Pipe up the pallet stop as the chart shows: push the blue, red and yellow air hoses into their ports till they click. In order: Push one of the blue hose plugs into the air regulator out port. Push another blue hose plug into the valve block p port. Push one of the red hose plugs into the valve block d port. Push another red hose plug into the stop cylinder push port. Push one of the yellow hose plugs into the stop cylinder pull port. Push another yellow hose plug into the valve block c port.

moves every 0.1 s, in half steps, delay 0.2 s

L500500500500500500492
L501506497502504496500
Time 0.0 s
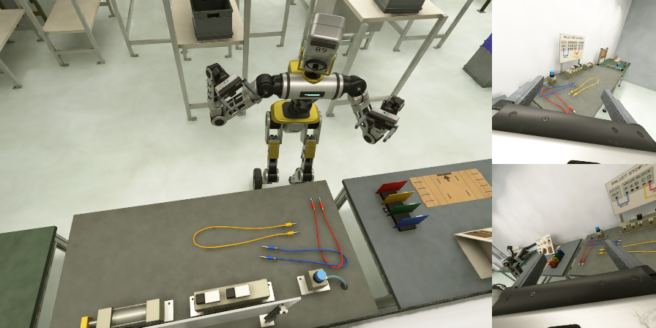C556 R502682448561507421423529444110e469750495 L630694421433507426427512568110e679760479

L500514493505510488476
L501528486509520479500
L501542478514530469481
L502550476516536463500
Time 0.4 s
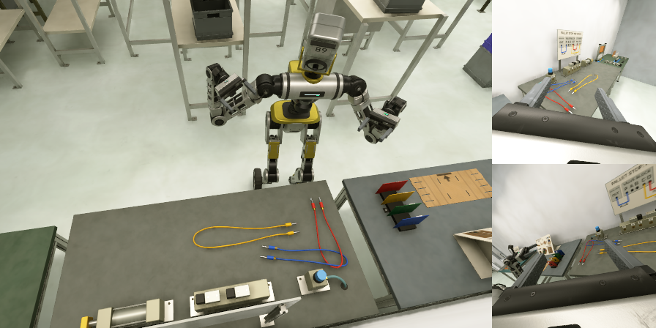C556 R502682448561507421423529444110e469750495 L630696420429513430432515572084e680759478

L505554476516536460481
L508554477515536459500e520450463
L508552477515536459490
L507552475516538460500e516440460
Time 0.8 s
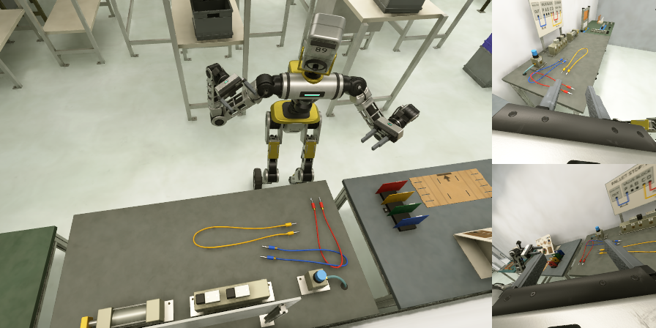C556 R502682448561507421423529444110e469750495 L631707415422540453458521588046e687750474

L509552476518538459500e526426469
L512550477516536460500e524420470
L515550478515534459500e512422465
L515550478516534460500e498428460
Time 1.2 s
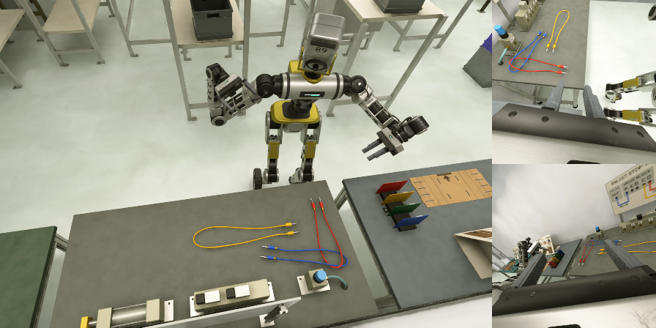C556 R502682448561507421423529444110e469750495 L633720409430570485495516599036e692732464

L515546478516534463500e485438458
L512536481513528470500e478456462
L506524487507518480500e483472475
L503514494503508489500e493484488
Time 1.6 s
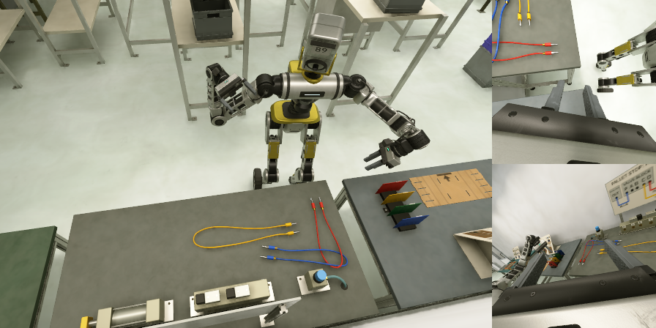C556 R502682448561507421423529444110e469750495 L636728405448585507519504598036e691722458

hold
hold
L500498500500500500500
hold
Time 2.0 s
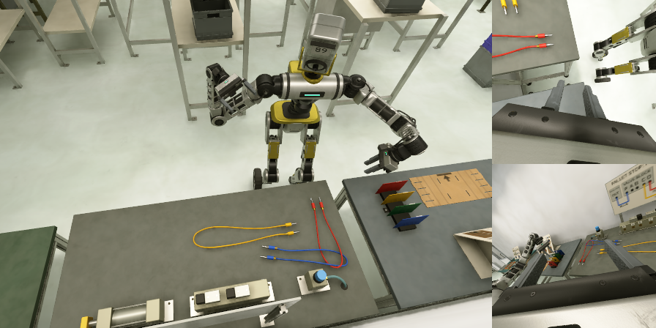C556 R502682448561507421423529444110e469750495 L636731404455589512525500597036e689718454

hold
B500500498
B500500491
B501500482
B501500473
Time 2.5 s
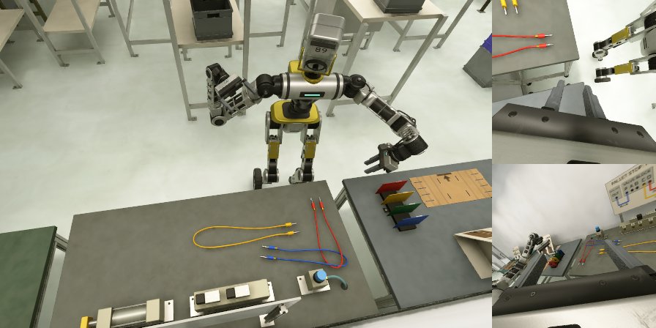C556 R502682448560507421423529444110e469750495 L636731404455589512525500597036e688717454

L499500498 B502500465
R498500501 L497500499 B502500457
R498500501 B502500450
B502500443
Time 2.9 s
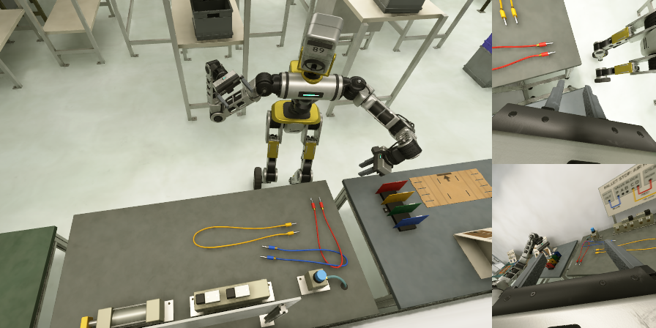C556 R497682454554507416419529450110e467750503 L627731400456589515532500595036e683717446

B503500436
B503500431
R500500500 B503500426
B503499422
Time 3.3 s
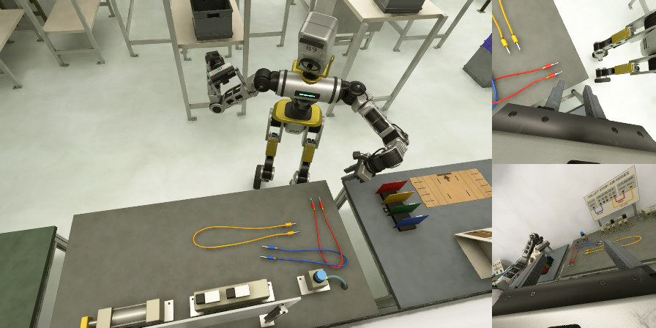C556 R487682468540507409411529464110e466750522 L607731393459589522548500588036e670717429

L498500501 B504499419
L497500499 B504500418
R500500500 B504500417
B503500417
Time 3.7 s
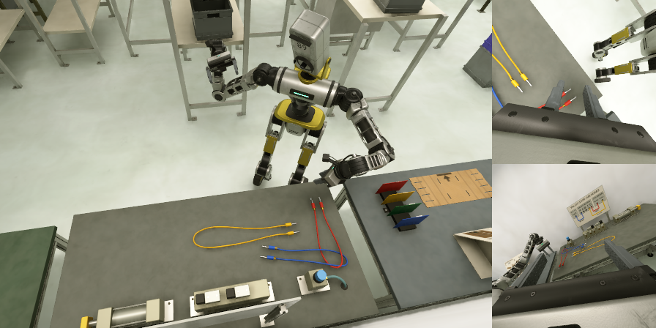C556 R478682490518507402406529485110e470750547 L577731389465589531566500575036e647717410

B503500418
B503500420
R500500500 B504500423
B504500427
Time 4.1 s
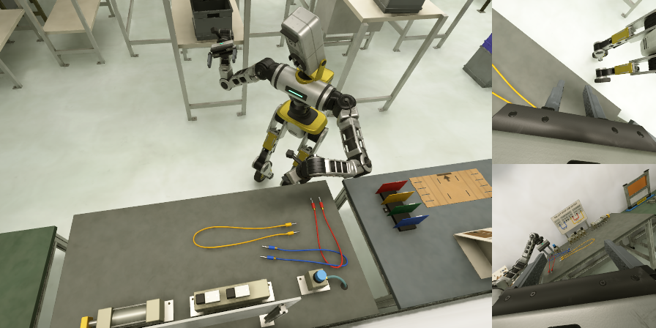C556 R474682515493507400405529509110e480750572 L545731393474589539583500556036e618717396

B503499432
L502500499 B502499438
R500500500 B502500444
B502500450
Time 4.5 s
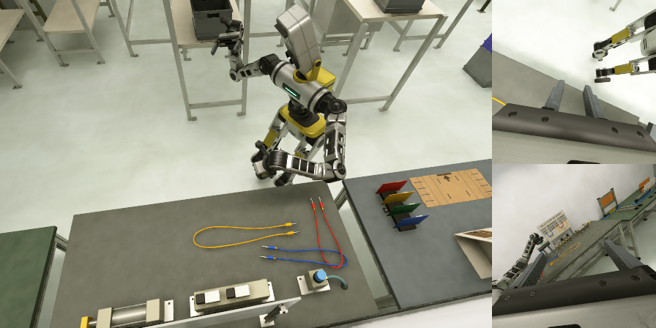C556 R476682537472507404409529529110e495750591 L519731402483589543593500537036e590717389

B502500458
R499500498 B502500466
L502500499 B501500475
B501500484
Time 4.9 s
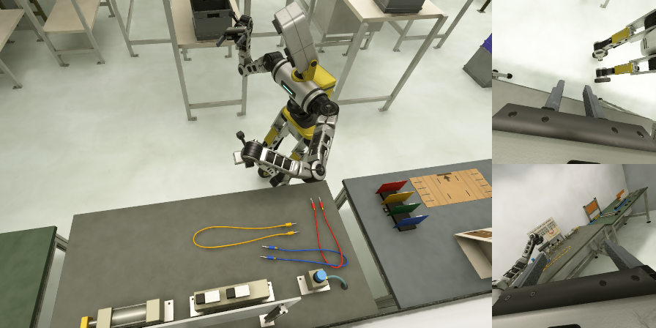C556 R480682552457507410414529543110e507750603 L502731412490589545598500522036e571717389

B501500493
R499500498 L502500499 B504500498
B510500500
B520500500
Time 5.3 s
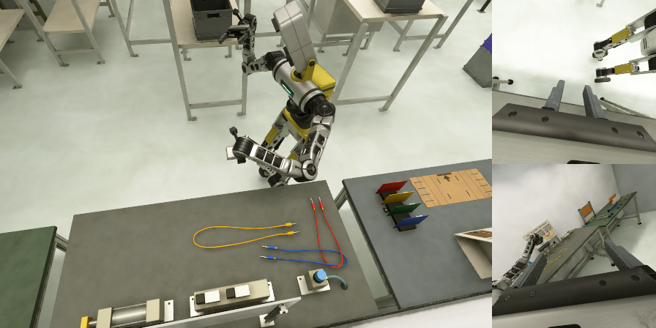C556 R482682557453507412417529547110e511750606 L497731416492589546599500517036e564717389

B530500500
B539500500
B547500500
B554500500
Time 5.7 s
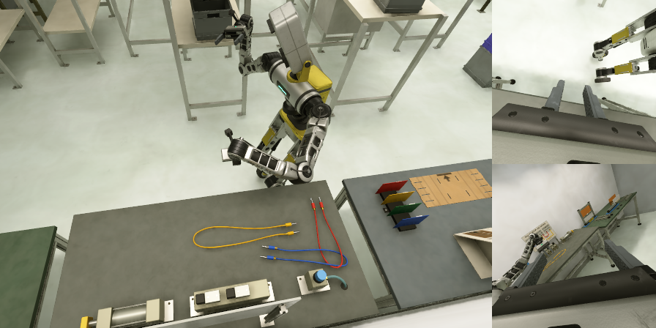C556 R475682553453507412417529547110e504750603 L490731413492589546599500517036e557717386

B559500500
B564500499
B567500499
B569500500
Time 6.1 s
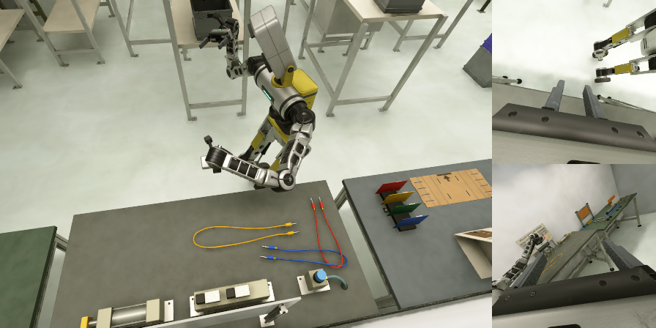C556 R452682542453507412417529547110e478750590 L467731401492589546599500517036e531717372

B570500500
B570500500
B568500500
B565500500
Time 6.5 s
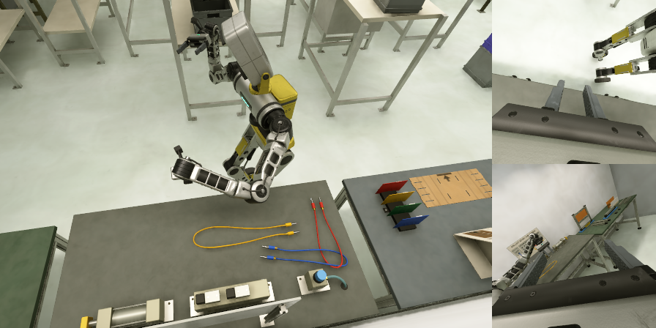C556 R429682530453507412417529547110e458750580 L444731390492589546599500517036e511717362

B561500500
B556500500
B549500500
B541500500
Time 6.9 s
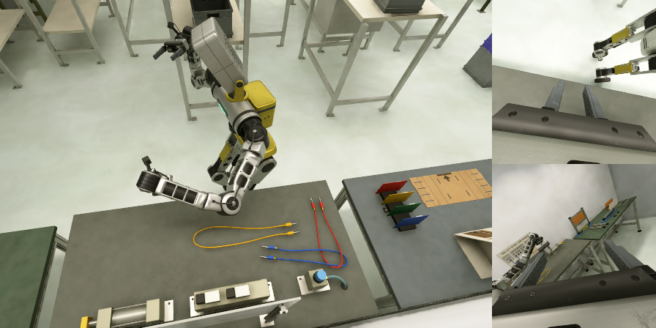C556 R403682518453507412417529547110e433750567 L418731377492589546599500517036e485717350

B533500500
B525500500
B516500500
hold
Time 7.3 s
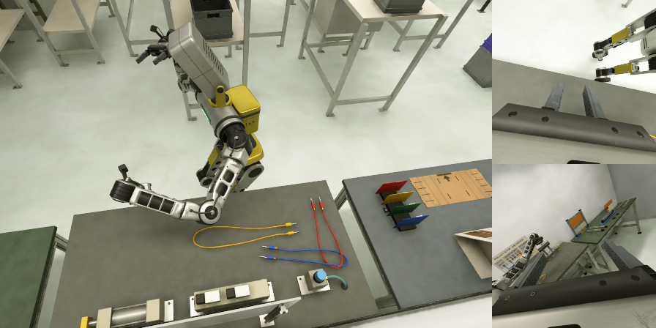C556 R387682509453507412417529547110e416750559 L402731369492589546599500517036e469717342

B502500504
B502500511
B504500519
B506500527
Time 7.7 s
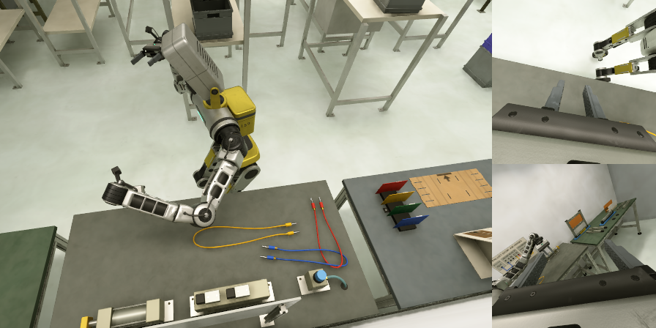C556 R383682507453507412416529547110e411750556 L399731367492589546598500518036e466717340

B508500535
L502500499 B510501543
R499500498 B511501550
R501500497 B512501556
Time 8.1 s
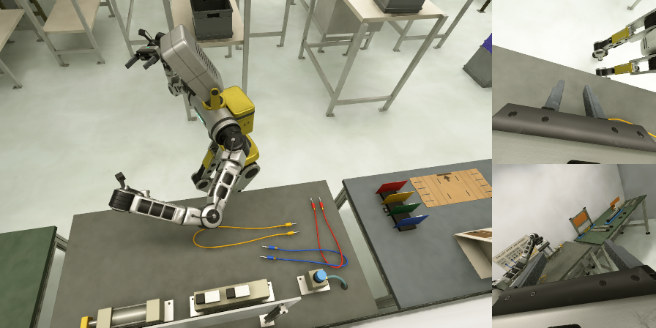C556 R378682499460507409413529541110e403750551 L404731360489589545597500525036e473717338

B513500562
L500500500 B514500567
R499500498 B515501572
B516502576
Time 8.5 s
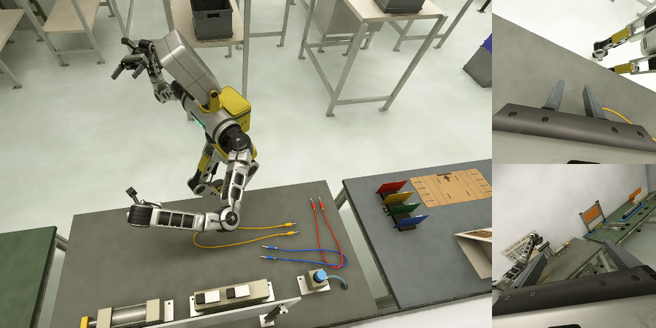C556 R369682479475507403408529526110e386750534 L418731346481589543592500540036e489718336

L502500499 B517501579
B518501581
B518501583
B518502584
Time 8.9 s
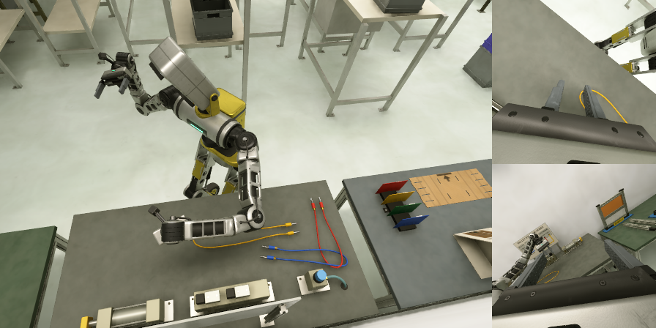C556 R363682450497507400404529505110e366750508 L440731331472589537580500560036e512717338

B518502584
B518501583
B517501582
L500500500 B517501580
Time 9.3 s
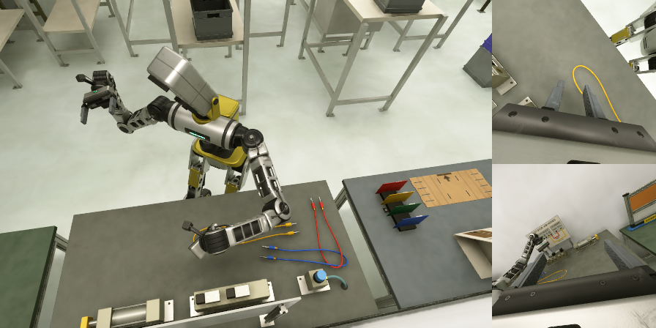C556 R363682417522507403406529481110e352750474 L467731321464589529563500578036e536717345

B516501577
B515501573
B514501568
B514501563
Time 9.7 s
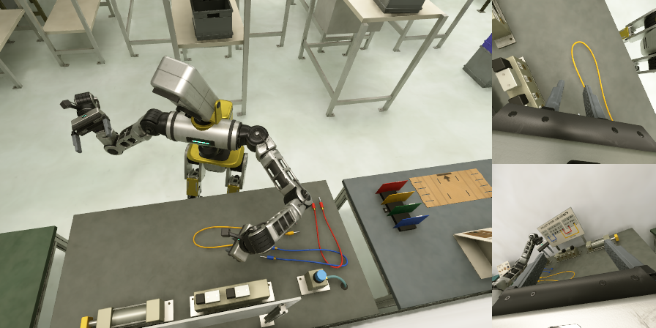C556 R371682386545507411414529459110e347750439 L495731318458588520543500590036e556717358

B513501557
B511501551
L498500501 B509500544
R499500503 B508500537
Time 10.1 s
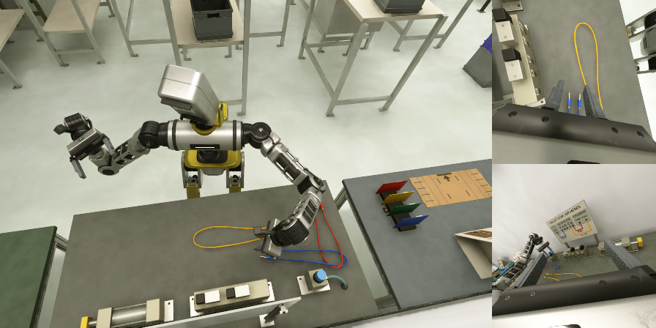C556 R384682362562507422424529442110e350750406 L520731321455588511523500597036e572718374

L497500499 B506500529
L499500498 B504500522
B503500514
R497500502 L497498499
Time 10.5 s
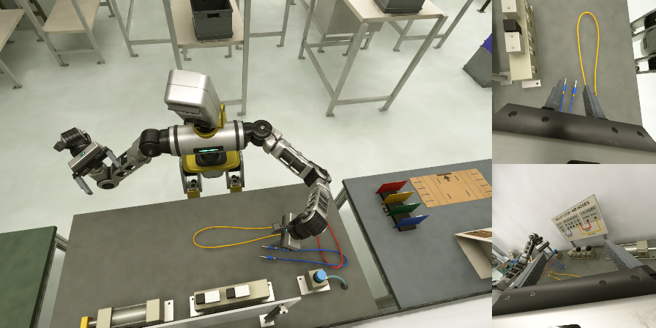C556 R392682352569507428430529435110e353750395 L530731324454588506514500599036e576718380

hold
hold
hold
hold
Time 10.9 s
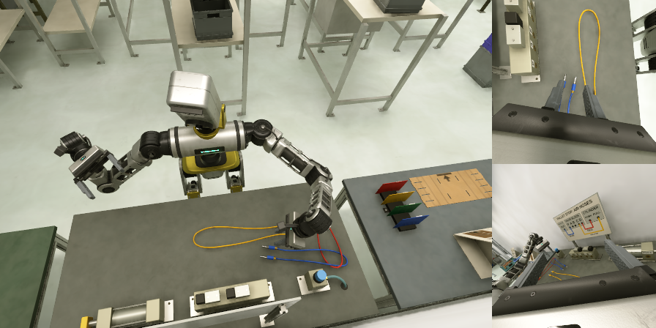C556 R394682349571507430432529433110e354750391 L533731325454589505511500599036e578717382

L501522495e506498506
L504546491e510500513
L510580481e511502515
L513604474
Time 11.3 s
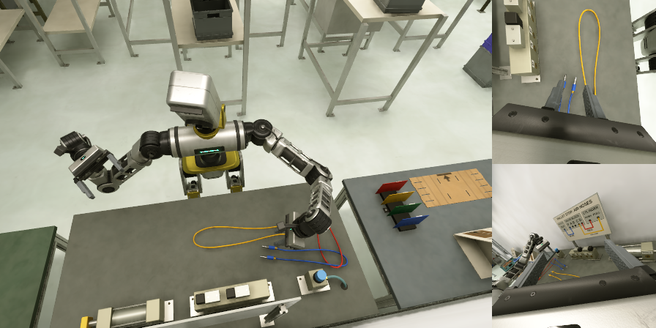C556 R394682350571507430432529433110e354750391 L533732324454589505511500599036e578717382

L513614474
L509606479
L506580487499500498500
L504552495
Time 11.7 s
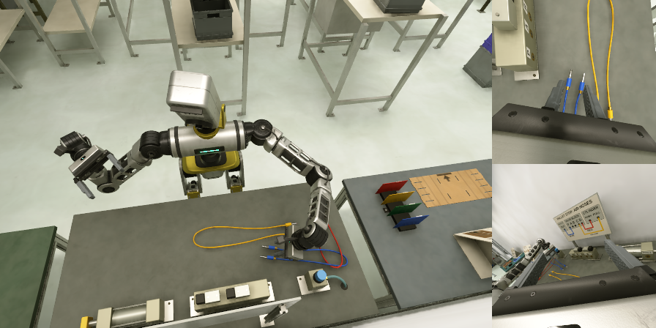C556 R394682350571507430432529433110e354750391 L535752320454588506511499599036e578721384

L500524500
hold
hold
hold
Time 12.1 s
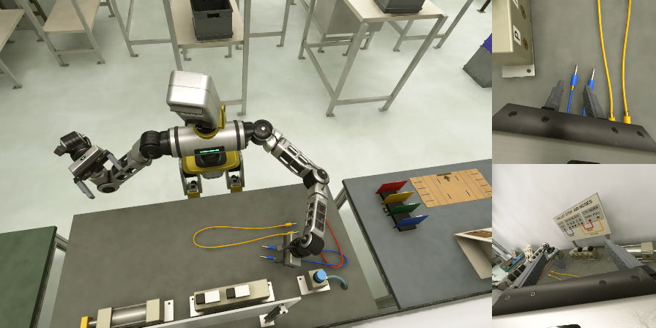C556 R394682350571507430432529433110e354750391 L536765318454589505511500599036e577726385

L494518501
L485536502
L485548502
L489546502
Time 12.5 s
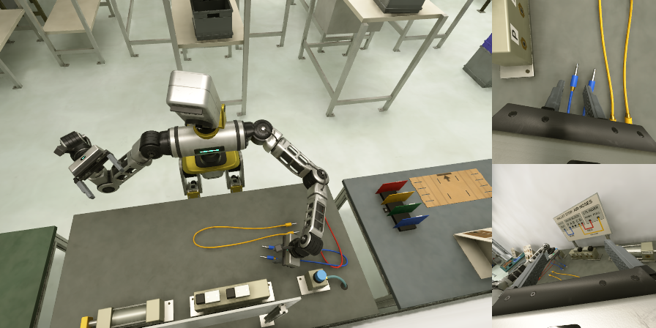C556 R394682350571507430432529433110e354750391 L535767318454589505511500599036e577726385

L494538501
L498522501
L500510500
hold
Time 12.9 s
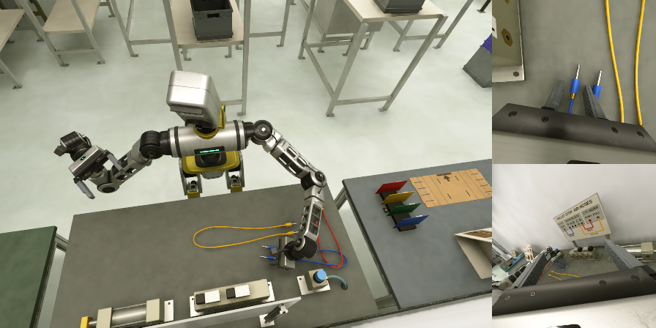C556 R394682350571507430432529433110e354750391 L533776318454589505511500599036e576730385

L500502500500498500464
hold
L501502502500500500500
L500502500
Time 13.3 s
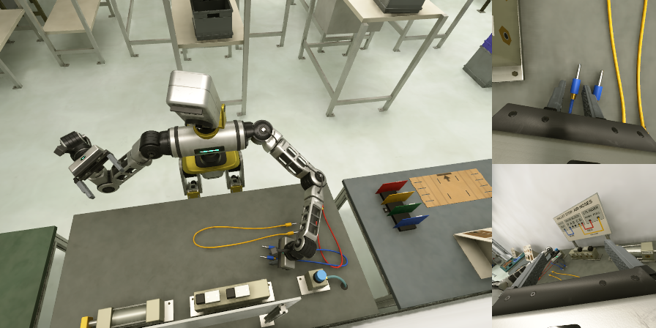C556 R394682350571507430432529433110e354750391 L533776318454589505510500599016e576730386

L498498501
L491486501
L480466502
L465438504
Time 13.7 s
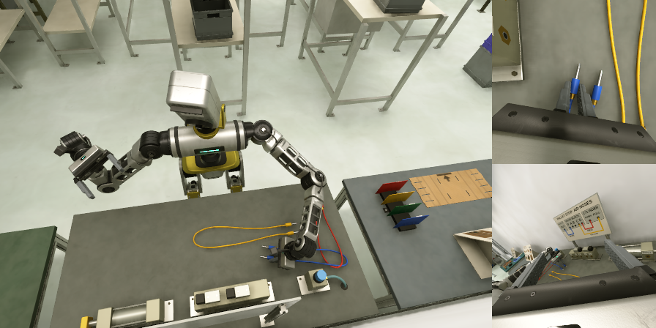C556 R394682350571507430432529433110e354750391 L532776319454589505511500599014e576731386

L456422504
L460430502
L471450503
L485474502
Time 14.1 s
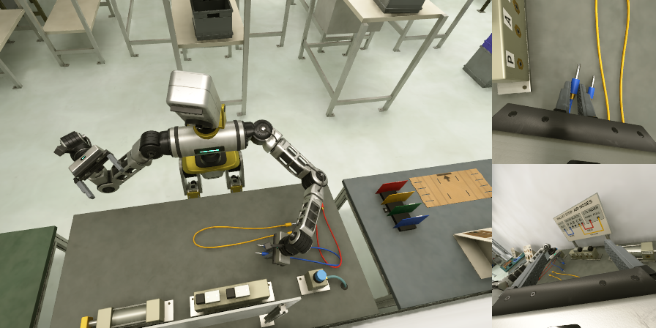C556 R394682350571507430432529433110e354750391 L525763319454589505511500599013e576727384

L494490501
hold
hold
L502500499
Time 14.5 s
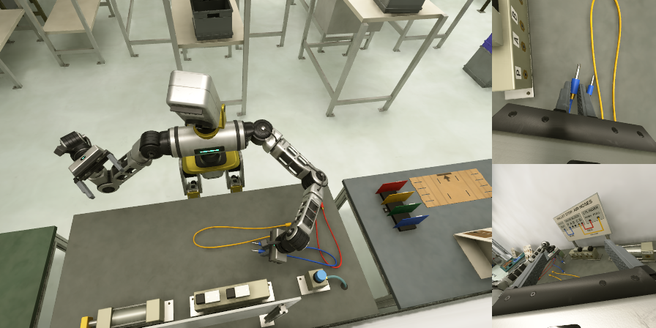C556 R394682350571507430432529433110e354750391 L522758320454589505511500599013e575725382

hold
L506500510500496500500
L513500527500488500500
L520498539500474500500
L525498543500456500500
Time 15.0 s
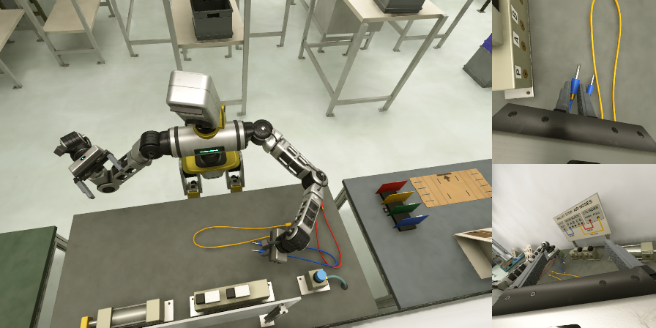C556 R394682349571507430432529433110e354750391 L523758320454589504510500600013e576725383

L529500543500446500500
L533500541501442502500
L539500535501442502500
L545502530500442500500
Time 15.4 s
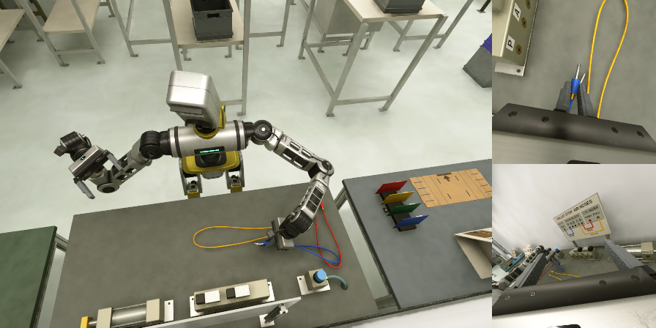C556 R394682350571507430432529433110e354750391 L528758329455589491481501598013e585725397

L551504521500442500500
L557504511500442500500
L563506501500442500500
L562506492500442500500
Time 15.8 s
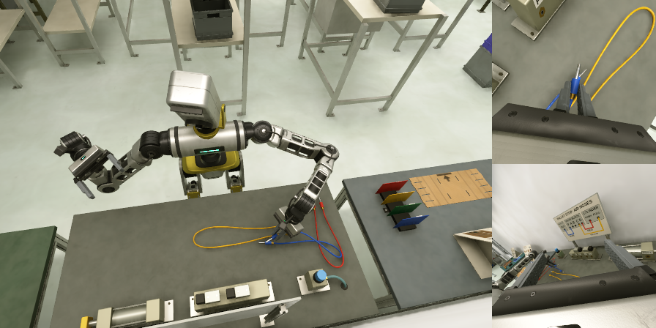C556 R394682350571507430432529433110e354750391 L537758335463589472441500581013e592720413

L561508486500442500500
L559508482500442500500
L559510478500440500500
L557512474500440500500
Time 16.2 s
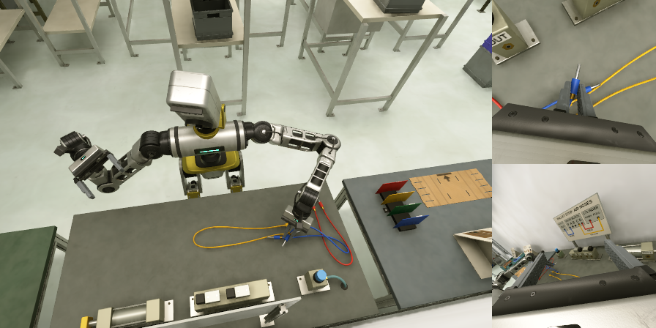C556 R394682350571507430432529433110e354750391 L550760334477588459413500549014e594716422

L552514470500442500500
L546516464500444500500
L541518455500452500500
L536522447500468500500
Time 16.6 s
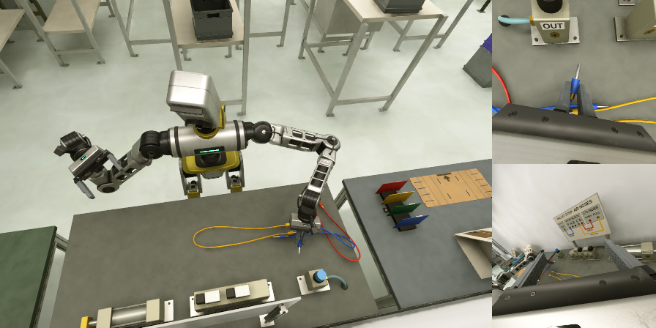C556 R394682350571507430432529433110e354750391 L562762329496588453400500508014e593717420

L528520452501482497500
L515514466e492506470
L507506480e496500486
L502502492
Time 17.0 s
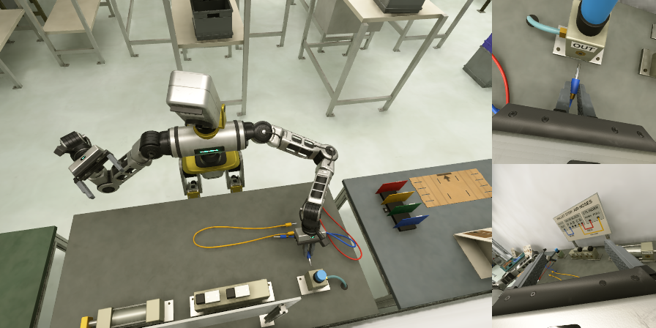C556 R394682349571507430431529433110e354750391 L570767319508589455402500482014e591723411

hold
hold
hold
hold
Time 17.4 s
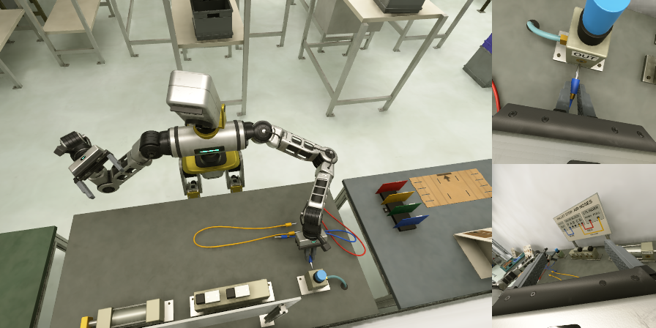C556 R394682350571507430432529433110e354750391 L571767316509589454402501482014e590723409

hold
hold
hold
hold
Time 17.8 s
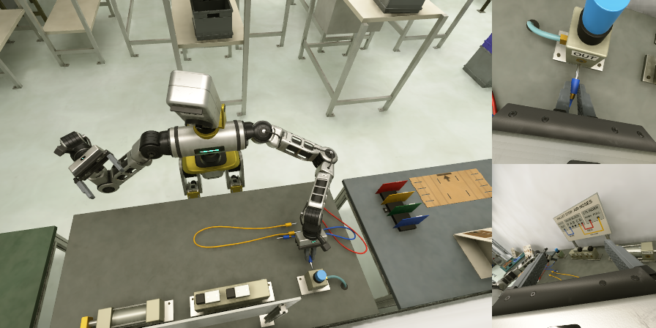C556 R394682350571507430432529433110e354750391 L571767316509589454402501482013e590723409

hold
hold
hold
hold
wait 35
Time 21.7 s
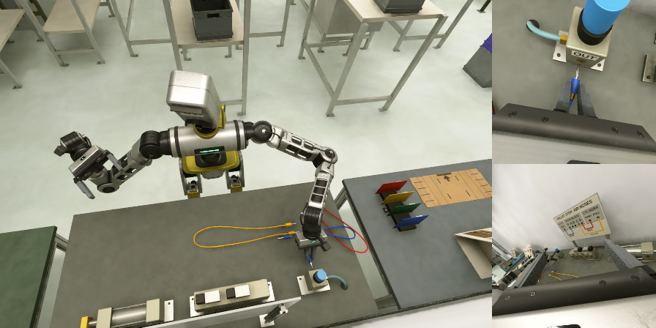C556 R394682350571507430432529433110e354750391 L571768316509589454402501482013e590723409

L500500496
L500500488
L503500485
L503500485
L505500481
L508502477
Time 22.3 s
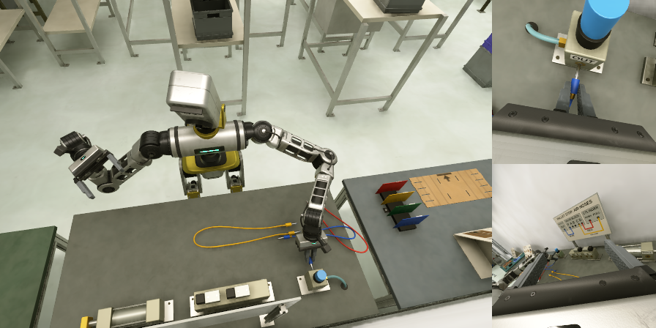C556 R394682350571507430432529433110e354750391 L571767314509589455402500482013e589724407

L504502486500498500500
hold
hold
hold
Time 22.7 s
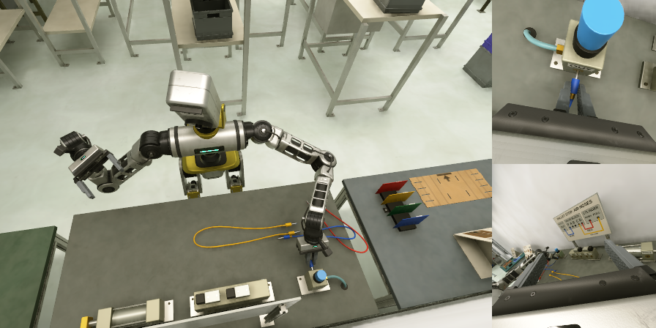C556 R393682350571507430432529433110e354750391 L571767311508589454402500482013e588724405

L505502488
L506502478
L507502473
L509502467
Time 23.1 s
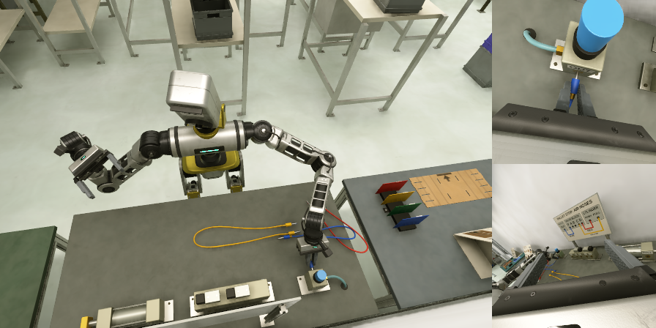C556 R394682350571507430432529433110e354750391 L571767310508588454402500482013e588725404

L510502469
L508502474
hold
L508502477
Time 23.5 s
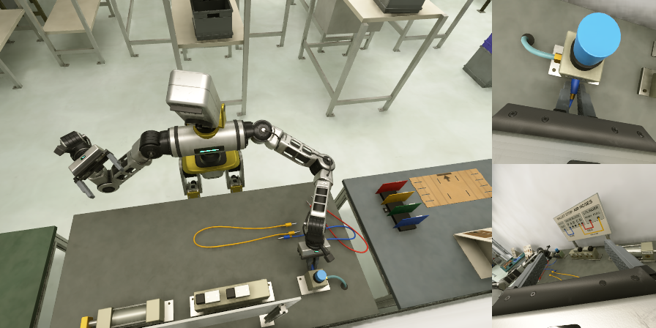C556 R393682350571507430432529433110e354750391 L572767307508589456402500482014e586725400

hold
hold
L505502493
L503502505
L502502508
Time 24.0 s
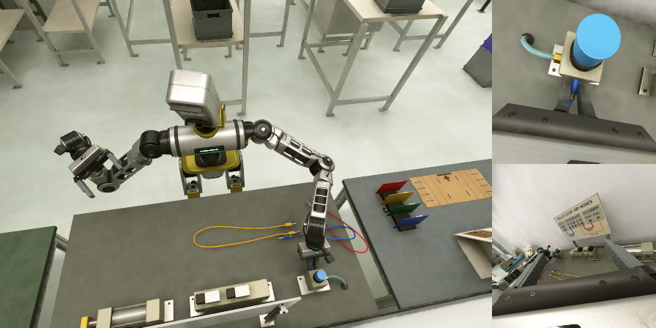C556 R393682350571507430432529433110e354750391 L572767307508590457402500482013e586725400

hold
hold
hold
L502500496
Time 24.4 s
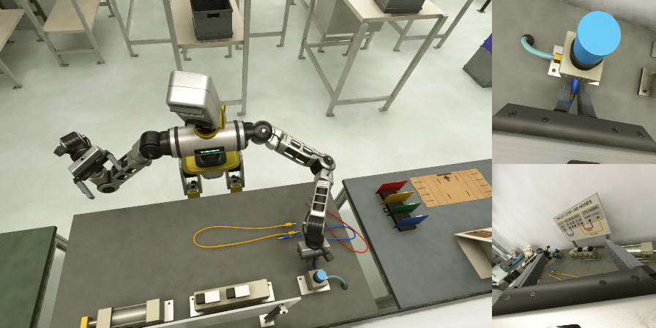C556 R394682349571507430431529433110e354750391 L572768307508588454402500482013e587725402

L505500488
L508500482
L508502477
hold
L508502477
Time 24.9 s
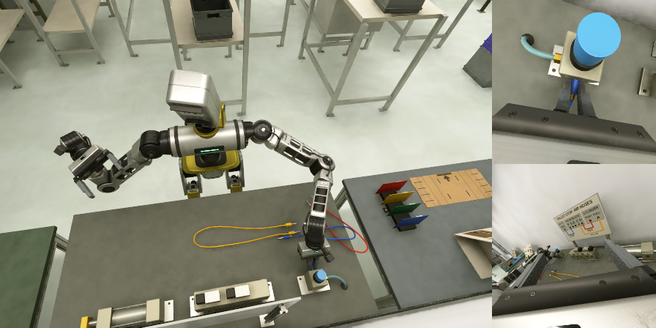C556 R393682350571507430432529433110e354750391 L572767307508589456402500482013e586725400

R501502495
hold
L507502480
L505502493
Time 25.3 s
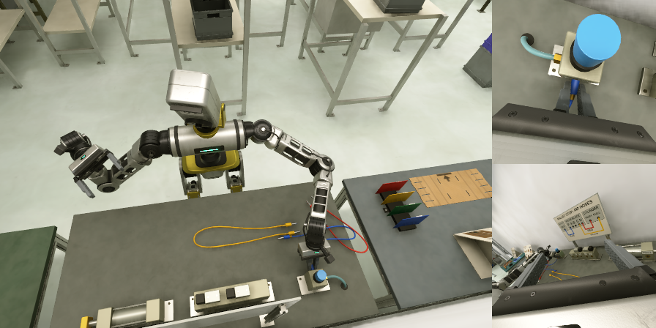C556 R393682350571507430432529433110e354750391 L572767307508590457402500482014e586726399

L503502505
L502500508
hold
L501500506
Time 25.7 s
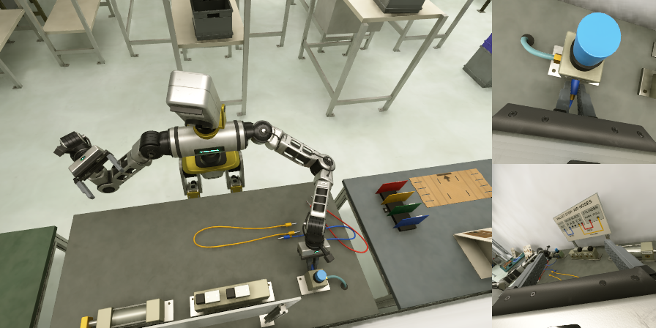C556 R393682349571507430431529433110e354750391 L572768307508589454402500482013e587725401

hold
L501500506500500500515
hold
hold
hold
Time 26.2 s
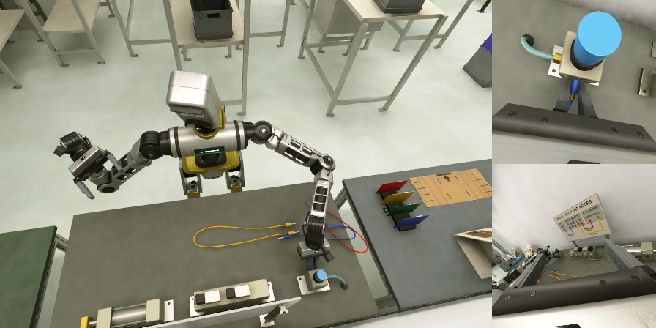C556 R393682349571507430432529433110e354750391 L572768307508588454402500482028e587725402

L499498503
L497484511
L496466521500502500500
L488450535503514498500
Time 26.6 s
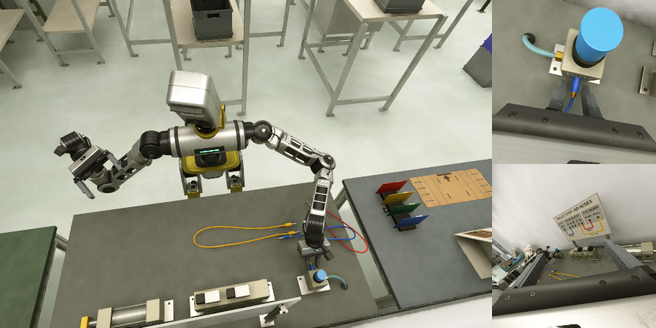C556 R394682350571507430432529433110e354750391 L572767308508588454402500482028e587725403

L482446545510528497500
L479460544512540497500
L478478538514550496500
L479488535512554497500
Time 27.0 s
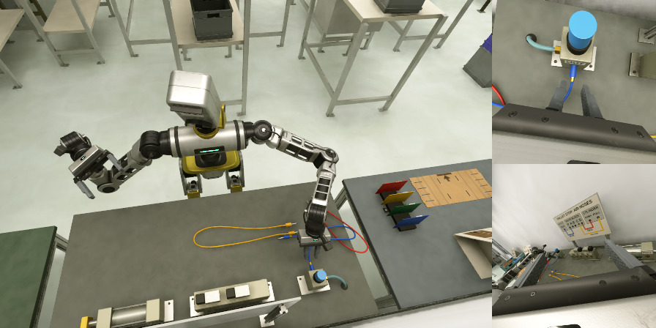C556 R393682350571507430432529433110e354750391 L569757316504590457400502496028e590721407

L479492535511554498503
L479496535510554501500
L479500535508556502500
L479504535504556502500
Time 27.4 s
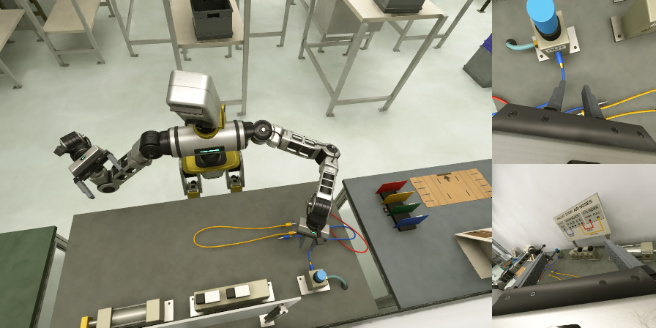C556 R393682350571507430432529433110e354750391 L565754324490593466406503534031e591718410

L477506536502556503503
L477508536501556506500
L480512533500554507500
L481516532496554509500
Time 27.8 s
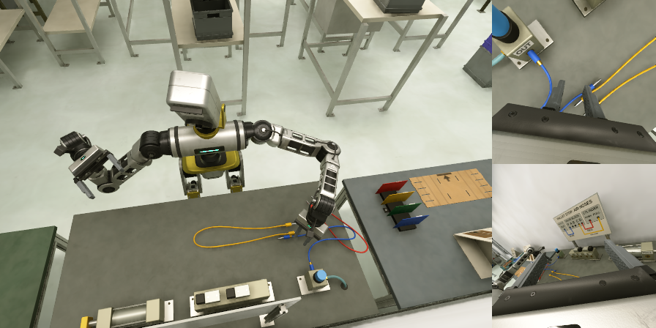C556 R394682350571507430432529433110e354750391 L560755332476594476428499570034e592717413

L481518532494554510500
L484522528494552510500
L487526521493546508500
L490530515495532507500
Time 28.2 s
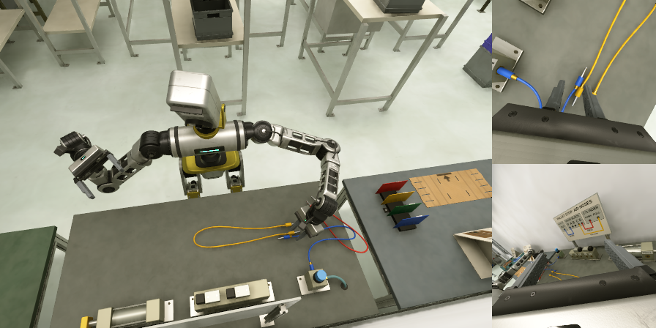C556 R394682350571507430432529433110e354750391 L556759339462591485461498592034e593718416

L496528509496516505500
L498518504
L498506501500502500500
hold
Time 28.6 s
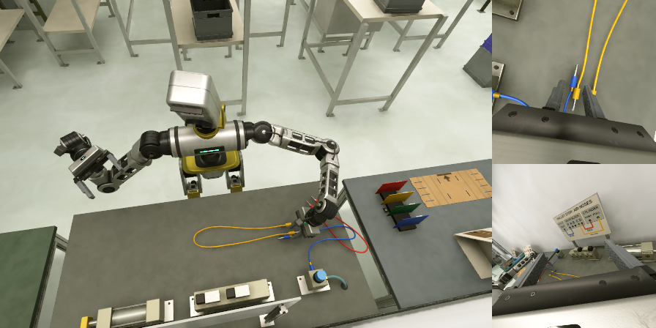C556 R394682350571507430432529433110e354750391 L554764341455589490480500598034e593719417

L500500500
L497502499500500500492
L479502491
L458506483
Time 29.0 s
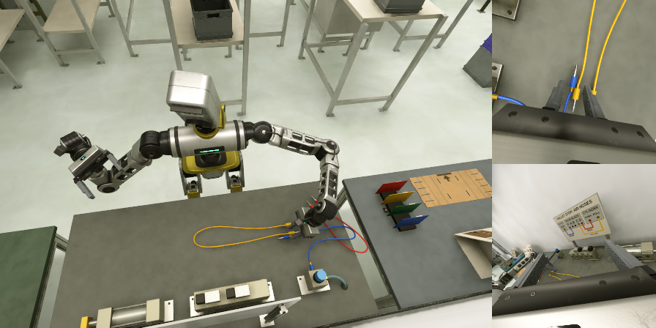C556 R394682350571507430432529433110e354750391 L554765341455589491481500598034e592720417

L442516476
L437528474502498499500
L447540480
L464546486e490516478
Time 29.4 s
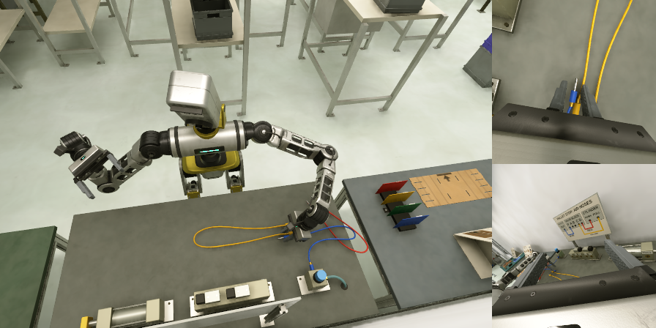C556 R393682350571507430432529433110e354750391 L544767338455589491481500598026e591723412

L483540494e494510490
L496524498
L508512507
L515504514
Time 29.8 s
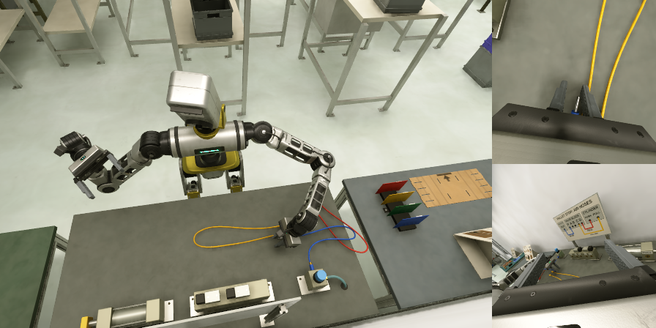C556 R394682350571507430432529433110e354750391 L538776335456589492480499598026e588727407

L517502518
L518502515
L525502511
L533502509
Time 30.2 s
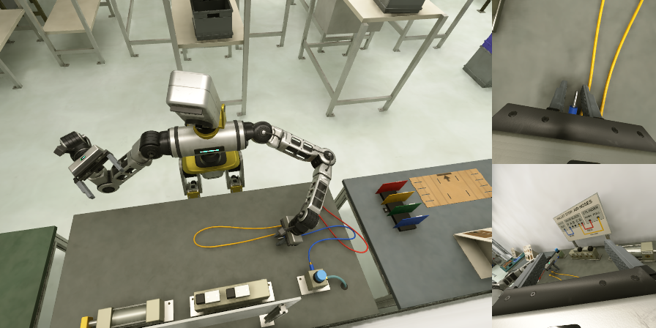C556 R393682350571507430432529433110e354750391 L541776338455589491480500598026e590726411

L540502509
L542502508
L535502508
L524502505
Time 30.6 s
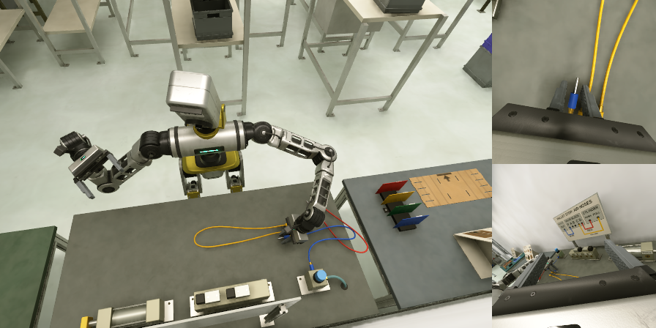C556 R393682350571507430432529433110e354750391 L547776339455589491480500598026e591725413

L515502503
L510502501501500497500
hold
hold
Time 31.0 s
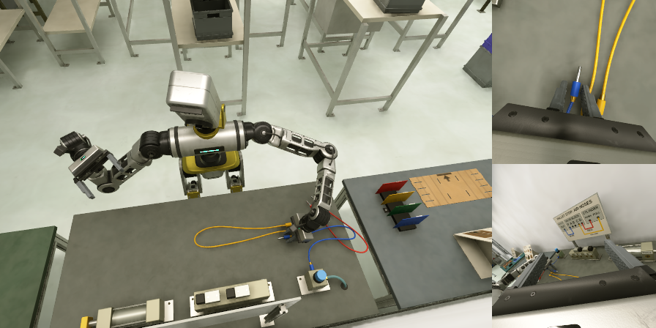C556 R393682350571507430432529433110e354750391 L551776340455589491480500598026e591723415

L500502500500500500473
hold
hold
hold
L498498501
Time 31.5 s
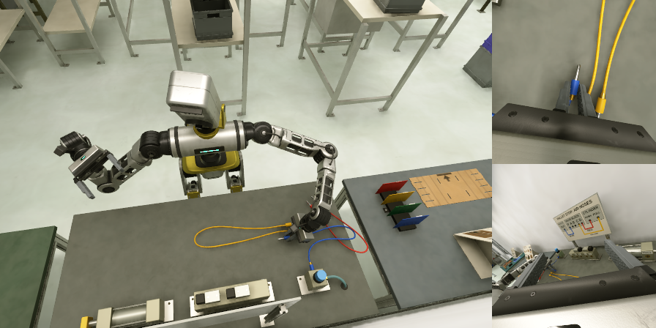C556 R393682350571507430432529433110e354750391 L551776340455589491480500598013e591723416

L498488501
L499470498
L499448498
L499436498
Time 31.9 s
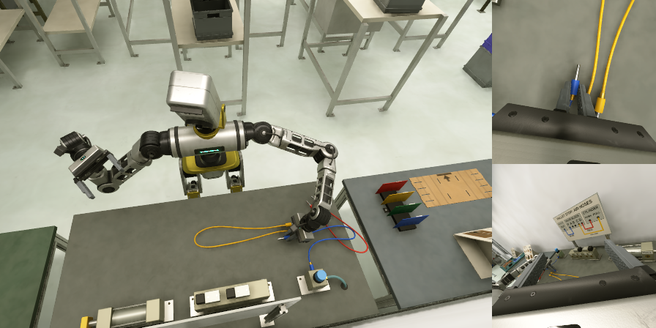C556 R394682350571507430432529433110e354750391 L551776341456589491480500598013e592723416

L500442500
L500458500
L500476500
hold
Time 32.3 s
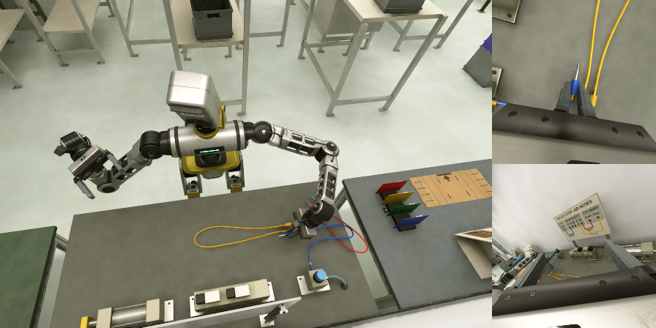C556 R393682350571507430432529433110e354750391 L551764340456589491480500598013e592720415

hold
hold
hold
hold
L488494491500492500500
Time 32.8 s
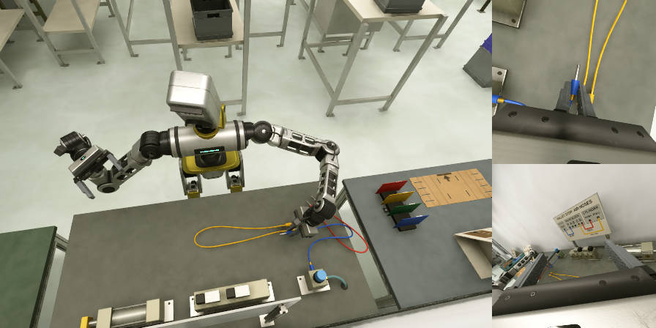C556 R394682350571507430432529433110e354750391 L551761340455589491480500598013e592719415

L476488482500482500500
R500500500 L466486473500468500500
L462490471500454500500
L458492471500448500500
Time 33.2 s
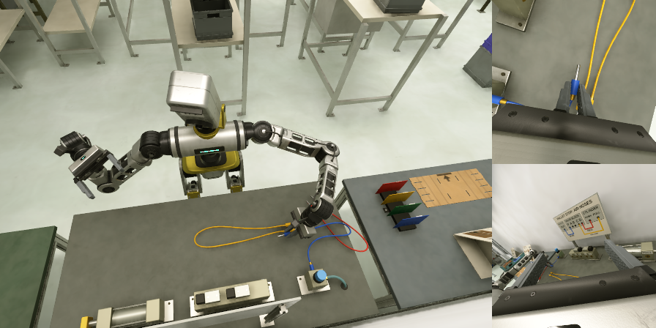C556 R394682350571507430432529433110e354750391 L548759338457589487471500596013e592720414

L457494469498446501500
L454498469498446501500
L454500469500446500500
L454502469500446500500
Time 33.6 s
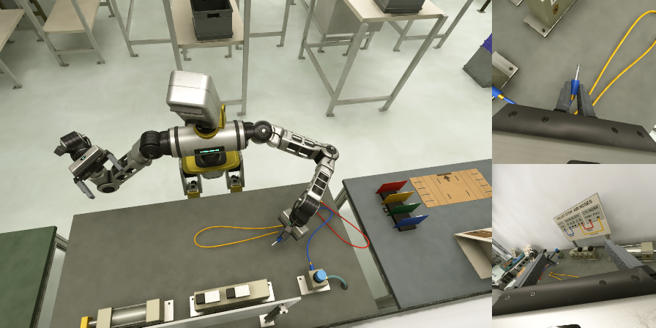C556 R394682350571507430432529433110e354750391 L539758331464589472438500578013e591721411

L452506470500444500500
L453508471500444500500
L455510470500446500500
L458514471500446500500
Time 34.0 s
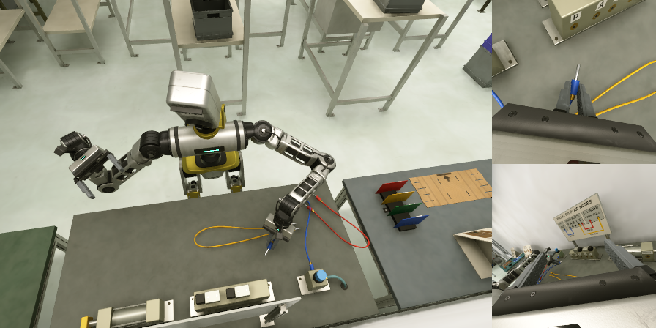C556 R394682350571507430431529433110e354750391 L529759325478589460412500548013e587725402

L461514469500444500500
L465516467500446500500
L468520465500450500500
L476522458500460500500e450512450
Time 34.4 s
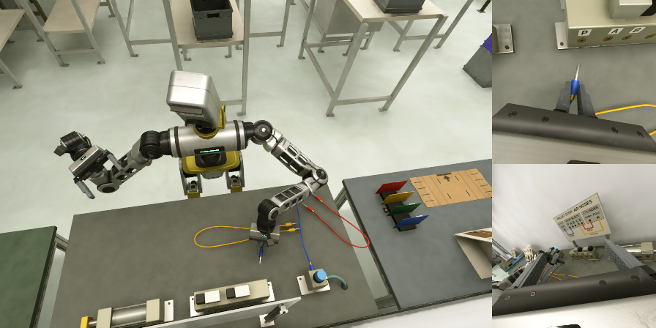C556 R394682350571507430431529433110e354750391 L520762318496589455400500509013e578730389

L483524454498472501500
L491518461498486501500
L498512473
L502506487
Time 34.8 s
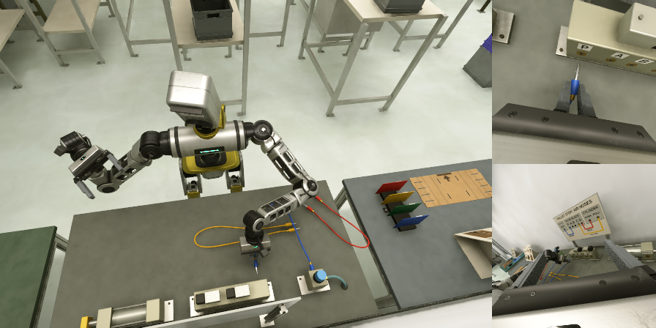C556 R394682350571507430431529433110e354750391 L516766309508589455401500483013e568734378

L501502497
hold
hold
L500500500
hold
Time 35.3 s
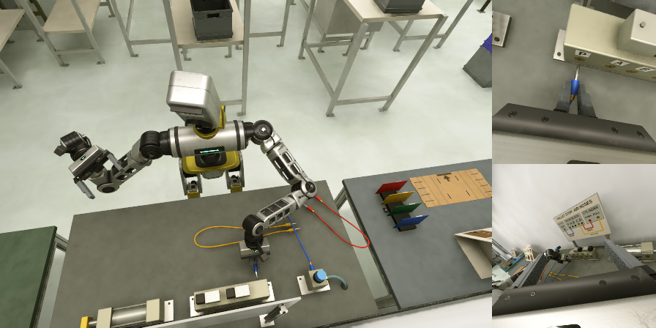C556 R394682350571507430432529433110e354750391 L516768307508589455401500483013e566734377

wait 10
L501498495
L503498489
L504498484
L503500482
L505500476
L506500474
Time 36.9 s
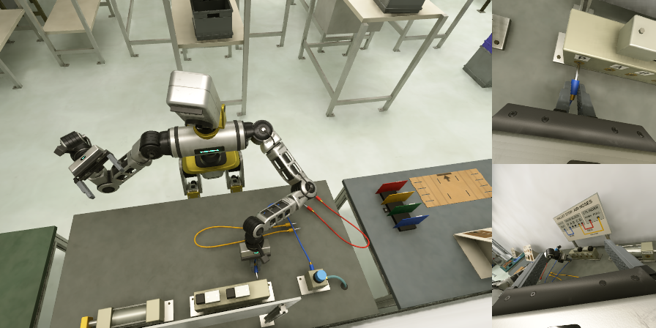C556 R394682350571507430432529433110e354750391 L516767305508589455401500483013e565734376

L506498471
L506498466
L506500466
L506500466
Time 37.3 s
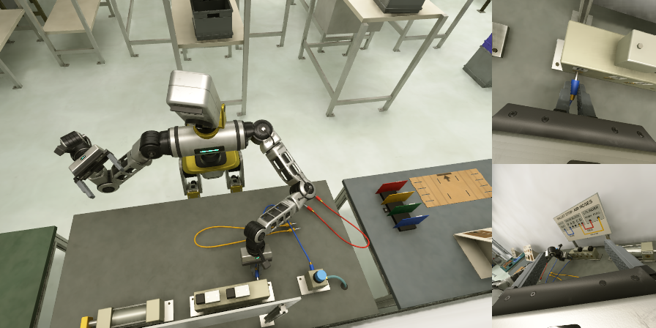C556 R394682350571507430432529433110e354750391 L517767300508589456401500483013e563733374

hold
hold
L501500495
L500500504
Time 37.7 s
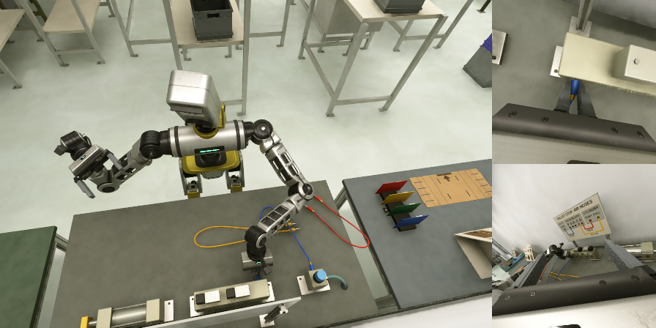C556 R394682350571507430432529433110e354750391 L518767297508590457401500483013e562732372

L500500507497500499500
hold
hold
L499500505502500499516
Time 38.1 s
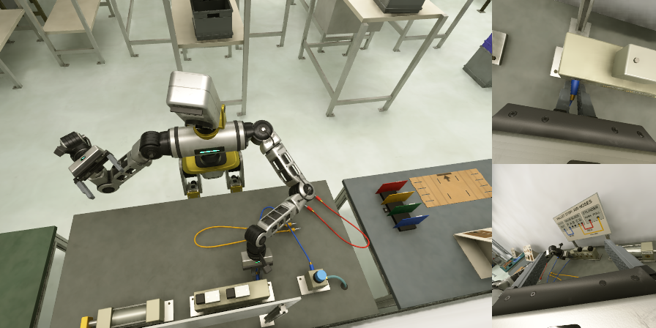C556 R394682349571507430432529433110e354750391 L518767297508589455401500483013e563732373

hold
hold
hold
L501498502
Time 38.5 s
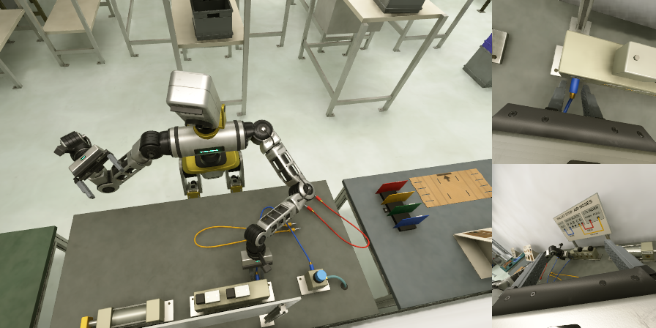C556 R394682350571507430432529433110e354750391 L517767298508589455401500483029e563732373

L503482512
L508464526
L525448548
L548442567502506499500
L555454572509522495500
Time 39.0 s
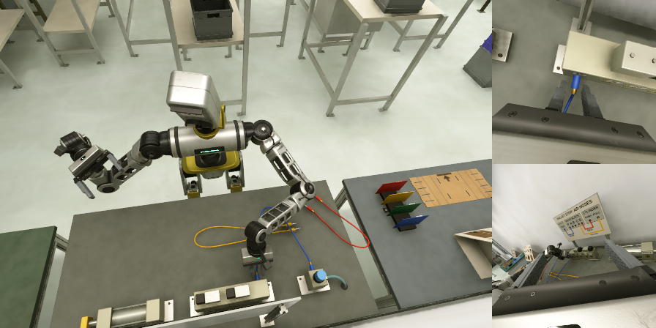C556 R394682350571507430432529433110e354750391 L518763301508589455401500483029e564731374

L557470566517540490500
L552482558521550488500
L546488552522552490500
L545492550518554492500
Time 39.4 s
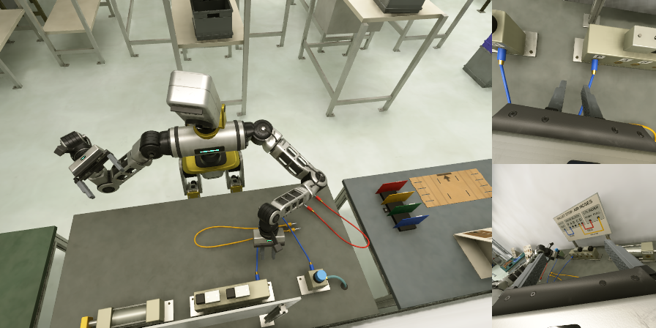C556 R394682350571507430432529433110e354750391 L529754315505591459400505498029e577726384

L547494549517554493500
L548494551518554494500
L547494549516554495500
L547498549515556498500
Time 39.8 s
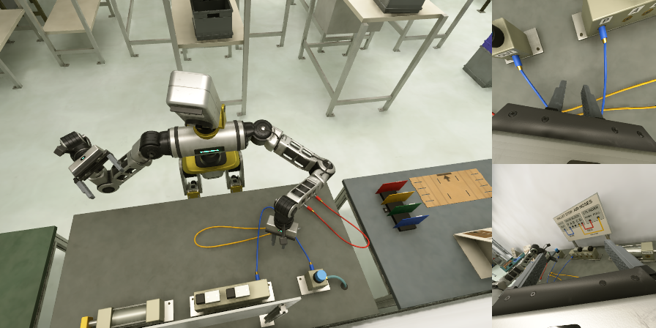C556 R394682350571507430432529433110e354750391 L539752326498596471408509538029e585721394

L548500551513556499503
L550500550513556502500
L548502551511556503500
L548502551510556506500
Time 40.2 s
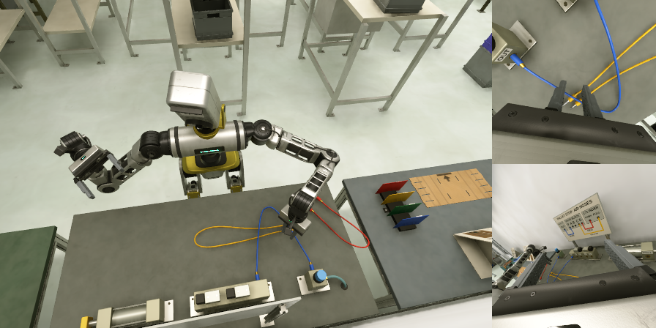C556 R394682350571507430432529433110e354750391 L549751337490598484431505572032e590717405

L548502551510556506500
L548506551508556507500
L547508549508556509503
L545508550507556512500
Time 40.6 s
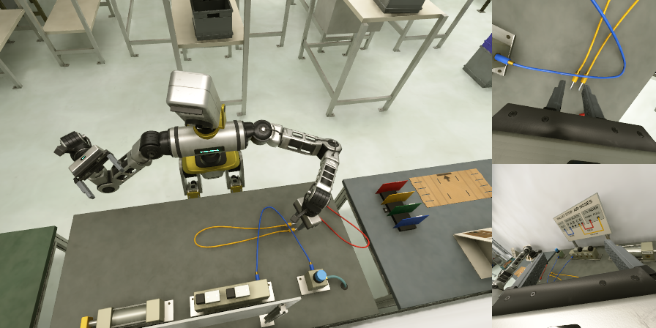C556 R394682350571507430432529433110e354750391 L559751347483599497466497594032e593714415

L544508548506556515500
L543510547505556516500
L540512546503554517500
L539516544502554520500
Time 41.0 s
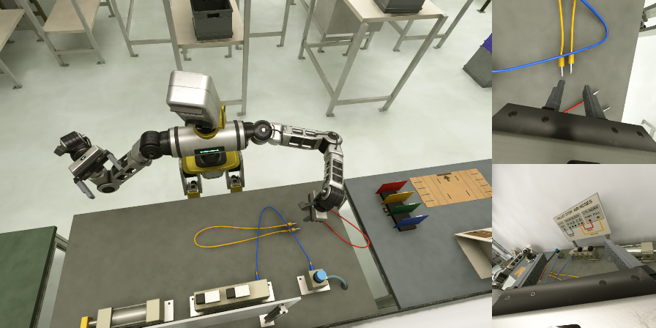C556 R394682350571507430432529433110e354750391 L569753358476597510507491599035e594712423

L538518543500554521500
L536526542500550521500
L534534538499544519500
L525536527501528513500
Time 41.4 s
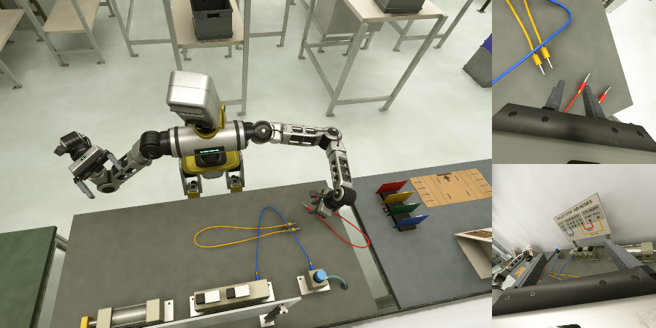C556 R394682350571507430432529433110e354750391 L579757369468592524550495586035e595710428

L515532514500512504500
L506520506
hold
L500502500500500500500
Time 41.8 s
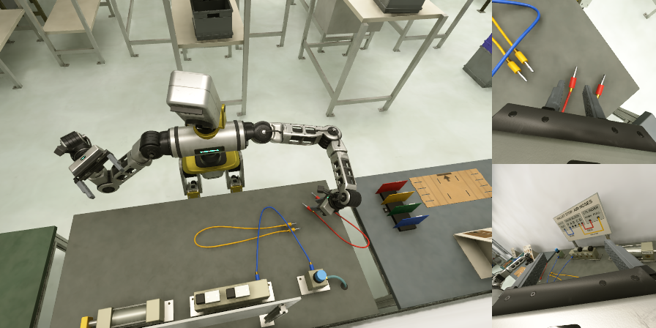C556 R394682350571507430432529433110e354750391 L583763374465589530564499577035e595711429

hold
hold
L492518502498502501500
L487538505498504501500
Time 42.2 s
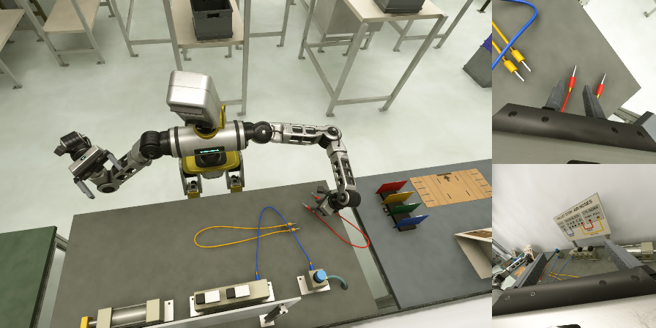C556 R394682350571507430432529433110e354750391 L583764374466589530565499576035e595711429

L490548506
L493548504
L497538502
L498524501
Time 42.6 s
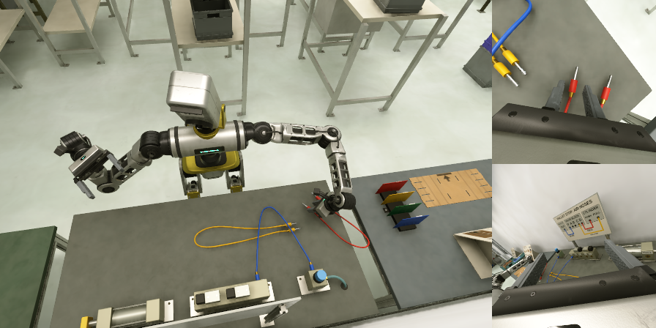C556 R394682350571507430432529433110e354750391 L581772375466589530566500575035e595711429

L500510500
hold
hold
L500500500500500500465
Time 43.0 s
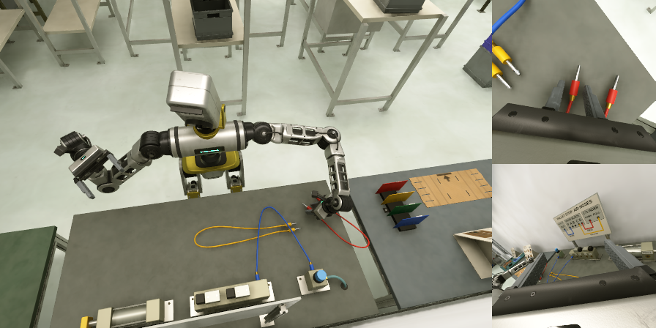C556 R394682350571507430432529433110e354750391 L581776375466589530566500575035e594713429

hold
hold
hold
L500492500
L500480500
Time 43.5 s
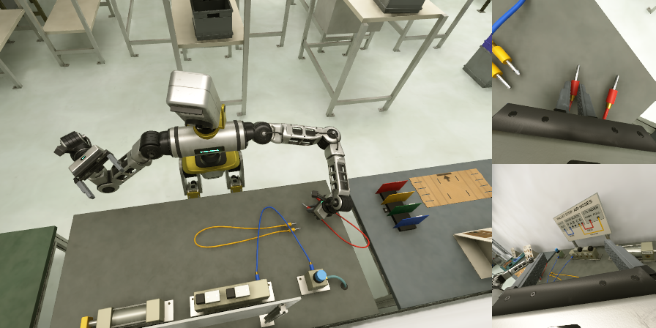C556 R394682350571507430432529433110e354750391 L581776375466589530566500575013e594713429

L500460500
L500440500
L500436500
L500448500
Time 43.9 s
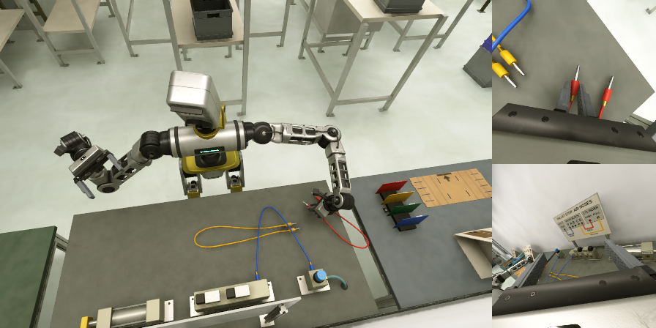C556 R394682350571507430432529433110e354750391 L581770375466589530566500575013e594711430

L500468500
hold
hold
L500500500
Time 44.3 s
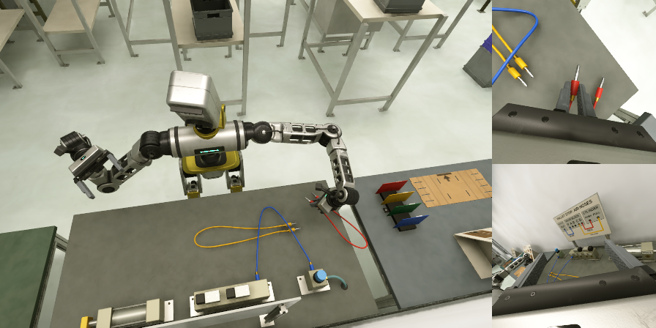C556 R394682350571507430432529433110e354750391 L581761375466589530566500575013e595709431

hold
L499498498
L494482494500494500500
L490460487500484500500
L483428478500470500500
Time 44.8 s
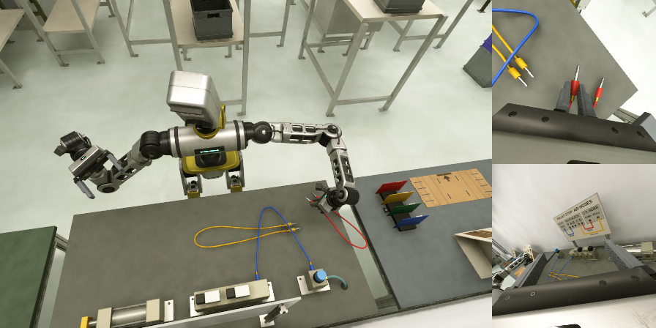C556 R394682350571507430432529433110e354750391 L581761375466589530566500575013e595709430

L475400468500460500500
L470386464500454500500
L472386463500454500500e503490477
L474398467501458502500e502482476
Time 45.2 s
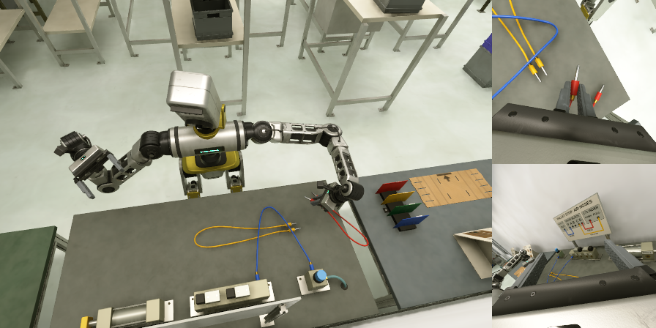C556 R394682350571507430432529433110e354750391 L577746370461589522550500587013e595708429

Re502500499 L476410470499462503500e499474478
Re498500501 L476414470501464502500e499470478
L471404466500460500500e495464468
L458396459500456500500e494464462
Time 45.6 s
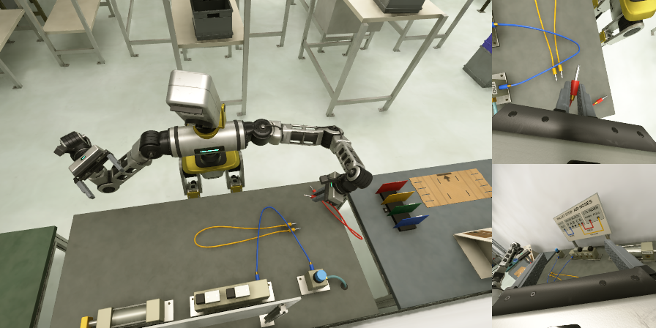C556 R394682350571507430431529433110e355750391 L572724363455589509521500598013e595705424

L444400454498454501500e491464452
L428414451498454501500e488466451
L414436450500454500500
L399456450500456500500
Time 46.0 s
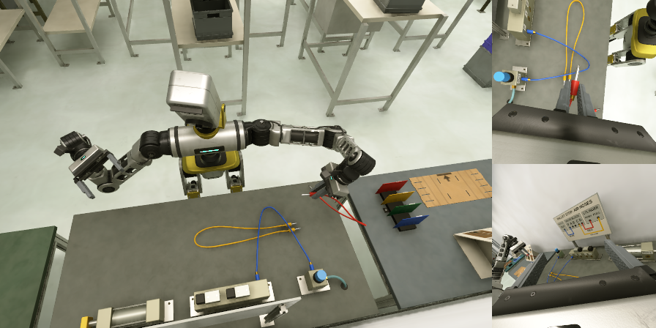C556 R394682350571507430432529433110e354750392 L563703355455589495489500599013e594697416

L390474450500458500500
L387486452499458503500
L387494452499458503500
L388498454498458501500e463460443
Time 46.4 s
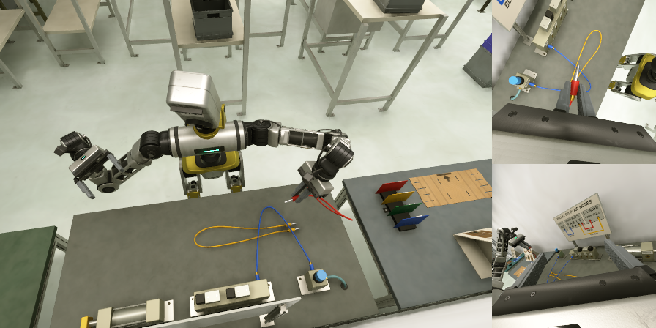C556 R394682350571507430431529433110e354750392 L542693344459589481458500591013e590691404

L388500454500458500500
L388500454500456500500
L388500454498456501500
L388502454498458501500
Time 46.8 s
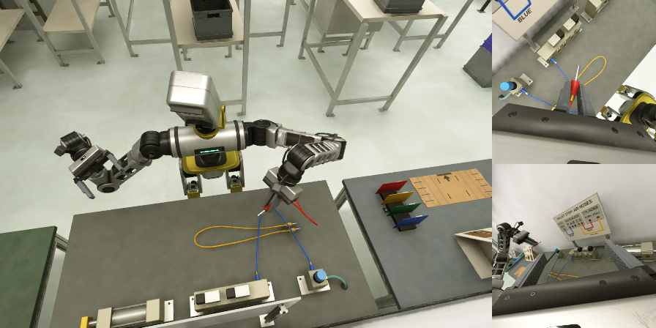C556 R394682350571507430431529433110e354750392 L518692335467589469433500574013e582683391

L388506454498458501500
L389512456500458500500
L393524458498460501500
L400542458498462501500e402476457
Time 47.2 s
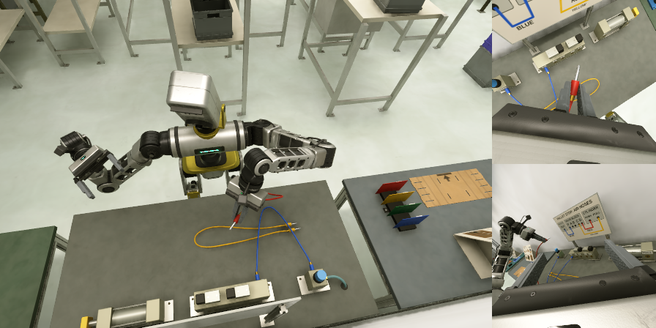C556 R394682350571507430431529433110e354750392 L494693325478589460413500549014e565673377

L416568466498466501500
L434592473500470500500
L457610481501474502500
L471618486501474502500
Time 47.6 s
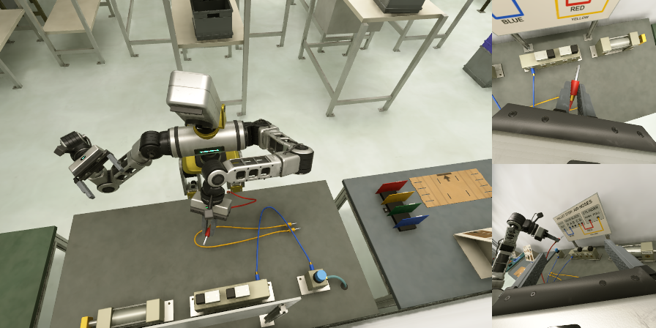C556 R393682350571507430431529433110e354750392 L473701317490589455403501523014e544668367

L481620490498474501500
L485622490500476500500
L489622485500476500500
L492620479500476500500
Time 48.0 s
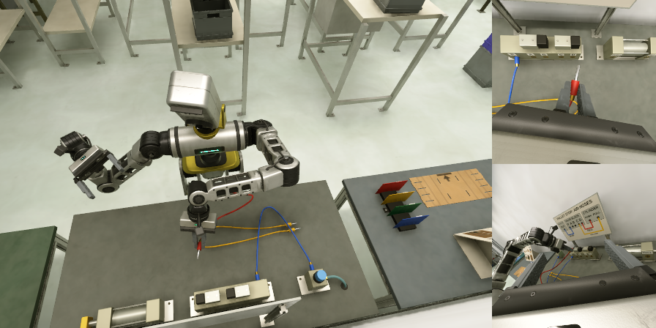C556 R394682350571507430431529433110e354750392 L465726313498589454400500504014e535676360

L496612465500480500500
L499602454500484500500
L502584451
L504562454498496501500
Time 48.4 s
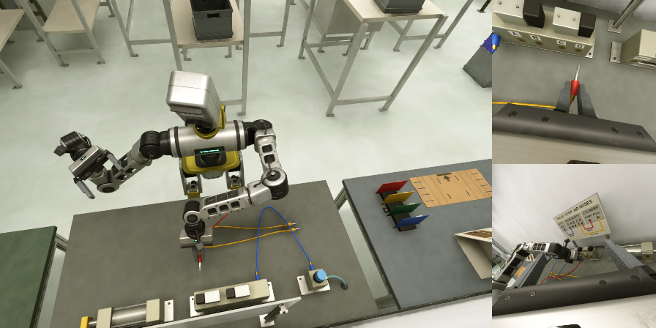C556 R394682350571507430431529433110e354750392 L463754307507589455401500486014e526692354

L505538465
L503522477
L500508488
L501502497
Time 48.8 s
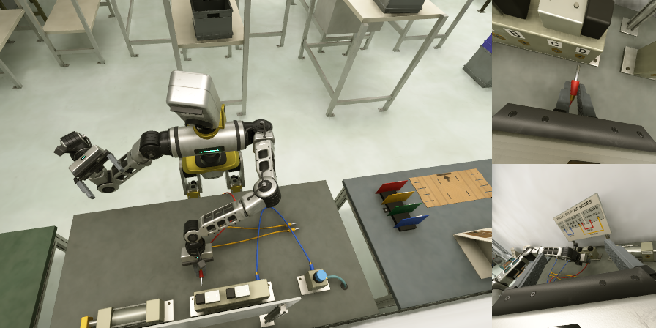C556 R394682350571507430431529433110e354750392 L464766299508589455402500482014e523698353

hold
hold
L502498492
L504500486
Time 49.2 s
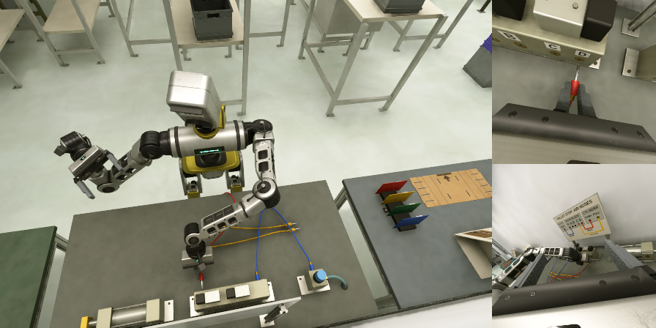C556 R394682350571507430432529433110e354750392 L464767298508589454402500483014e522699353

L504500484
L503500482
L503500477
L505500472
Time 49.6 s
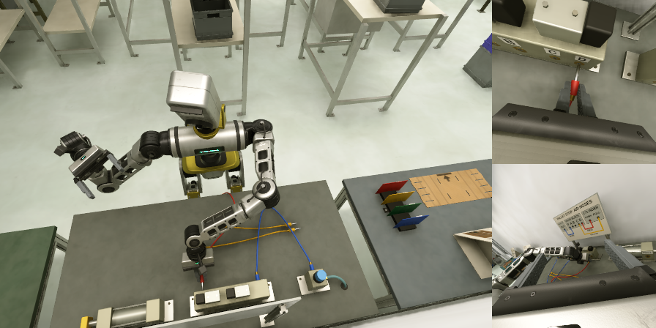C556 R394682350571507430432529433110e354750392 L465767296508589454402500483014e522700353

L505498469
L506498466
L507500468
L507500468
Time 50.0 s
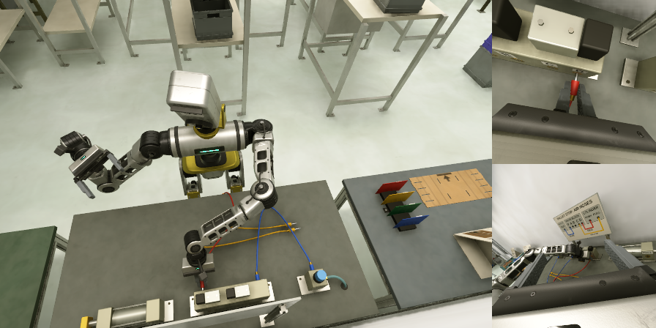C556 R394682350571507430432529433110e354750392 L466767291508589455402500483014e520701353

L507500475
L504500484
L501500495
L500500504
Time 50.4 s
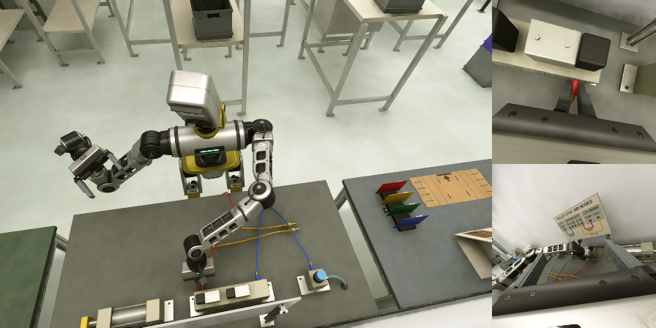C556 R394682350571507430432529433110e354750392 L466767288508589456402500483013e519702353

L501500506
hold
hold
hold
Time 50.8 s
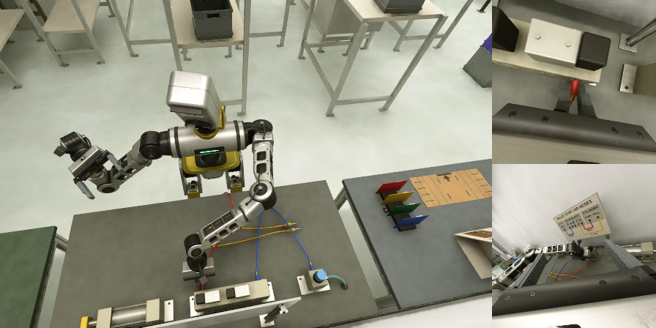C556 R394682349571507430432529433110e354750391 L466767288508589454401500483013e520702353

R512506484500500500497 L500498504502500499515
R525516463 L500496507
R540528433500500500493 L502480515
R551536413500500500485 L510462525
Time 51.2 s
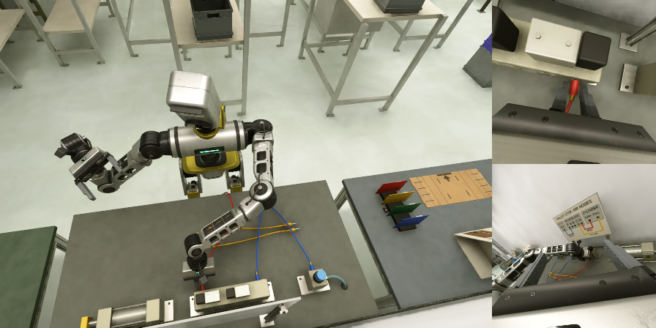C556 R395683347571507430432529433107e354750392 L466767288508589455401500483028e520702353

R560542403 L536446542e555448507
R561544402500500500492 L562436556
R563546406 L587440563
R566548406498502501490 L598452561502498499500
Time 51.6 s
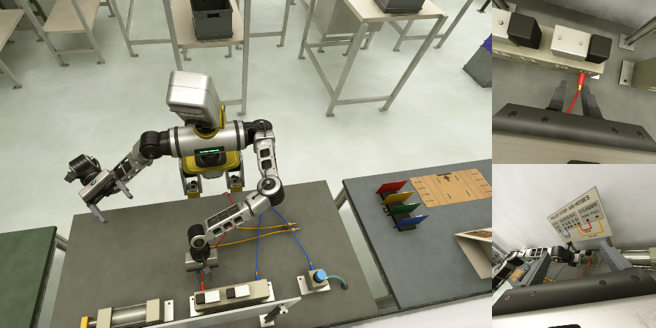C556 R406691329572507431432529433084e357754391 L471758295508589454401500483028e526696354

R567552408500502504500 L604462560501498497500
R568560414503500512489e507488457 L608466560501500497503
R574568425506494527500e503472441 L611472561
R579576436510490541486e502456427 L612476558503498498503
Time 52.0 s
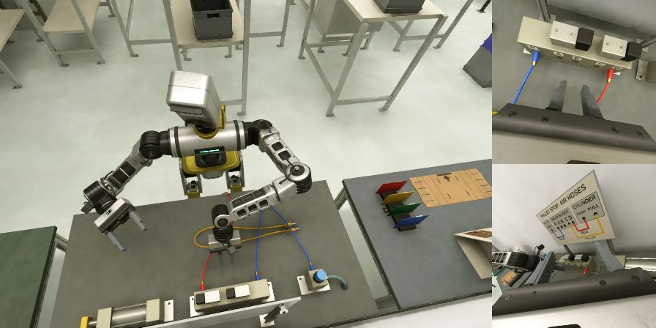C556 R421702309571510431431528433064e358753387 L492748308509588454402501483028e548686361

R576586456513486550500e507456424 L612478558
R573592479515482554487e521466428 L613480560502500496500
R569596508515478554500 L612486562
R564594535516474551500 L612492562501498497503e577516610
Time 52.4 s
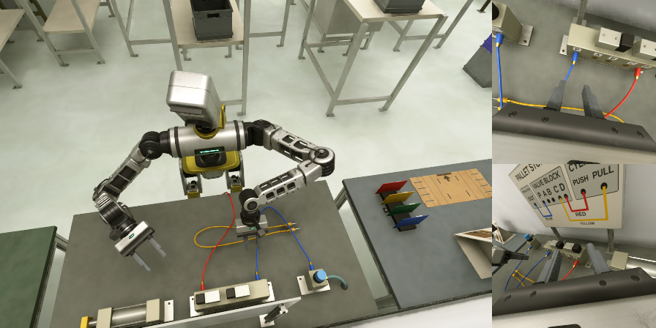C556 R437719297570536439431512428037e360746373 L515742321510588454402502482033e570683377

R556594560516472548500 L606506559
R547590577518470547500 L593518553503500498500
R536586590519466545500 L562530536503500498500
R527582595521464541500 L531532517
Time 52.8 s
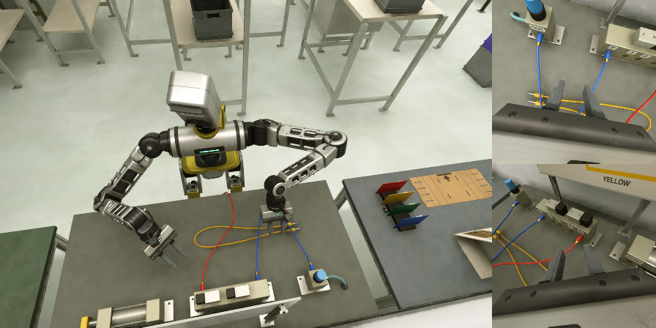C556 R450739306561567458445498417036e366742362 L538742333511588455402503482036e587687400

R518582591522466534500 L510522506
R514576580518472527500
R509562555511482515500
R504542528
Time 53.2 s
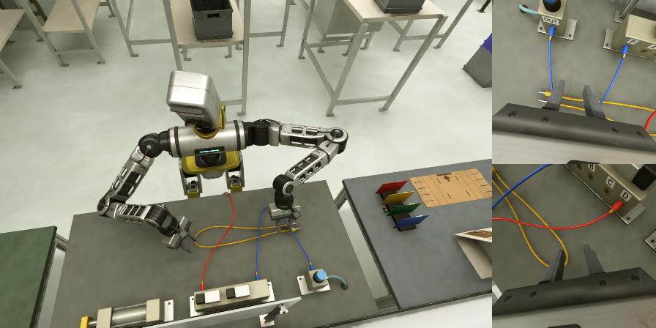C556 R456757325547587483468498405036e371743358 L544747337512589455402504482036e591692409

R501522509
R499508503501500502500
hold
hold
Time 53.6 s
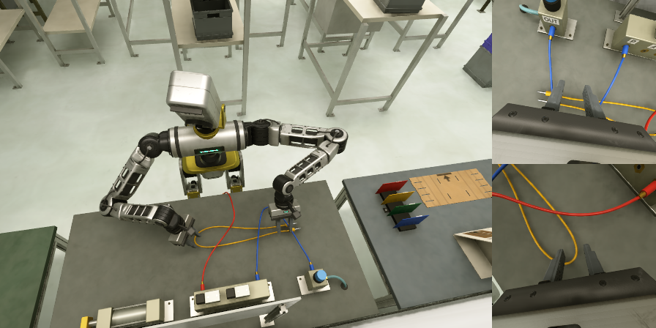C556 R457765331544589488474500404036e371746360 L544747337512589456402504482036e591692409

R507518496500502500500
R514536492502504499500
R515548494
R511546496
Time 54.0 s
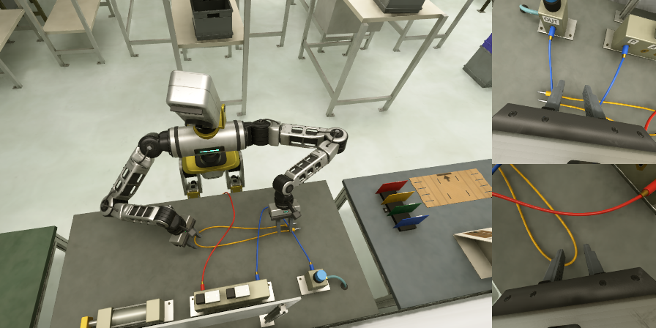C556 R458767331543589488473500404036e372746360 L544747337512589455402504482036e591692409

R508536498
R503524498
hold
hold
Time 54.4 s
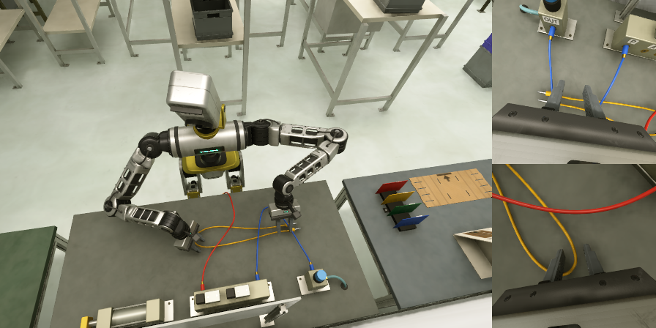C556 R460776330543589488472501404036e373750362 L544747337512589456402504482036e591692409

hold
R500500500499500498464
hold
hold
hold
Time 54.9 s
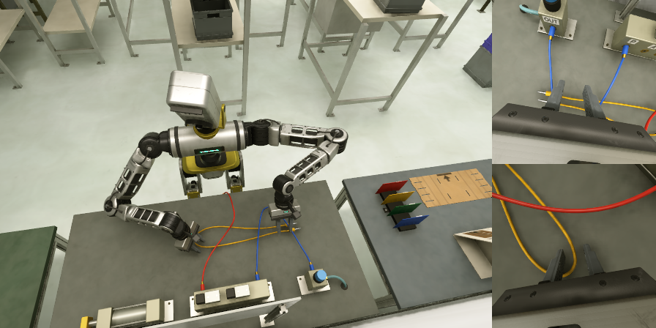C556 R460776330544589488472501404031e373750363 L544747337512589456402504482036e591692409

hold
hold
R500494500
R500486500
R500484500
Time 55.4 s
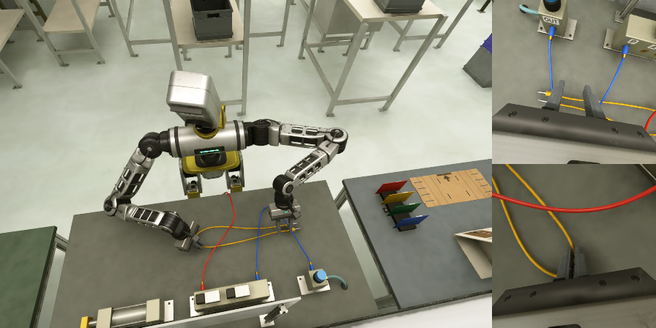C556 R460776330544589488472501404005e372750363 L544747337512589456402504482036e591692409

hold
R500498500
hold
hold
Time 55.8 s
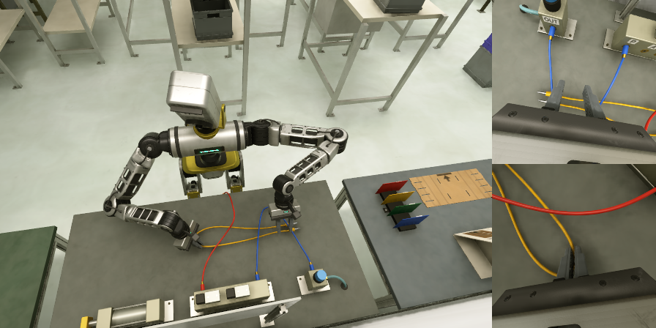C556 R460774330544589488472500404005e373749362 L544747337512589456402504482036e591692409

R483498498499500503500
R461498497499502503500
R434498497
R412498500500502500500
R403496503499504498500e416454562
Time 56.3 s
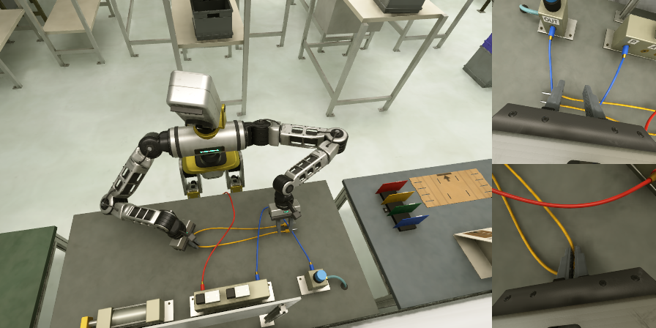C556 R452774329543589487471500404005e366746366 L544747337512589456402504482036e591692409

R400496507499504498500
R399498512500504500500
R401500516502504499500
R405502520502504499500
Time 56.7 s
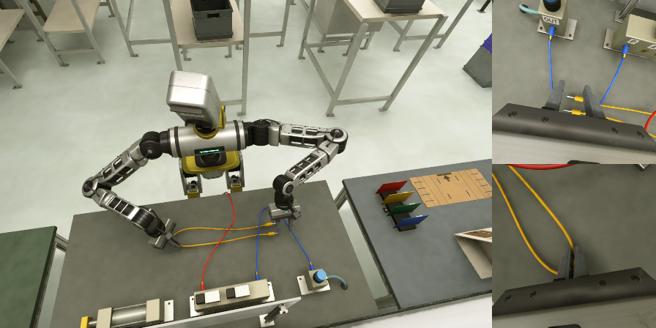C556 R433773330544589485469499405005e352738376 L544747337512589456402504482036e591693409

R409502522500504500500
R412502523499504498500e483308535
R410502524499504498500e506330531
R406502524499506498500
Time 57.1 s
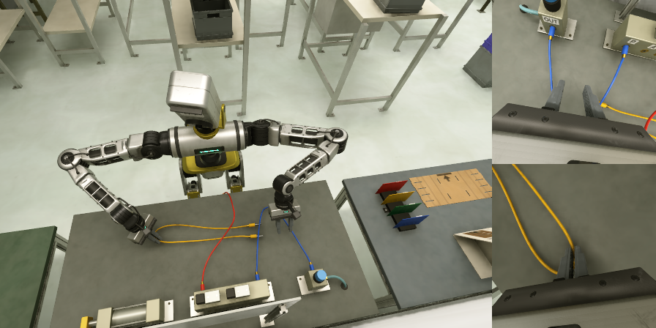C556 R414773335544589484466500406005e339709389 L544747337512589455402504482036e591692409

R410506529
R432508526498502501500
R456506521
R478504510 L500500500
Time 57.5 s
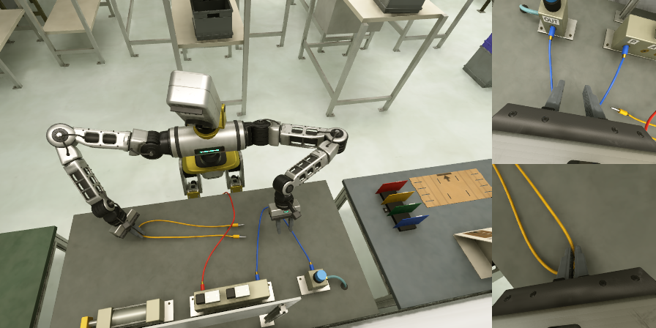C556 R395774341544588482463500407005e341682397 L544747337512589456402504482036e591692409

hold
R498502501502500499500
hold
hold
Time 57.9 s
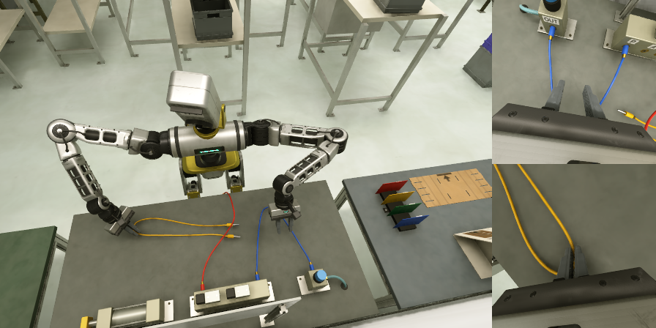C556 R391775342544588482463499407005e341679401 L544747337512589456402504482036e591692409

R502500499500500500525
hold
hold
hold
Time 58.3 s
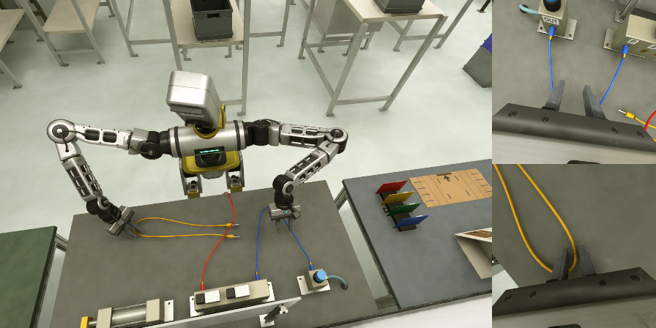C556 R390775342544588482462500407030e341679401 L544747337512589456402504482036e591692409

hold
Re497504506
Re494512513
Re491518517
Re492520514
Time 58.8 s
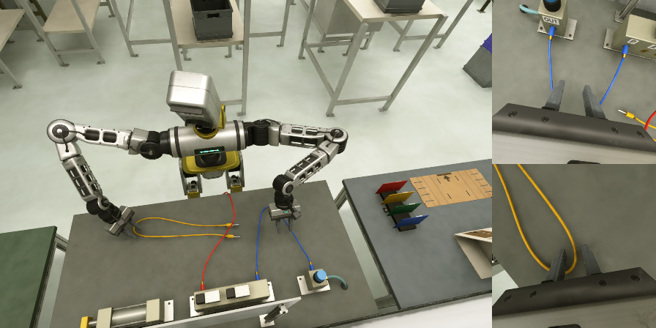C556 R391775342544588482462500407030e341680401 L544747337512589456402504482036e591692409

R500500500e491520517
R502494496500500500506e494516513
R509480488e498508504
R526464481504504502500e499508491
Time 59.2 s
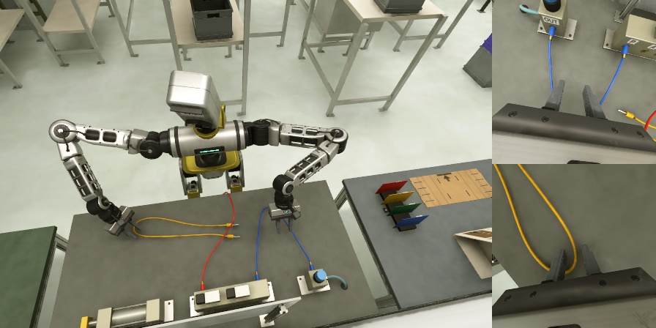C556 R391775342544588482462500407030e339684404 L544747337512589455402504482036e591692409

R558450480516514507500
R583446487525522511500
R591454501526526513500
R593462513524530514500
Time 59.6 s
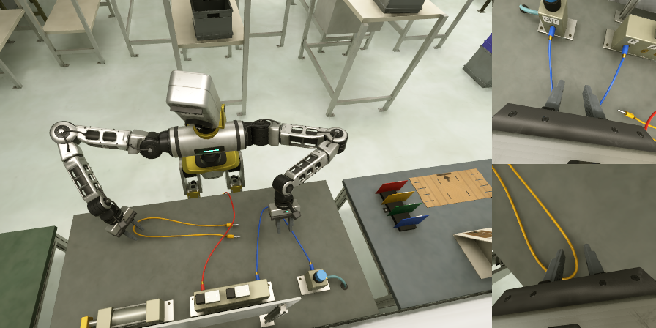C556 R397768339542590485459504409036e339687402 L544747337512589456402504482036e591692409

R596468523524530514500e530648395
R597472527522530515500e563634373
R602476536522528518500e591608362
R602480545522528518500e617576363
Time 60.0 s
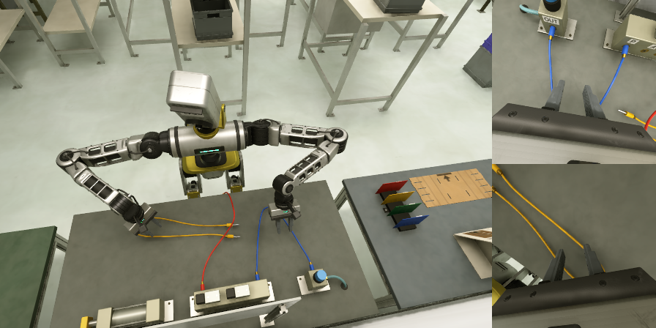C556 R417759341530595494440515421036e340712385 L544747337512589456402504482036e591692409

R602480549520528519500e620526371
R602482552520530519500e618476384
R600486558520530519500e615444399
R598488561518530520500e619432415
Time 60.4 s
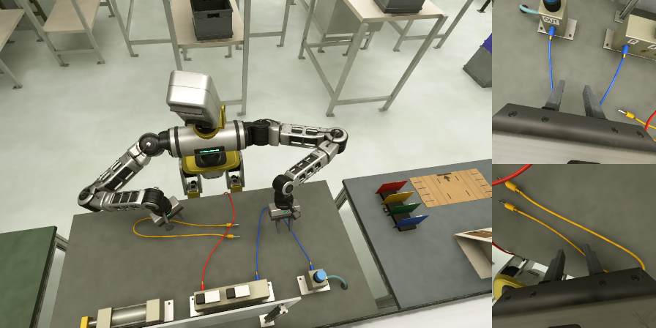C556 R439754350518598504424516437036e362727356 L544747337512589456402504482036e591692409

R594490563516530521500e633450435
R595492565516530521500e641478456
R597496569516528521500e641480472
R595498568514526520500e633464486
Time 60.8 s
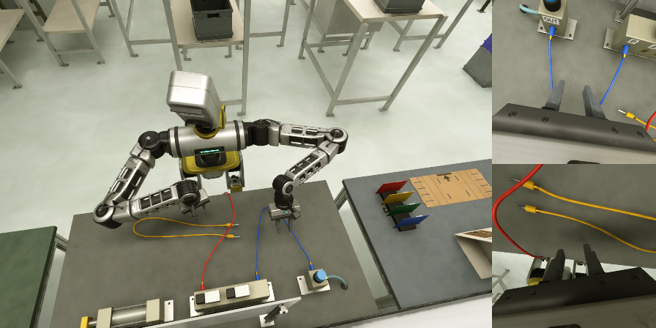C556 R459752362504599513410510457036e389716337 L544747337512589456402504482036e591692409

R593504564510518513500e620476500
R586508557505510504500e603494510
R564512539e571502512
R543512522
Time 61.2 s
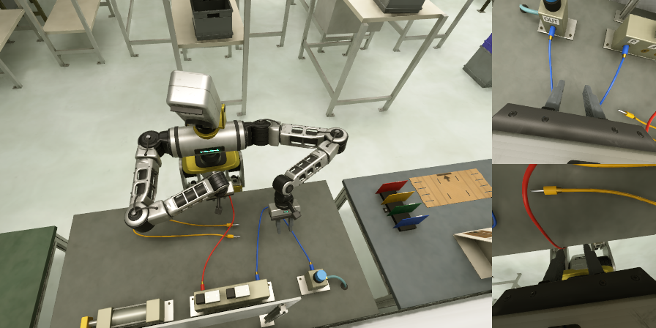C556 R479751376493597523403499474036e419710334 L544747337512589456402504482036e591692409

R520506507
hold
hold
R498520501
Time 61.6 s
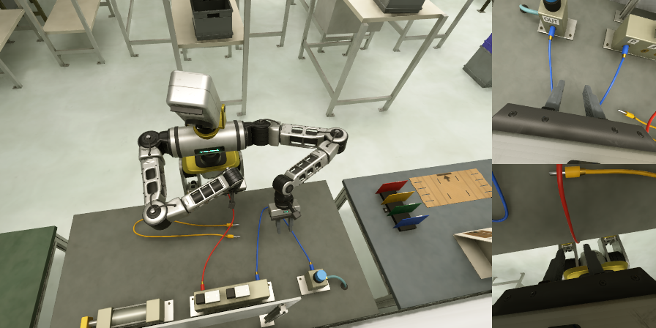C556 R489754382493597523403499476036e430710336 L544747337512589456402504482036e591692409

R498542501502498499500
R496556500
R496558500
R497546499
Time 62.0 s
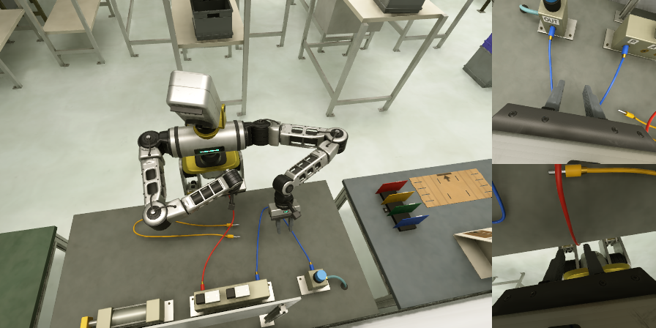C556 R489758382494597524403500476036e429713336 L544747337512589455402504482036e591692409

R500528500
R500512500
hold
hold
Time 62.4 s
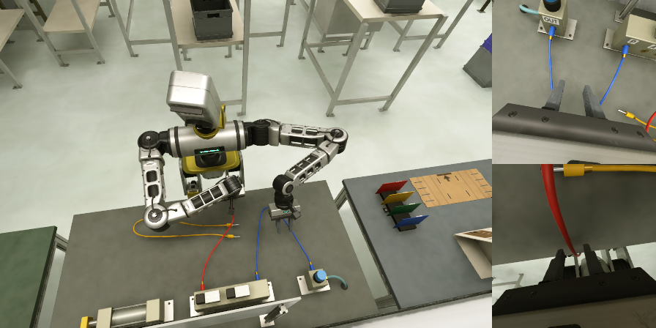C556 R488768382494597524403500475036e428718336 L544747337512589456402504482036e591692409

R500500500500500500464
hold
hold
hold
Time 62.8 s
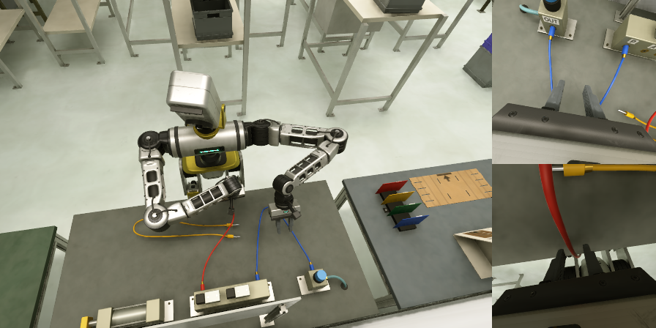C556 R488768382494597524403500475019e427718336 L544747337512589456402504482036e591692409

R500498500
R501486497
R500470496
R500450493
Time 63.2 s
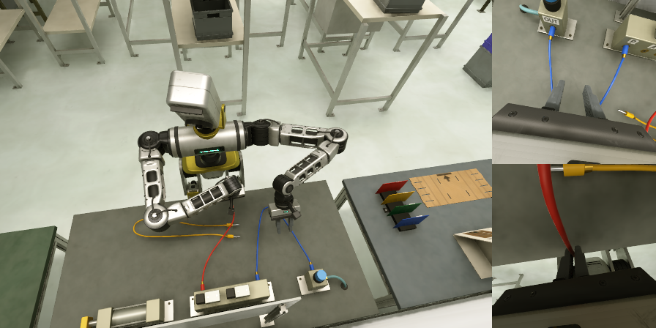C556 R488768382494597524403500475006e427718336 L544747337512589456402504482036e591692409

R500436493
R501442495
R501458495
R501478497
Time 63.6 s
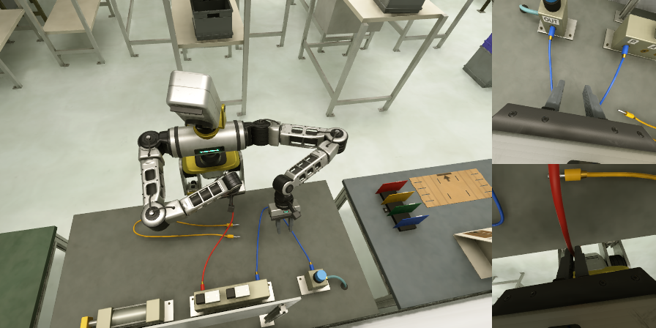C556 R489757381494597524403500475006e428713336 L544747337512589456402504482036e591692409

hold
R500498500
hold
R501496497
R498482497502496499500
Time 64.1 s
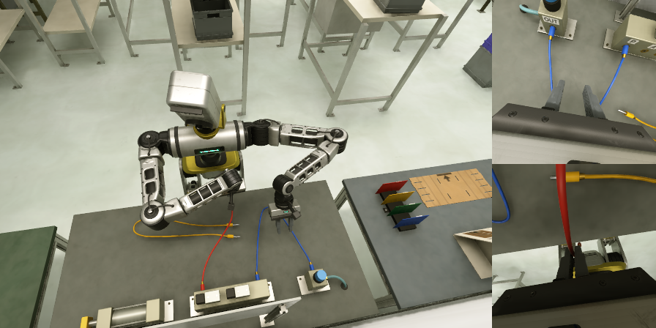C556 R489753380494597524403500475006e428710335 L544747337512589456402504482036e591692409

R495460491504488500500
R488432484505478501500e496456498 Le500500500
R482412476506470503500e490424499
R472414468506460503500e483410503
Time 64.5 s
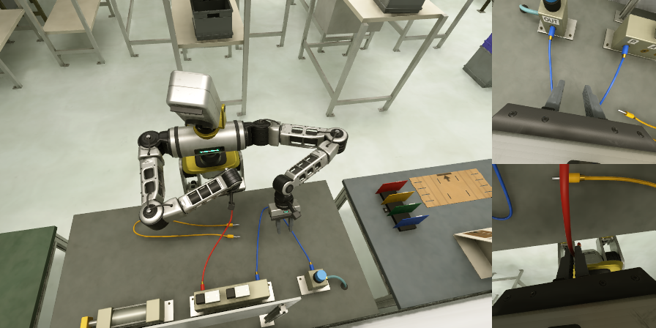C556 R488748379493597525404501471006e427708335 L544747337512589456402504482036e591692409

R465432463507452505500e478420506
R458460459507448505500e473442506
R455484459505446504500e473454506
R452500456502446503500e471462505
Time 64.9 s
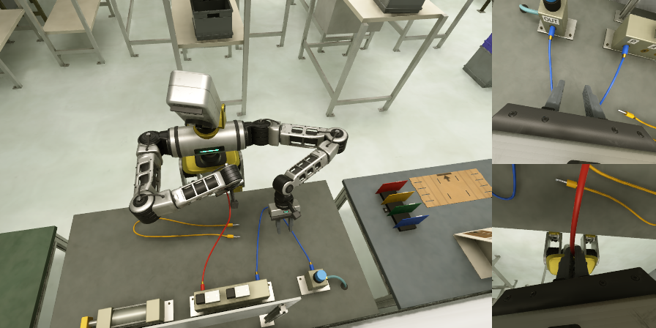C556 R482731373484595527416501446006e424691336 L544747337512589456402504482036e591692409

R452506456502448503500e471468505
R452510456502448503500e470466508
R452512456502446503500e471464510
R453510455500446504500e472464512
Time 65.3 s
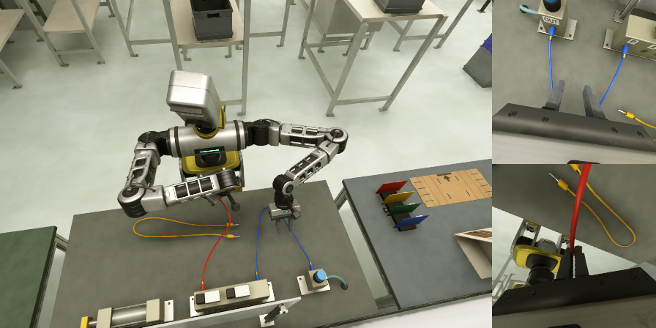C556 R472730363472594521443501418006e418683337 L544747337512589455402504482036e591692409

R453510455500446504500e471464514
R452510454500448504500e470464515
R452510454500448504500e468464516
R453512455500446504500e467472515
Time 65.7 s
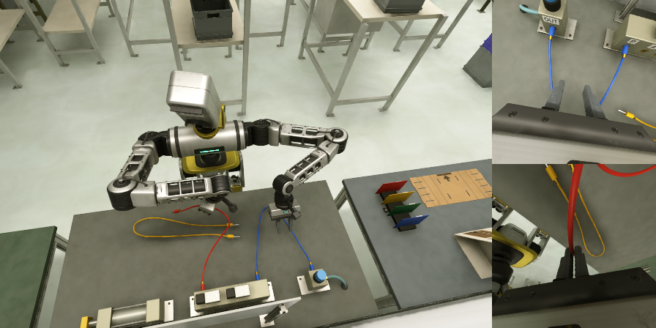C556 R462732354463593509479501402006e411676339 L544747337512589456402504482036e591692409

R454516457499446505500e463492508
R457526462499448505500e463510500
R460542467497448506500
R466566478496450509500
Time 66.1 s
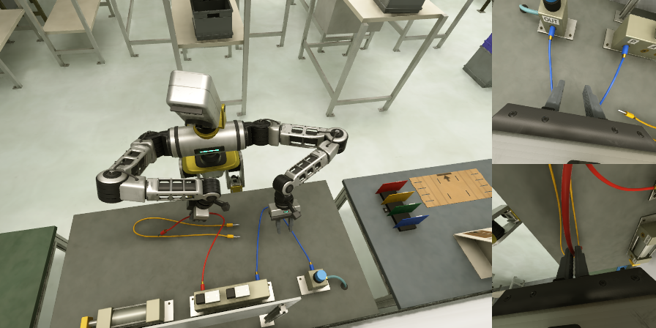C556 R451736343460591491523500403006e402671342 L544747337512589456402504482036e591693409

R472588488494456510500
R480600498494462510500
R489600504493468508500
R492586507494474506500
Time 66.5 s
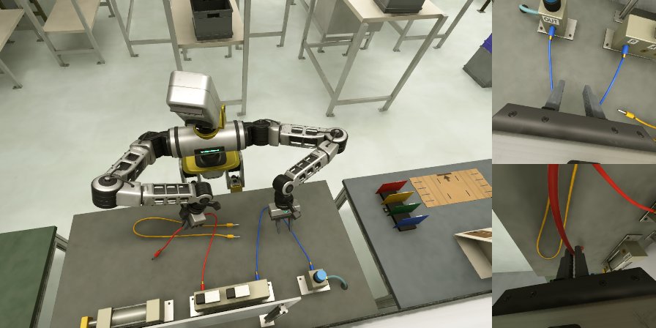C556 R445749339460588476552500414006e400677339 L544747337512589455402504482036e591693409

R494570506496480505500
R496548505497486502500
R498530504497492502500
R498512501498496501500
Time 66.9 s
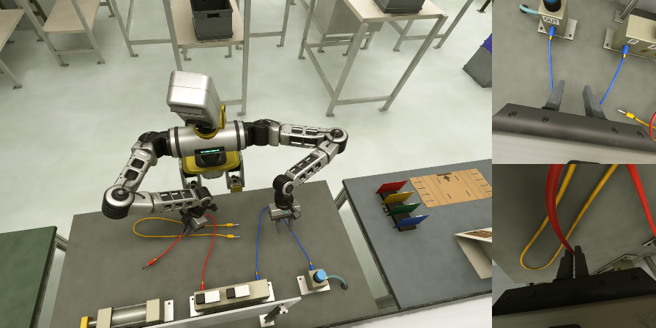C556 R442768340461585464568500427006e405687336 L544747337512589456402504482036e591693409

R500504500
hold
hold
R500500500500500500524
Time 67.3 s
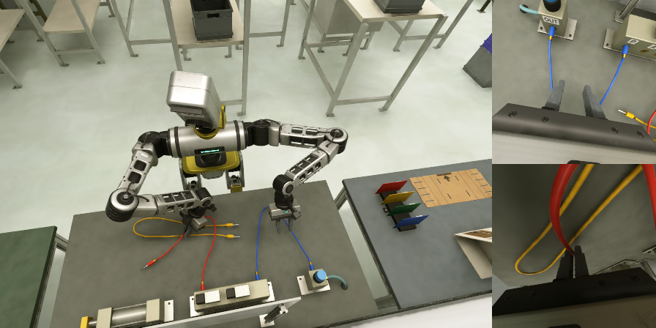C556 R442772340462584461571500430006e407689335 L544747337512589456402504482036e591693409

hold
hold
hold
R500498500
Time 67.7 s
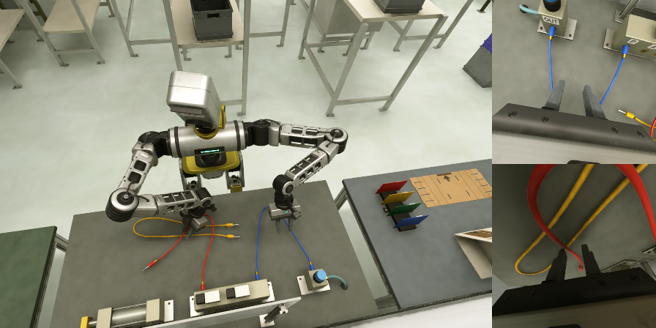C556 R442772340462584461571500430030e407689335 L544747337512589456402504482036e591693409

R505484504
R508464509
R493442495502502499500
R470426471501504497500
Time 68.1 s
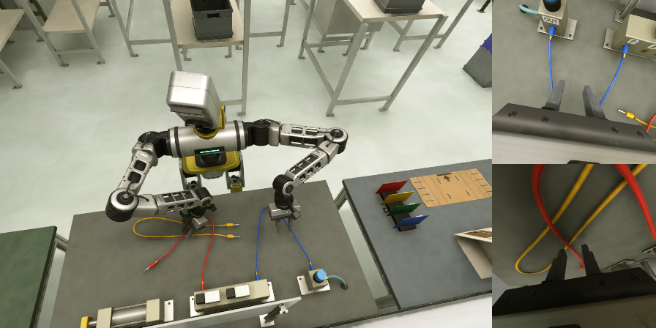C556 R442770341462584462571500429030e407689335 L544747337512589456402504482036e591693409

R442436448502508496500
R425460430504510495505
R416484422506512494500
R414498423506512494500
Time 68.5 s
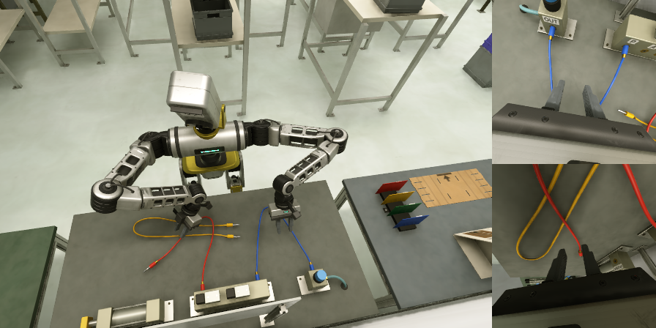C556 R437757336462585463569499427030e394680339 L544747337512589455402504482036e591693409

R421518428504510495500
R431538436504510495500
R454546457502508496500
R479540480
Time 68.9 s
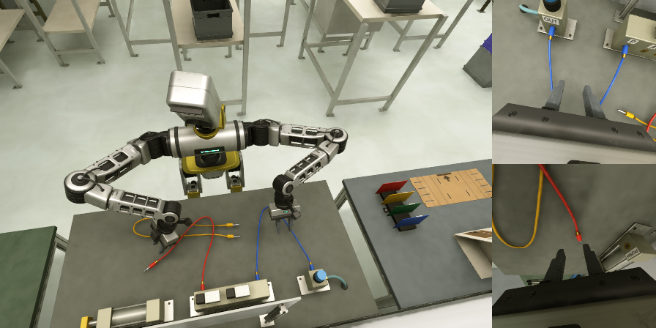C556 R419756319463588471562500422035e372683348 L544747337512589455402504482036e591693409

R495524496
hold
hold
hold
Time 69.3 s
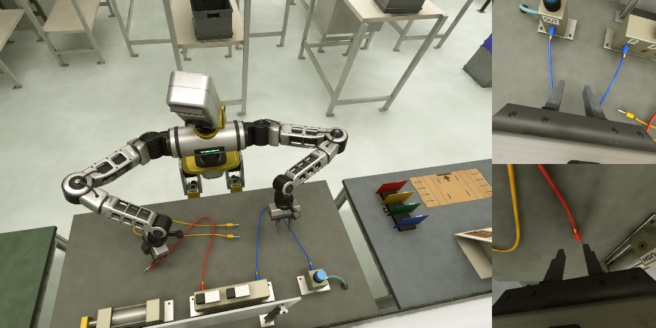C556 R413764314464589473560500420035e369688349 L544747337512589456402504482036e591693409

R499518491500490500500
R499536482500484500500
R497546483500486500500
R500546488
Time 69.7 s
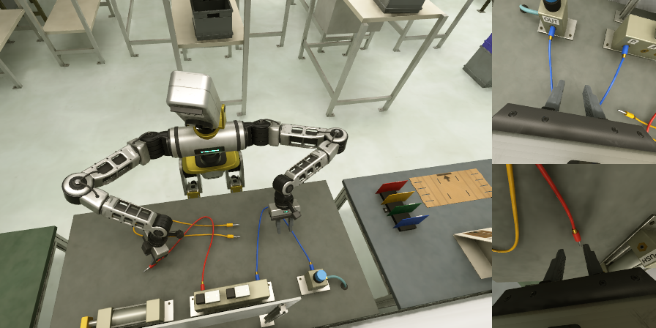C556 R413766313465589472562500421035e369689349 L544747337512589455402504482036e591693409

R501538495e502526492
R501524497e500524496
R499510498500500500500e496514500
hold
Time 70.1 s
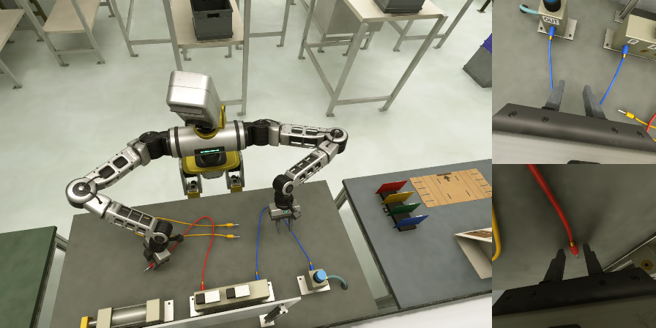C556 R413775310466589470567500425035e369694347 L544747337512589456402504482036e591692409

hold
R501500502500500500466
hold
R500500500
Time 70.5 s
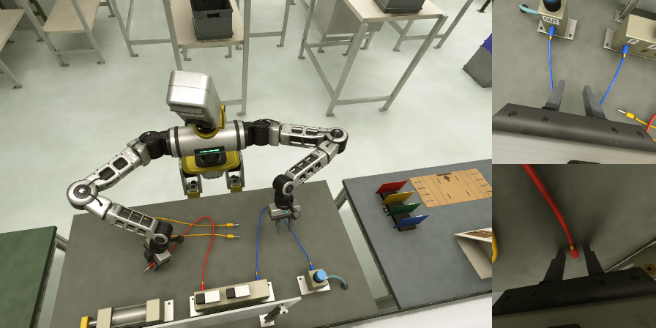C556 R412776310466589470567500425035e369696347 L544747337512589456402504482036e591692409

hold
R500498500
R500486500
R500470500
R500450500
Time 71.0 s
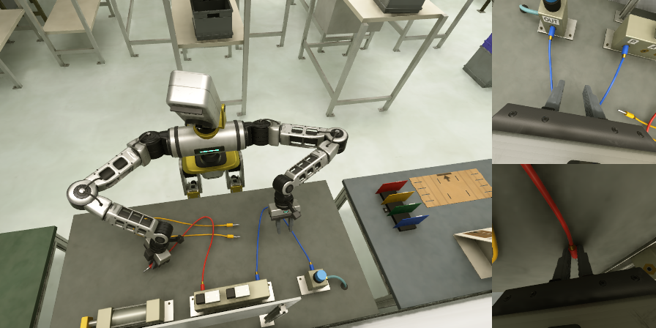C556 R412776310466589470567500425014e369696347 L544747337512589456402504482036e591692409

R500438500
R500442500
R500456500
R500476500
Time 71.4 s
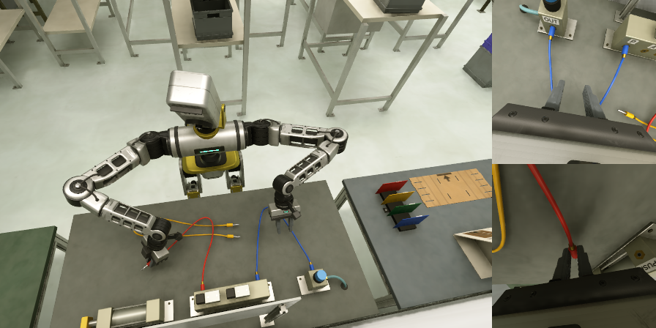C556 R413767310466589470567500426014e367692349 L544747337512589456402504482036e591692409

hold
hold
hold
R503494494500490500500
R506488487500480500500
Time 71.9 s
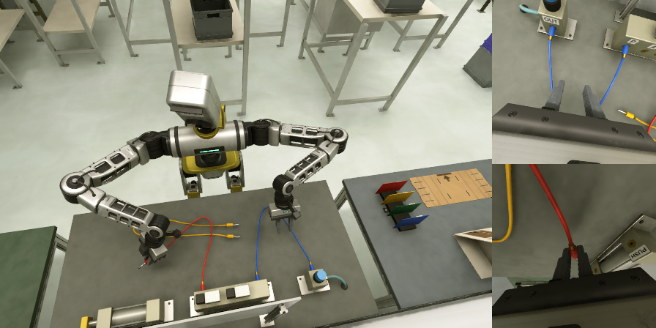C556 R413761310466589470567500425014e366690350 L544747337512589456402504482036e591692409

R510488481500466500500
R514494476500452500500
R516500472500446500500e485498513
R518508471498446501500
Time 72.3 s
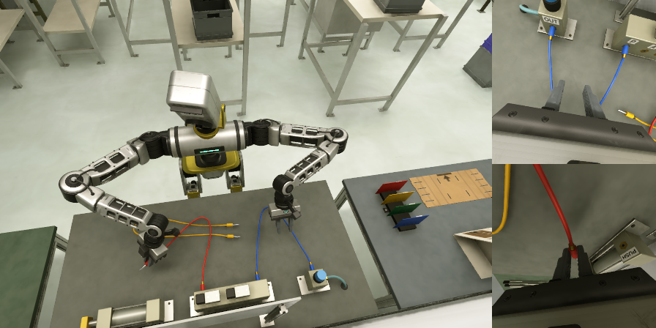C556 R414759308471589465577500436014e365689351 L544747337512589456402504482036e591692409

R520514470498446501500
R519518468500444500500
R516520468499444498500
R514522469499448498500
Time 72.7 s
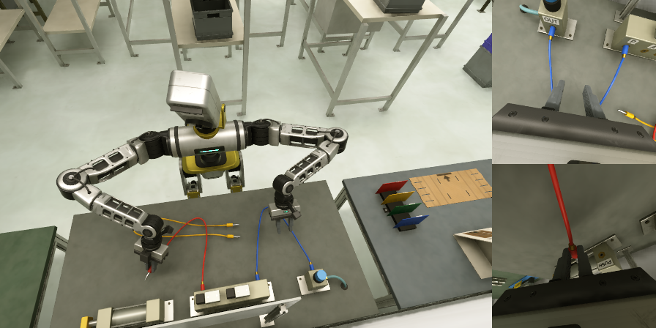C556 R418760302486589456596501471014e362690353 L544747337512589455402504482036e591692409

R514520469500456500500
R513516470500464500500
R510514473500478500500
R506510478
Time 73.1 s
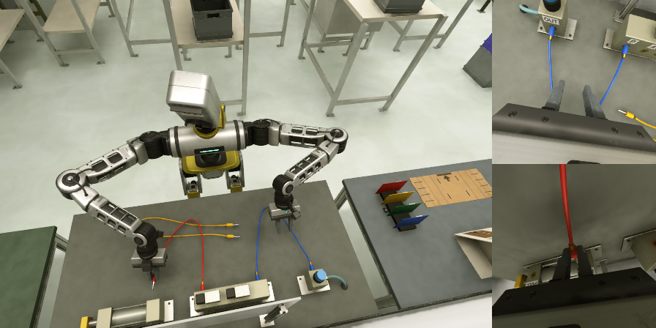C556 R421765295504589454600500508014e360693355 L544747337512589456402504482036e591692409

R505506488
hold
hold
hold
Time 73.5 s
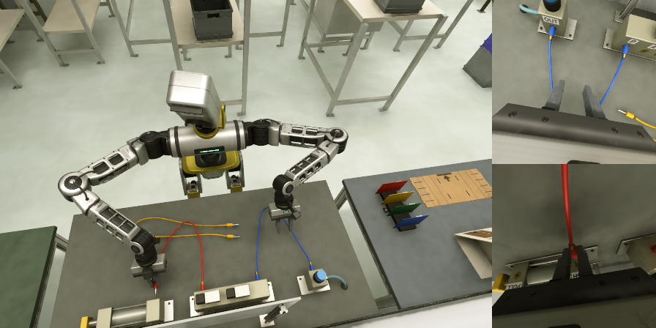C556 R422767290508589455598500518014e362694353 L544747337512589456402504482036e591692409

hold
R500498493
R501498486
R503498482e513494490
R503500482e515494489
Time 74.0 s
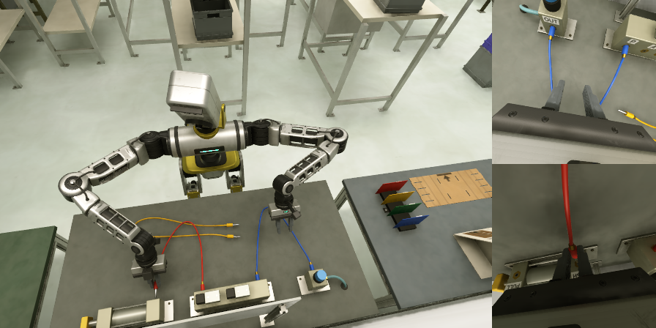C556 R423767289508589455598500517014e362694353 L544747337512589456402504482036e591692409

R503500477e515496489
R505500472
R505498469
R504498467
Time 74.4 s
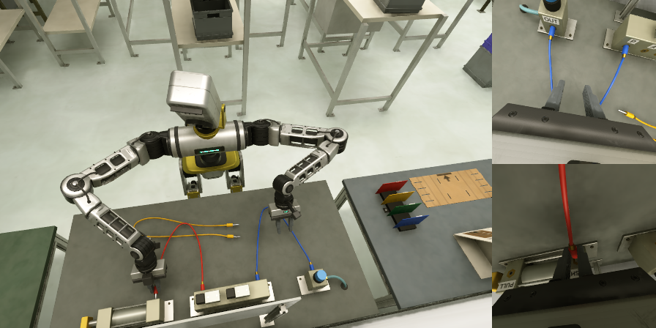C556 R423767285508589455598500518014e364693351 L544747337512589456402504482036e591692409

R504498467
R504498467
R504498475
R502498483
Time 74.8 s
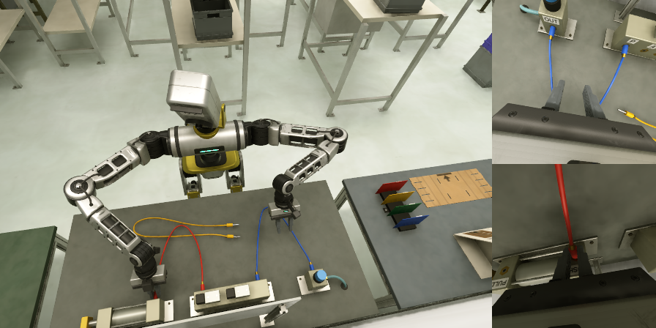C556 R424767281508590456598500518014e368693348 L544747337512589455402504482036e591692409

hold
hold
R500498496
R498498504
R499498505
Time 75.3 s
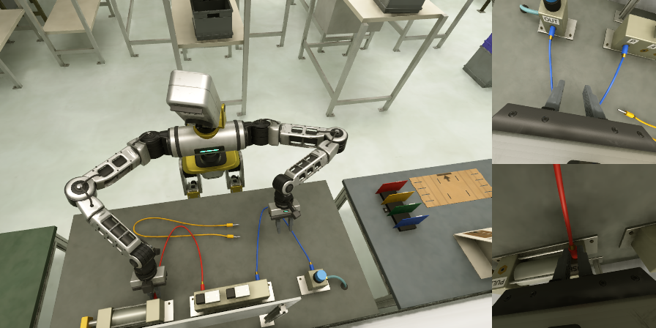C556 R424767280508590456598500517014e368693348 L544747337512589455402504482036e591692409

R499498505
hold
hold
R499498505500500500516
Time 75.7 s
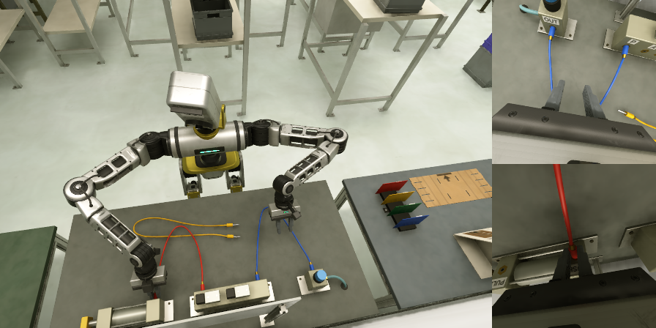C556 R424767280508589455598500518014e367694348 L544747337512589456402504482036e591693409

hold
hold
hold
R501492506
R503474517
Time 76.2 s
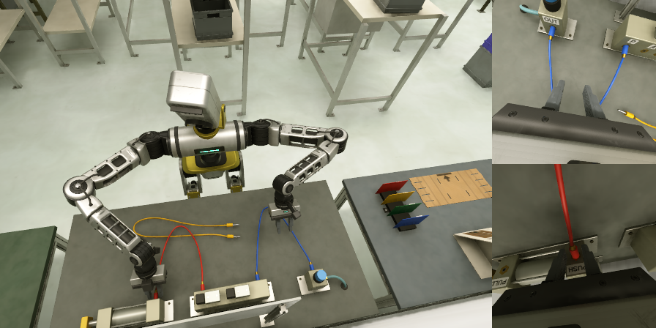C556 R424767281508589455598500518030e367693349 L544747337512589455402504482036e591692409

R517454537499502498500
R539442560502504496500
R556444569507514489500
R562460564513530479500e511478496
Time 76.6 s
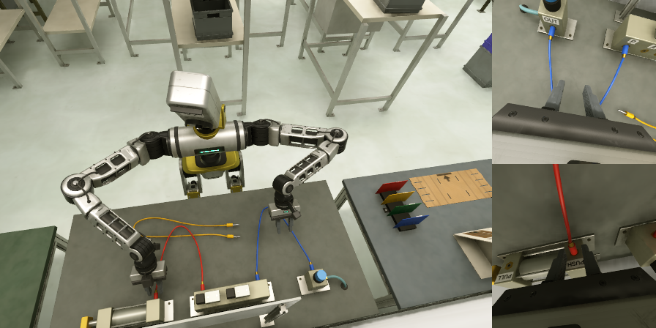C556 R425762285508589455599500517030e365691350 L544747337512589456402504482036e591692409

R562478556518542471500e516484491
R560488553520546467500e517490490
R560492553523546468500
R560492553524544470500
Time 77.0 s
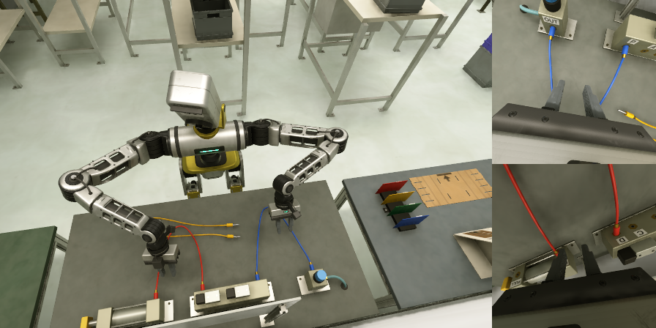C556 R438753298512591460599485497030e367687350 L544747337512589456402504482036e591692409

R562496552523544473500
R562498552523546473500
R562500552526546473503
R562502552527546475500
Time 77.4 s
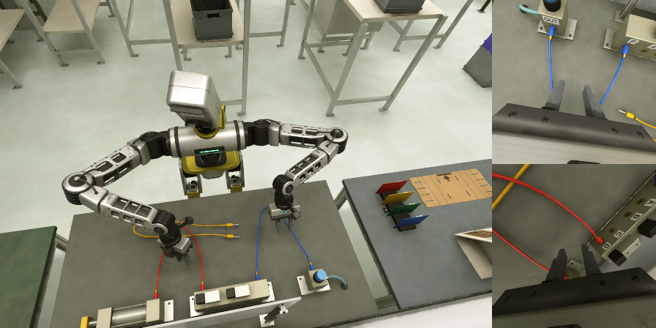C556 R451751310521593469586468461030e372686347 L544747337512589456402504482036e591692409

R562506552528546477504e531500482
R559508551528546477500e532500484
R558510549531546478505
R558512549532546479500
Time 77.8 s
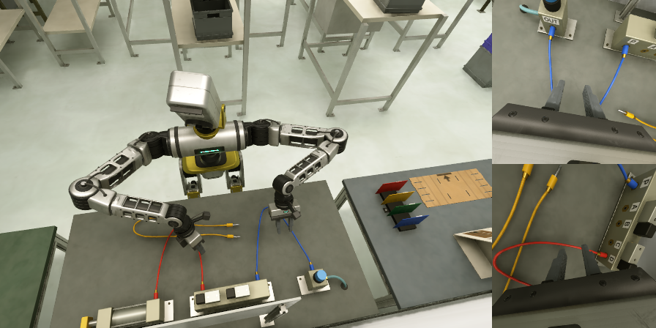C556 R464751321529593479561465429030e378687343 L544747337512589456402504482036e591692409

R555514547531546482500
R552518546532544484500
R548524544532544484500
R545534541533542485500
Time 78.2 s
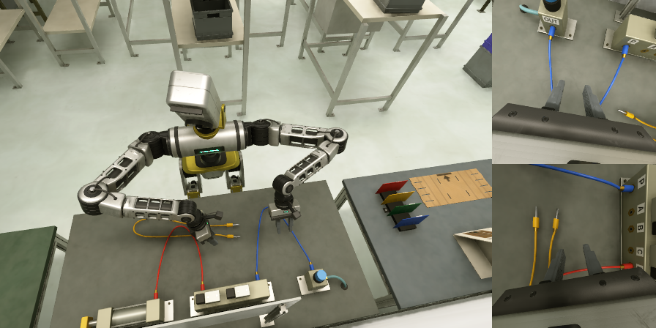C556 R476754331537592489528477407035e385689340 L544747337512589456402504482036e591692409

R535538533526532489500
R523538519513516495500e518518492
R509528508
R502512503
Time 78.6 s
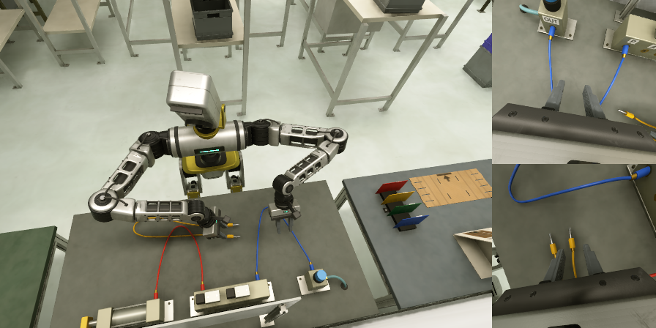C556 R486761340544590497498498400035e391695336 L544747337512589456402504482036e591692409

hold
hold
hold
R508518498502500499500
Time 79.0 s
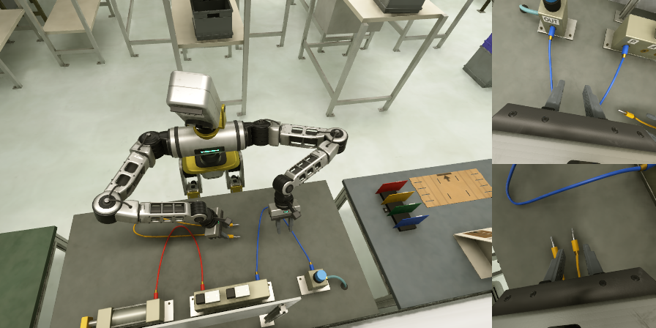C556 R487764341545589498496500400035e393696336 L544747337512589456402504482036e591693409

R515538498
R516550500
R511546498
R504536500
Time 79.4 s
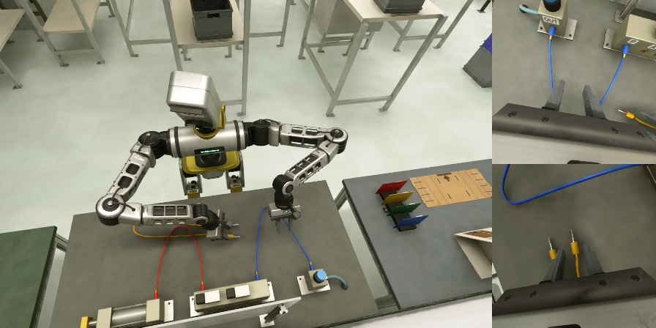C556 R489769341545589499496500400035e395699335 L544747337512589456402504482036e591693409

R502522499
R500510500
R500504500
hold
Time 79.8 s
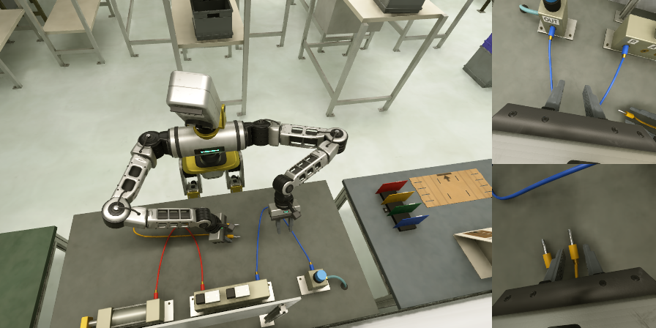C556 R490776341545589499496500400035e397704335 L544747337512589456402504482036e591693409

R500500500500500500466
hold
hold
hold
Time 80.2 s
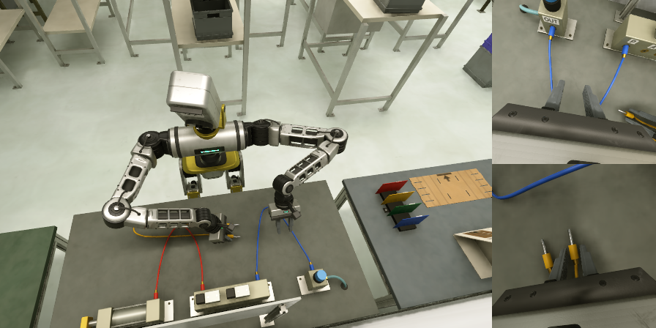C556 R490776341545589499496500400014e397704334 L544747337512589456402504482036e591693409

R500498500
R500486500
R500470500
R500450500
R500436500e493458504
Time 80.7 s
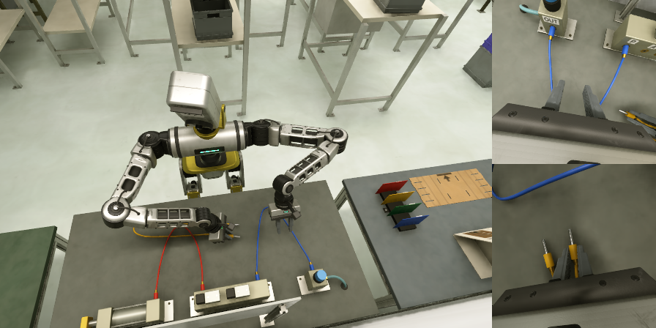C556 R490774341545589499496500400014e397704335 L544747337512589456402504482036e591693409

R500442500
R500456500
R500478500
hold
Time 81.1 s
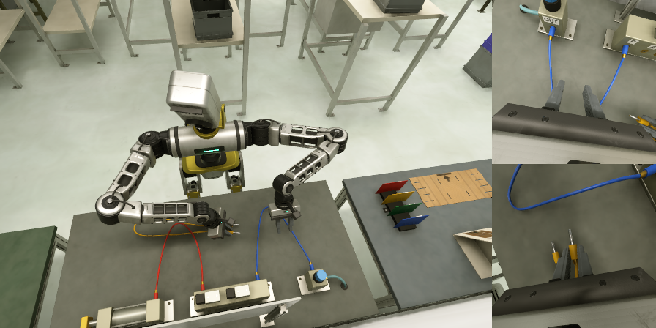C556 R490763341545589498496500400014e396696335 L544747337512589455402504482036e591692409

hold
hold
R493488495500510500500
R483474491500522500500
R468454484500536500500
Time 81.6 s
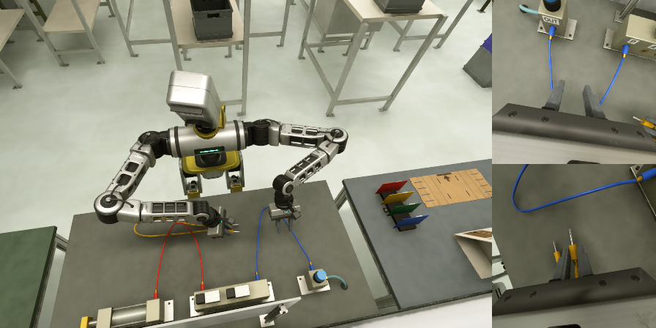C556 R490761341545589499496500400014e395695336 L544747337512589456402504482036e591692409

R457440478500548500500
R449434476500554500500
R446436474498556501500
R437440471501558502500e459458528
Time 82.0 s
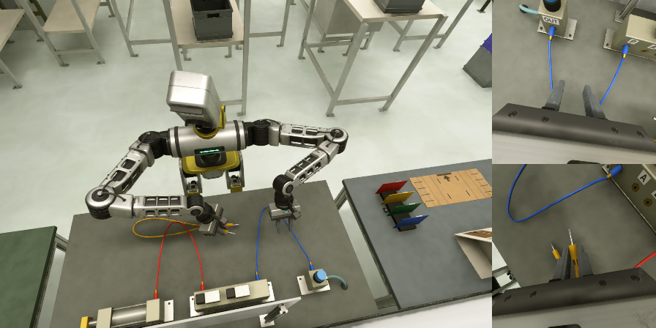C556 R484752337544589487472501404014e389689338 L544747337512589456402504482036e591692409

R427446470501556502500e454462533
R409456467500548500500e434478542
R394466464500540500500e416498551
R385480465500534500500e411514558
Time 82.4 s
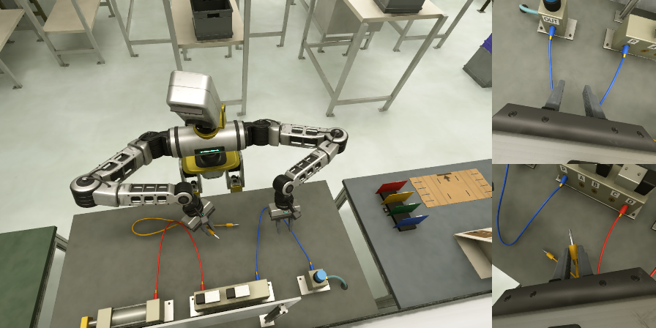C556 R471739331535589470435500424014e380681344 L544747337512589456402504482036e591692409

R382492464501530502500e415528561
R382502464501528502500e421536564
R382508464499528503500e428538567
R382512464499530503500e437540566
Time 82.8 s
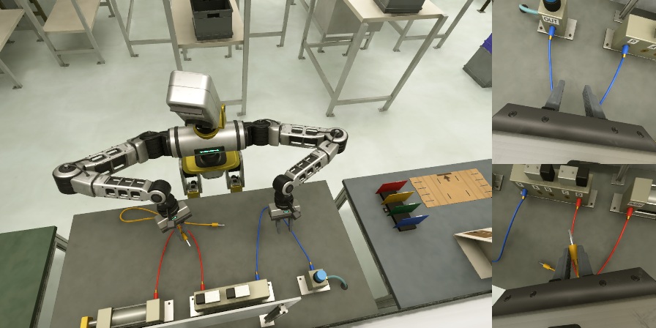C556 R447734324527589462417501444014e361683357 L544747337512589456402504482036e591692409

R382514464501530502500e446542566
R384520463500530500500e455540565
R386526462500528500500
R391534459498524501500
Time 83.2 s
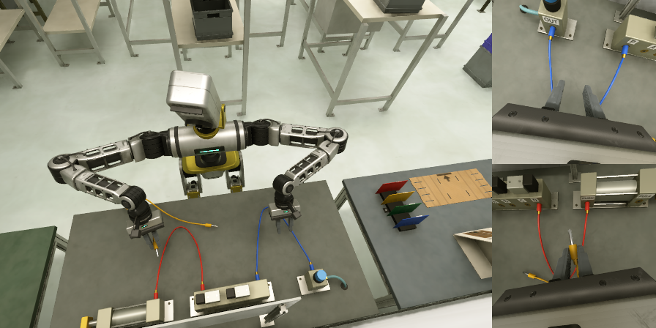C556 R422736316517589458407500463014e347692371 L544747337512589455402504482036e591692409

R398546455499520503500
R410560448501512502500
R425568442
R442574432
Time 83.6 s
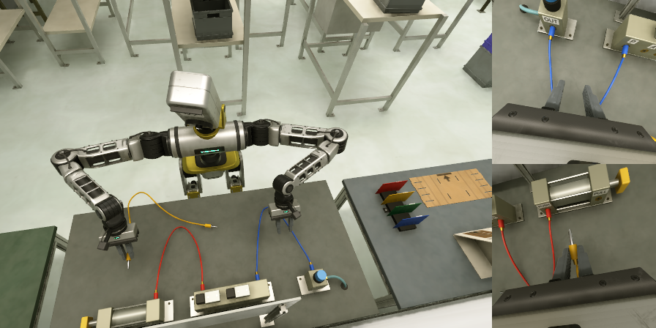C556 R398743307509589455402500480014e341700382 L544747337512589455402504482036e591693409

R460574426
R478564430
R490548439e526492448
R497532455e521490460
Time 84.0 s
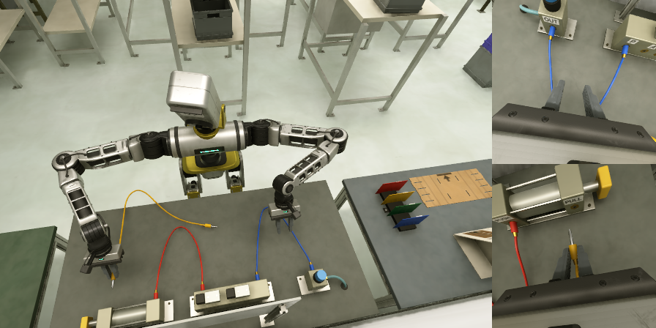C556 R384761292508589456402500482014e344702376 L544747337512589456402504482036e591693409

R501518469
hold
R502502496
hold
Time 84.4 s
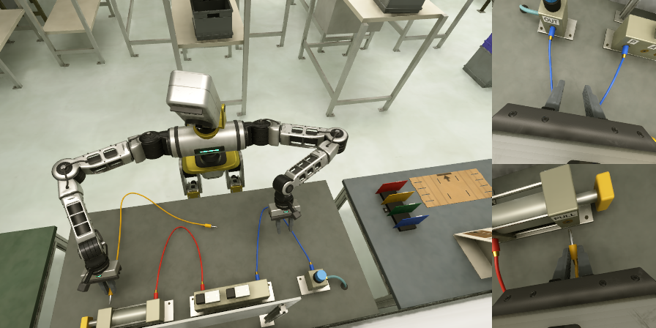C556 R383767284508589455402500482014e346700371 L544747337512589456402504482036e591692409

hold
R503498494
R505498485
R505498481
R503500482
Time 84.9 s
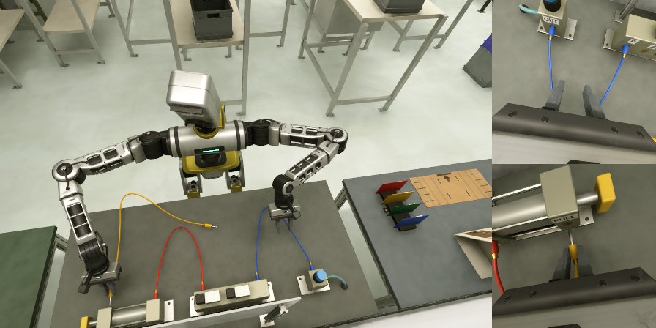C556 R383767283508589455402500482014e347700370 L544747337512589456402504482036e591692409

R503500477
R506498471
R505498469
R507498468497500499500
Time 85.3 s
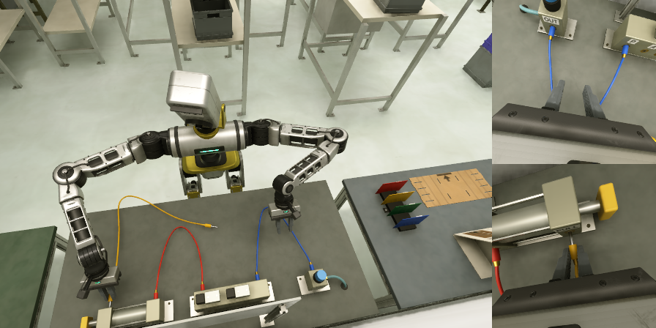C556 R384767278508589455402500482014e349700366 L544747337512589456402504482036e591692409

R505498469
R506498466
hold
hold
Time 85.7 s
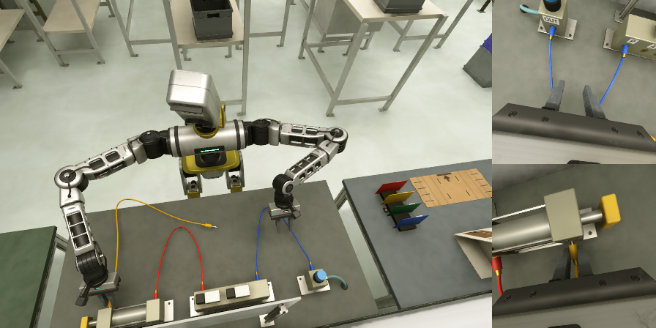C556 R385767274508590456402500482014e352700362 L544747337512589455402504482036e591692409

R501498495
R500498504
R501498506
hold
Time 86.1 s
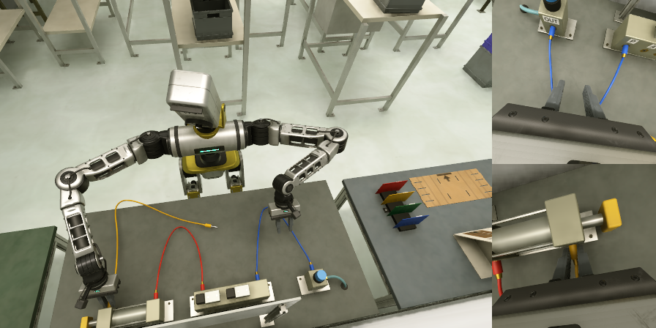C556 R385767273508590456402500482014e353700361 L544747337512589455402504482036e591692409

hold
R500498504500500500515
hold
hold
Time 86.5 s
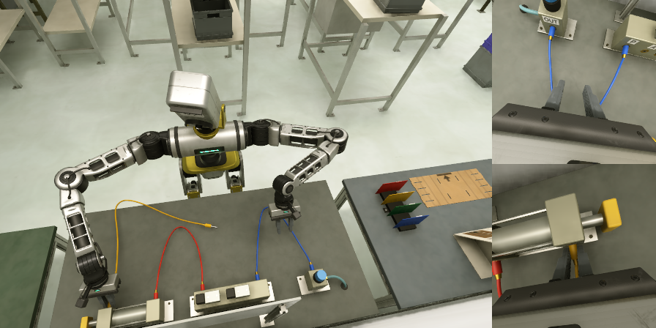C556 R385767273508589455402500482014e352700362 L544747337512589456402504482036e591692409

hold
R501498502
R502484511
R507466524
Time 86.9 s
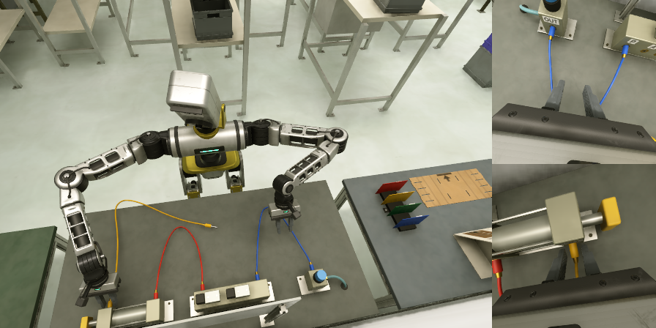C556 R385767274508589455402500482029e352700362 L544747337512589456402504482036e591692409

R525452548
R545446566500498500500
R565452576504488502500
R575464579506478506500e491488517
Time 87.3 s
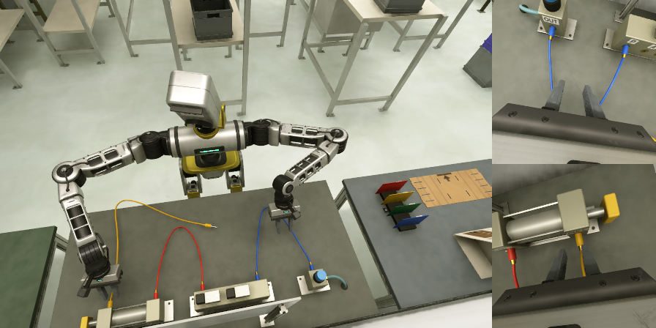C556 R389759281508589455402500482029e349699367 L544747337512589456402504482036e591692409

R584476581508468507500e499484505
R586484582511460507500
R588490581511456507500
R589494582508456507503
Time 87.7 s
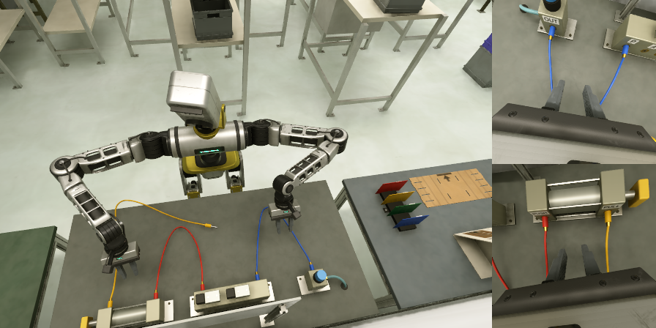C556 R405752298512591460406497465029e347696371 L544747337512589456402504482036e591692409

R589498582507458505500
R590500580506458503504e524480470
R590504580506458503500e532474463
R588506581505456501500
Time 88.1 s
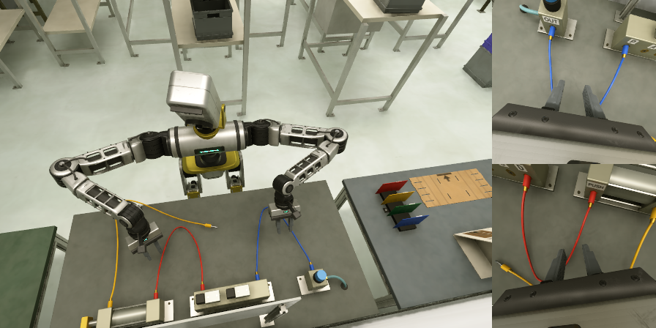C556 R424750315519594470422496437033e349694367 L544747337512589456402504482036e591692409

R588510581504456500500
R588514581503456498503
R587518579503454498500
R584524578502454496500e562492448
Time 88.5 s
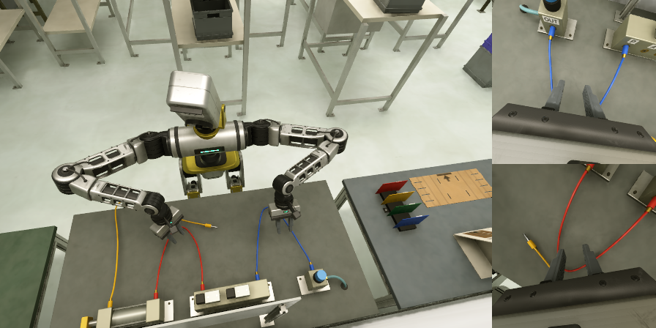C556 R445753335527595481450497414036e360689356 L544747337512589456402504482036e591692409

R577536573501458495500e568504449
R564546563501464495500e562516455
R542544541502478496500e547520469
R520534519
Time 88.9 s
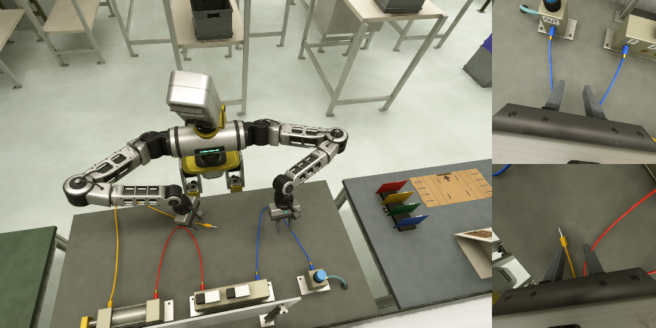C556 R460758349532594491476499403036e371688347 L544747337512589455402504482036e591692409

R506518506
R501506502500500500500
hold
R499500498
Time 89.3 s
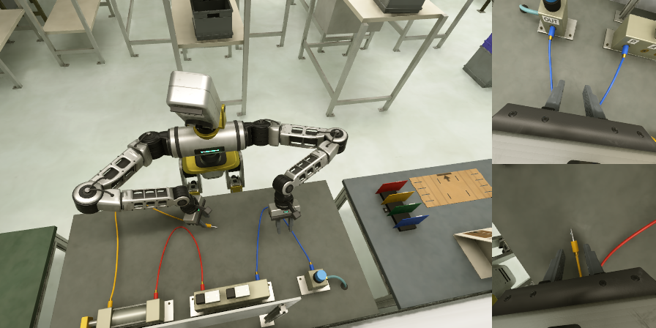C556 R464765353534594494482500402036e378692342 L544747337512589456402504482036e591693409

R499504498
R502520499
R506536499
R506546499
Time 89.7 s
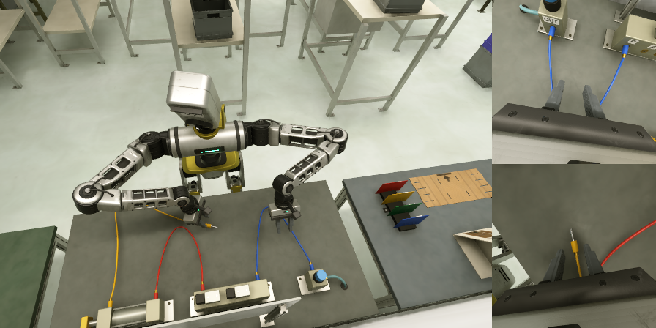C556 R464765353534594494482500402036e378692342 L544747337512589455402504482036e591693409

R504546500
R502536499
R500522500
R500510500
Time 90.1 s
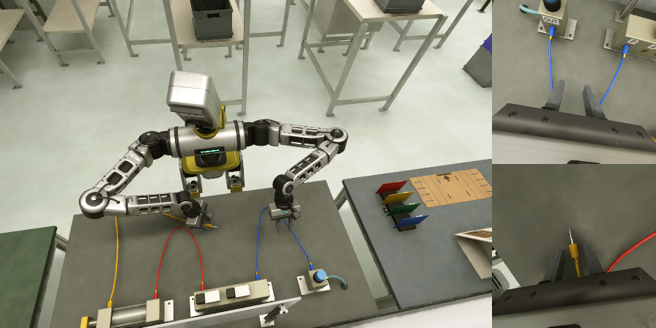C556 R465775352534594494482500402036e380698340 L544747337512589456402504482036e591693409

hold
hold
R500500500500500500464
hold
hold
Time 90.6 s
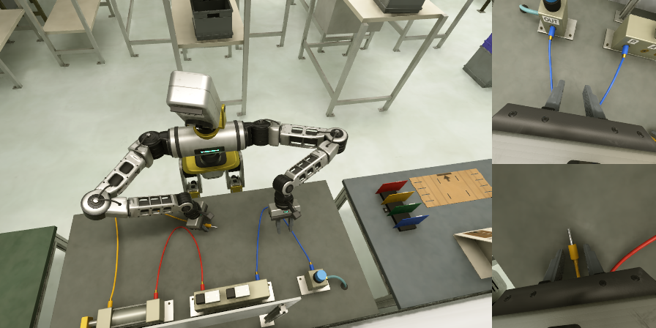C556 R465777352534594494482500402036e381700340 L544747337512589456402504482036e591693409

hold
R500498500
R500486500
R500470500e495474503
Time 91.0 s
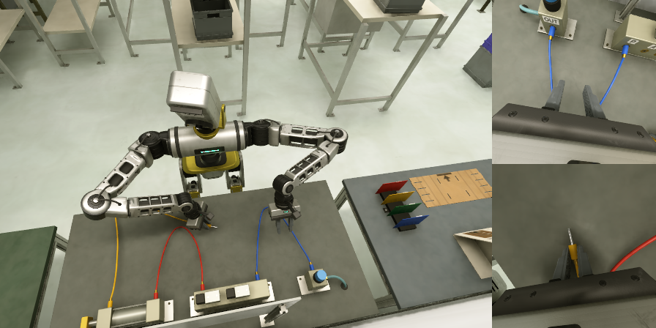C556 R465777352534594494482500402014e381700340 L544747337512589456402504482036e591693409

R500450500e490462506
R500438500e487458510
R500442500e490464510
R500458500e491474508
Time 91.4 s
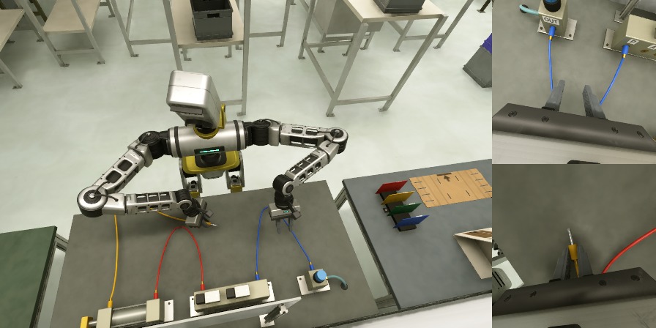C556 R465769352534594494482500402014e380696341 L544747337512589456402504482036e591692409

R500478500e498488504
Re498494501
hold
R500500500
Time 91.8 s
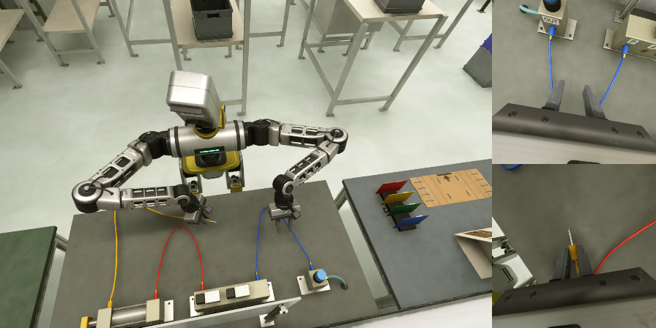C556 R465761352534594494482500402014e378690342 L544747337512589455402504482036e591692409

R501498497500502500500
R504492484500508500500
R509486467499518498500
R512486449499534498500
R514488436500550500500
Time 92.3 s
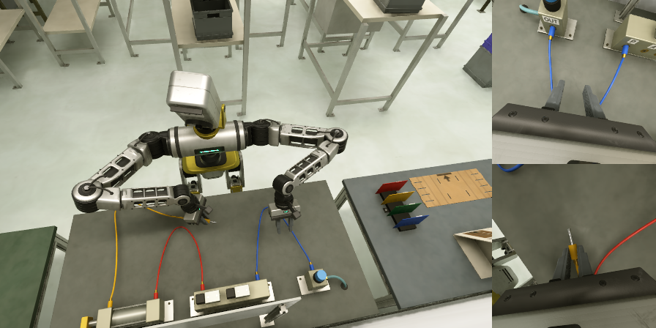C556 R465760351534594493480500402014e378690342 L544747337512589456402504482036e591692409

R515492429500556500500e526490489
R515496427499558498500e532494488
R514502425499558498500e534498487
R514508425499558498500e540500486
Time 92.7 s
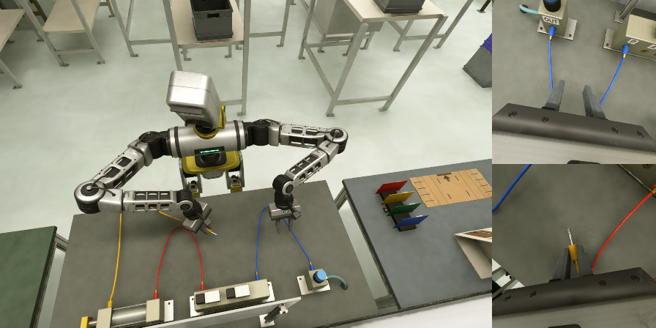C556 R468758338530594483450500414014e382688341 L544747337512589456402504482036e591692409

R514512425497558499500
R515516427497558499500
R514520428497556499500
R511522431497554499500
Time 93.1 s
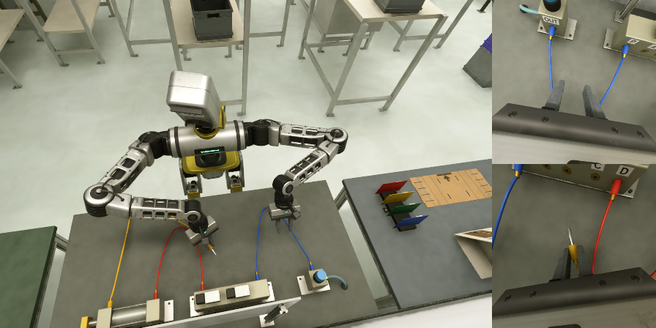C556 R471759322521593471418500443014e390688338 L544747337512589456402504482036e591692409

R510524434499542498500
R511524438500526500500
R507518452500514500500
R505512469
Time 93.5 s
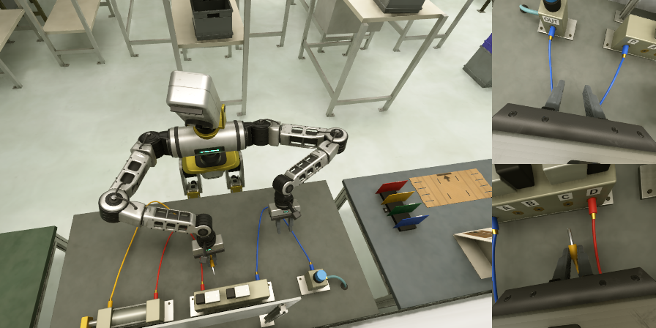C556 R474764307509593464403500477014e401692335 L544747337512589456402504482036e591692409

R504506486
hold
hold
R500500493497500499500
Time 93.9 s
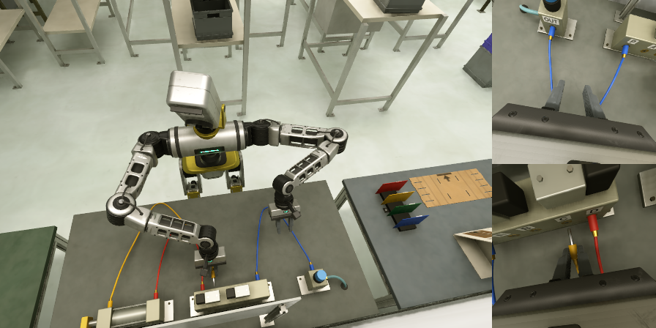C556 R475767300506593464401500483014e404695334 L544747337512589456402504482036e591692409

R503500485
R504500484
R504498484
R503498482
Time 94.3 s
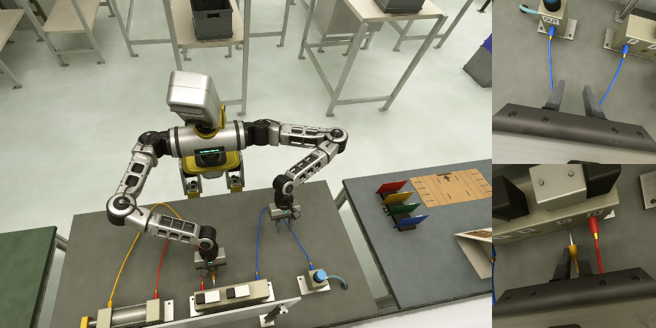C556 R476767298507593463401500483014e404696334 L544747337512589456402504482036e591692409

R502498480
R503496485497500499500
hold
hold
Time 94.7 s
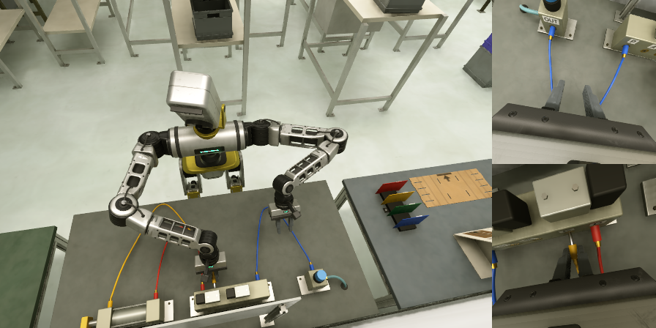C556 R476767295507593464401501483014e406696334 L544747337512589456402504482036e591692409

R502496487
R505496476e513496499
R505496469
R504496470
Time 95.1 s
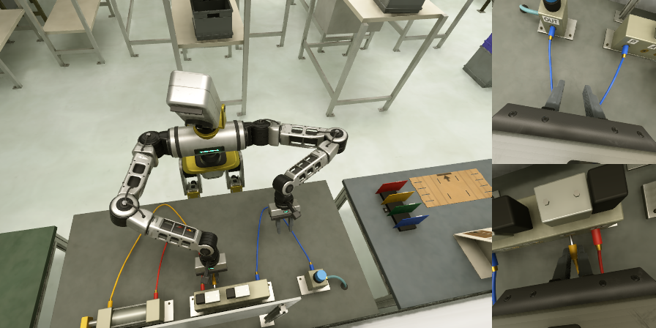C556 R477768293507593463401500483014e406697334 L544747337512589455402504482036e591692409

R504498467
R505498472
hold
R502498483
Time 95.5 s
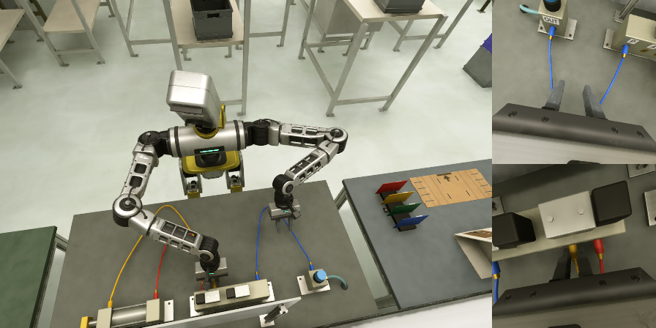C556 R477767290506593464401500483014e409697334 L544747337512589455402504482036e591692409

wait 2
R500498496
R499498505
hold
R499496505
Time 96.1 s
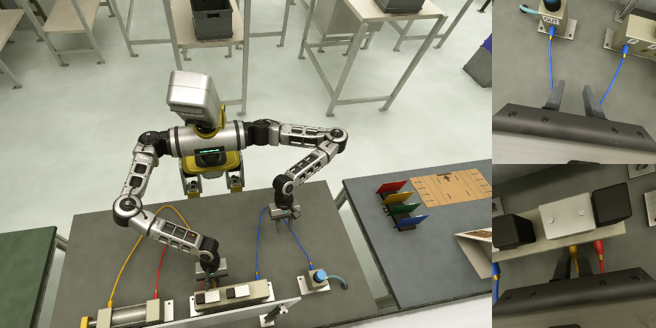C556 R477767290507593464401500483014e409697334 L544747337512589456402504482036e591692409

hold
R499498505
R499498505500500500516
hold
hold
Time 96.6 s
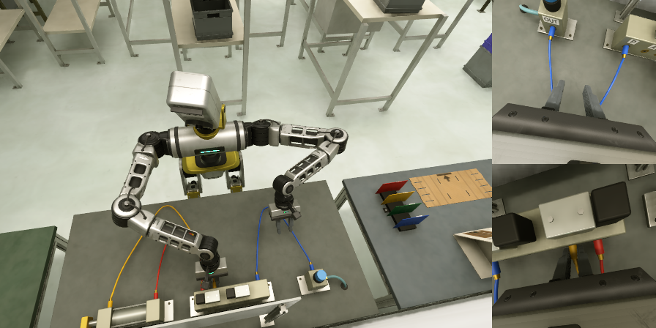C556 R477767290507592462401501483014e408697334 L544747337512589456402504482036e591692409

R499500503
R499498503
R498484508
R497468518
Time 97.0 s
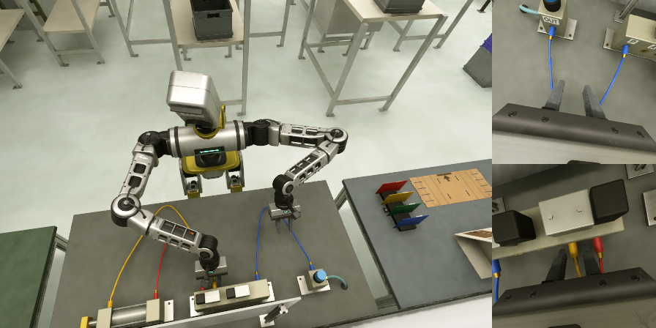C556 R477767291507592462402501483030e407696334 L544747337512589456402504482036e591692409

R495446535
R491432552501500502503
R489428564
R486434572500500500507
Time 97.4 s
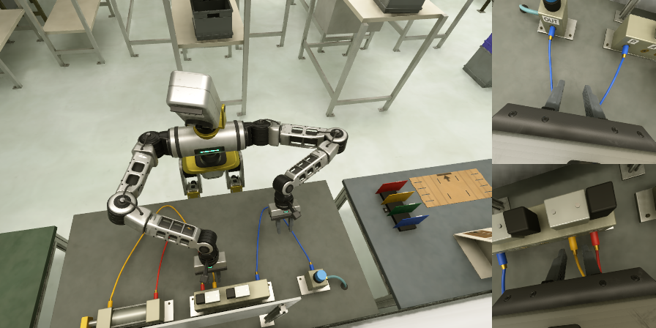C556 R476761295507592462401501483030e405692334 L544747337512589456402504482036e591692409

R487442574e477454516
R488450571503500501506
R490466554
R493482536
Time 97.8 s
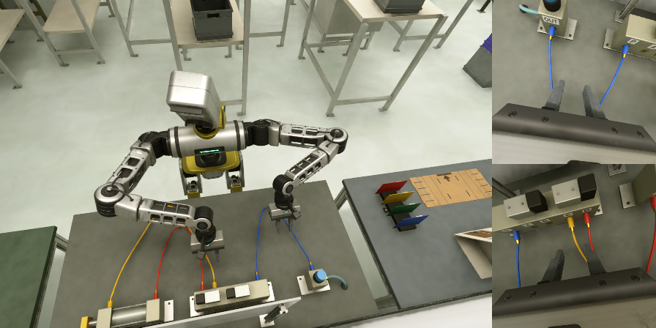C556 R474746309507592462402501483039e399683337 L544747337512589456402504482036e591692409

R497492518500500500500
hold
hold
hold
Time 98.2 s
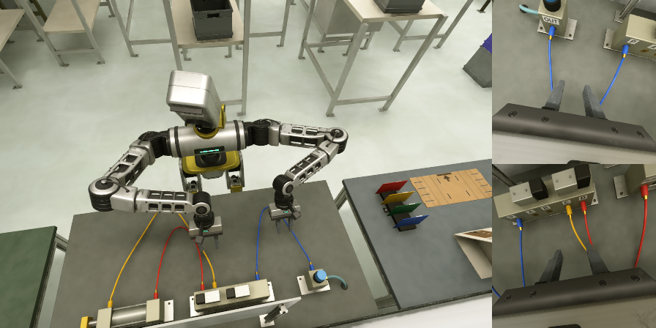C556 R472741318507592462402500482045e397679339 L544747337512589456402504482036e591692409

hold
hold
hold
hold
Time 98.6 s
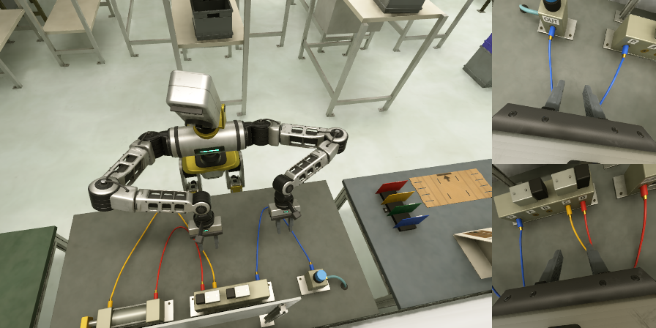C556 R472741318507592462402500483045e397679339 L544747337512589456402504482036e591692409

hold
hold
hold
hold
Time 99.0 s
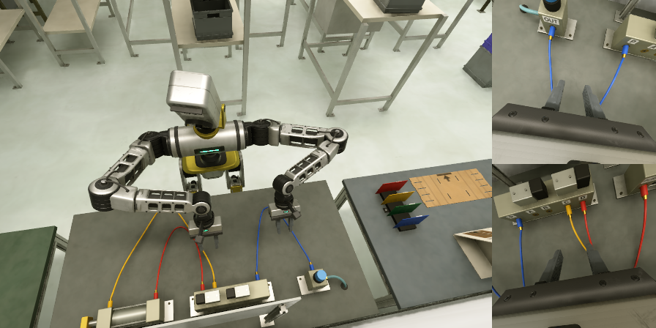C556 R472741318507592462402500483045e397679339 L544747337512589456402504482036e591692409

done
